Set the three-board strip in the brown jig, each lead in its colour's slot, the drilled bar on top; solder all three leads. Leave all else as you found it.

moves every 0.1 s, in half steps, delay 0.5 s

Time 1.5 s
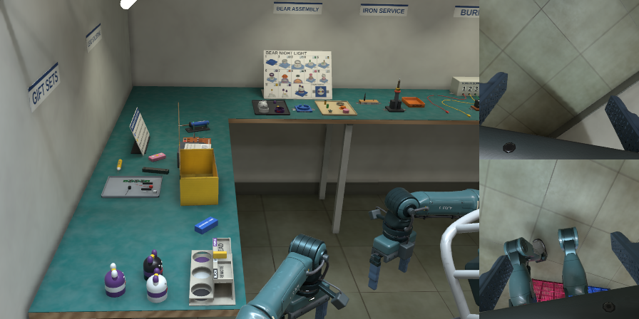C524 R595697516500600501580500560110e667655534 L534700468500600500421500439110e499655401

hold
R500498500 L500498500
R500490500e500490500 L500490500e500490500
R500480500e500480500 L500480500e500480500
R500472500e500470500 L500472500e500470500
R500464500e500464500 L500464500e500464500
R500456500e500458500 L500456500e500458500
R500448500e498454499 L500448500e502454501
R500450500e498456499 L500450500e502456501
R500458500e500460500 L500458500e500460500
R500462500e500460500 L500462500e500460500
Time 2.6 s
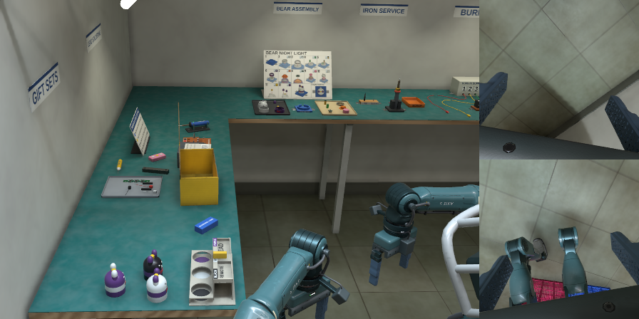C524 R595693516500600501580500560110e668651534 L534696468500600500421500439110e500651401

R500460500e500458500 L500460500e500460500
R500460500e500460500 L500460500e500460500
R500460500e500460500 L500460500e500460500
R500462500e500460500 L500462500e500460500
R500458500e500460500 L500458500e500460500
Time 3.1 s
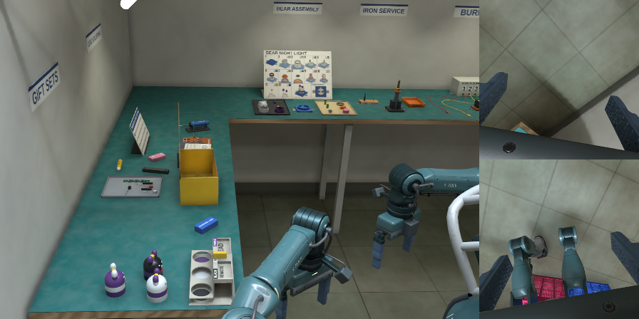C524 R595680516500600501580500561110e667639534 L534683468500600500421500439110e500639401

R500460500e500460500 L500460500e500460500
R500462500e500460500 L500462500e500460500
R500460500e500460500 L500460500e500460500
R500460500e500460500 L500460500e500460500
R500460500e500460500 L500460500e500460500
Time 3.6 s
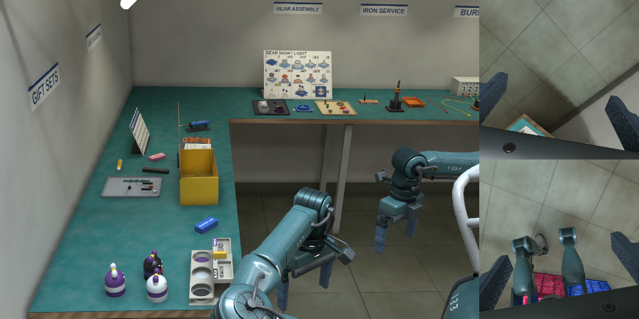C524 R595669516500600501580500560110e667628534 L534672468500600500421500439110e500628401

R500462500e500462500 L500462500e500460500
R500462500e500462500 L500462500e500462500
R500462500e500462500 L500462500e500462500
R500462500e500462500 L500462500e500462500
R500464500e500462500 L500464500e500462500
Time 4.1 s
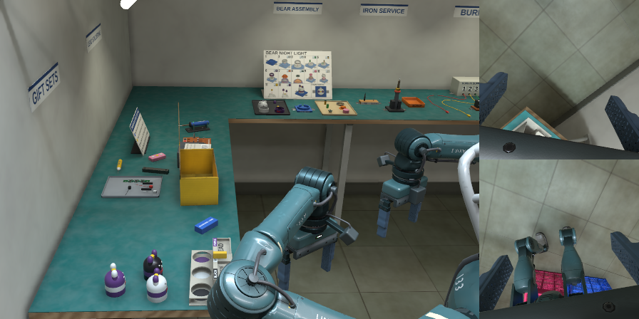C524 R595658516500600501580500560110e667617534 L534661468500600500421500439110e500617401

R500464500e500462500 L500464500e500462500
R500462500e500462500 L500462500e500462500
R500462500e500462500 L500462500e500462500
R500464500e500462500 L500464500e500464500
R500470500e502466501 L500470500e498466499
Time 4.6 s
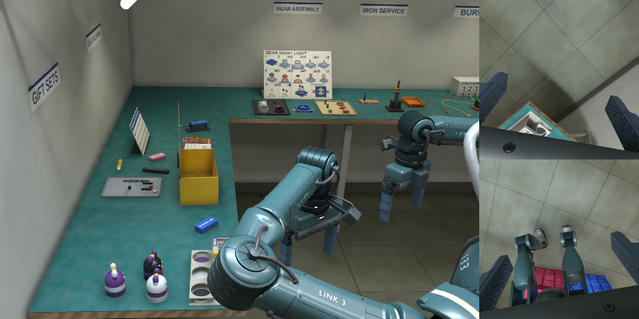C524 R595647516500600501580500560110e667607534 L534650468500600500421500439110e500607401

R500480500e500472503 L500480500e498472499
R500490500 L500490500
hold
hold
B501500500
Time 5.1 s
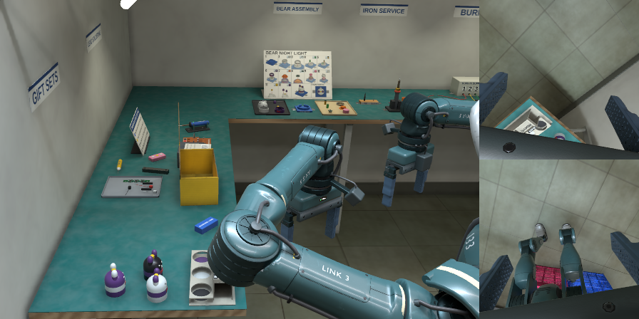C524 R595637516500600501580500560110e667596534 L534640468500600500421500439110e500596401

B503499500
B506497500
B510495500
B514493500
B517491500
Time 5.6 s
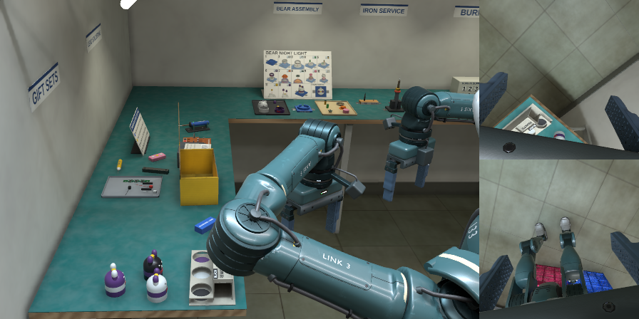C524 R595634516500600501580500560110e668593534 L534638468500600500421500439110e500593401

B521490500
B524489500
B527487499
B530485499
B533484500
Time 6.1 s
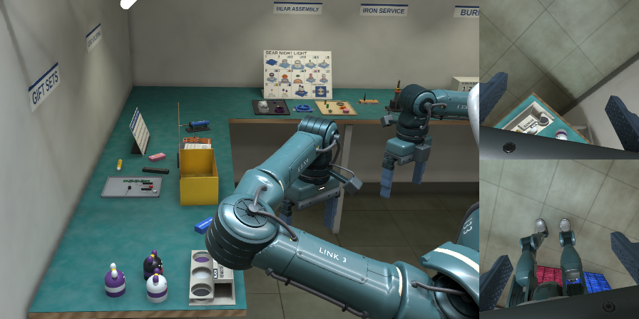C524 R595634521500600501580500560110e667593538 L533638472500600500421501439110e499593405

B536483500
B539481500
B542480499
B544478499
B547477499
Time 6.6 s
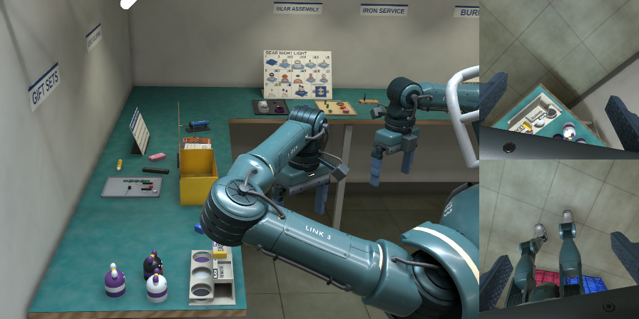C524 R592634535500600501580500560110e664593553 L530638487500600500420501439110e496593421

B550476500
B552475500
B554474500
B556473499
B558472499
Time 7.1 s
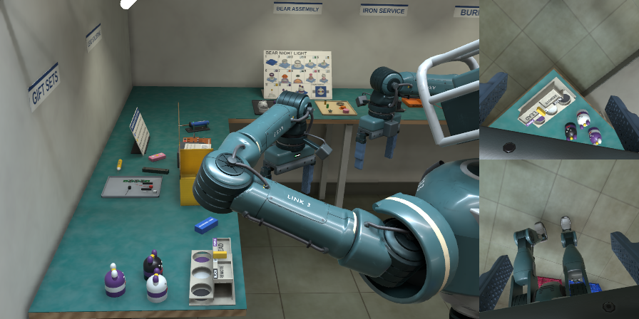C524 R587634559500600501580500560110e659593577 L525638511500600500420500440110e491593444

B560471499
B561470500
B563470500
B564469499
B565468499
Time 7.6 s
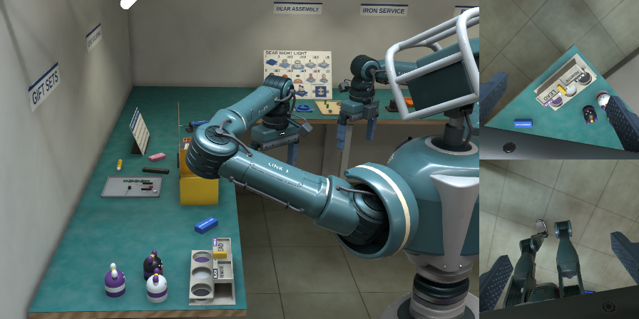C524 R581634591500600501580500560110e653593608 L519637542500600500420500440110e485593476

B566468499
B567468499
B568467499
B568467500
B568467500
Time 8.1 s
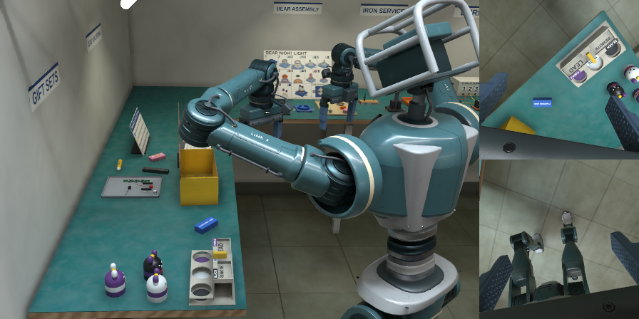C524 R574634628500600501580500560110e646593645 L512637580500600500420500440110e477593513

B568467499
B568467499
B568467499
B568468500
B567468500
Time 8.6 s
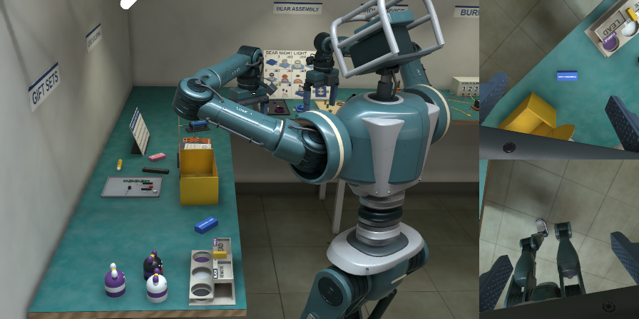C524 R566634668500600501580500560110e639593685 L504638620500600500420500440110e469593554

B566468499
B565468499
B564469499
B562470499
B560471499
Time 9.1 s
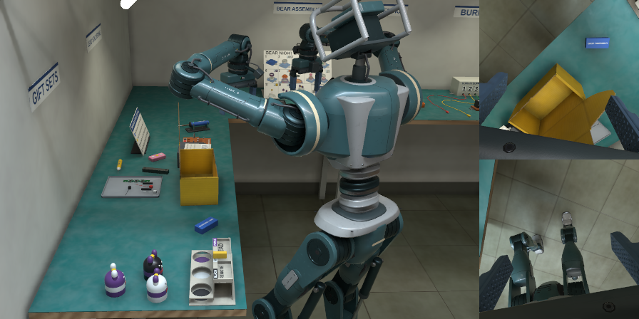C524 R559634709500600501580500559110e631593726 L497637661500600500420500440110e462593595

B559472500
B558472500
B556473499
B553474499
B551475500
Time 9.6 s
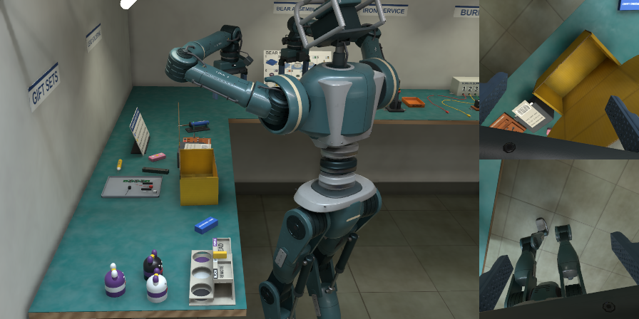C524 R552634748500600501581500559110e624593764 L489638700500600500420500441110e454593634

B549476500
B546478499
B543479499
B541480500
B538482500
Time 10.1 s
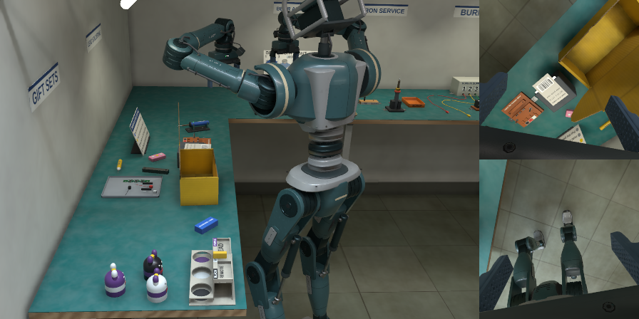C524 R546634782500600501581500559110e618593798 L483638734500600500419500441110e448593668

B535483500
B532485500
B529486500
B526488499
B523489499
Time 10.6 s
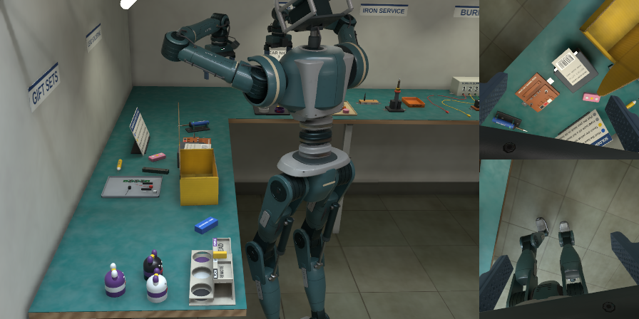C524 R541634809500600501581500559110e613593825 L478638761500600500419500441110e443593696

B519490500
B516492500
B512494500
B509496500
B506498500
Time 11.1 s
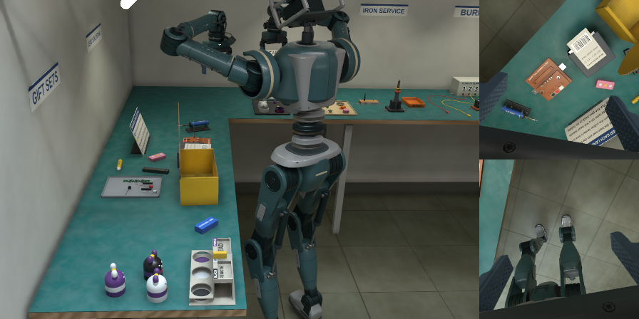C524 R537634828500600501581500559110e610593844 L475638780500600500419500441110e439593714

hold
hold
hold
hold
hold
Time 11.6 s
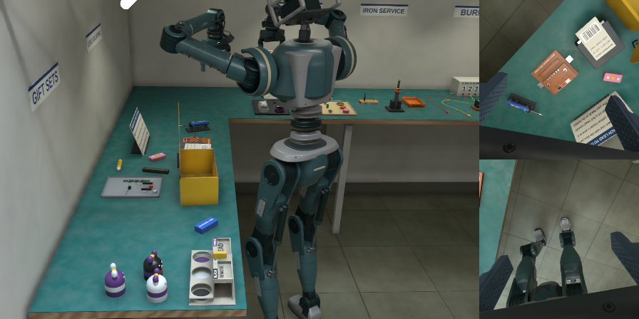C524 R536634837500600501581500559110e608593853 L473638789500600500419500441110e438593723

L483512490500494500460
L460526476500488500460
L437540464500480500460
L422548458500476500460
L415554454500474500460
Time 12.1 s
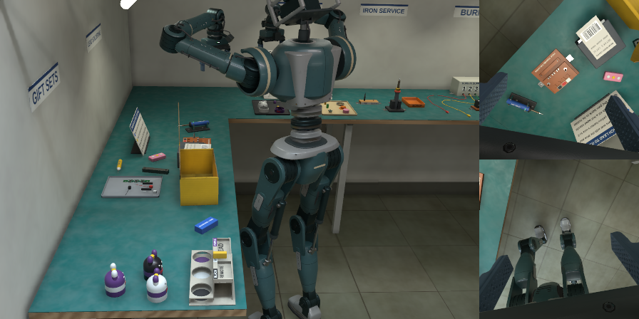C524 R536634837500600501581500559110e608593853 L473637790500600500419500441110e437593724

L413554450500472500465e497536422
L413556450500472500500
L412554451500472500500
L412556451500472500500
L412556451500472500500
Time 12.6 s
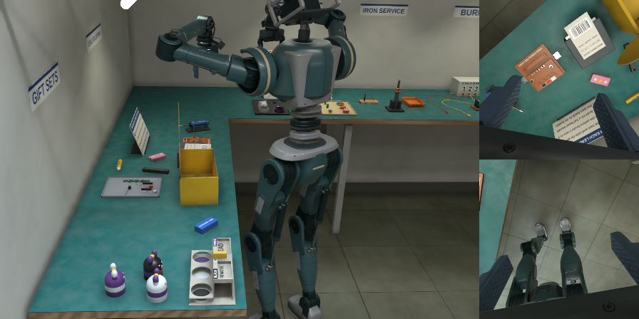C524 R536634837500600501581500559110e608593853 L460646783500600500428500431077e434600712

L412556451500472500500
L412556451499470502500
L416558449500470503500
L422562444502472501500
L434570438500474500500
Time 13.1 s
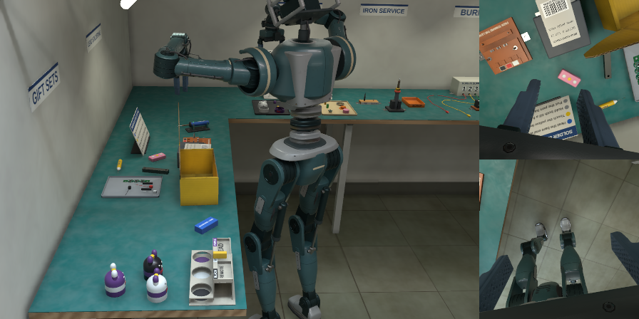C524 R536634837500600501581500559110e608593853 L436661768501600500449501414042e435610693

L449576434500476500500
L464582430500478500500
L478584425500480500500
L486584423499480502500
L488586425499482502500
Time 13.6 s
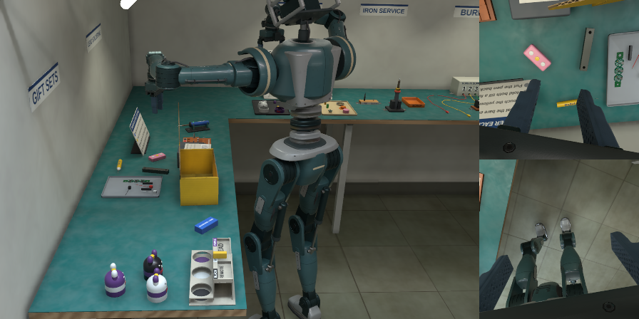C524 R536634837500600501581500559110e608593853 L413677754500600500474500403042e438617683

L489586426502482501500
L489584426502482501500
L491576434500482500500
L492566450500486500500
L495552469500492500500
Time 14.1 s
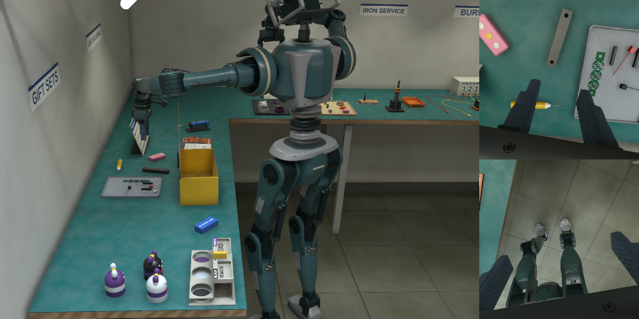C524 R536634837500600501581500559110e608593853 L404699733500600500494500400042e443621674

L499536484
L501518496
L500506500
hold
hold
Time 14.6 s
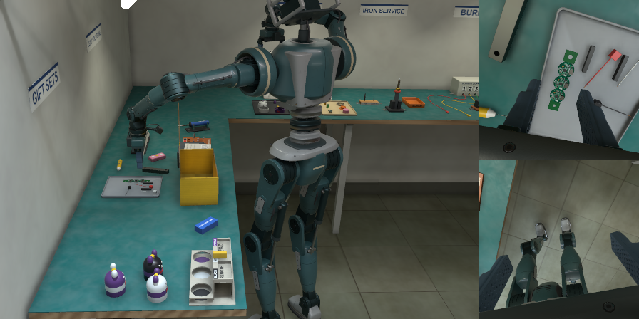C524 R536634837500600501581500559110e608593853 L402721715500600500510500400042e444622671

L496518502500506500491
L494536505500512500500
L494540505500512500500
L495534504500508500500
L497526500
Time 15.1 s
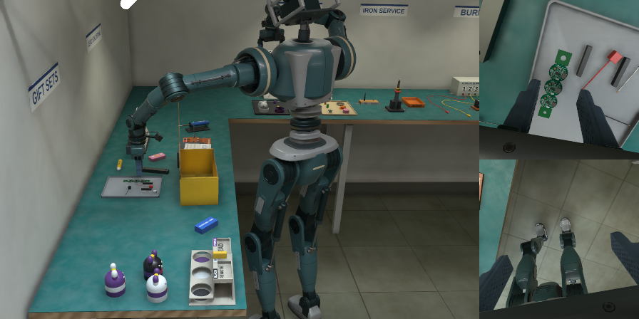C524 R536634837500600501581500559110e608593853 L402726713500600500511500401042e443623673

L500522500
L500512500
hold
L500506500500500500467
hold
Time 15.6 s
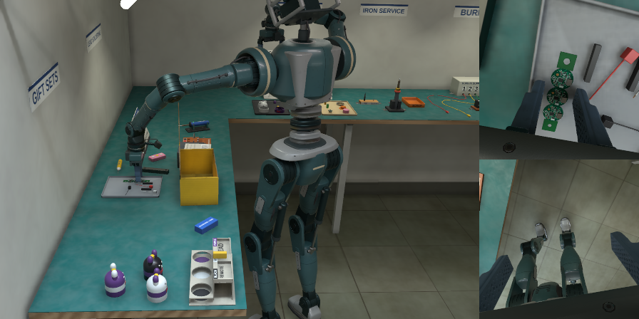C524 R536634837500600501581500559110e608593853 L401734714500600500503500400033e440625678

hold
hold
hold
hold
L501478506
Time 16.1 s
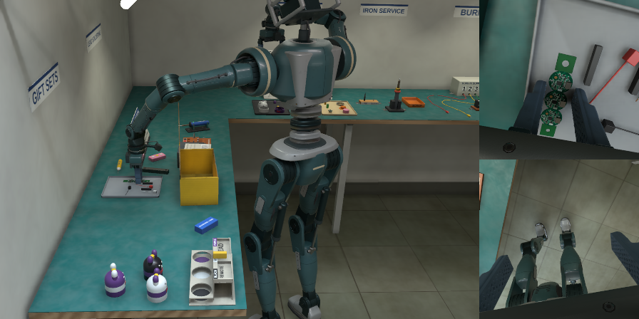C524 R536634837500600501581500559110e608593853 L401736713500600499503499400026e440626680

L500448507
L501416506
L501400516
L498416548
L496444584
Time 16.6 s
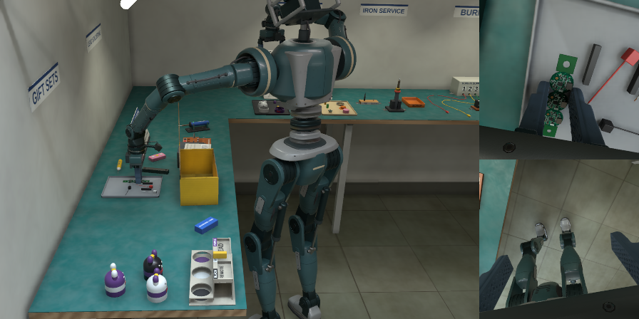C524 R536634837500600501581500559110e608593853 L401736713500600499503499400023e440626680

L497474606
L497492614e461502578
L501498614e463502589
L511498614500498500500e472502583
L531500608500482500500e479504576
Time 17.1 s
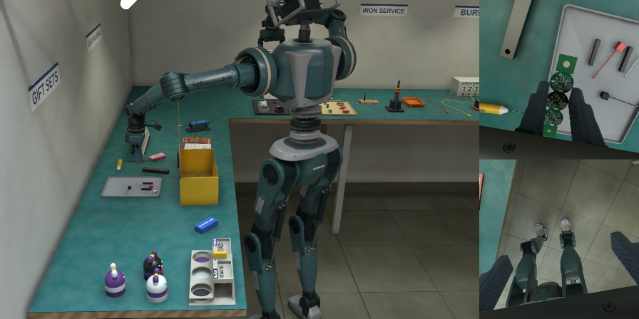C524 R536634837500600501581500559110e608593853 L400715721500600500503500400023e444622672

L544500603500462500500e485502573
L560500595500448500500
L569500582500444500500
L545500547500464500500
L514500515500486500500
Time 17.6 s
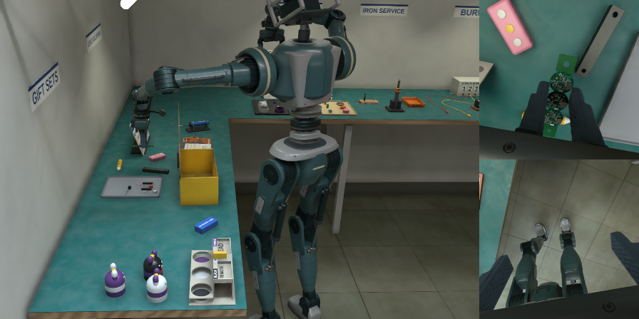C524 R536634837500600501581500559110e608593853 L401713752500600500506500400023e435623692

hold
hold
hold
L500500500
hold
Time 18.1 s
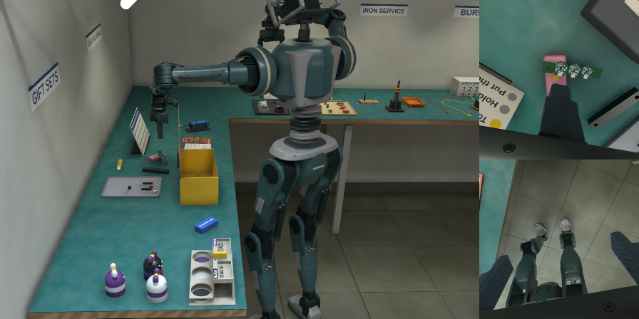C524 R536634837500600501581500559110e608593853 L415713772500600499542500409000e432623707

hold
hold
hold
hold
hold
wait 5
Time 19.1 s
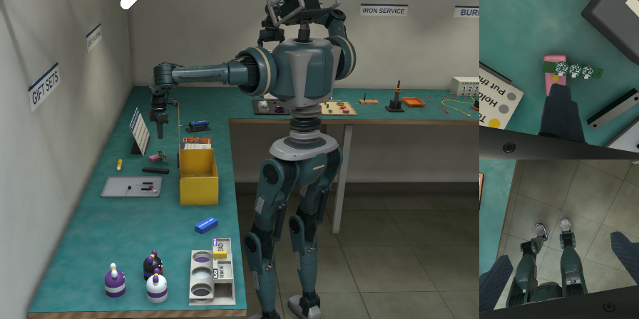C524 R536634837500600501581500559110e608593853 L414713772500600500543500410000e432624707

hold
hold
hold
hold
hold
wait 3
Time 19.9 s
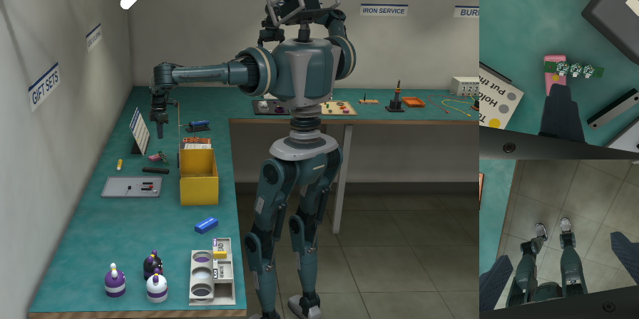C524 R536634837500600501581500559110e608593853 L414713772500600500543500410000e432624707

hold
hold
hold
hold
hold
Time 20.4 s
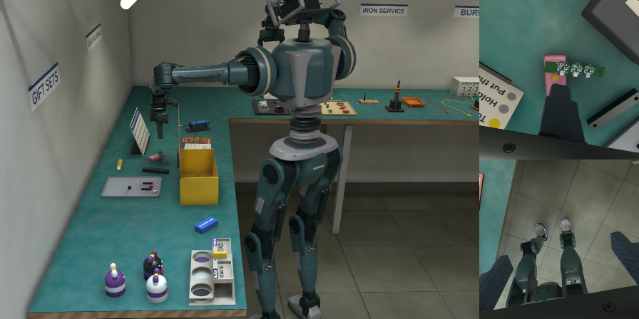C524 R536634837500600501581500559110e608593853 L414713772500600500543500410000e432624707

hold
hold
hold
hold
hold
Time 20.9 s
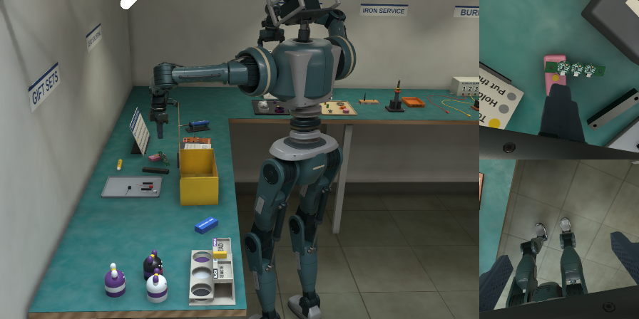C524 R536634837500600501581500559110e608593853 L414713772500600500543500410000e432624707

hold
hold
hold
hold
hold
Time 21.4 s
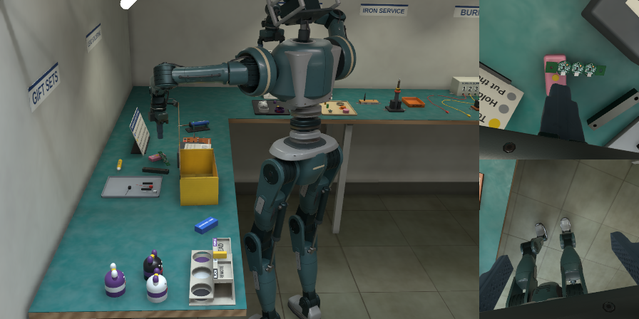C524 R536634837500600501581500559110e608593853 L414713772500600500543500410000e432624707

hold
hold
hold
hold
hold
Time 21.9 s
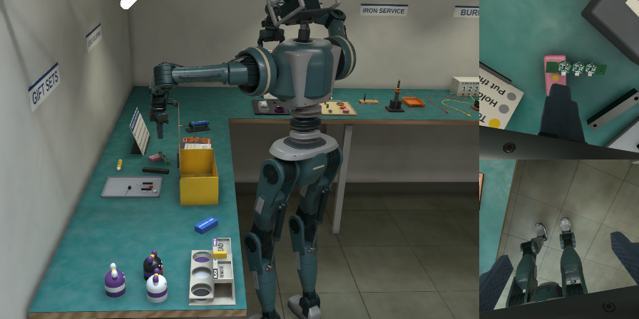C524 R536634837500600501581500559110e608593853 L414713772500600500543500410000e432624707

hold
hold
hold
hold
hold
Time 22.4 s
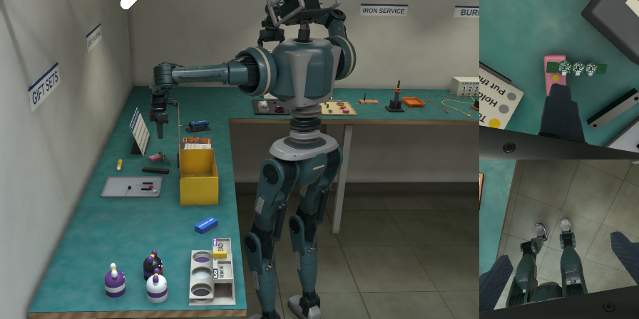C524 R536634837500600501581500559110e608593853 L414713772500600500543500410000e432624707

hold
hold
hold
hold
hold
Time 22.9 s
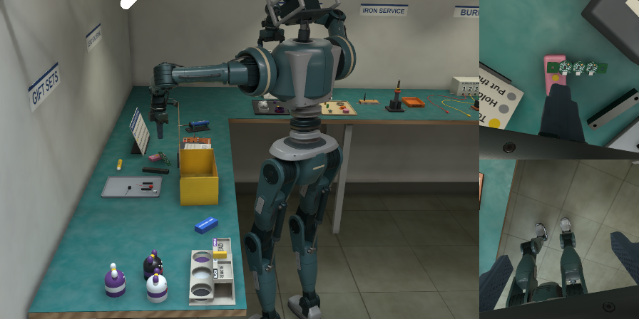C524 R536634837500600501581500559110e608593853 L414713772500600500543500410000e432624707

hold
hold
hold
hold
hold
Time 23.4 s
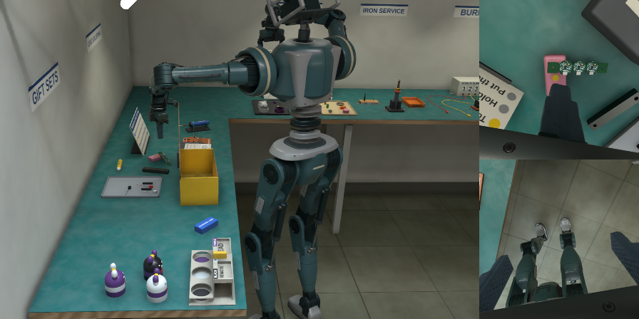C524 R536634837500600501581500559110e608593853 L414713772500600500543500410000e432624707

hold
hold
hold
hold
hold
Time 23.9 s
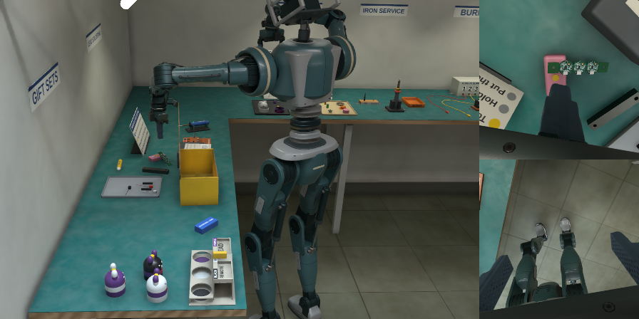C524 R536634837500600501581500559110e608593853 L414713772500600500543500410000e432624707

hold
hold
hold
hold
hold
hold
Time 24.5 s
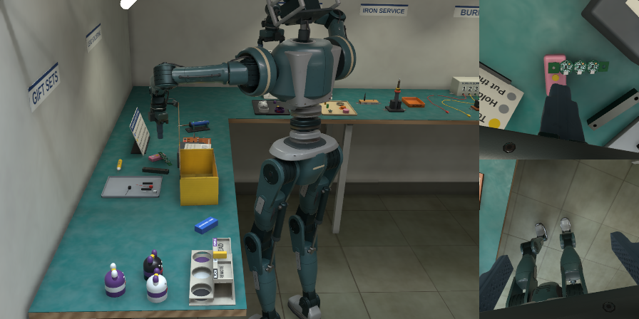C524 R536634837500600501581500559110e608593853 L414713772500600500543500410000e432624707

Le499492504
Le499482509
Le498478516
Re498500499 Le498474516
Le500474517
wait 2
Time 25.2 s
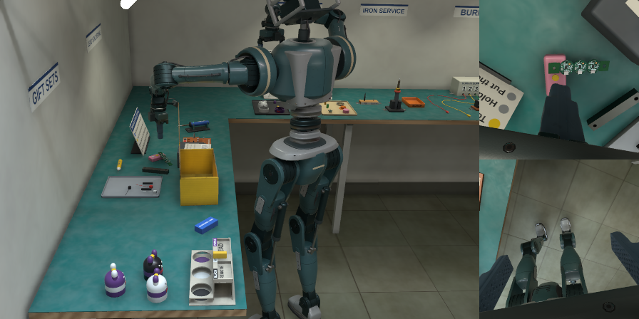C524 R536634837500600501581500559110e608592853 L415713772500600500543500410000e432623708

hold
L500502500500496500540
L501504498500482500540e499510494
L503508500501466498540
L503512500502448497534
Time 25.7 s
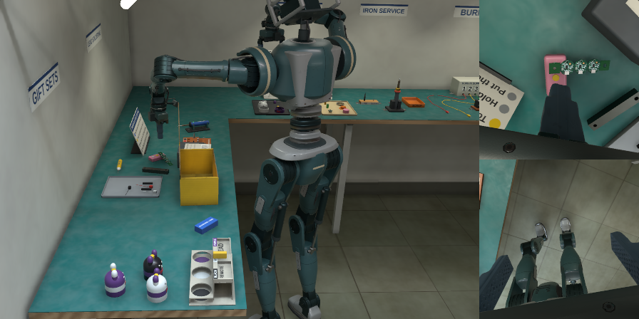C524 R536634837500600501581500559110e608592853 L414713772500600500543500410000e432617711

L503514500504434495500
L501518498505428496500
L501518498505426496500
L503518500507426497500
L502516501506426499500e501514488
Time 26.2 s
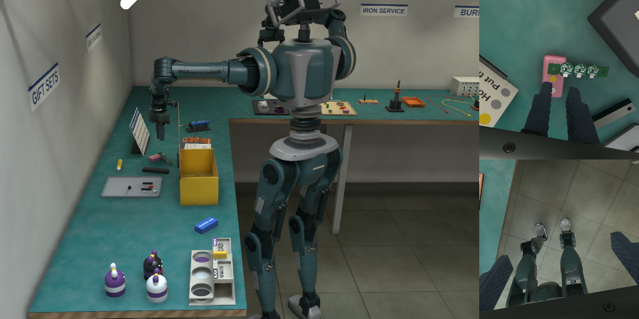C524 R536634837500600501581500559110e608593853 L415714772501600500559500419022e432619710

L501516498506424499500e501516488
L500518497506424499500
L500516497506428502500
L498516499505430504500
L500514500503440502500
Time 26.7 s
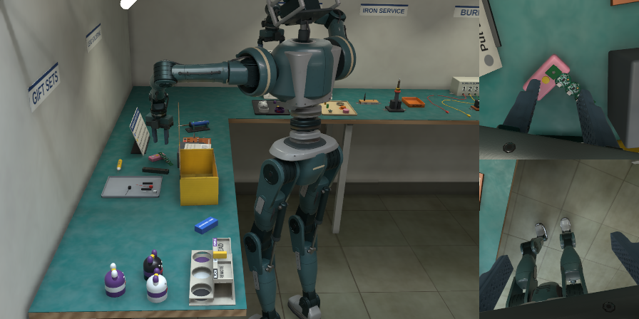C524 R536634837500600501581500559110e608592853 L415719772501600507597501474042e432621708

L501512498502454501500
L500506497502470501500
L498504499502482501500
L500502500502490501500
hold
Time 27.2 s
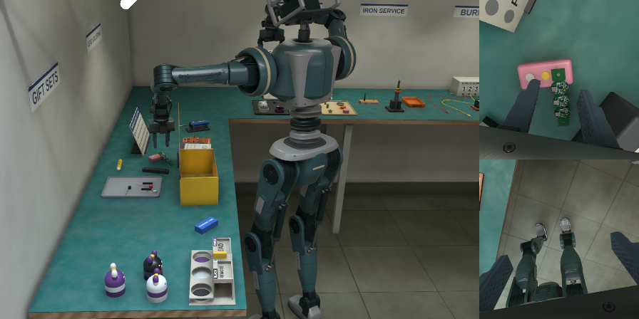C524 R536634837500600501581500559110e608592853 L415723771494599511591502540042e432624706

hold
hold
hold
hold
hold
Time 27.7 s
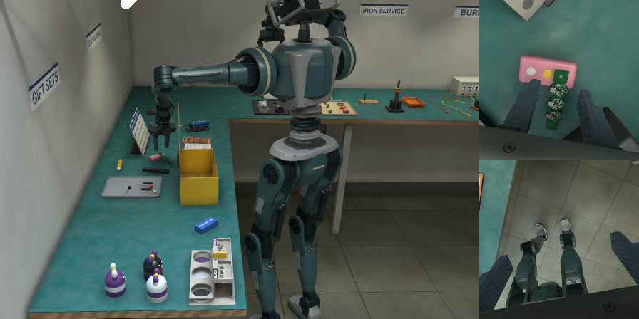C524 R536634837500600501581500559110e608592853 L415725771490599511581502559042e433625706

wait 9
L510518490501496496492
L517536480500492493500
L515540479500490493500
L511532488499494494500
L507526493500496497500
L504522498
hold
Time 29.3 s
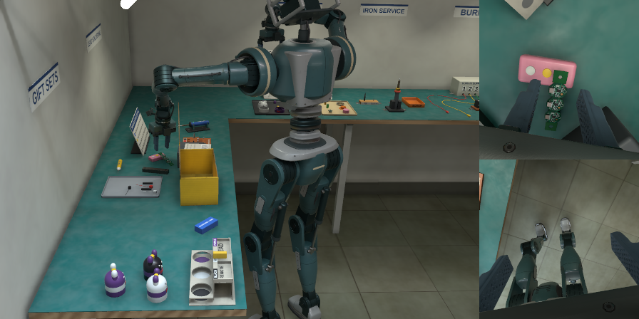C524 R536634837500600501581500559110e608592853 L416726770491599511580501560037e433625706

L500504500
hold
L500500500500500500466
hold
hold
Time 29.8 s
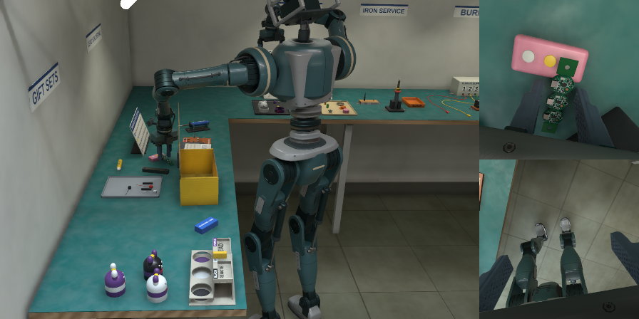C524 R536634837500600501581500559110e608592853 L419734767495599510577497564034e433629707

hold
hold
hold
L493472507e498484499
L488442516500502500500e497470493
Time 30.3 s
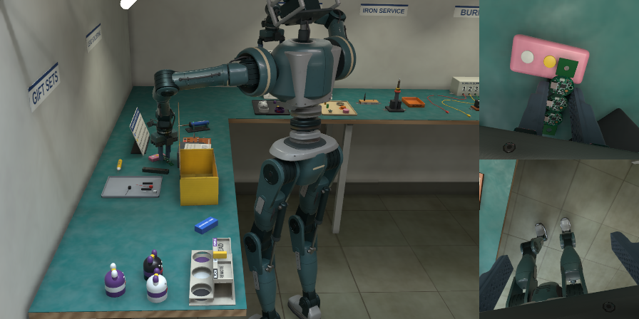C524 R536634837500600501581500559110e608592853 L419735767495599510577497564024e433629707

L491420530500506500500
L497416542500514500500
L507440552498538499500
L520474558498564499500
L529494563500576500500
L533500563502578501500
L537502561502578501500e504504557
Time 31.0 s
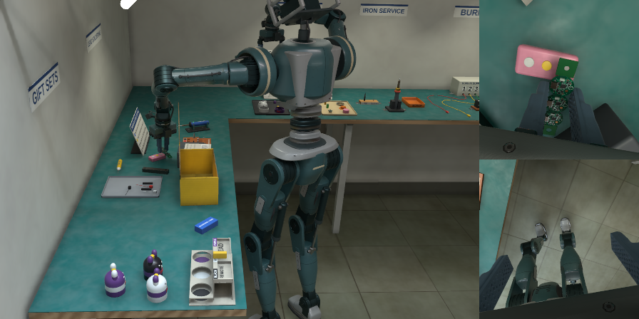C524 R536634837500600501581500559110e608592853 L417724771495599511578497562023e433624706

L540502554500578500500e505506558
L535504540499578502500e506508546
L530504527499578502500e506504539
L528504520496580502500e508504537
L527504517496580505500
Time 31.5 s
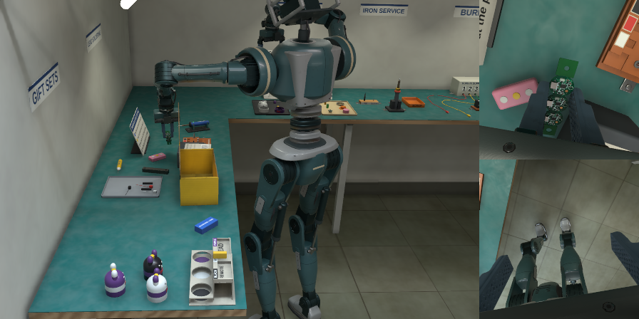C524 R536634837500600501581500559110e608592853 L423716786501599511599497512023e432624716

L528506515496578505500
L528504515498578506500
L528506513498578506500
L529506514498578506500
L529506514500578507500
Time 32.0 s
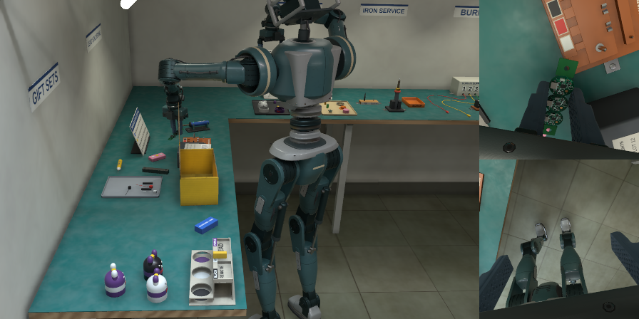C524 R536634837500600501581500559110e608592853 L432717797507600505581497441023e434625729

L529506514501578506500e508494523
L529506514501576506500
L531504515504578505500
L531506515504578505500
L530506517504578505500
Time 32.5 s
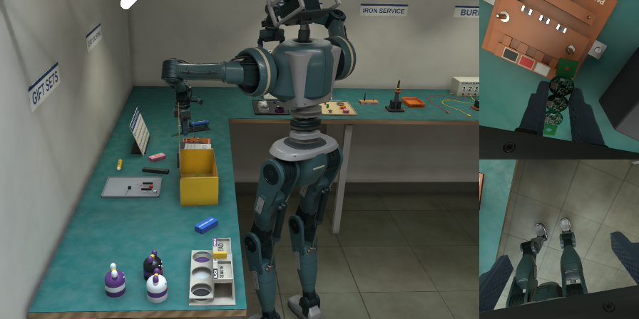C524 R536634837500600501581500559110e608593853 L440719801503600499520498402023e436626736

L531508515505578504500
L529508514506578502500
L527508514506578502500e503498507
L525508513506576502500e505498514
L523510512506566502500
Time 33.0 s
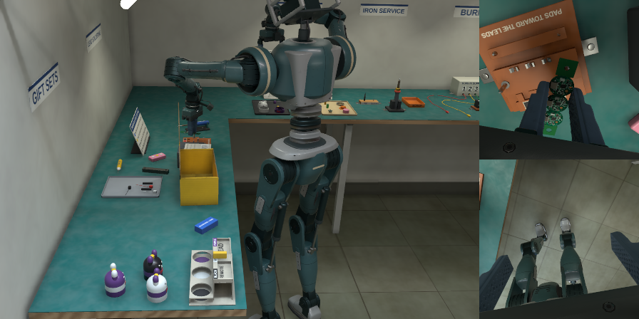C524 R536634837500600501581500559110e608592853 L448720805497600501449499414023e438626742

L522516511504552501500
L519526508503528500500
L511530505500510500500
L503520502
L502506501
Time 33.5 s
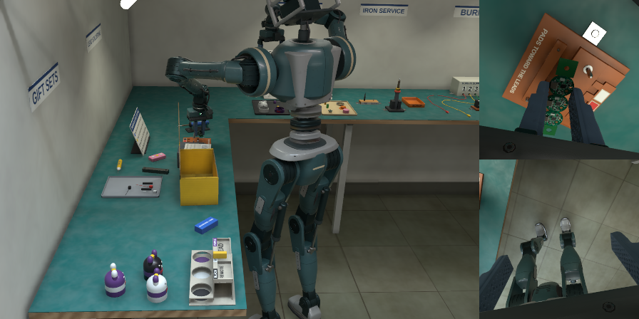C524 R536634837500600501581500559110e608593853 L456722809498600508405500470023e439626744

hold
hold
L501508496502500501500
L501514491
L501516491
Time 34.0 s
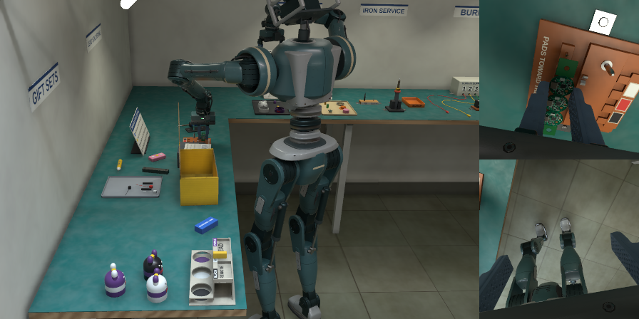C524 R536634837500600501581500559110e608592853 L460728811500599510400500495023e441630747

L501514496502500501500
L501516498
L500516500
hold
hold
L500500500
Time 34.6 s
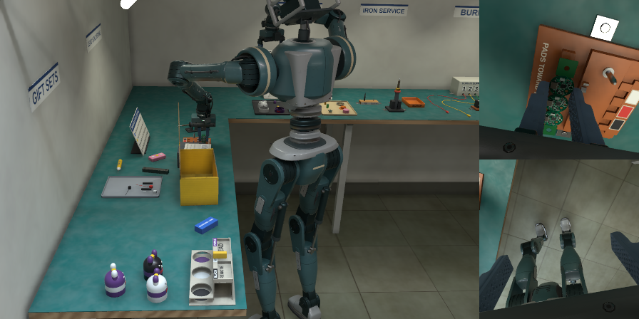C524 R536634837500600501581500559110e608592853 L460731810499599511400500495023e441631747

hold
L500500500500500500510
L500500500500500500505
hold
hold
L496494499
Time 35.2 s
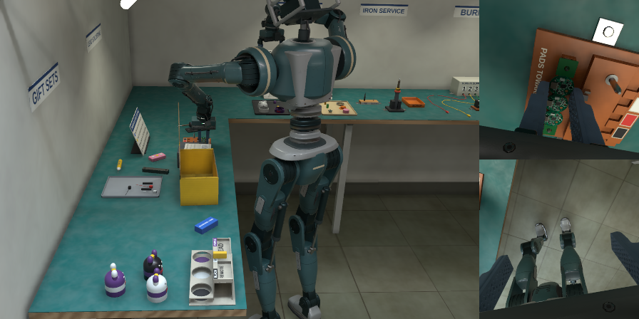C524 R536634837500600501581500559110e608592853 L460733810498599511400499495023e441633747

L494472498
L486444495499496502500
L463424486500478503500
L444436475500456503500
L422468468500438500500
L407490465500428500500
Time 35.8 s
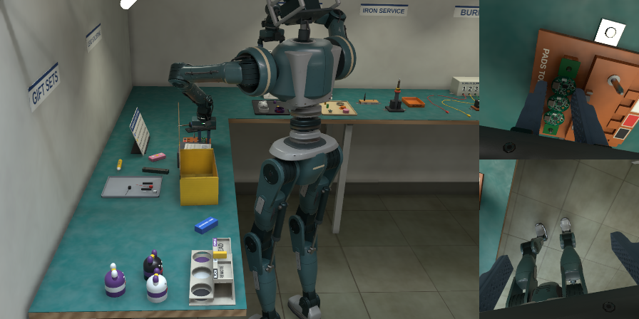C524 R536634837500600501581500559110e608592853 L461733810499599511400500495028e441633747

L400498460502424501500
L402500459502424501500e490496463
L403500457502424501500e492494470
L407500455502424501500
L418500446499424502500
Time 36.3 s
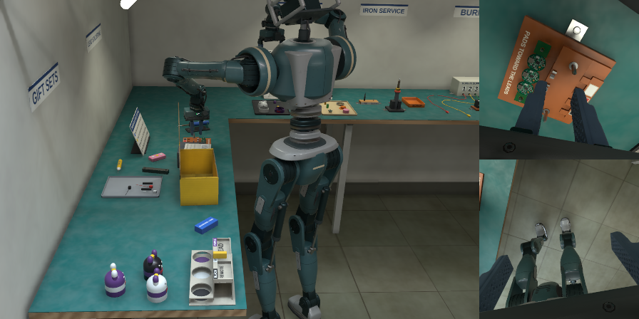C524 R536634837500600501581500559110e608592853 L449720805496599511406499467028e436625737

L431502438499424502500
L450500437500424503500
L466500434500424503500
L480500429499424502500
L490500421500424500500
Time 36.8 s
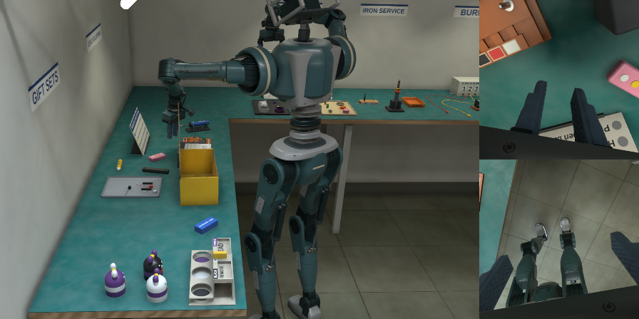C524 R536634837500600501581500559110e608592853 L422720793488599506451500413028e433624727

L497500419500424500500
L501500417499424502500
L501502417499424502500e503492448
L502502415497424500500
L501500417497424500500
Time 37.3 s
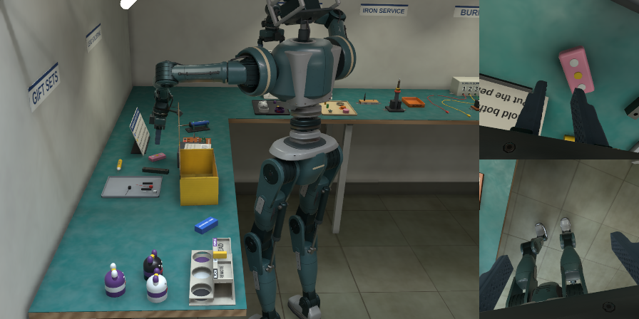C524 R536634837500600501581500559110e608592853 L410720775485599496521499402028e432624716

L501500417497424500500
L502500418498424499500
L502500418498424499500
L502502418497424500500
L504502419498424499500
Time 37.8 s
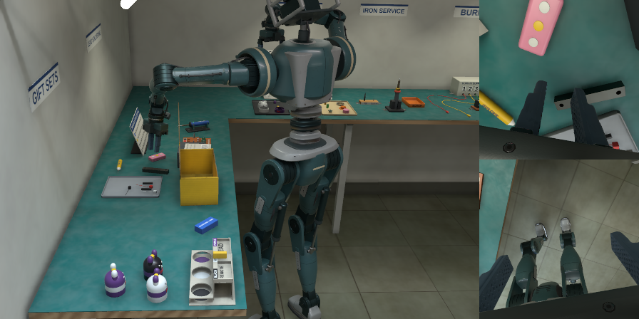C524 R536634837500600501581500559110e608593853 L410720752490599487580500441028e433623700

L501500420498424499500
L501500420498424499500
L503500421498424499500
L502500422497424498500
L501502424497424498500
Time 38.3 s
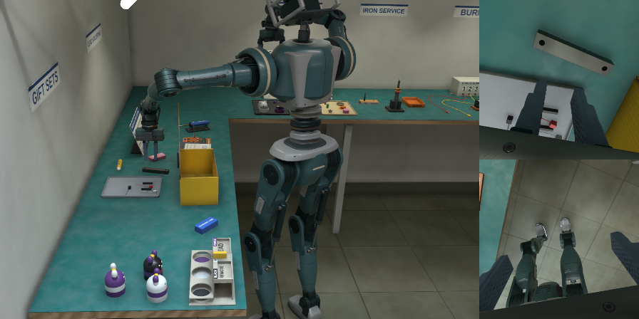C524 R536634837500600501581500559110e608593853 L410720729502598482600500509028e438623684

L501504427500426497500
L500504441500434497500
L501506454498444499500
L499516467498468499500
L499522477500490500500
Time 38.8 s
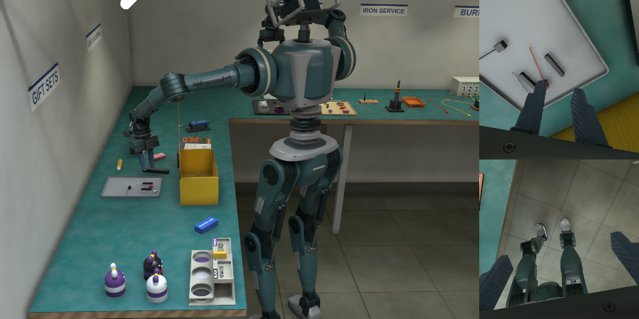C524 R536634837500600501581500559110e608593853 L411720707514598487569500573028e445622670

L500516490
hold
hold
L521514495500500500491
L540530492
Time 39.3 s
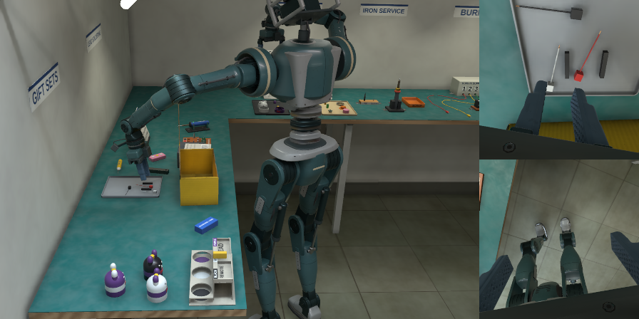C524 R536634837500600501581500559110e608593853 L411722692520598496520500598028e450621663

L543534489
L536532491
L524528495e491496509
L510524497
L501514498
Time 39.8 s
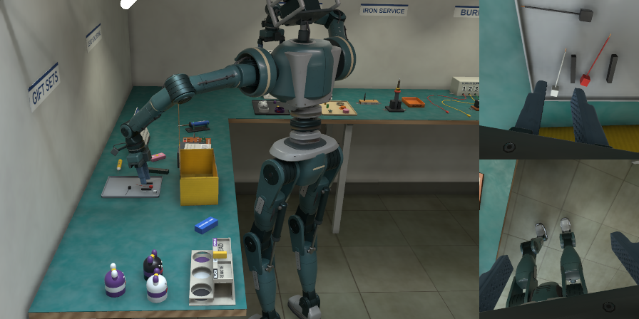C524 R536634837500600501581500559110e608593853 L413725690520598496520500598027e450621663

L500506500
hold
L500500500500500500481
hold
hold
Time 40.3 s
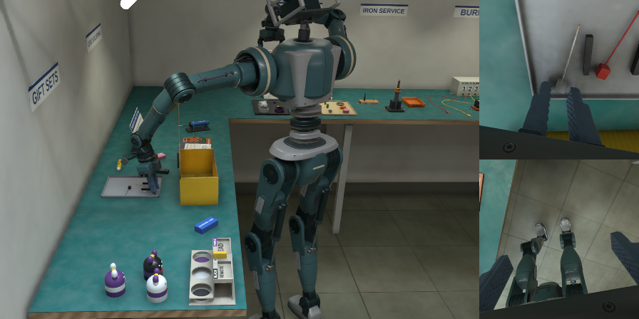C524 R536634837500600501581500559110e608592853 L421733688520598496520500598019e449621664

hold
hold
hold
L500472500
L500440500
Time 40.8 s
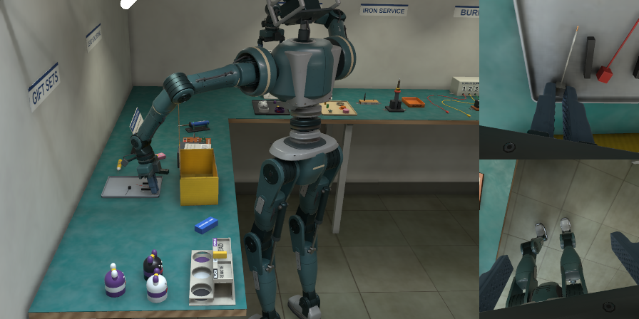C524 R536634837500600501581500559110e608592853 L421734688520598496520500598009e449621665

L495412506
L489402519500506500500
L469422547498528499500
L446454575498550499500
L432480591500560500500
L431494596500560500500
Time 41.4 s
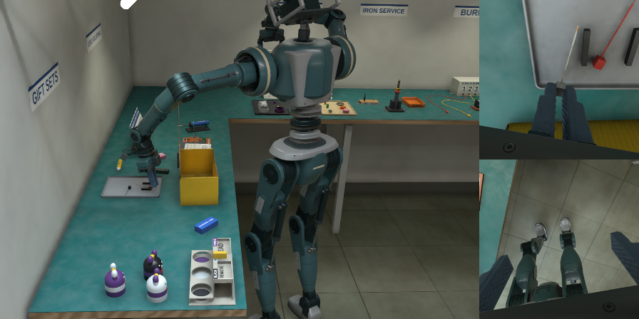C524 R536634837500600501581500559110e608592853 L421725688520598496520500598009e452619661

L433500597499558502500
L436500599500558503500
L452500604502564501500
L476500606502568501500e469510584
L504498604500572503500
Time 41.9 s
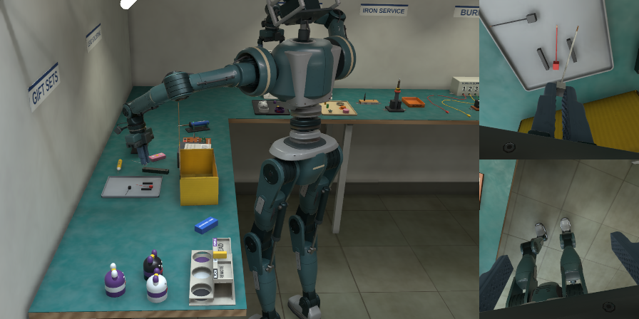C524 R536634837500600501581500559110e608592853 L408711706518598489554500584009e449620665

L528498599500574503500
L549500597500576500500
L560500595500576500500
L564500596502574501500
L566500597502574501500
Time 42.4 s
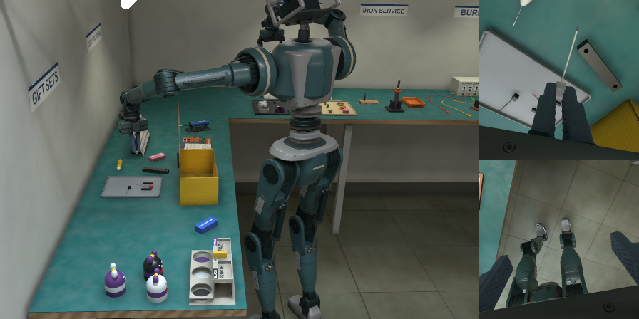C524 R536634837500600501581500559110e608592853 L396711734508598481592500539009e436625690

L568500598500574500500e496500566
L566500597500574500500e499500573
L565500598500574500500e503500571
L565500598500574500500e507502576
L565498601500576500500
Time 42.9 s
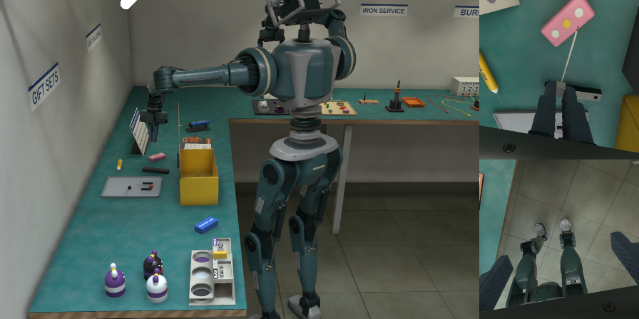C524 R536634837500600501581500559110e608592853 L410711761493598480595500468009e433626704

L566502597500574500500
L559518589502568501500
L549538572500558500500
L529560545501534498500
L512570521
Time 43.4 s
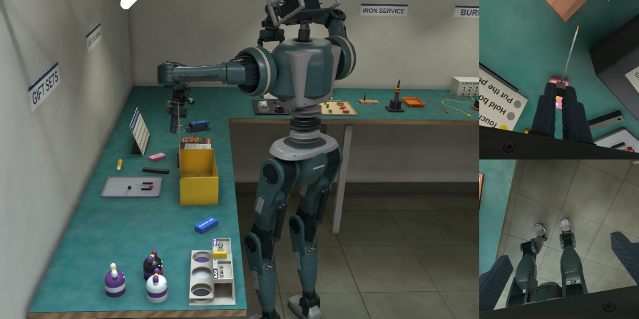C524 R536634837500600501581500559110e608592853 L428711788482598489551500414009e433626723

L504560505
L502540501
L500520500500500500500
hold
hold
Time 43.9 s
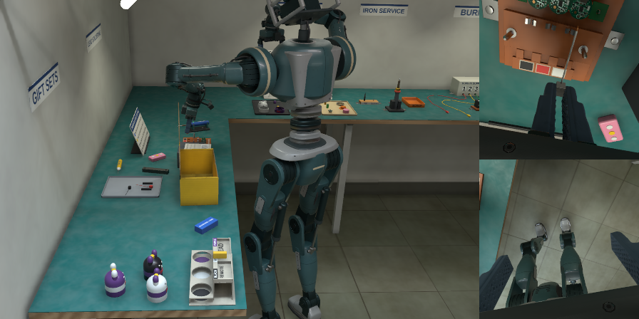C524 R536634837500600501581500559110e608592853 L441721807479598499504500400009e438631741

hold
L501506496500500503500
L502510494498500506500
L502512494
L501508498
L499506502
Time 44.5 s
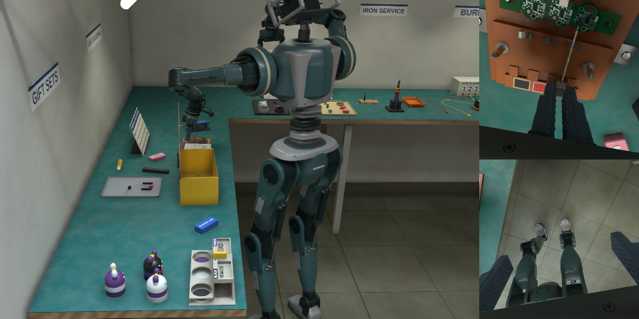C524 R536634837500600501581500559110e608592853 L441728807479598499504500400009e441637744

L499502504
hold
L499502504
L499502502
L500502500
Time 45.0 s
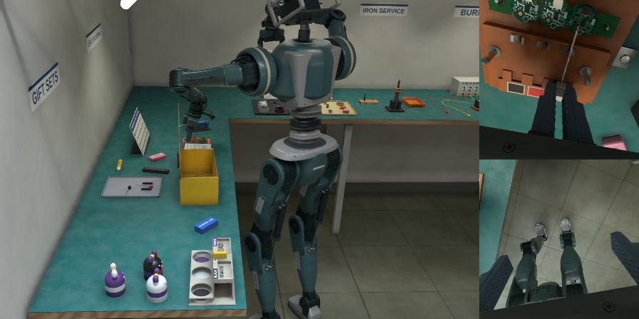C524 R536634837500600501581500559110e608593853 L442731806476597498504499400009e441638744

L500500497
L501502496
L497502498
L496502499
L494502501
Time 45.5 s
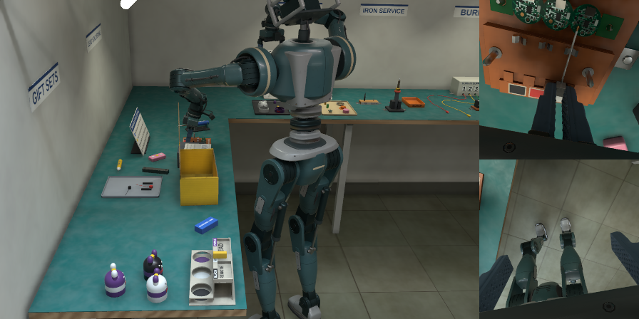C524 R536634837500600501581500559110e608593853 L441731807476597498504499400009e441638745

hold
L497502500
L500502500
L500502500
hold
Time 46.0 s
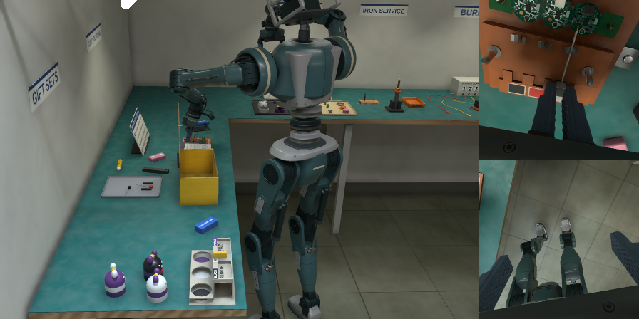C524 R536634837500600501581500559110e608592853 L441731807477597499504500400009e441638744

hold
L500502500500500500510
L500502500500500500504
L498486499
L494458495
L477444481500486500515
L453452459500462497500
L429470441502442494500
L414488431502432494500
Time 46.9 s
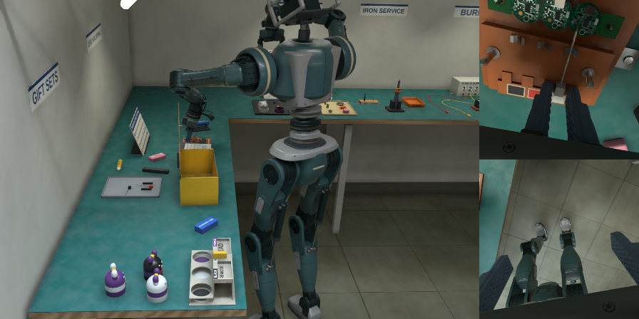C524 R536634837500600501581500559110e608593853 L441732807477597498504499400014e441639744

L414498421502426494500e484492439
L422500414504424495500e486492438
L435500409504424495500e489492430
L453502404505424496500
L470502402505424496500
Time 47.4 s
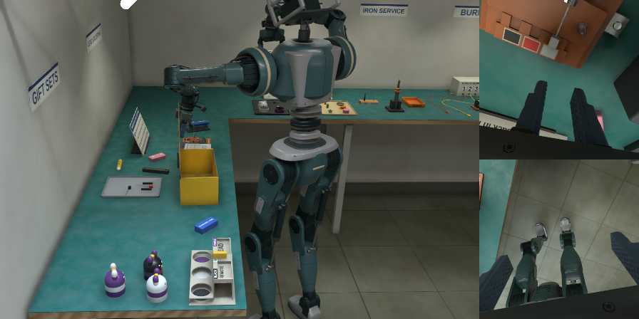C524 R536634837500600501581500559110e608593853 L431721799480598494529500404028e436633735

L486502396505424496500
L494500395507424497500
L497502392506424499500
L498502390506422499500
L497500392507422500500
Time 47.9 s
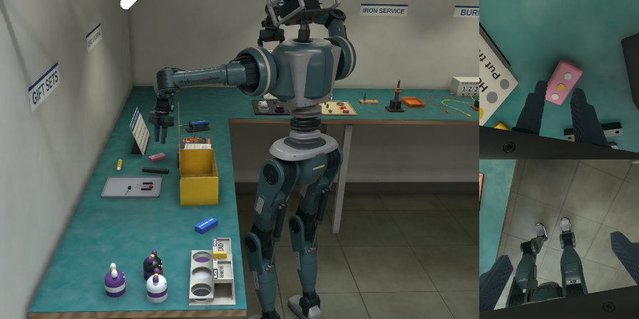C524 R536634837500600501581500559110e608592853 L412720774492599487585500447028e433631717

L497502392506422502500
L497502392505424504500
L496502393505424504500
L494502392505422504500
L494502402503428502500
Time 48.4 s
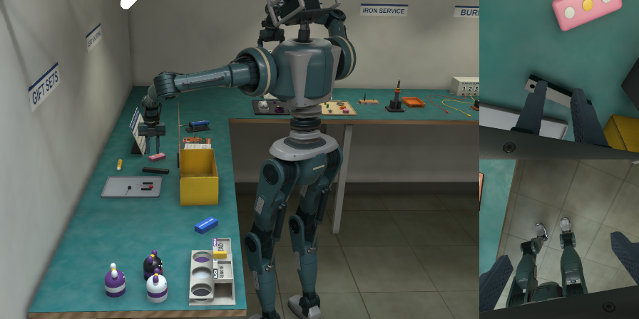C524 R536634837500600501581500559110e608592853 L410721745502600491599500517028e436628691

L496506420502436504500
L497512446500454503500
L497520466500480500500
L500520480500496500500
L500510493
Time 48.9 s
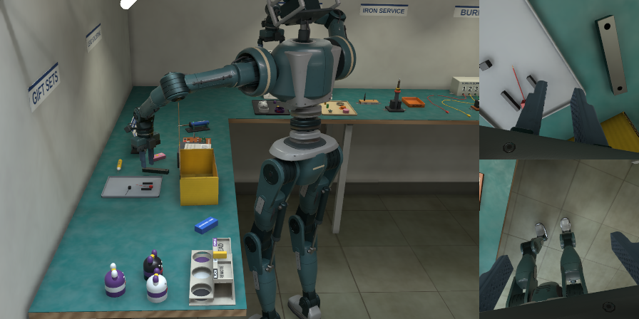C524 R536634837500600501581500559110e608592853 L409721715502600499562500579028e446621669

hold
hold
L515516496500500500491
L529530491
L529534491
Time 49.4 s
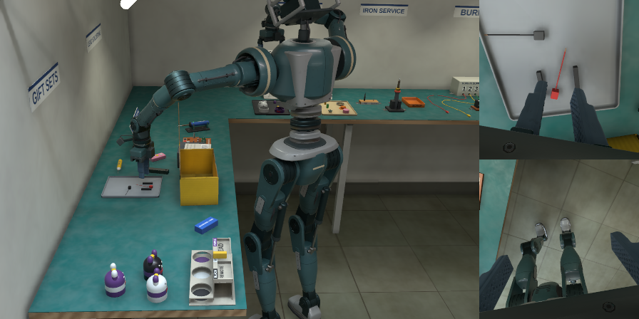C524 R536634837500600501581500559110e608592853 L408724701500600500532500595028e450618664

L522530494
L514528495
L506524499
hold
L500504500
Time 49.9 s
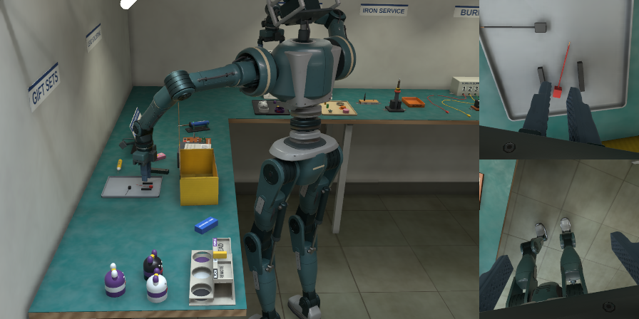C524 R536634837500600501581500559110e608592853 L411727700500600500532500595019e450619664

hold
L500502500500500500481
hold
hold
hold
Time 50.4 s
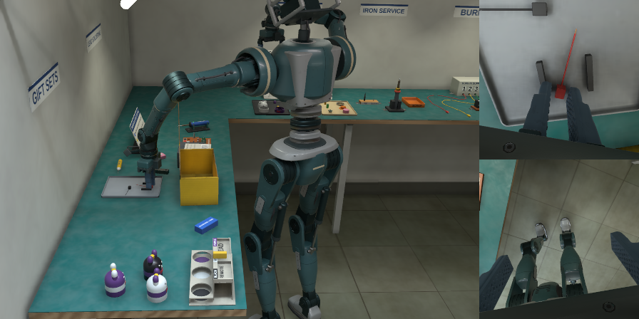C524 R536634837500600501581500559110e608592853 L415734699500600500532500595019e448620666

hold
hold
L500474503
L500446507500504500500e521486471
L496434526500518500500e519488474
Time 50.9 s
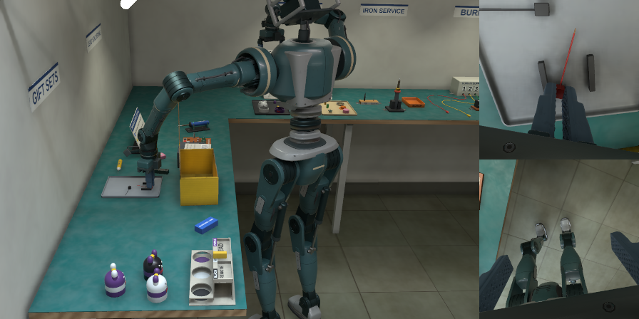C524 R536634837500600501581500559110e608592853 L415734699500600500532500595009e448620666

L490438555500534500500e505500494
L485460583500552500500
L482484603500568500500
L481496612500574500500
L480498614500572500500
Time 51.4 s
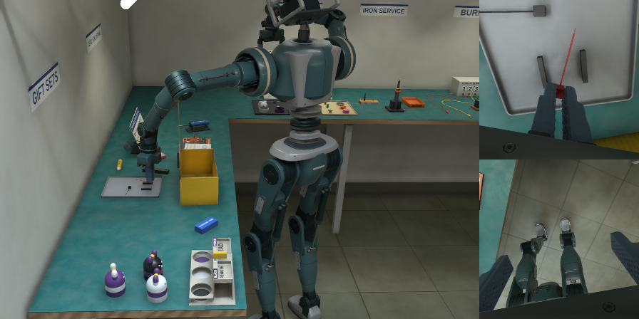C524 R536634837500600501581500559110e608593853 L415726700500600500535500594009e450618663

L483500613499572502500
L488500612499574502500
L497498611502574501500e469518584
L505498610502574501500e474514587
L517498606500574500500e481514585
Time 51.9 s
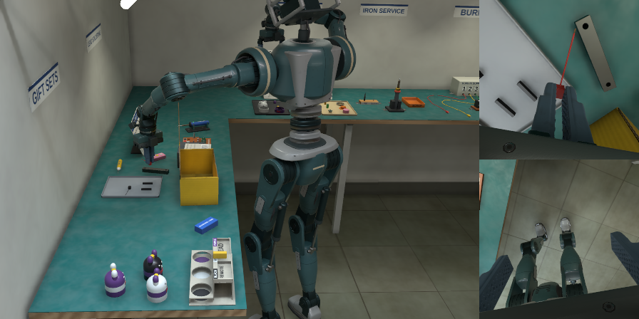C524 R536634837500600501581500559110e608592853 L410719726500600500580500561009e445622671

L528500604500574500500e487512579
L538500601502574501500
L548500598502574501500
L557500595500574500500
L563500594499574502500
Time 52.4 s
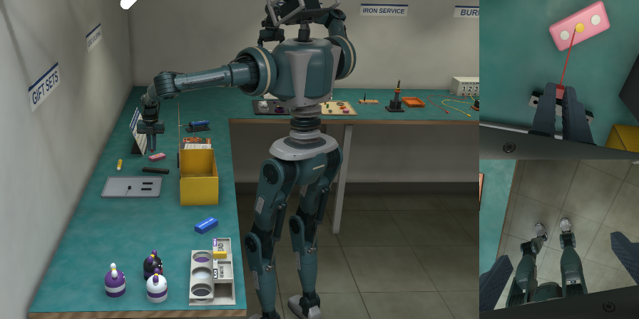C524 R536634837500600501581500559110e608592853 L409719756500600499600500495009e435628694

L565500594502574501500
L568500593500572500500
L566500590500572500500
L562506584502570501500
L548520567502554501500
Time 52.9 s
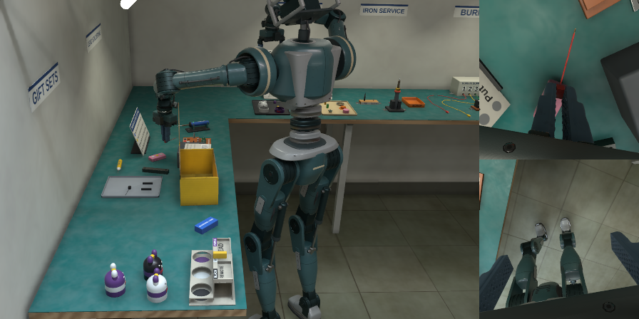C524 R536634837500600501581500559110e608592853 L421720784500600499573499432009e433632715

L533534546500534500500
L517538524500516500500
L504534508
L500520500
hold
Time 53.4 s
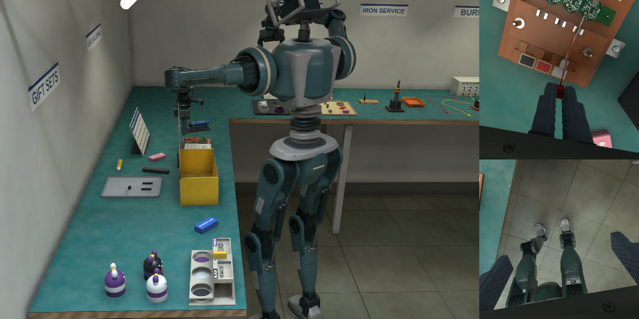C524 R536634837500600501581500559110e608592853 L439721808499600500515500401009e438635738

hold
hold
L500504497
L501508496
L501510498
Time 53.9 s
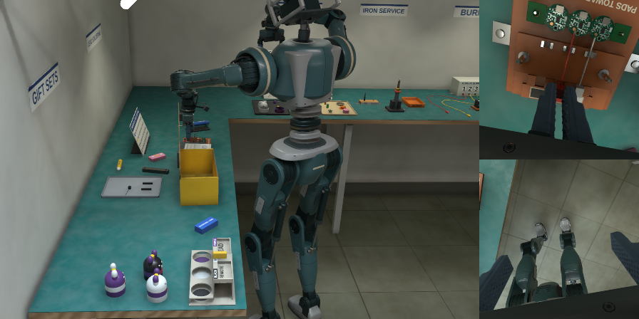C524 R536634837500600501581500559110e608592853 L442728813499600499504500400009e442640745

L500510500
hold
L500502503
hold
L500502503
hold
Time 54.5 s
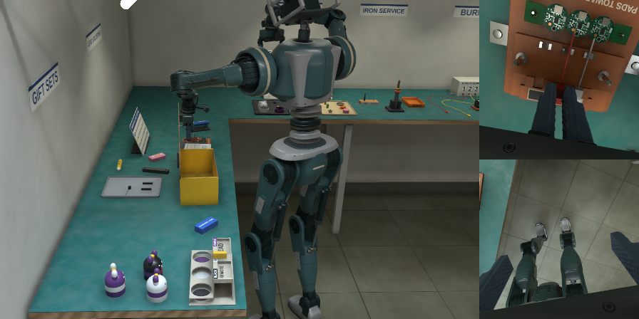C524 R536634837500600501581500559110e608592853 L442730812499600500505500400009e442641745

L500504497
L499504494e497492500
Le498494499
L497504498
L496506499
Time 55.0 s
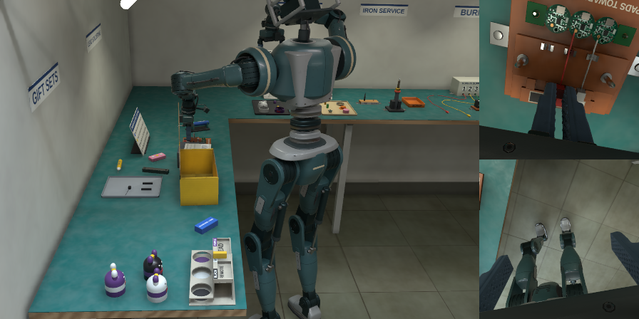C524 R536634837500600501581500559110e608592853 L442730813499600499504500400009e443641746

L494504501
hold
L497500500
L499502502
hold
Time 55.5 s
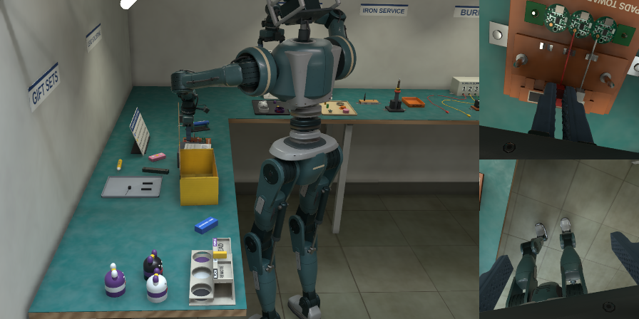C524 R536634837500600501581500559110e608592853 L442731812499600500504500400009e443640746

hold
L498500499500500500510
L498500499500500500504
L500496500
L498474496
L489448487500498500515
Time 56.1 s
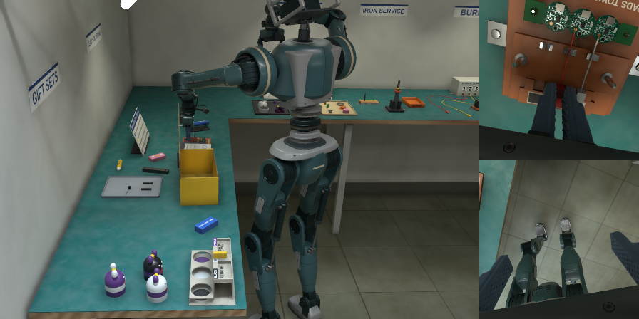C524 R536634837500600501581500559110e608592853 L442731812499600499504499400009e443641746

L468446459500484500500
L445460429500470500500
L431480411501464498500
L427494406501464498500
L430502403498464499500
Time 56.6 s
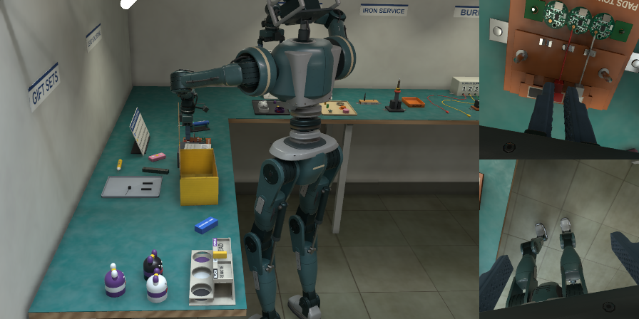C524 R536634837500600501581500559110e608592853 L441727812499600499505499400013e442640745

L436502400498462499500
L446502394500462500500
L452500392500462500500
L459500389500462500500
L464502385500462500500
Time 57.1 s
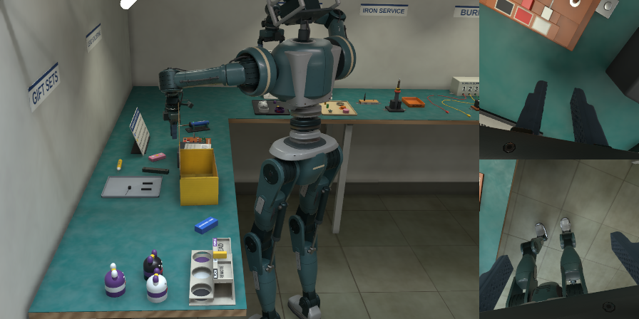C524 R536634837500600501581500559110e608592853 L425720791499600500533500405028e434633726

L468502383501462498500
L469500386501462498500
L469500386498462499500
L469502386498462499500
L467502385500462500500
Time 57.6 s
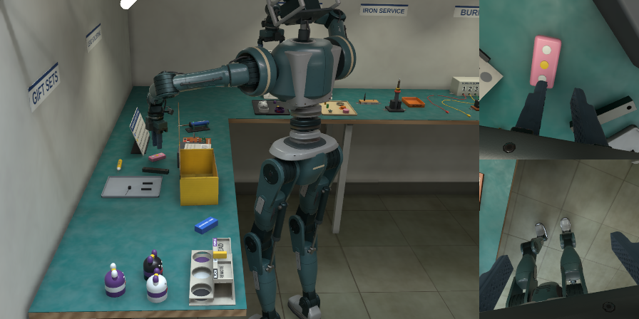C524 R536634837500600501581500559110e608592853 L411720761499600500564500423028e434630701

L468502383500462500500
L470502385500462500500
L467502388500464500500
L470504397500464500500
L476508416500468500500
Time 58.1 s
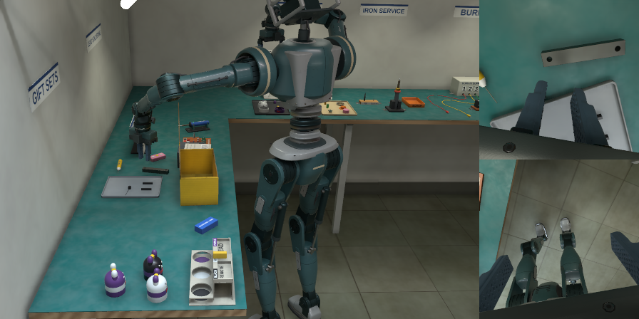C524 R536634837500600501581500559110e608592853 L403720729500600500587500451028e440625680

L484516444500480500500
L492522470
L495516489
hold
hold
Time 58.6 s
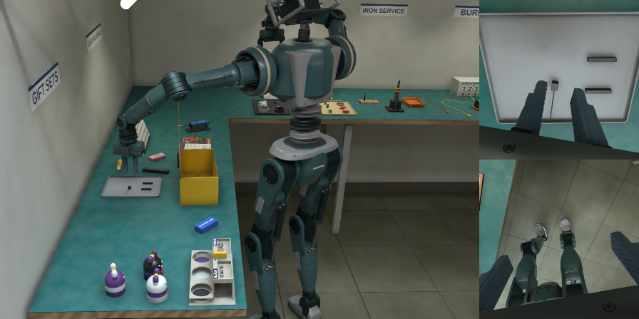C524 R536634837500600501581500559110e608592853 L395721699500600500599500484028e446621668

hold
L504518508500500500491
L506536516
L504540515
L502534511
L503526507
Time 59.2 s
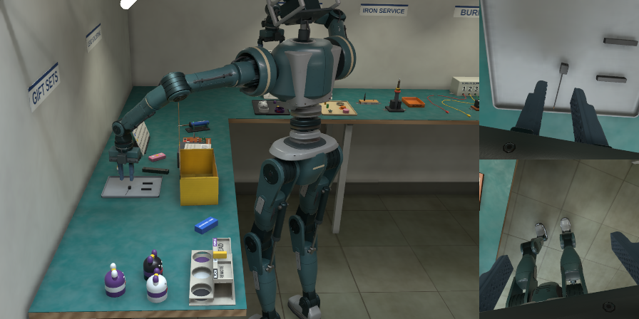C524 R536634837500600501581500559110e608592853 L393724693500600500599500490028e446621669

L500520503
L500512500
hold
hold
L502500501500500500481
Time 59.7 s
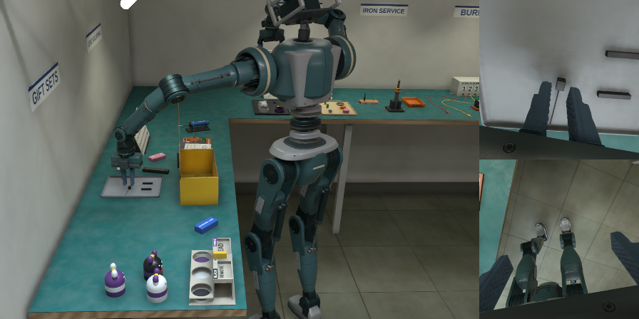C524 R536634837500600501581500559110e608592853 L394732696500600500599500490019e443625673

hold
L500500500
hold
hold
hold
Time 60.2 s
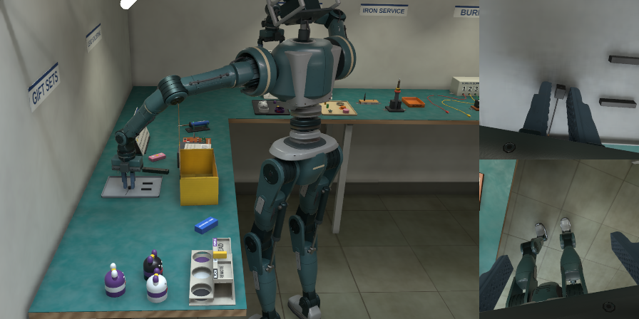C524 R536634837500600501581500559110e608592853 L394735696500600500599500490019e442626675

L500470503
L502442511500496500500
L506432539500484500500
L512442575500472497500
L512464603500462497500
L515488617500458500500
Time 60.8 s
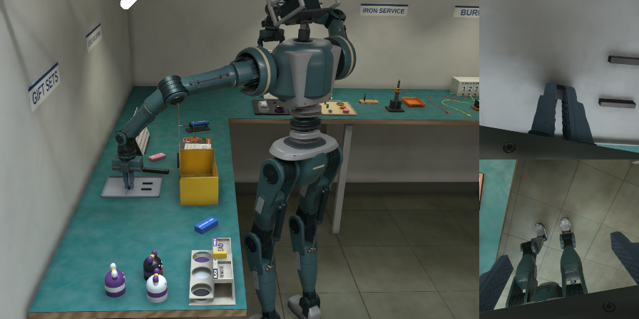C524 R536634837500600501581500559110e608592853 L394735696500600500599500490009e442626675

L517500620500456500500
L517500620500454500500
L516500618500454500500
L515498619500454500500
L517498620500454500500e476520584
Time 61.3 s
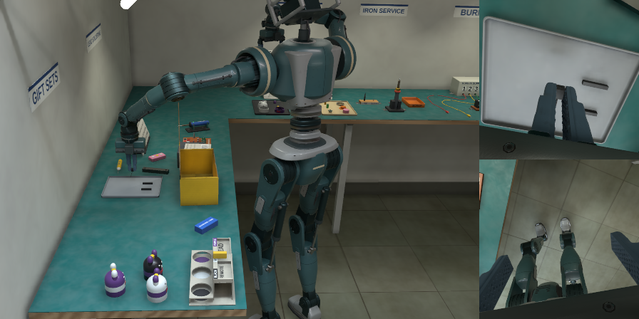C524 R536634837500600501581500559110e608592853 L396720711500600500600500509009e444623672

L517498620500456500500e480516589
L515498619500456500500
L518500619500454500500
L524500618500454500500
L533498615500454500500
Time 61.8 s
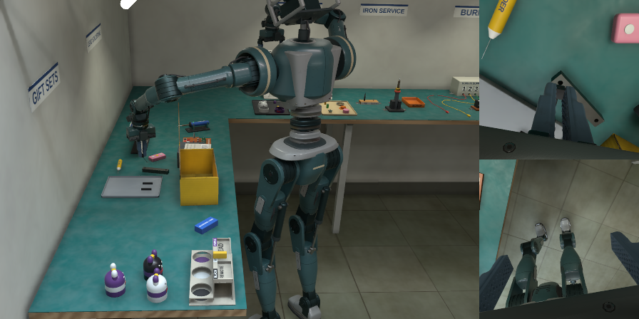C524 R536634837500600501581500559110e608592853 L400720744500600500587500549009e437629689

L548498608500454500500
L564500600500456500500
L579500589499458502500
L588500580499458502500
L591500575500460500500
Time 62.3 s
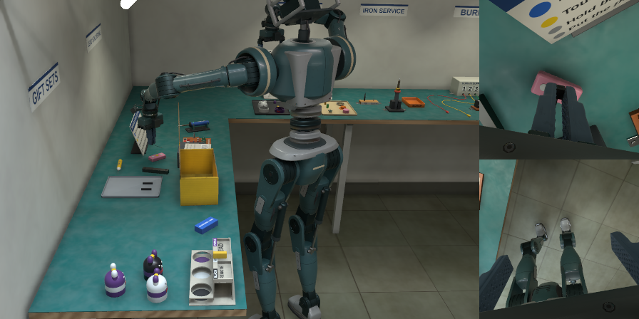C524 R536634837500600501581500559110e608592853 L405721777500600500559500581009e434634715

L589504571500460500500
L577520561500466500500
L558536546500476500500
L531540525500486500500
L511536508
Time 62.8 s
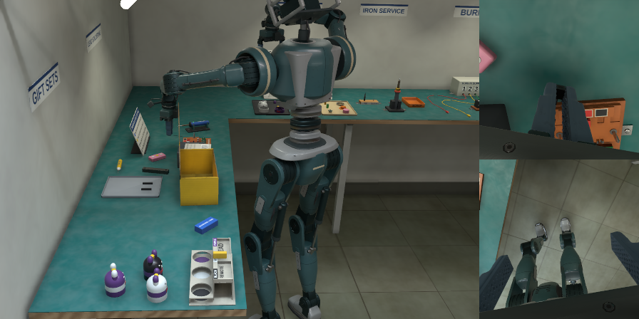C524 R536634837500600501581500559110e608592853 L423720804499600499522501598009e438638735

L502522501
hold
hold
L500502497
L500506497501500498500
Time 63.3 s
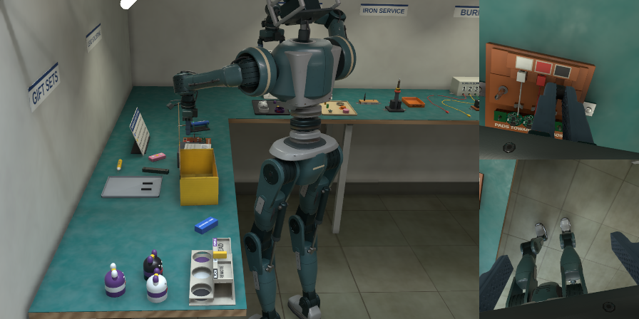C524 R536634837500600501581500559110e608592853 L441727818499600499495501600009e445643749

L500508497
L498508499
L500506500
L500502503
L499500504
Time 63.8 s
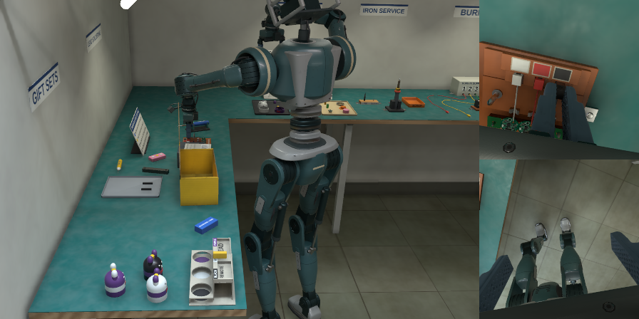C524 R536634837500600501581500559110e608592853 L441730818499600499495501600009e446644750

L499500504
L502502501
L501502498
L501502496
L499502494
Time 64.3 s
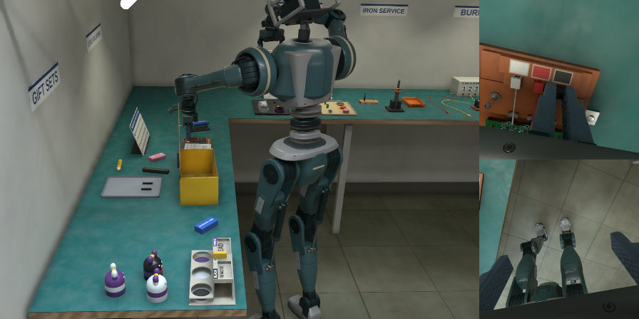C524 R536634837500600501581500559110e608592853 L441731818499600500495500600009e447645750

L497504498
L494502501
L494502501
L493502500
L494502501
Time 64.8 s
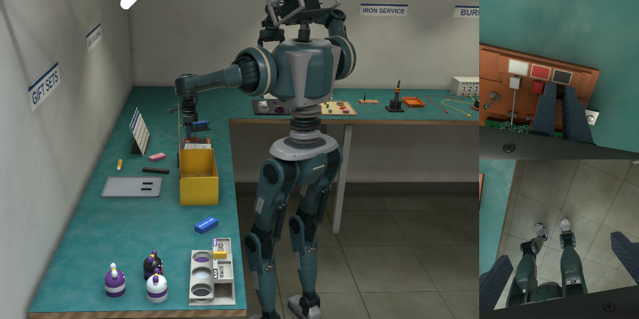C524 R536634837500600501581500559110e608592853 L441731818499600500495500600009e447645750

L497502500
hold
hold
hold
L497500500500500500510
L497500500500500500504
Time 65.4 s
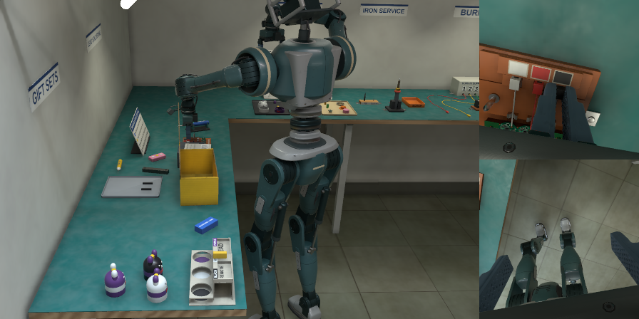C524 R536634837500600501581500559110e608592853 L441732818500600500495500600009e447646750

L498486499
L500462500e486472495
L500450500499500502515
L500454500
L501470498
hold
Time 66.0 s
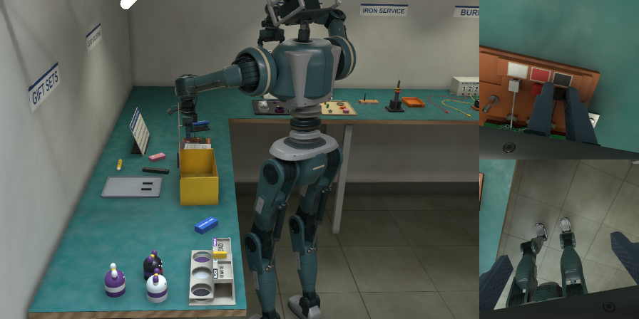C524 R536634837500600501581500559110e608592853 L441732818500600500495500600013e447646750

hold
L499500502
hold
hold
hold
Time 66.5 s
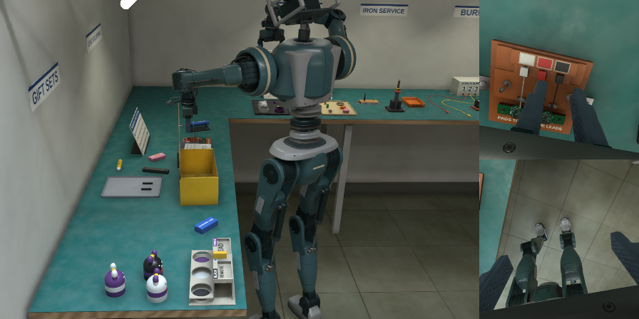C524 R536634837500600501581500559110e608592853 L441722818499600499495501600028e444640748

L495472494
L484446484500502500514
L459450458501504498500
L433470432501506498500
L423486412500508500500
L430496403500508500500
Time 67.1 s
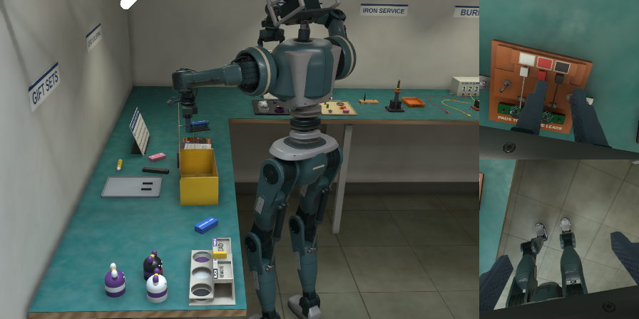C524 R536634837500600501581500559110e608592853 L441722818499600499495501600028e444639749

L443500395500508500500
L455502388500508500500
L467502382500508500500
L475502381500508500500
L478502380501508498500
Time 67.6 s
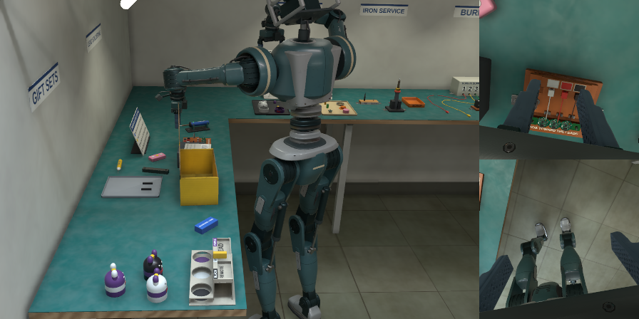C524 R536634837500600501581500559110e608592853 L428712804499600500499500600042e436633733

L478502380500508497500
L477506382498508499500
L479514389500508500500
L485536415500506500500
L490554446
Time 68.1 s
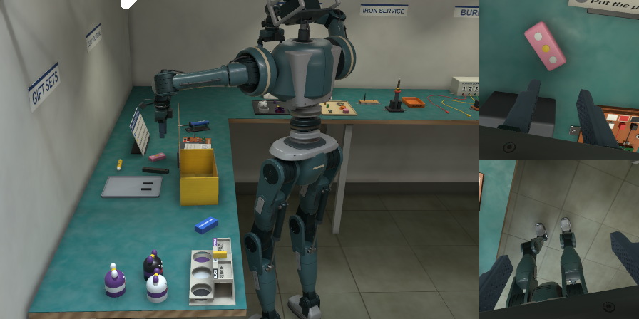C524 R536634837500600501581500559110e608592853 L416712773499600500507500600042e433630705

L493554475
L497540493
L500522500
hold
hold
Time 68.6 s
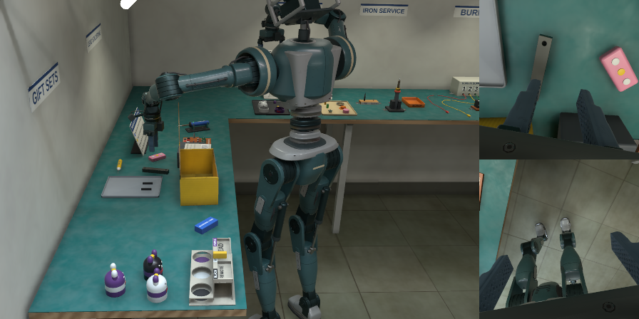C524 R536634837500600501581500559110e608592853 L411715743500600500514500599042e439626682

hold
L509518491500502500488
L517534483
L516538484500502500500
L510534490
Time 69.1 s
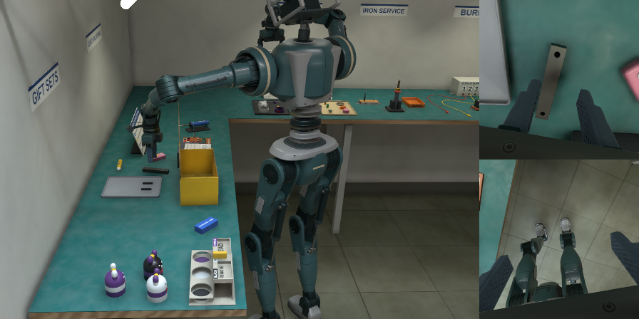C524 R536634837500600501581500559110e608592853 L410724740500600500515500599042e438628684

L504530495e496504512
L501524498
L500512500
hold
hold
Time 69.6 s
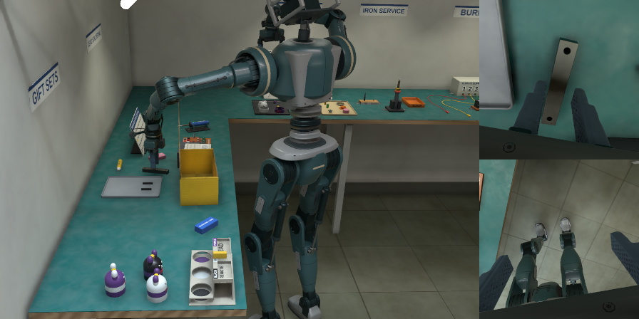C524 R536634837500600501581500559110e608592853 L413731737500600500516500599030e439629684

L500500500500500500470
hold
hold
hold
hold
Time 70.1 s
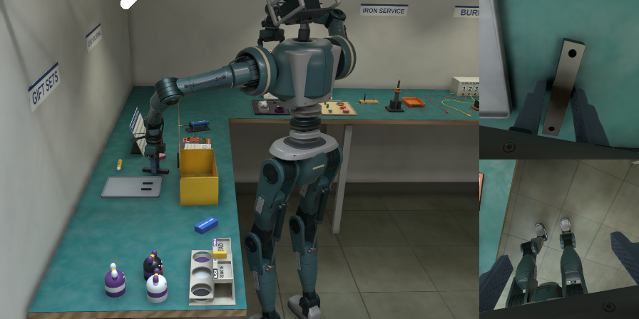C524 R536634837500600501581500559110e608592853 L414735737500600500516500599030e438630686

hold
L500472500
L500440503500502500500
L499414522500508500500
L503410544500518500500
L505436578500534500500
L508472605500548500500
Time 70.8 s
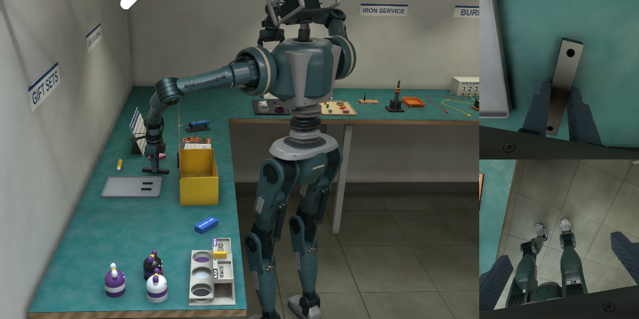C524 R536634837500600501581500559110e608592853 L414735737500600500516500599020e438630686

L508492619500554500500
L508496619500552500500e478514602
L508496619502552501500
L508496619502552501500
L517498616500554500500
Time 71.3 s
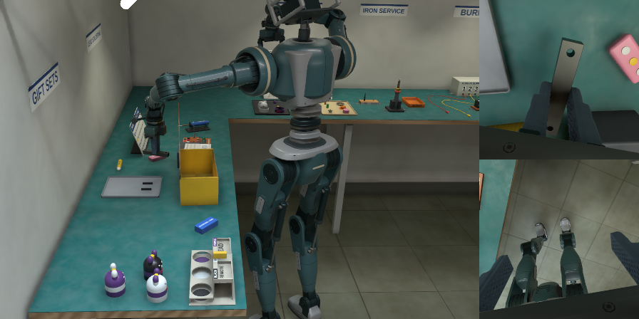C524 R536634837500600501581500559110e608592853 L414717746500600500530500595019e438626684

L529496614502556501500
L550496602502554501500
L570498587500552503500
L590498570500548503500
L599500554500542500500
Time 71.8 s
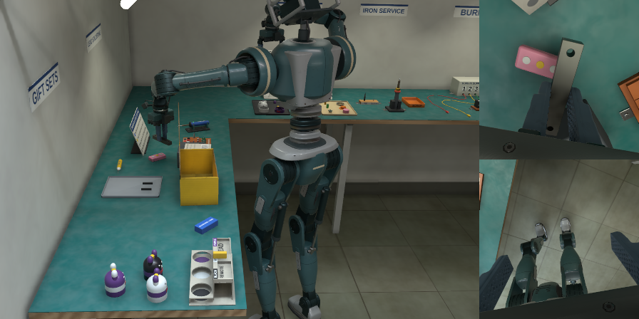C524 R536634837500600501581500559110e608592853 L416716779501600499572500569019e433631712

L591508541500536500500
L575518529500530500500
L546526518501516498500
L519528508501504498500
L503518502
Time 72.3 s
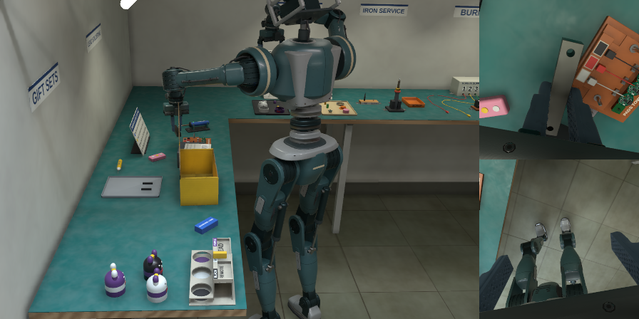C524 R536634837500600501581500559110e608592853 L432716805499600499597501526019e437635735

hold
hold
hold
hold
L500506500
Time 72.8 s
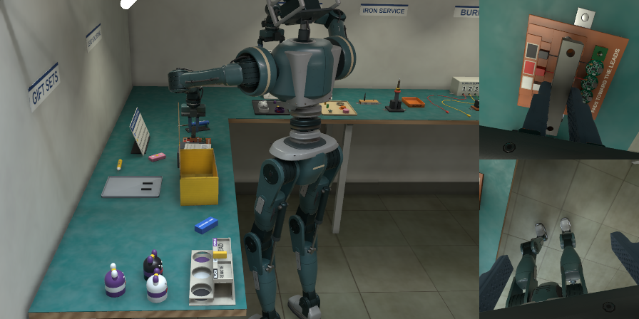C524 R536634837500600501581500559110e608592853 L448721812500600500600500505019e441638743

L499516502
L500524503
L499526502
L500526500
L500524500
hold
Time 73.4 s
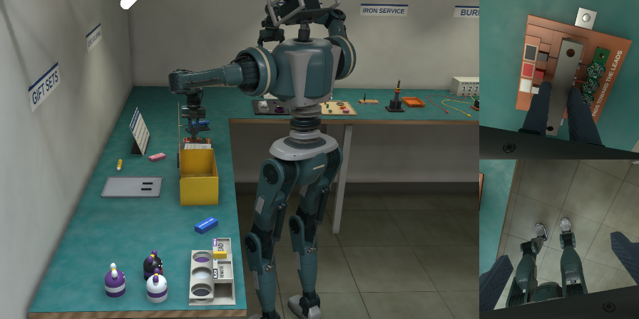C524 R536634837500600501581500559110e608592853 L448723812500600500600500505019e441639743

L501504498
hold
hold
L500502500500500500510
L500500500500500500505
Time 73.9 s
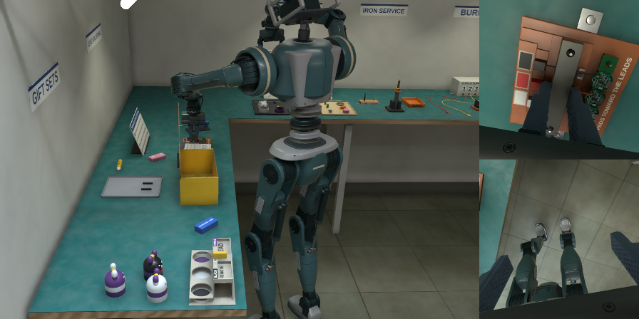C524 R536634837500600501581500559110e608592853 L448730813500600500600500505020e443643745

hold
hold
hold
hold
L500486500
L498458499e488472496
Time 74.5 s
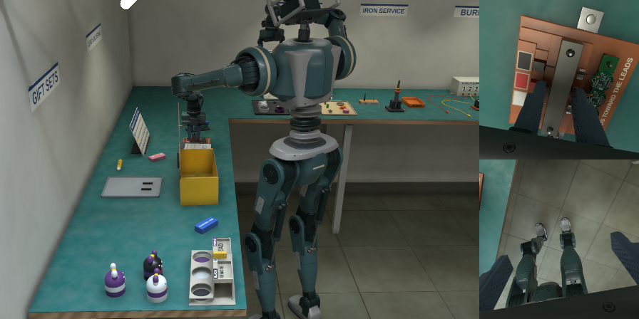C524 R536634837500600501581500559110e608592853 L448730813500600500600500505025e443643745

L498436499
L500426500
L501432498
L500450500
L500472500
hold
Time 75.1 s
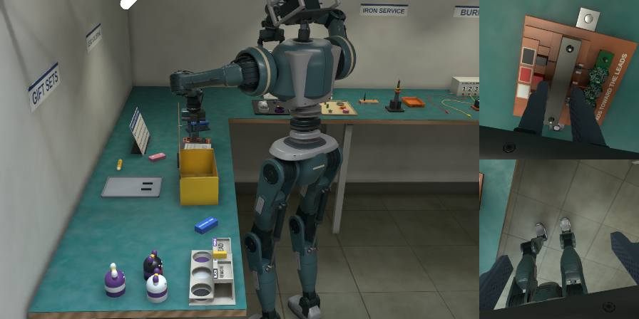C524 R536634837500600501581500559110e608592853 L448724813500600500600500505024e442640744

L500498500
hold
hold
B504498502
B513492508
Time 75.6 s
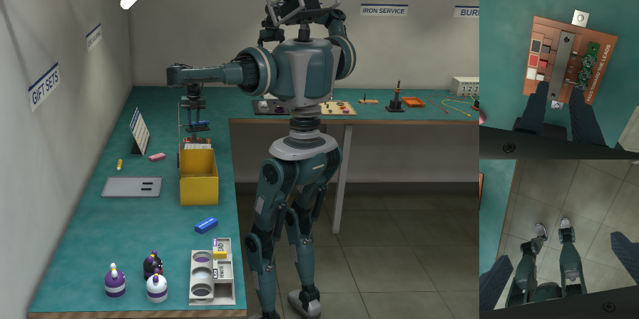C524 R536634837500600501581500559110e608592853 L448711813500600500600500505024e439633742

B522487514
B524486515
B516490509
hold
B500500500
B500501501
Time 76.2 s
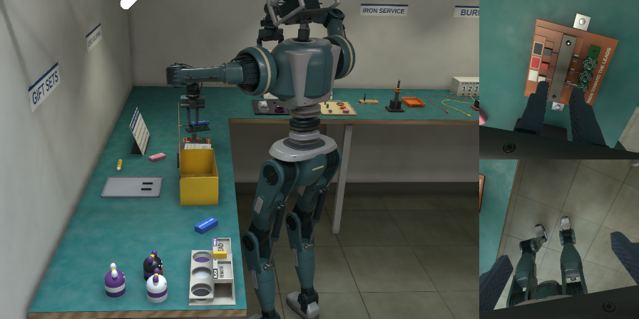C524 R534634840500600501580499560110e607592856 L447711814500600500600500507024e439633743

B502499502
B503498502
B504497502
B505497503
B505497504
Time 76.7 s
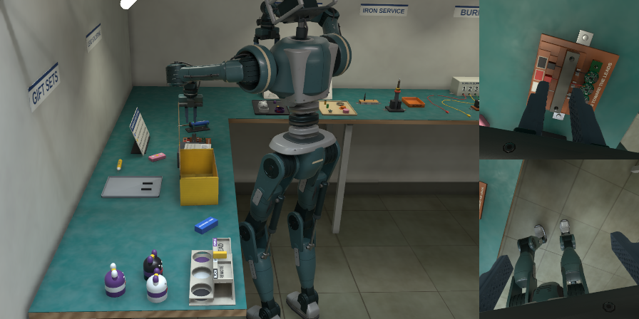C524 R531634846500600501579500562110e603592866 L444711819500600500600500509024e438633748

B506497504
B507496504
B507495504
B507495504
B508495505
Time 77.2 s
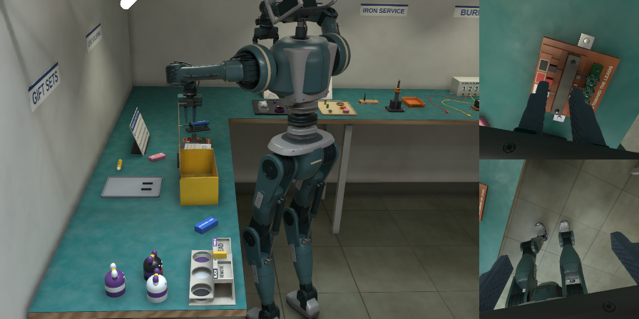C524 R530634849500600501578500563110e601592868 L443711820500600500600500510024e437633749

B509495506
B509495506
B509495505
B509495505
B509494506
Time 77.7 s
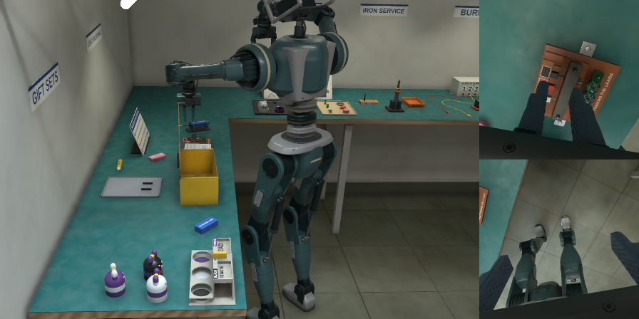C524 R527634852500600501577500564110e599592873 L442711823500600500599500511024e437633751

B509494506
B509495506
B509495505
B509495505
B509495505
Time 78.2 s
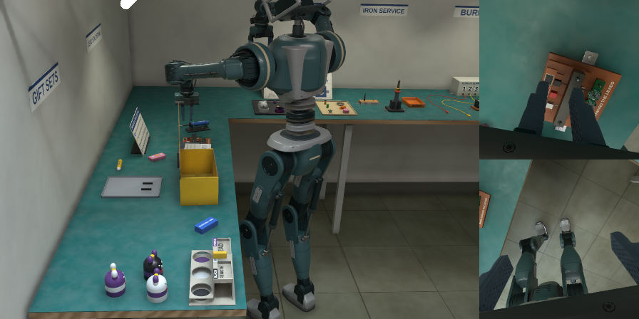C524 R524634857500600501576500566110e595592879 L439711826500600500599500514024e436633754

B508495505
B508495505
B507495505
B507496505
B506496504
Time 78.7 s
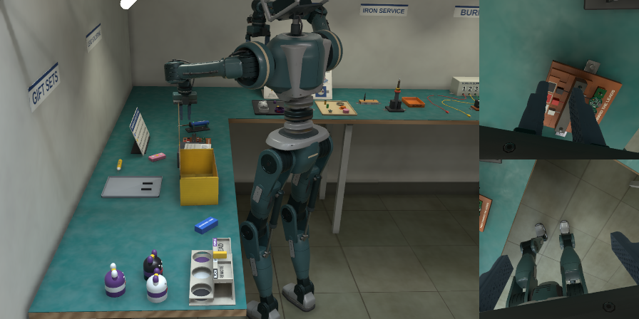C524 R521634862500600501574500567110e592592885 L437711829500600500599500516024e435633757

B506497503
B505497503
B504497503
B504498502
B503498502
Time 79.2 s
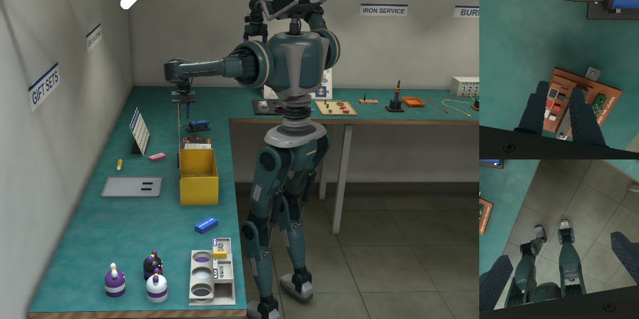C524 R518634866500600501573500568110e589592891 L435711831500600500598500518024e434633759

hold
B501499501
hold
hold
hold
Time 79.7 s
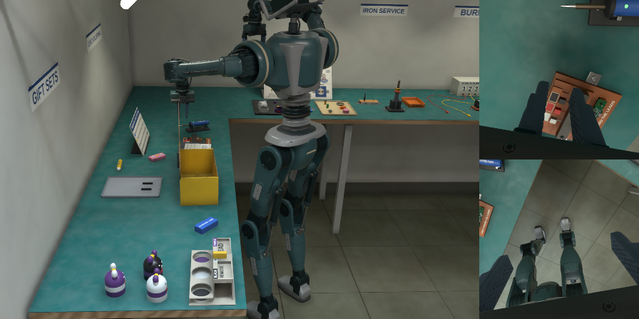C524 R517634869500600501572500569110e587592894 L433711833500600500598500518024e434633761

hold
hold
hold
hold
hold
hold
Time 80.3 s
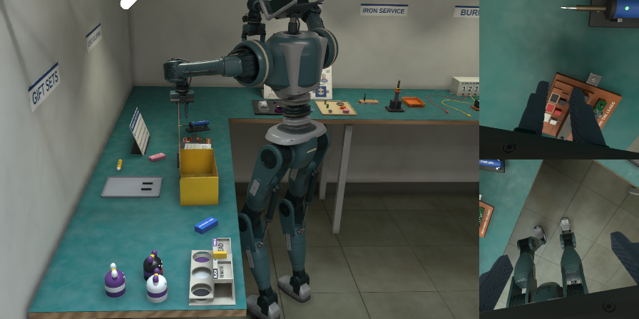C524 R517634869500600501572500569110e586592895 L433711833500600500598500519024e434633761

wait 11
B503497502
B507492506
B512485510
B517480514
B521475518
B525471521
B527468523
B529467524
B530466525
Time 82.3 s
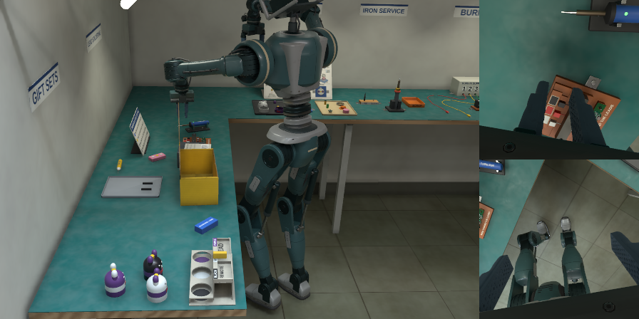C524 R515634872500600501571499571110e585592900 L433711835500600500598500520024e434633764

B530466525
B529466524
B527468522
B525472520
B522476518
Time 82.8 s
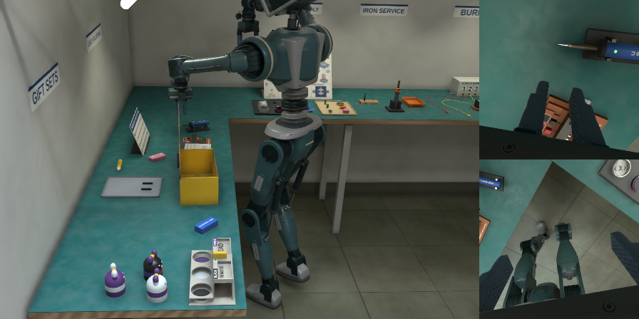C524 R509634890500600501565500576110e576592922 L430711846500600500596500528024e437633775

B517480515
B512485511
B507491506
hold
hold
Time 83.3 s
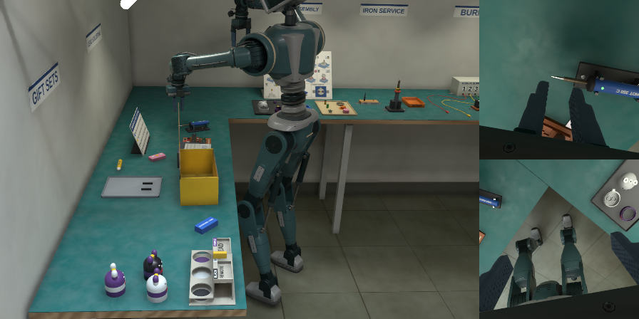C524 R501634909500600501558500581110e564592947 L425711858500600500593500536024e439633788

hold
hold
hold
E503501
E520509
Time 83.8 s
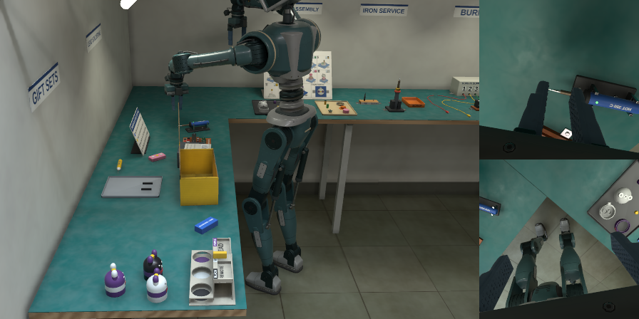C524 R497634916500600501555500583110e559592956 L423711862500600500592500540024e439633793

E549522
E583537
E611549
E627556
E627556
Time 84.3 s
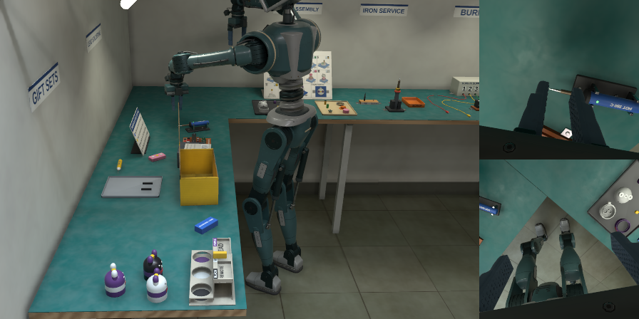C524 R497634915500600501555500583110e559592956 L423711862500600500592500540024e439633792

E611549
E581536
hold
hold
hold
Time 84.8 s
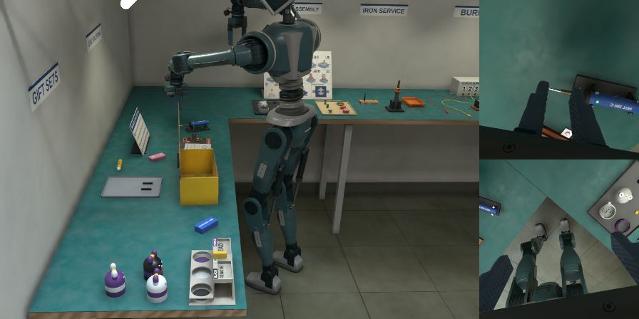C524 R497634915500600501555500583110e559592956 L423711862500600500592500540024e439633792

hold
hold
hold
hold
R489516487500492500460 L492486477502482501519
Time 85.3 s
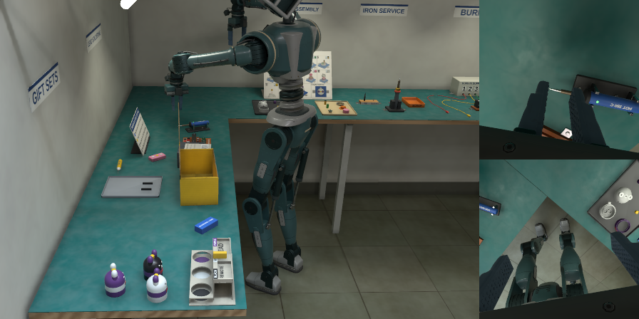C524 R497634915500600501555500583110e559592956 L423711862500600500592500540024e439633792

R476534473501484502460 L482468451504464501500
R466548459501478502460 L472452428504446499500
R459556453501474502460 L468444412506432500500
R457560453501474504500 L465442403506426502500
R457560453501474504500 L462444400506426502500
R460560451501472504500e444520476 L460454397505424504500
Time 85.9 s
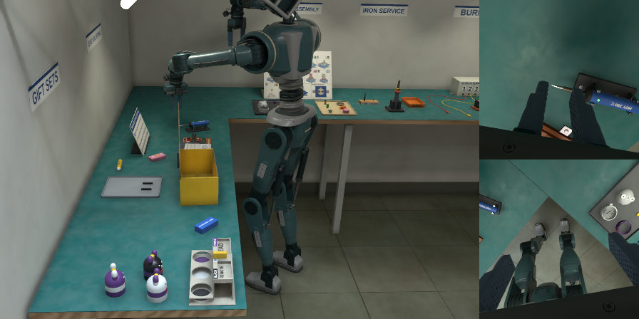C524 R495637914499600501552500586100e558593956 L422709859499600500588500548030e439632790

R460560451501472504500e447520475 L459464395505422504500
R457560453501474504500 L455476392503422505500
R457560453501474504500 L452486389503422505500
R458560451498472506500 L452494389503422505500
R458560451498472506500 L453500387500422506500
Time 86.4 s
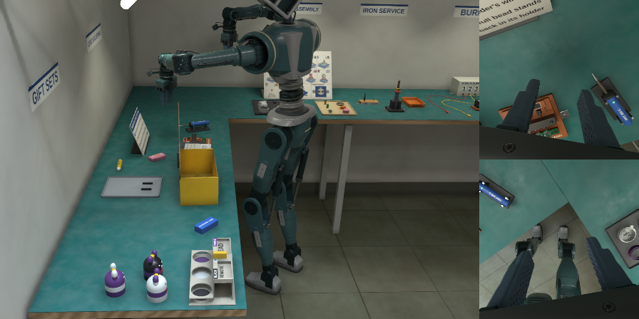C524 R484652901496600502530499595056e543598952 L413694834496600505541497591044e443625765

R458560451499474504500 L451502385500422506500
R458560451499474504500 L451502385498422506500
R458560451500472506500 L452500383498422508500
R460560451500472506500 L453502385496424507500
R460558451499472504500 L455508386496422505500
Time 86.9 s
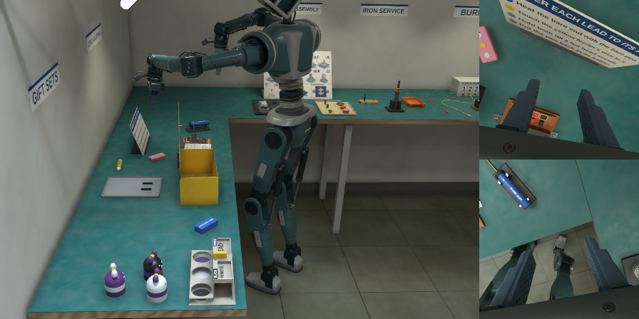C524 R473669888492600500504500600056e529606944 L401689803487599502469494595044e453622745

R459558453499474504500 L456518390495422505500
R464552459499478504500 L457534394495426505500e485506517
R472540465497482503500 L459546401495432503500e475508530
R481526478499488504500 L465548416495442503500
R489514489499494502500 L473548434495452503500
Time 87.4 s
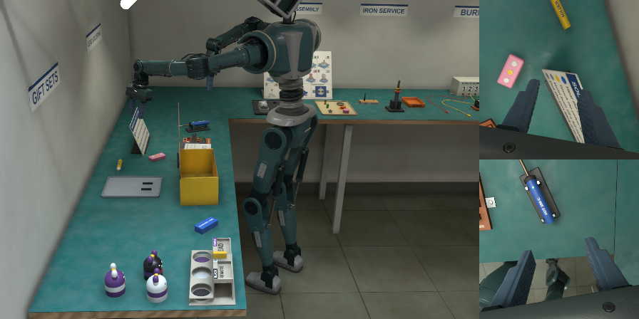C524 R461685874489599498478500598056e517616932 L388689771484598489414491549044e459622737

R495506495 L481538455496466501500
R499502498500498500500 L489526474496480501500
L495512488498490501500
hold
hold
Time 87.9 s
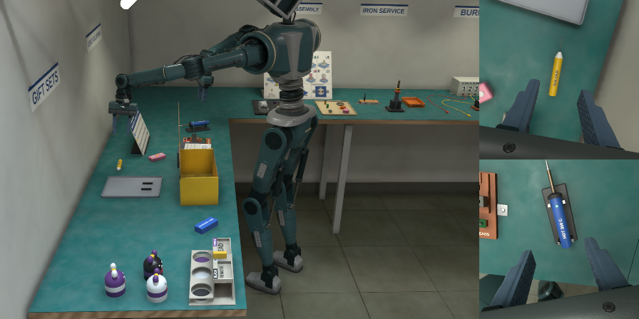C524 R453696865487599495462500592056e511625922 L378700744492597476401489489043e454624743

hold
L500502500
R500510500e500502500 L500510500e499510502
R500524500e500518500 L500524500e499522502
R500540500e500536500 L499540502e497536503
R500548500e500544500 L498548501e496544505
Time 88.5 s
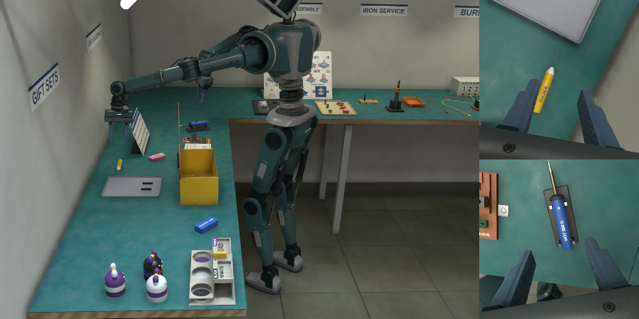C524 R453697865487599495461500592056e510626921 L376704739494596473404487475043e450628749

R500546500e500542500 L500546500e499542502
R500540500e500538500 L501538498e500538500
R500534500e499534502 L501534498e500536500
R500532500e499534502 L500534500e500536500
R500534500e501536502 L500534500e500536500
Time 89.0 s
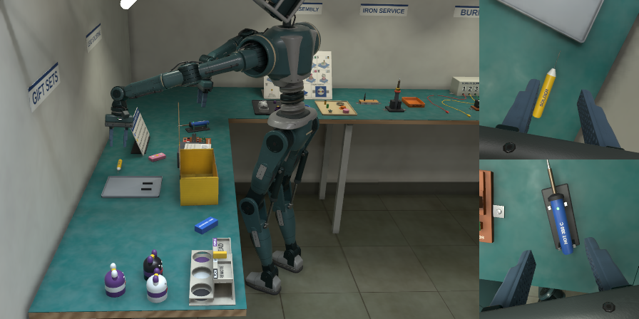C524 R453703865487599495461500592056e510630921 L376711739494596473404488475043e450633750

R499532502e501532502 L500530500e501532498
R499520502e501524502 L500518500e502524494
R500506500
hold
hold
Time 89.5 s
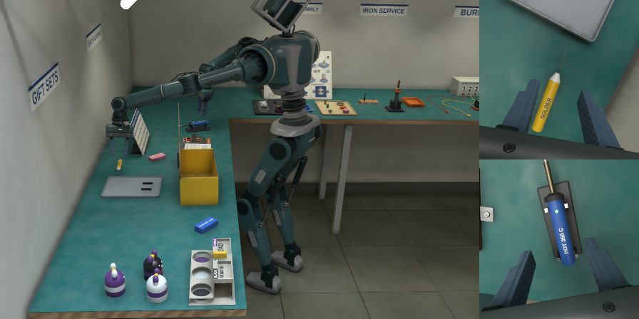C524 R453714865487599495461500592056e510640921 L376722739494596473404488475043e450643750

hold
R498502499499500502478 L500504500501502498486
R492508498494500515500 L500508500501506498500
R487516496487500532500 L498514499501512496500
R481522495481502545500 L498516499501516496500
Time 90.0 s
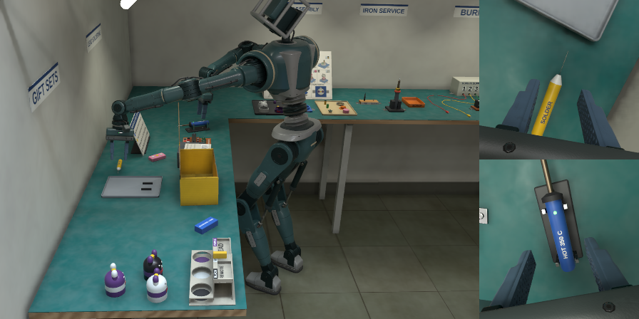C524 R453717865487599495461500592056e510645921 L376725739494596473404487475043e450648749

R479524494478500550500 L498518501501516496500
R483520493479500546500 L498520499501512498500
R487516494484500535500 L498522499501506498500
R491518495492500521500 L498524499
R496524499497500510500 L498528501500502500500
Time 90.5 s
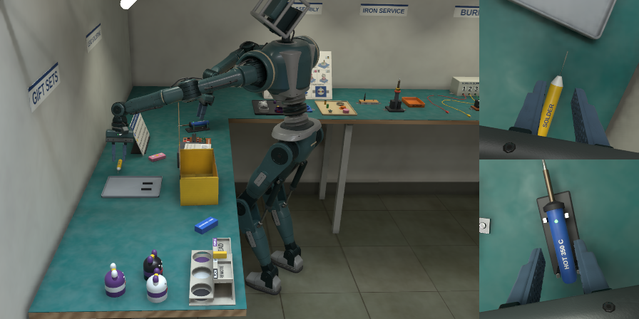C524 R451720864472595489461499592034e512647925 L376727739495596474402490481029e450649750

R498526499 L500526500
R500524500500500500466 L500522500500500500470
R500514500 L500514500
hold
hold
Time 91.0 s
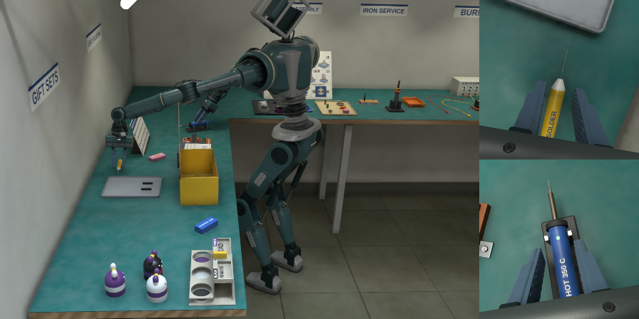C524 R447725863444579476461500592034e520657933 L375733739495597475401492489029e448653754

hold
hold
hold
hold
hold
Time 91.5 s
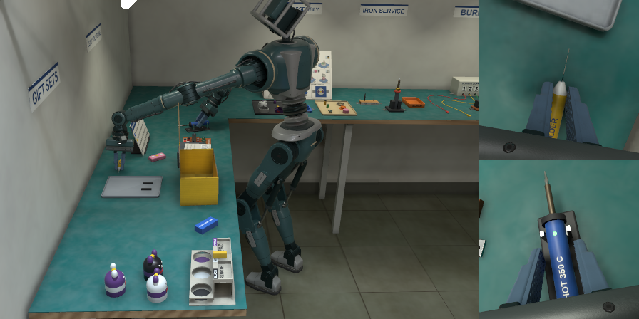C524 R447729863443579476461500592034e521661932 L376736739495597475401492489015e448655756

hold
hold
hold
R496500499
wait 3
R500484500 L496478499
R500468500 L496448499
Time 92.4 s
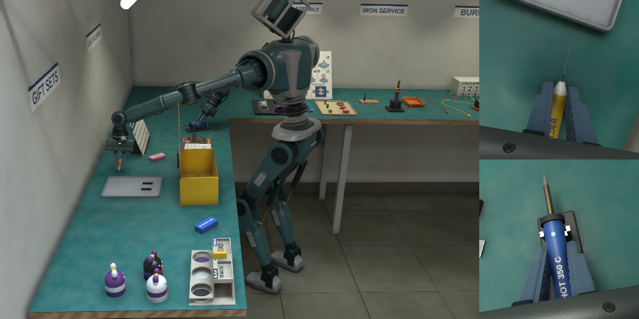C524 R447729863443579476461500592018e521661932 L376736739496597475401493489015e448655756

R500460500 L501414498
R500460500 L502394499
R501460498 L501386498
R501460496 L501384498
R504464493 L505386504
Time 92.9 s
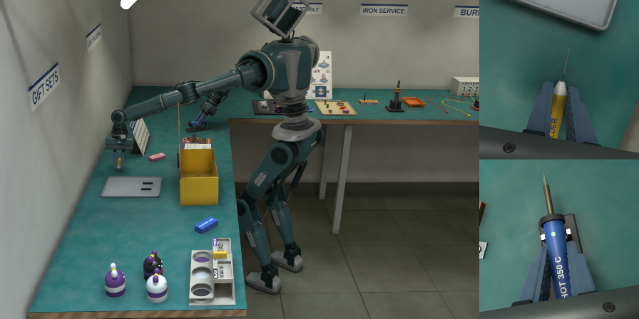C524 R446727863443579476461500592018e521660933 L375733739495597475401492489015e448654755

R507466490 L508392515500504500500
R511470482501494496500 L520416547503524503500
R514476479505488491500 L536446581507542504500
R520484472506484487500 L545474598511552505500
R521492469508482486500 L551494606512554503500
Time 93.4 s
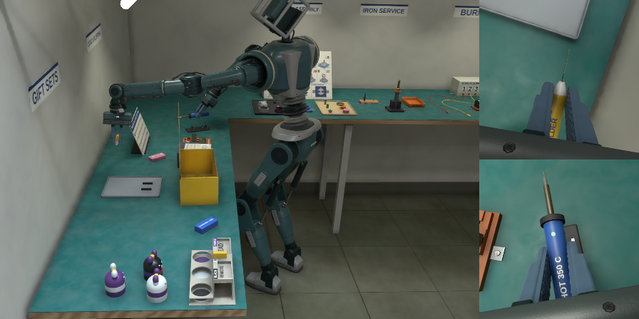C524 R447716862443579476461500592018e520653934 L375704739495597475401492489015e452642746

R521496469508484486500 L563508603512558501500
R523500469508484488500 L574516593515562500500
R524500467508484488500 L588524579517566499500
R524500467508486488500 L598532565518570497500
R524500467507486490500 L606538552516570494500
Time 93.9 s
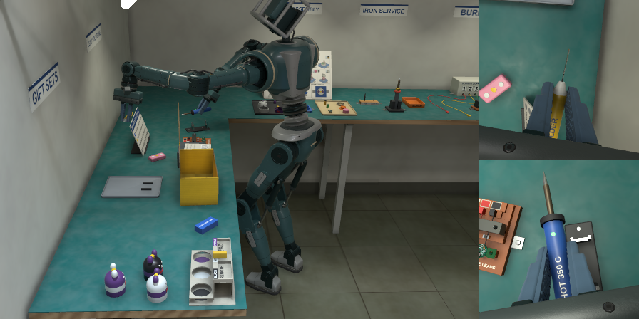C524 R451710856452584474453500588018e517646933 L383687757485597484403488519015e459638737

R524500467507486490500 L610542545514570494500
R523500469509486490500 L611544541515568492500
R523502469509484490500 L613544540513568489500
R523502469509484490500 L614542538511568489500
R523500469509486490500 L614540536510568488500
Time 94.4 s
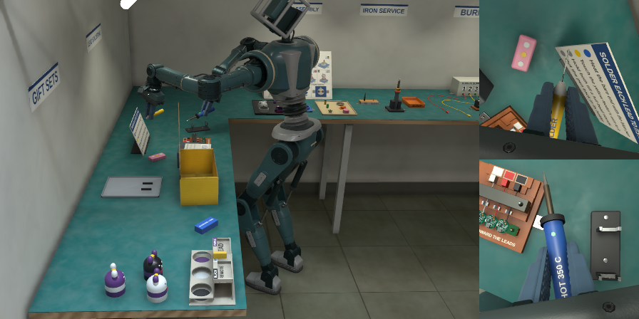C524 R457710848466591475441500580018e512642926 L405692779482598507430482569015e470639727

R524500467511486491500 L613538534508568486500
R521502469511484491500 L612540531508568486500
R520504472511482489500 L610542531506568485500
R520506474511482489500 L603542527504566487500
R519512476510488493500 L580548520501550490500
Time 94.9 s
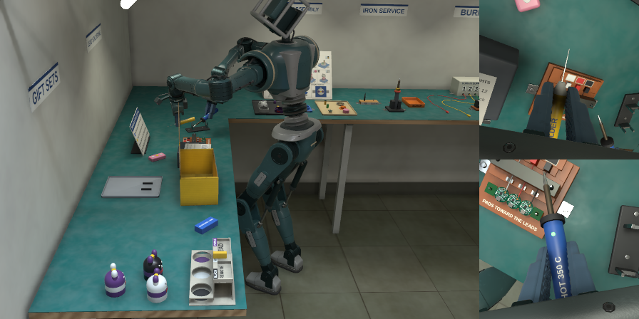C524 R464710839478595479430500571018e508640917 L435703790501597524483476596015e482638720

R517518478505492495500 L553552513500528494500
R511524484502496499500 L527546508499512496500
R505526491 L510536503
R501516498 L500520500500500500500
R500506500
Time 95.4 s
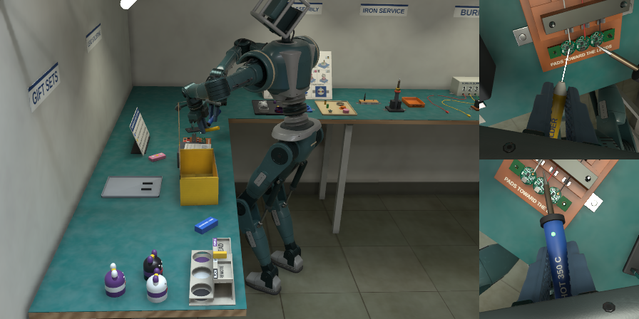C524 R470711831490599487420500560018e504639907 L464715798528594520539470587015e479638722

hold
hold
R499508496502500501500 L495508505501500498500
R498516493 L490518507501502496500
R496518493502500501500 L490516506
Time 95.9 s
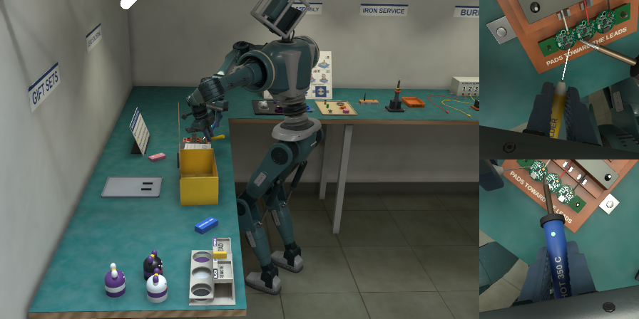C524 R472717828492599489418500558018e503642902 L469724799532593517546469583015e473641725

R497514497 L495510505
R501508498 L499506502
L499506502
R500500500 L499506502
L500506500
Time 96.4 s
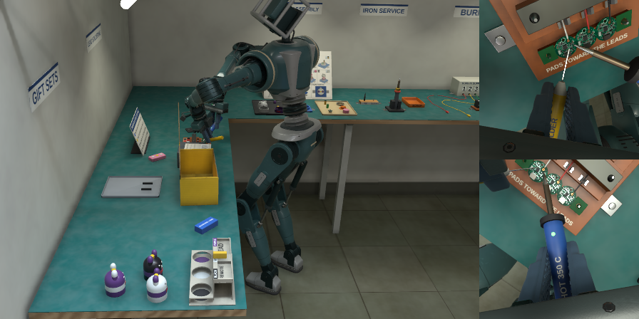C524 R471719827492599490418499558018e503643900 L468726800534593517546468583015e471642727

R499500502501500498500
hold
hold
hold
hold
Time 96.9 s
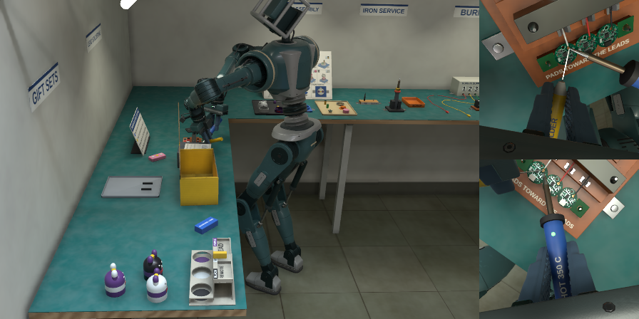C524 R471721827491599490418499558018e503644899 L468728801534593517546468583015e469642728

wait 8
R502502501
hold
hold
hold
hold
R500504500
hold
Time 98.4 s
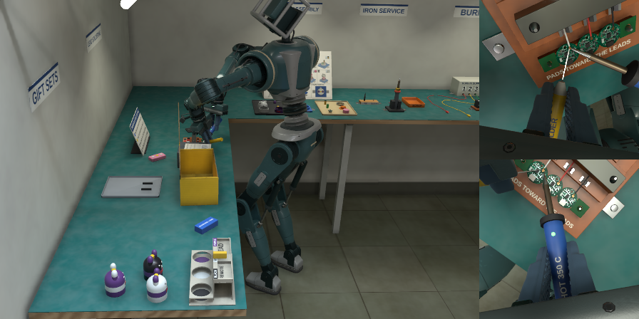C524 R471721827491599489418499558018e503644900 L468728801534593517546468583015e469642728

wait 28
L498502499
L498504501
hold
L500502500
hold
hold
hold
R500502500
hold
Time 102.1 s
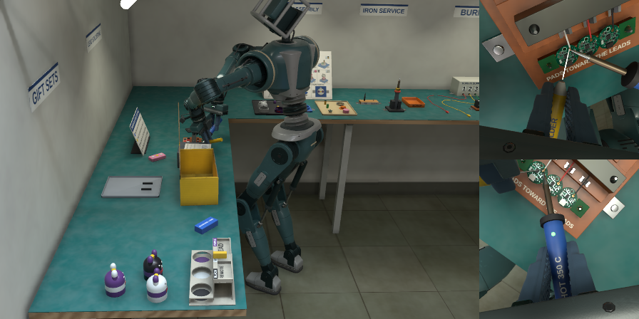C524 R471721827491599489418499558018e503644900 L467729801533593517546468583015e469642728

hold
hold
hold
hold
hold
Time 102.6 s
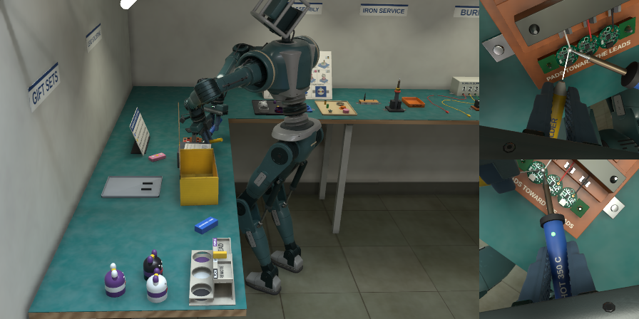C524 R471721827491599489418499558018e503644900 L467729801533593517546468583015e469642728

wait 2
R501494511 L502492509
R502486521 L503484519
R499488527 L501488525
R499500527 L499498525
R498510516 L498504516
R499512504 L498506508
R500508500 L499506502
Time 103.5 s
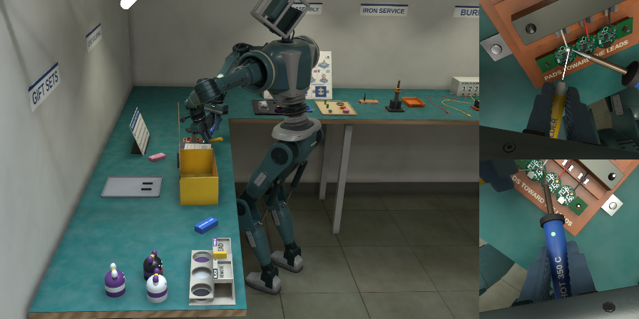C524 R471720829492599490418499558018e503644900 L468728802534593517546468583015e469643728

R500504500 L499506502
L498506501
L498506499
L500504500
hold
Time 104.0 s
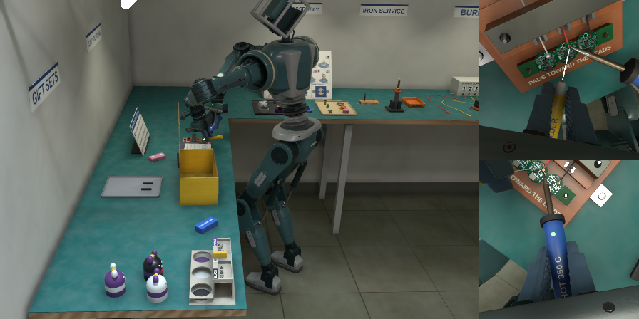C524 R471720833492599490418499558018e504644905 L467728807534593517546468583015e465644731

hold
hold
hold
hold
hold
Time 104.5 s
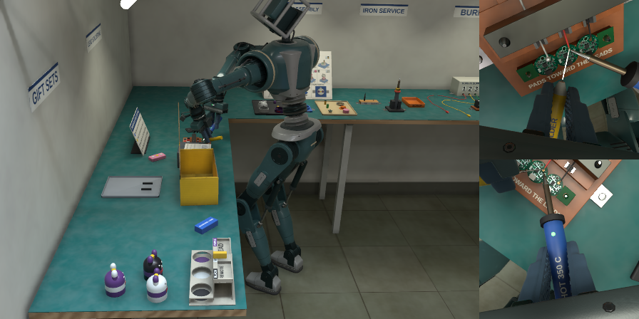C524 R471721833491599489418499558018e504644905 L467729807533593517546468583015e465644732

hold
hold
hold
hold
hold
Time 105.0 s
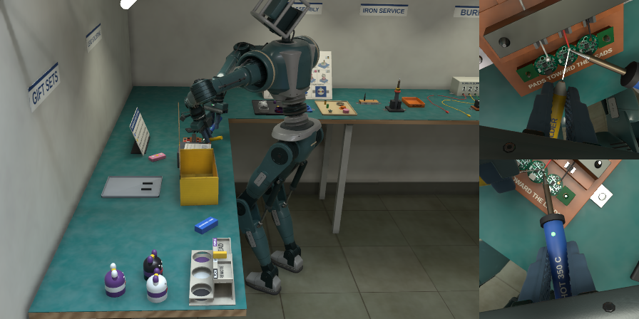C524 R471721833491599489418499558018e504644905 L467729807533593517546468583015e465644732

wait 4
R501494511 L502494509
R500486521 L501486519
R499488527 L501488525
R499500527 L499498525
R497508518 L498504516
R498512506 L498506508
R500510500 L499506502
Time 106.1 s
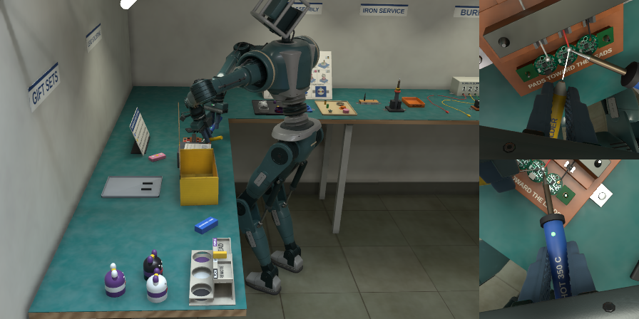C524 R471720834492599490418499558018e504643905 L467728807533593517546468583015e464645732

L500506500
L500506500
L499506502
hold
hold
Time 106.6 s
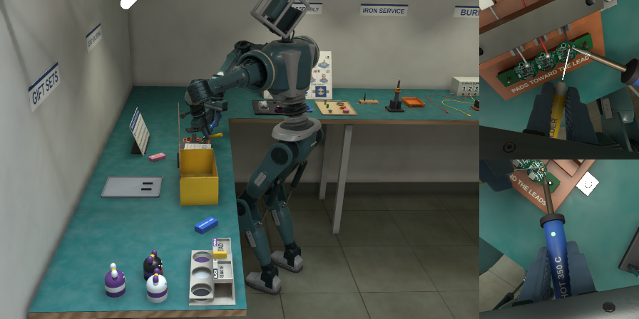C524 R470720839492599490418499558018e505643910 L467727813534593517546468583015e461646735

hold
hold
hold
hold
hold
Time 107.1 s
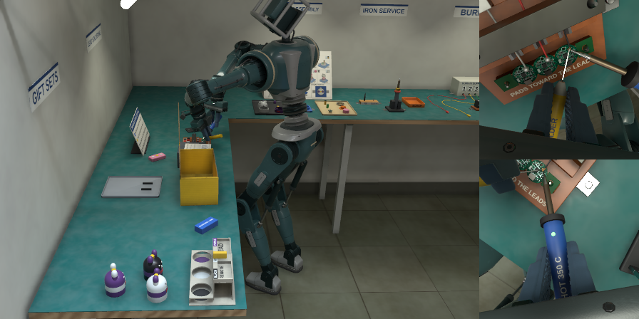C524 R470721839491599489418499558018e505643910 L467729813534593517546468583015e460647736

hold
hold
hold
hold
R499486502 L497472497
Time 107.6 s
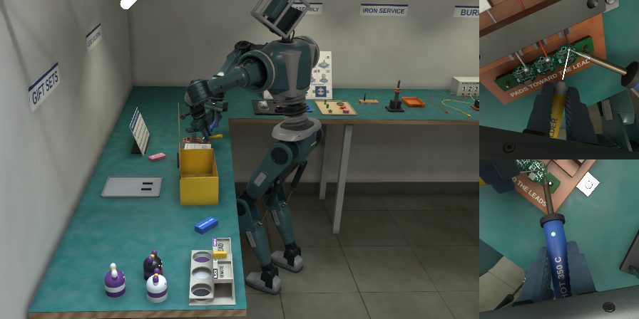C524 R470721839491599489418499558018e505643910 L467729813534593517546468583015e460647736

R497470503 L488442492500496500500
R493462509 L459428482499476504500
R488466513 L428432469499452510500
R486476515495506505500 L406444459498438514500
R484484514490514507500 L395454454496434513500
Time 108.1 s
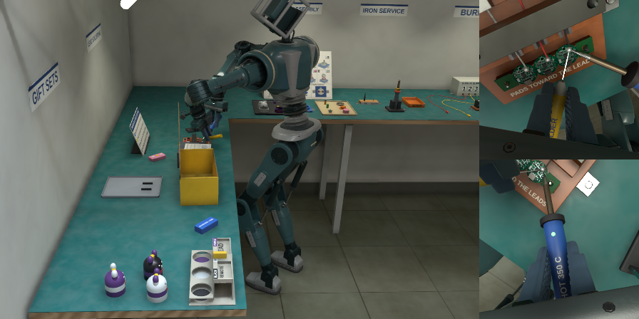C524 R470721839491599489418499558018e505643910 L467729813534593517546468583015e460647736

R481488517487518511500 L389458452494432513500
R478492519487518511500 L388458448492430512500
R478494521487518511500 L388458446490430512500
R477496523486518513500 L389458444489432511500
R474498526488518513500 L391458445487432509500
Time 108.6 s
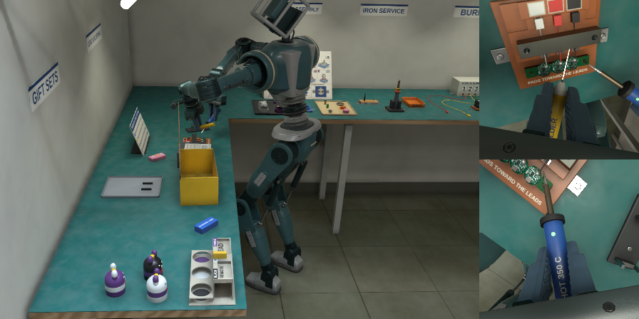C524 R468713841491599489419499559018e506639913 L452712806521595525521471593015e471640727

R474500528489518511500 L393458445485432508500
R474500528488518513500 L394458441484432506500
R474498528490518514500 L396460435484430504500
R474498528490518514500 L403468425485430502500
R474500526490518514500e510506517 L412476415483432501500e459498536
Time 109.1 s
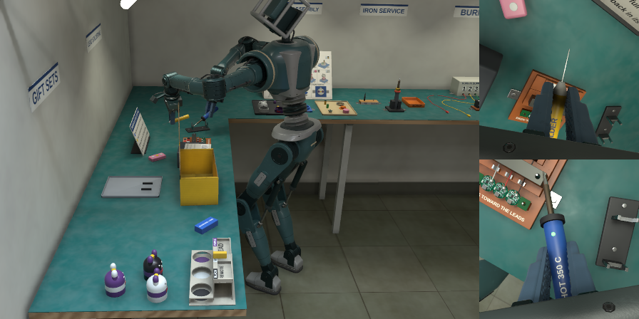C524 R463710847477595479430500572018e510640922 L422700792493597522462477589015e475638724

R477502525492518514500e517514521 L424486402484436500500
R479502523491518516500e514522516 L436494393484440498500
R480506521491518516500 L446508389487442494500
R483508518492518514500 L452520395487446494500e461502543
R485512517495512509500 L466546422491462495500e468504539
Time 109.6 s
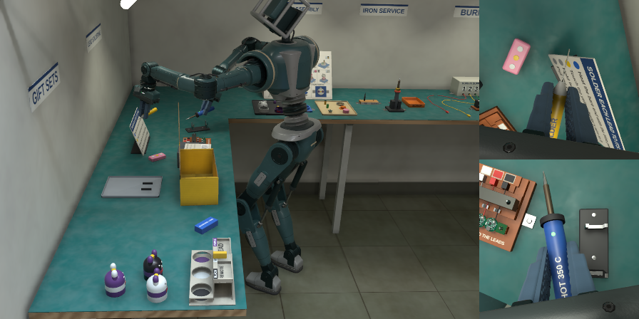C524 R455710854462589474444500583018e515642930 L394690774482598499415484550015e466640731

R487518515 L478570452494480498500e480512528
R490524512 L489586478
R494526507 L495590495
R497528503 L499592502500500500500
R499528502 L499592502
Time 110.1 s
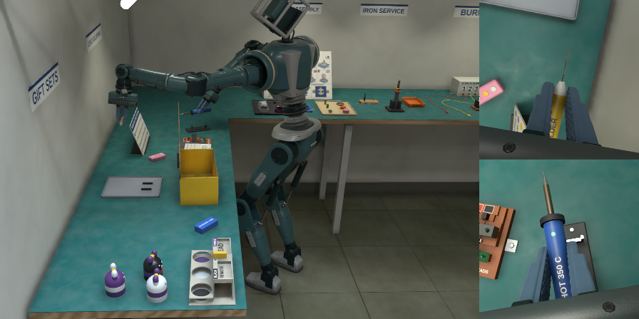C524 R449711860445580475459500591018e519648935 L378689745492597479400491497015e456640741

R500528500 L499590502
R502530499 L499588502
R502530499 L499574502
R500528500 L499558502
R500526500 L500540500
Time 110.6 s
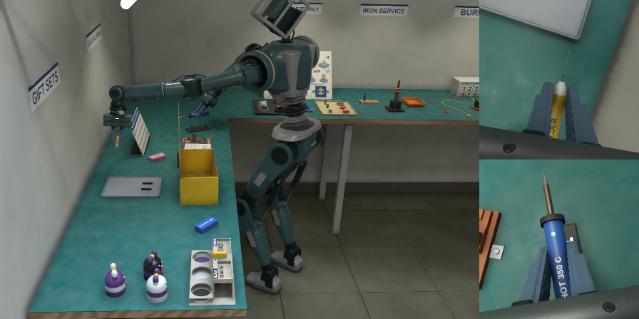C524 R447718863444579476460500592018e520652934 L375712739495597475401492488015e452646747

R500522500 L500528500
R500514500
L500504500
hold
hold
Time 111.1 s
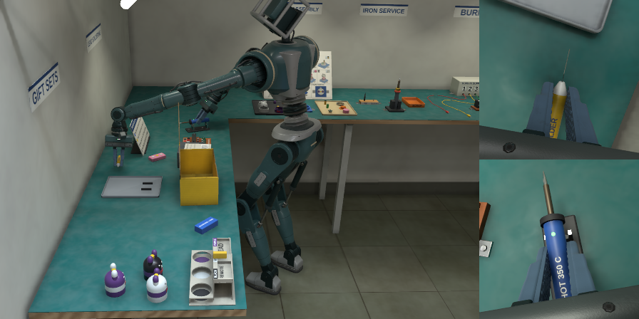C524 R447726863444579476461500592018e520657933 L375733739495597475401492489015e449655754

R500500500500500500522 L500504500500500500515
hold
hold
hold
hold
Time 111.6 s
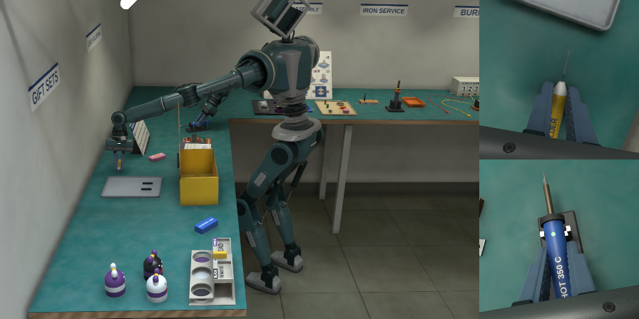C524 R447729863444579476460500592018e520659932 L375736739495597475401492489015e448657756

hold
R504486501 L504488501
R509460505 L504458501
R514430508 L501420504
R520408510 L501394517
R522404510 L501392525
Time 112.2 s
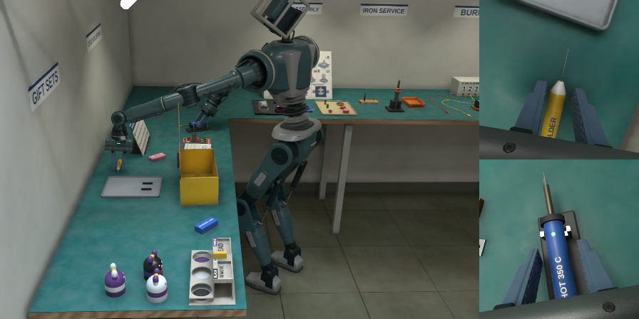C524 R447729863444579476460500592040e520659932 L375736739494597476401491489029e448657756

R521414508 L499404527
R515436506 L498426522
R507456504 L500450516
R503474503 L499472510
R502490501 L499488504
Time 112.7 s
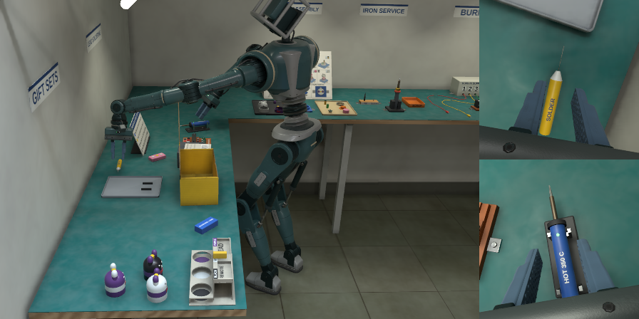C524 R450715864444579476460500592040e522651937 L375721741495597476401492489030e451649749

hold
hold
R500500500
hold
hold
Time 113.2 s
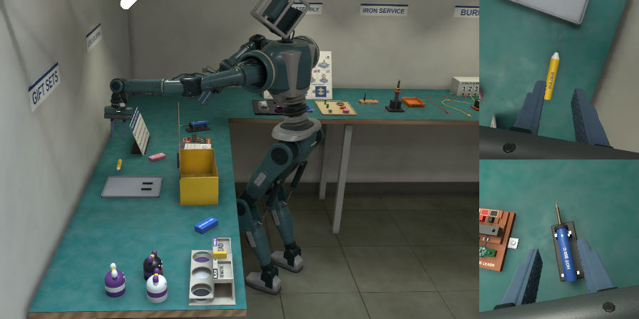C524 R454699866444579476460500592040e525640941 L375703746495597476401492488030e451643747

hold
hold
hold
hold
hold
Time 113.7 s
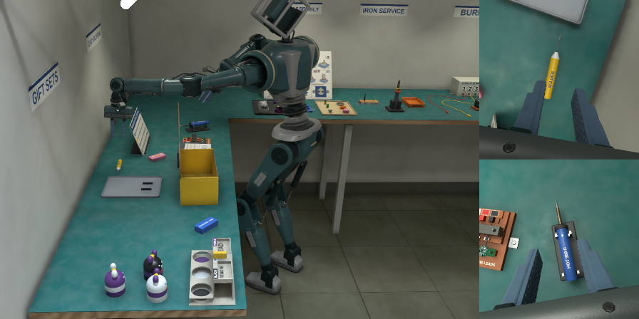C524 R454699866444579476460500592040e525640941 L375703746495597476401492488030e451643747

hold
hold
hold
hold
hold
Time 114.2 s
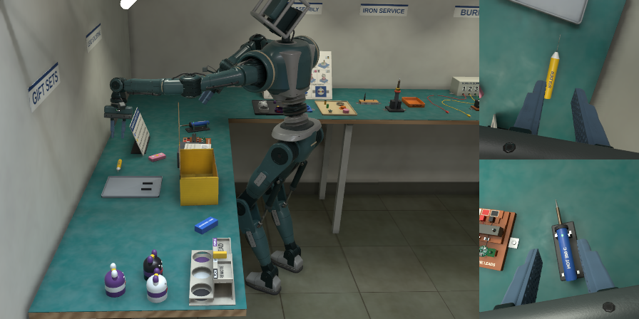C524 R454699866444579476460500592040e525640941 L375703746495597476401492488030e451643747

done
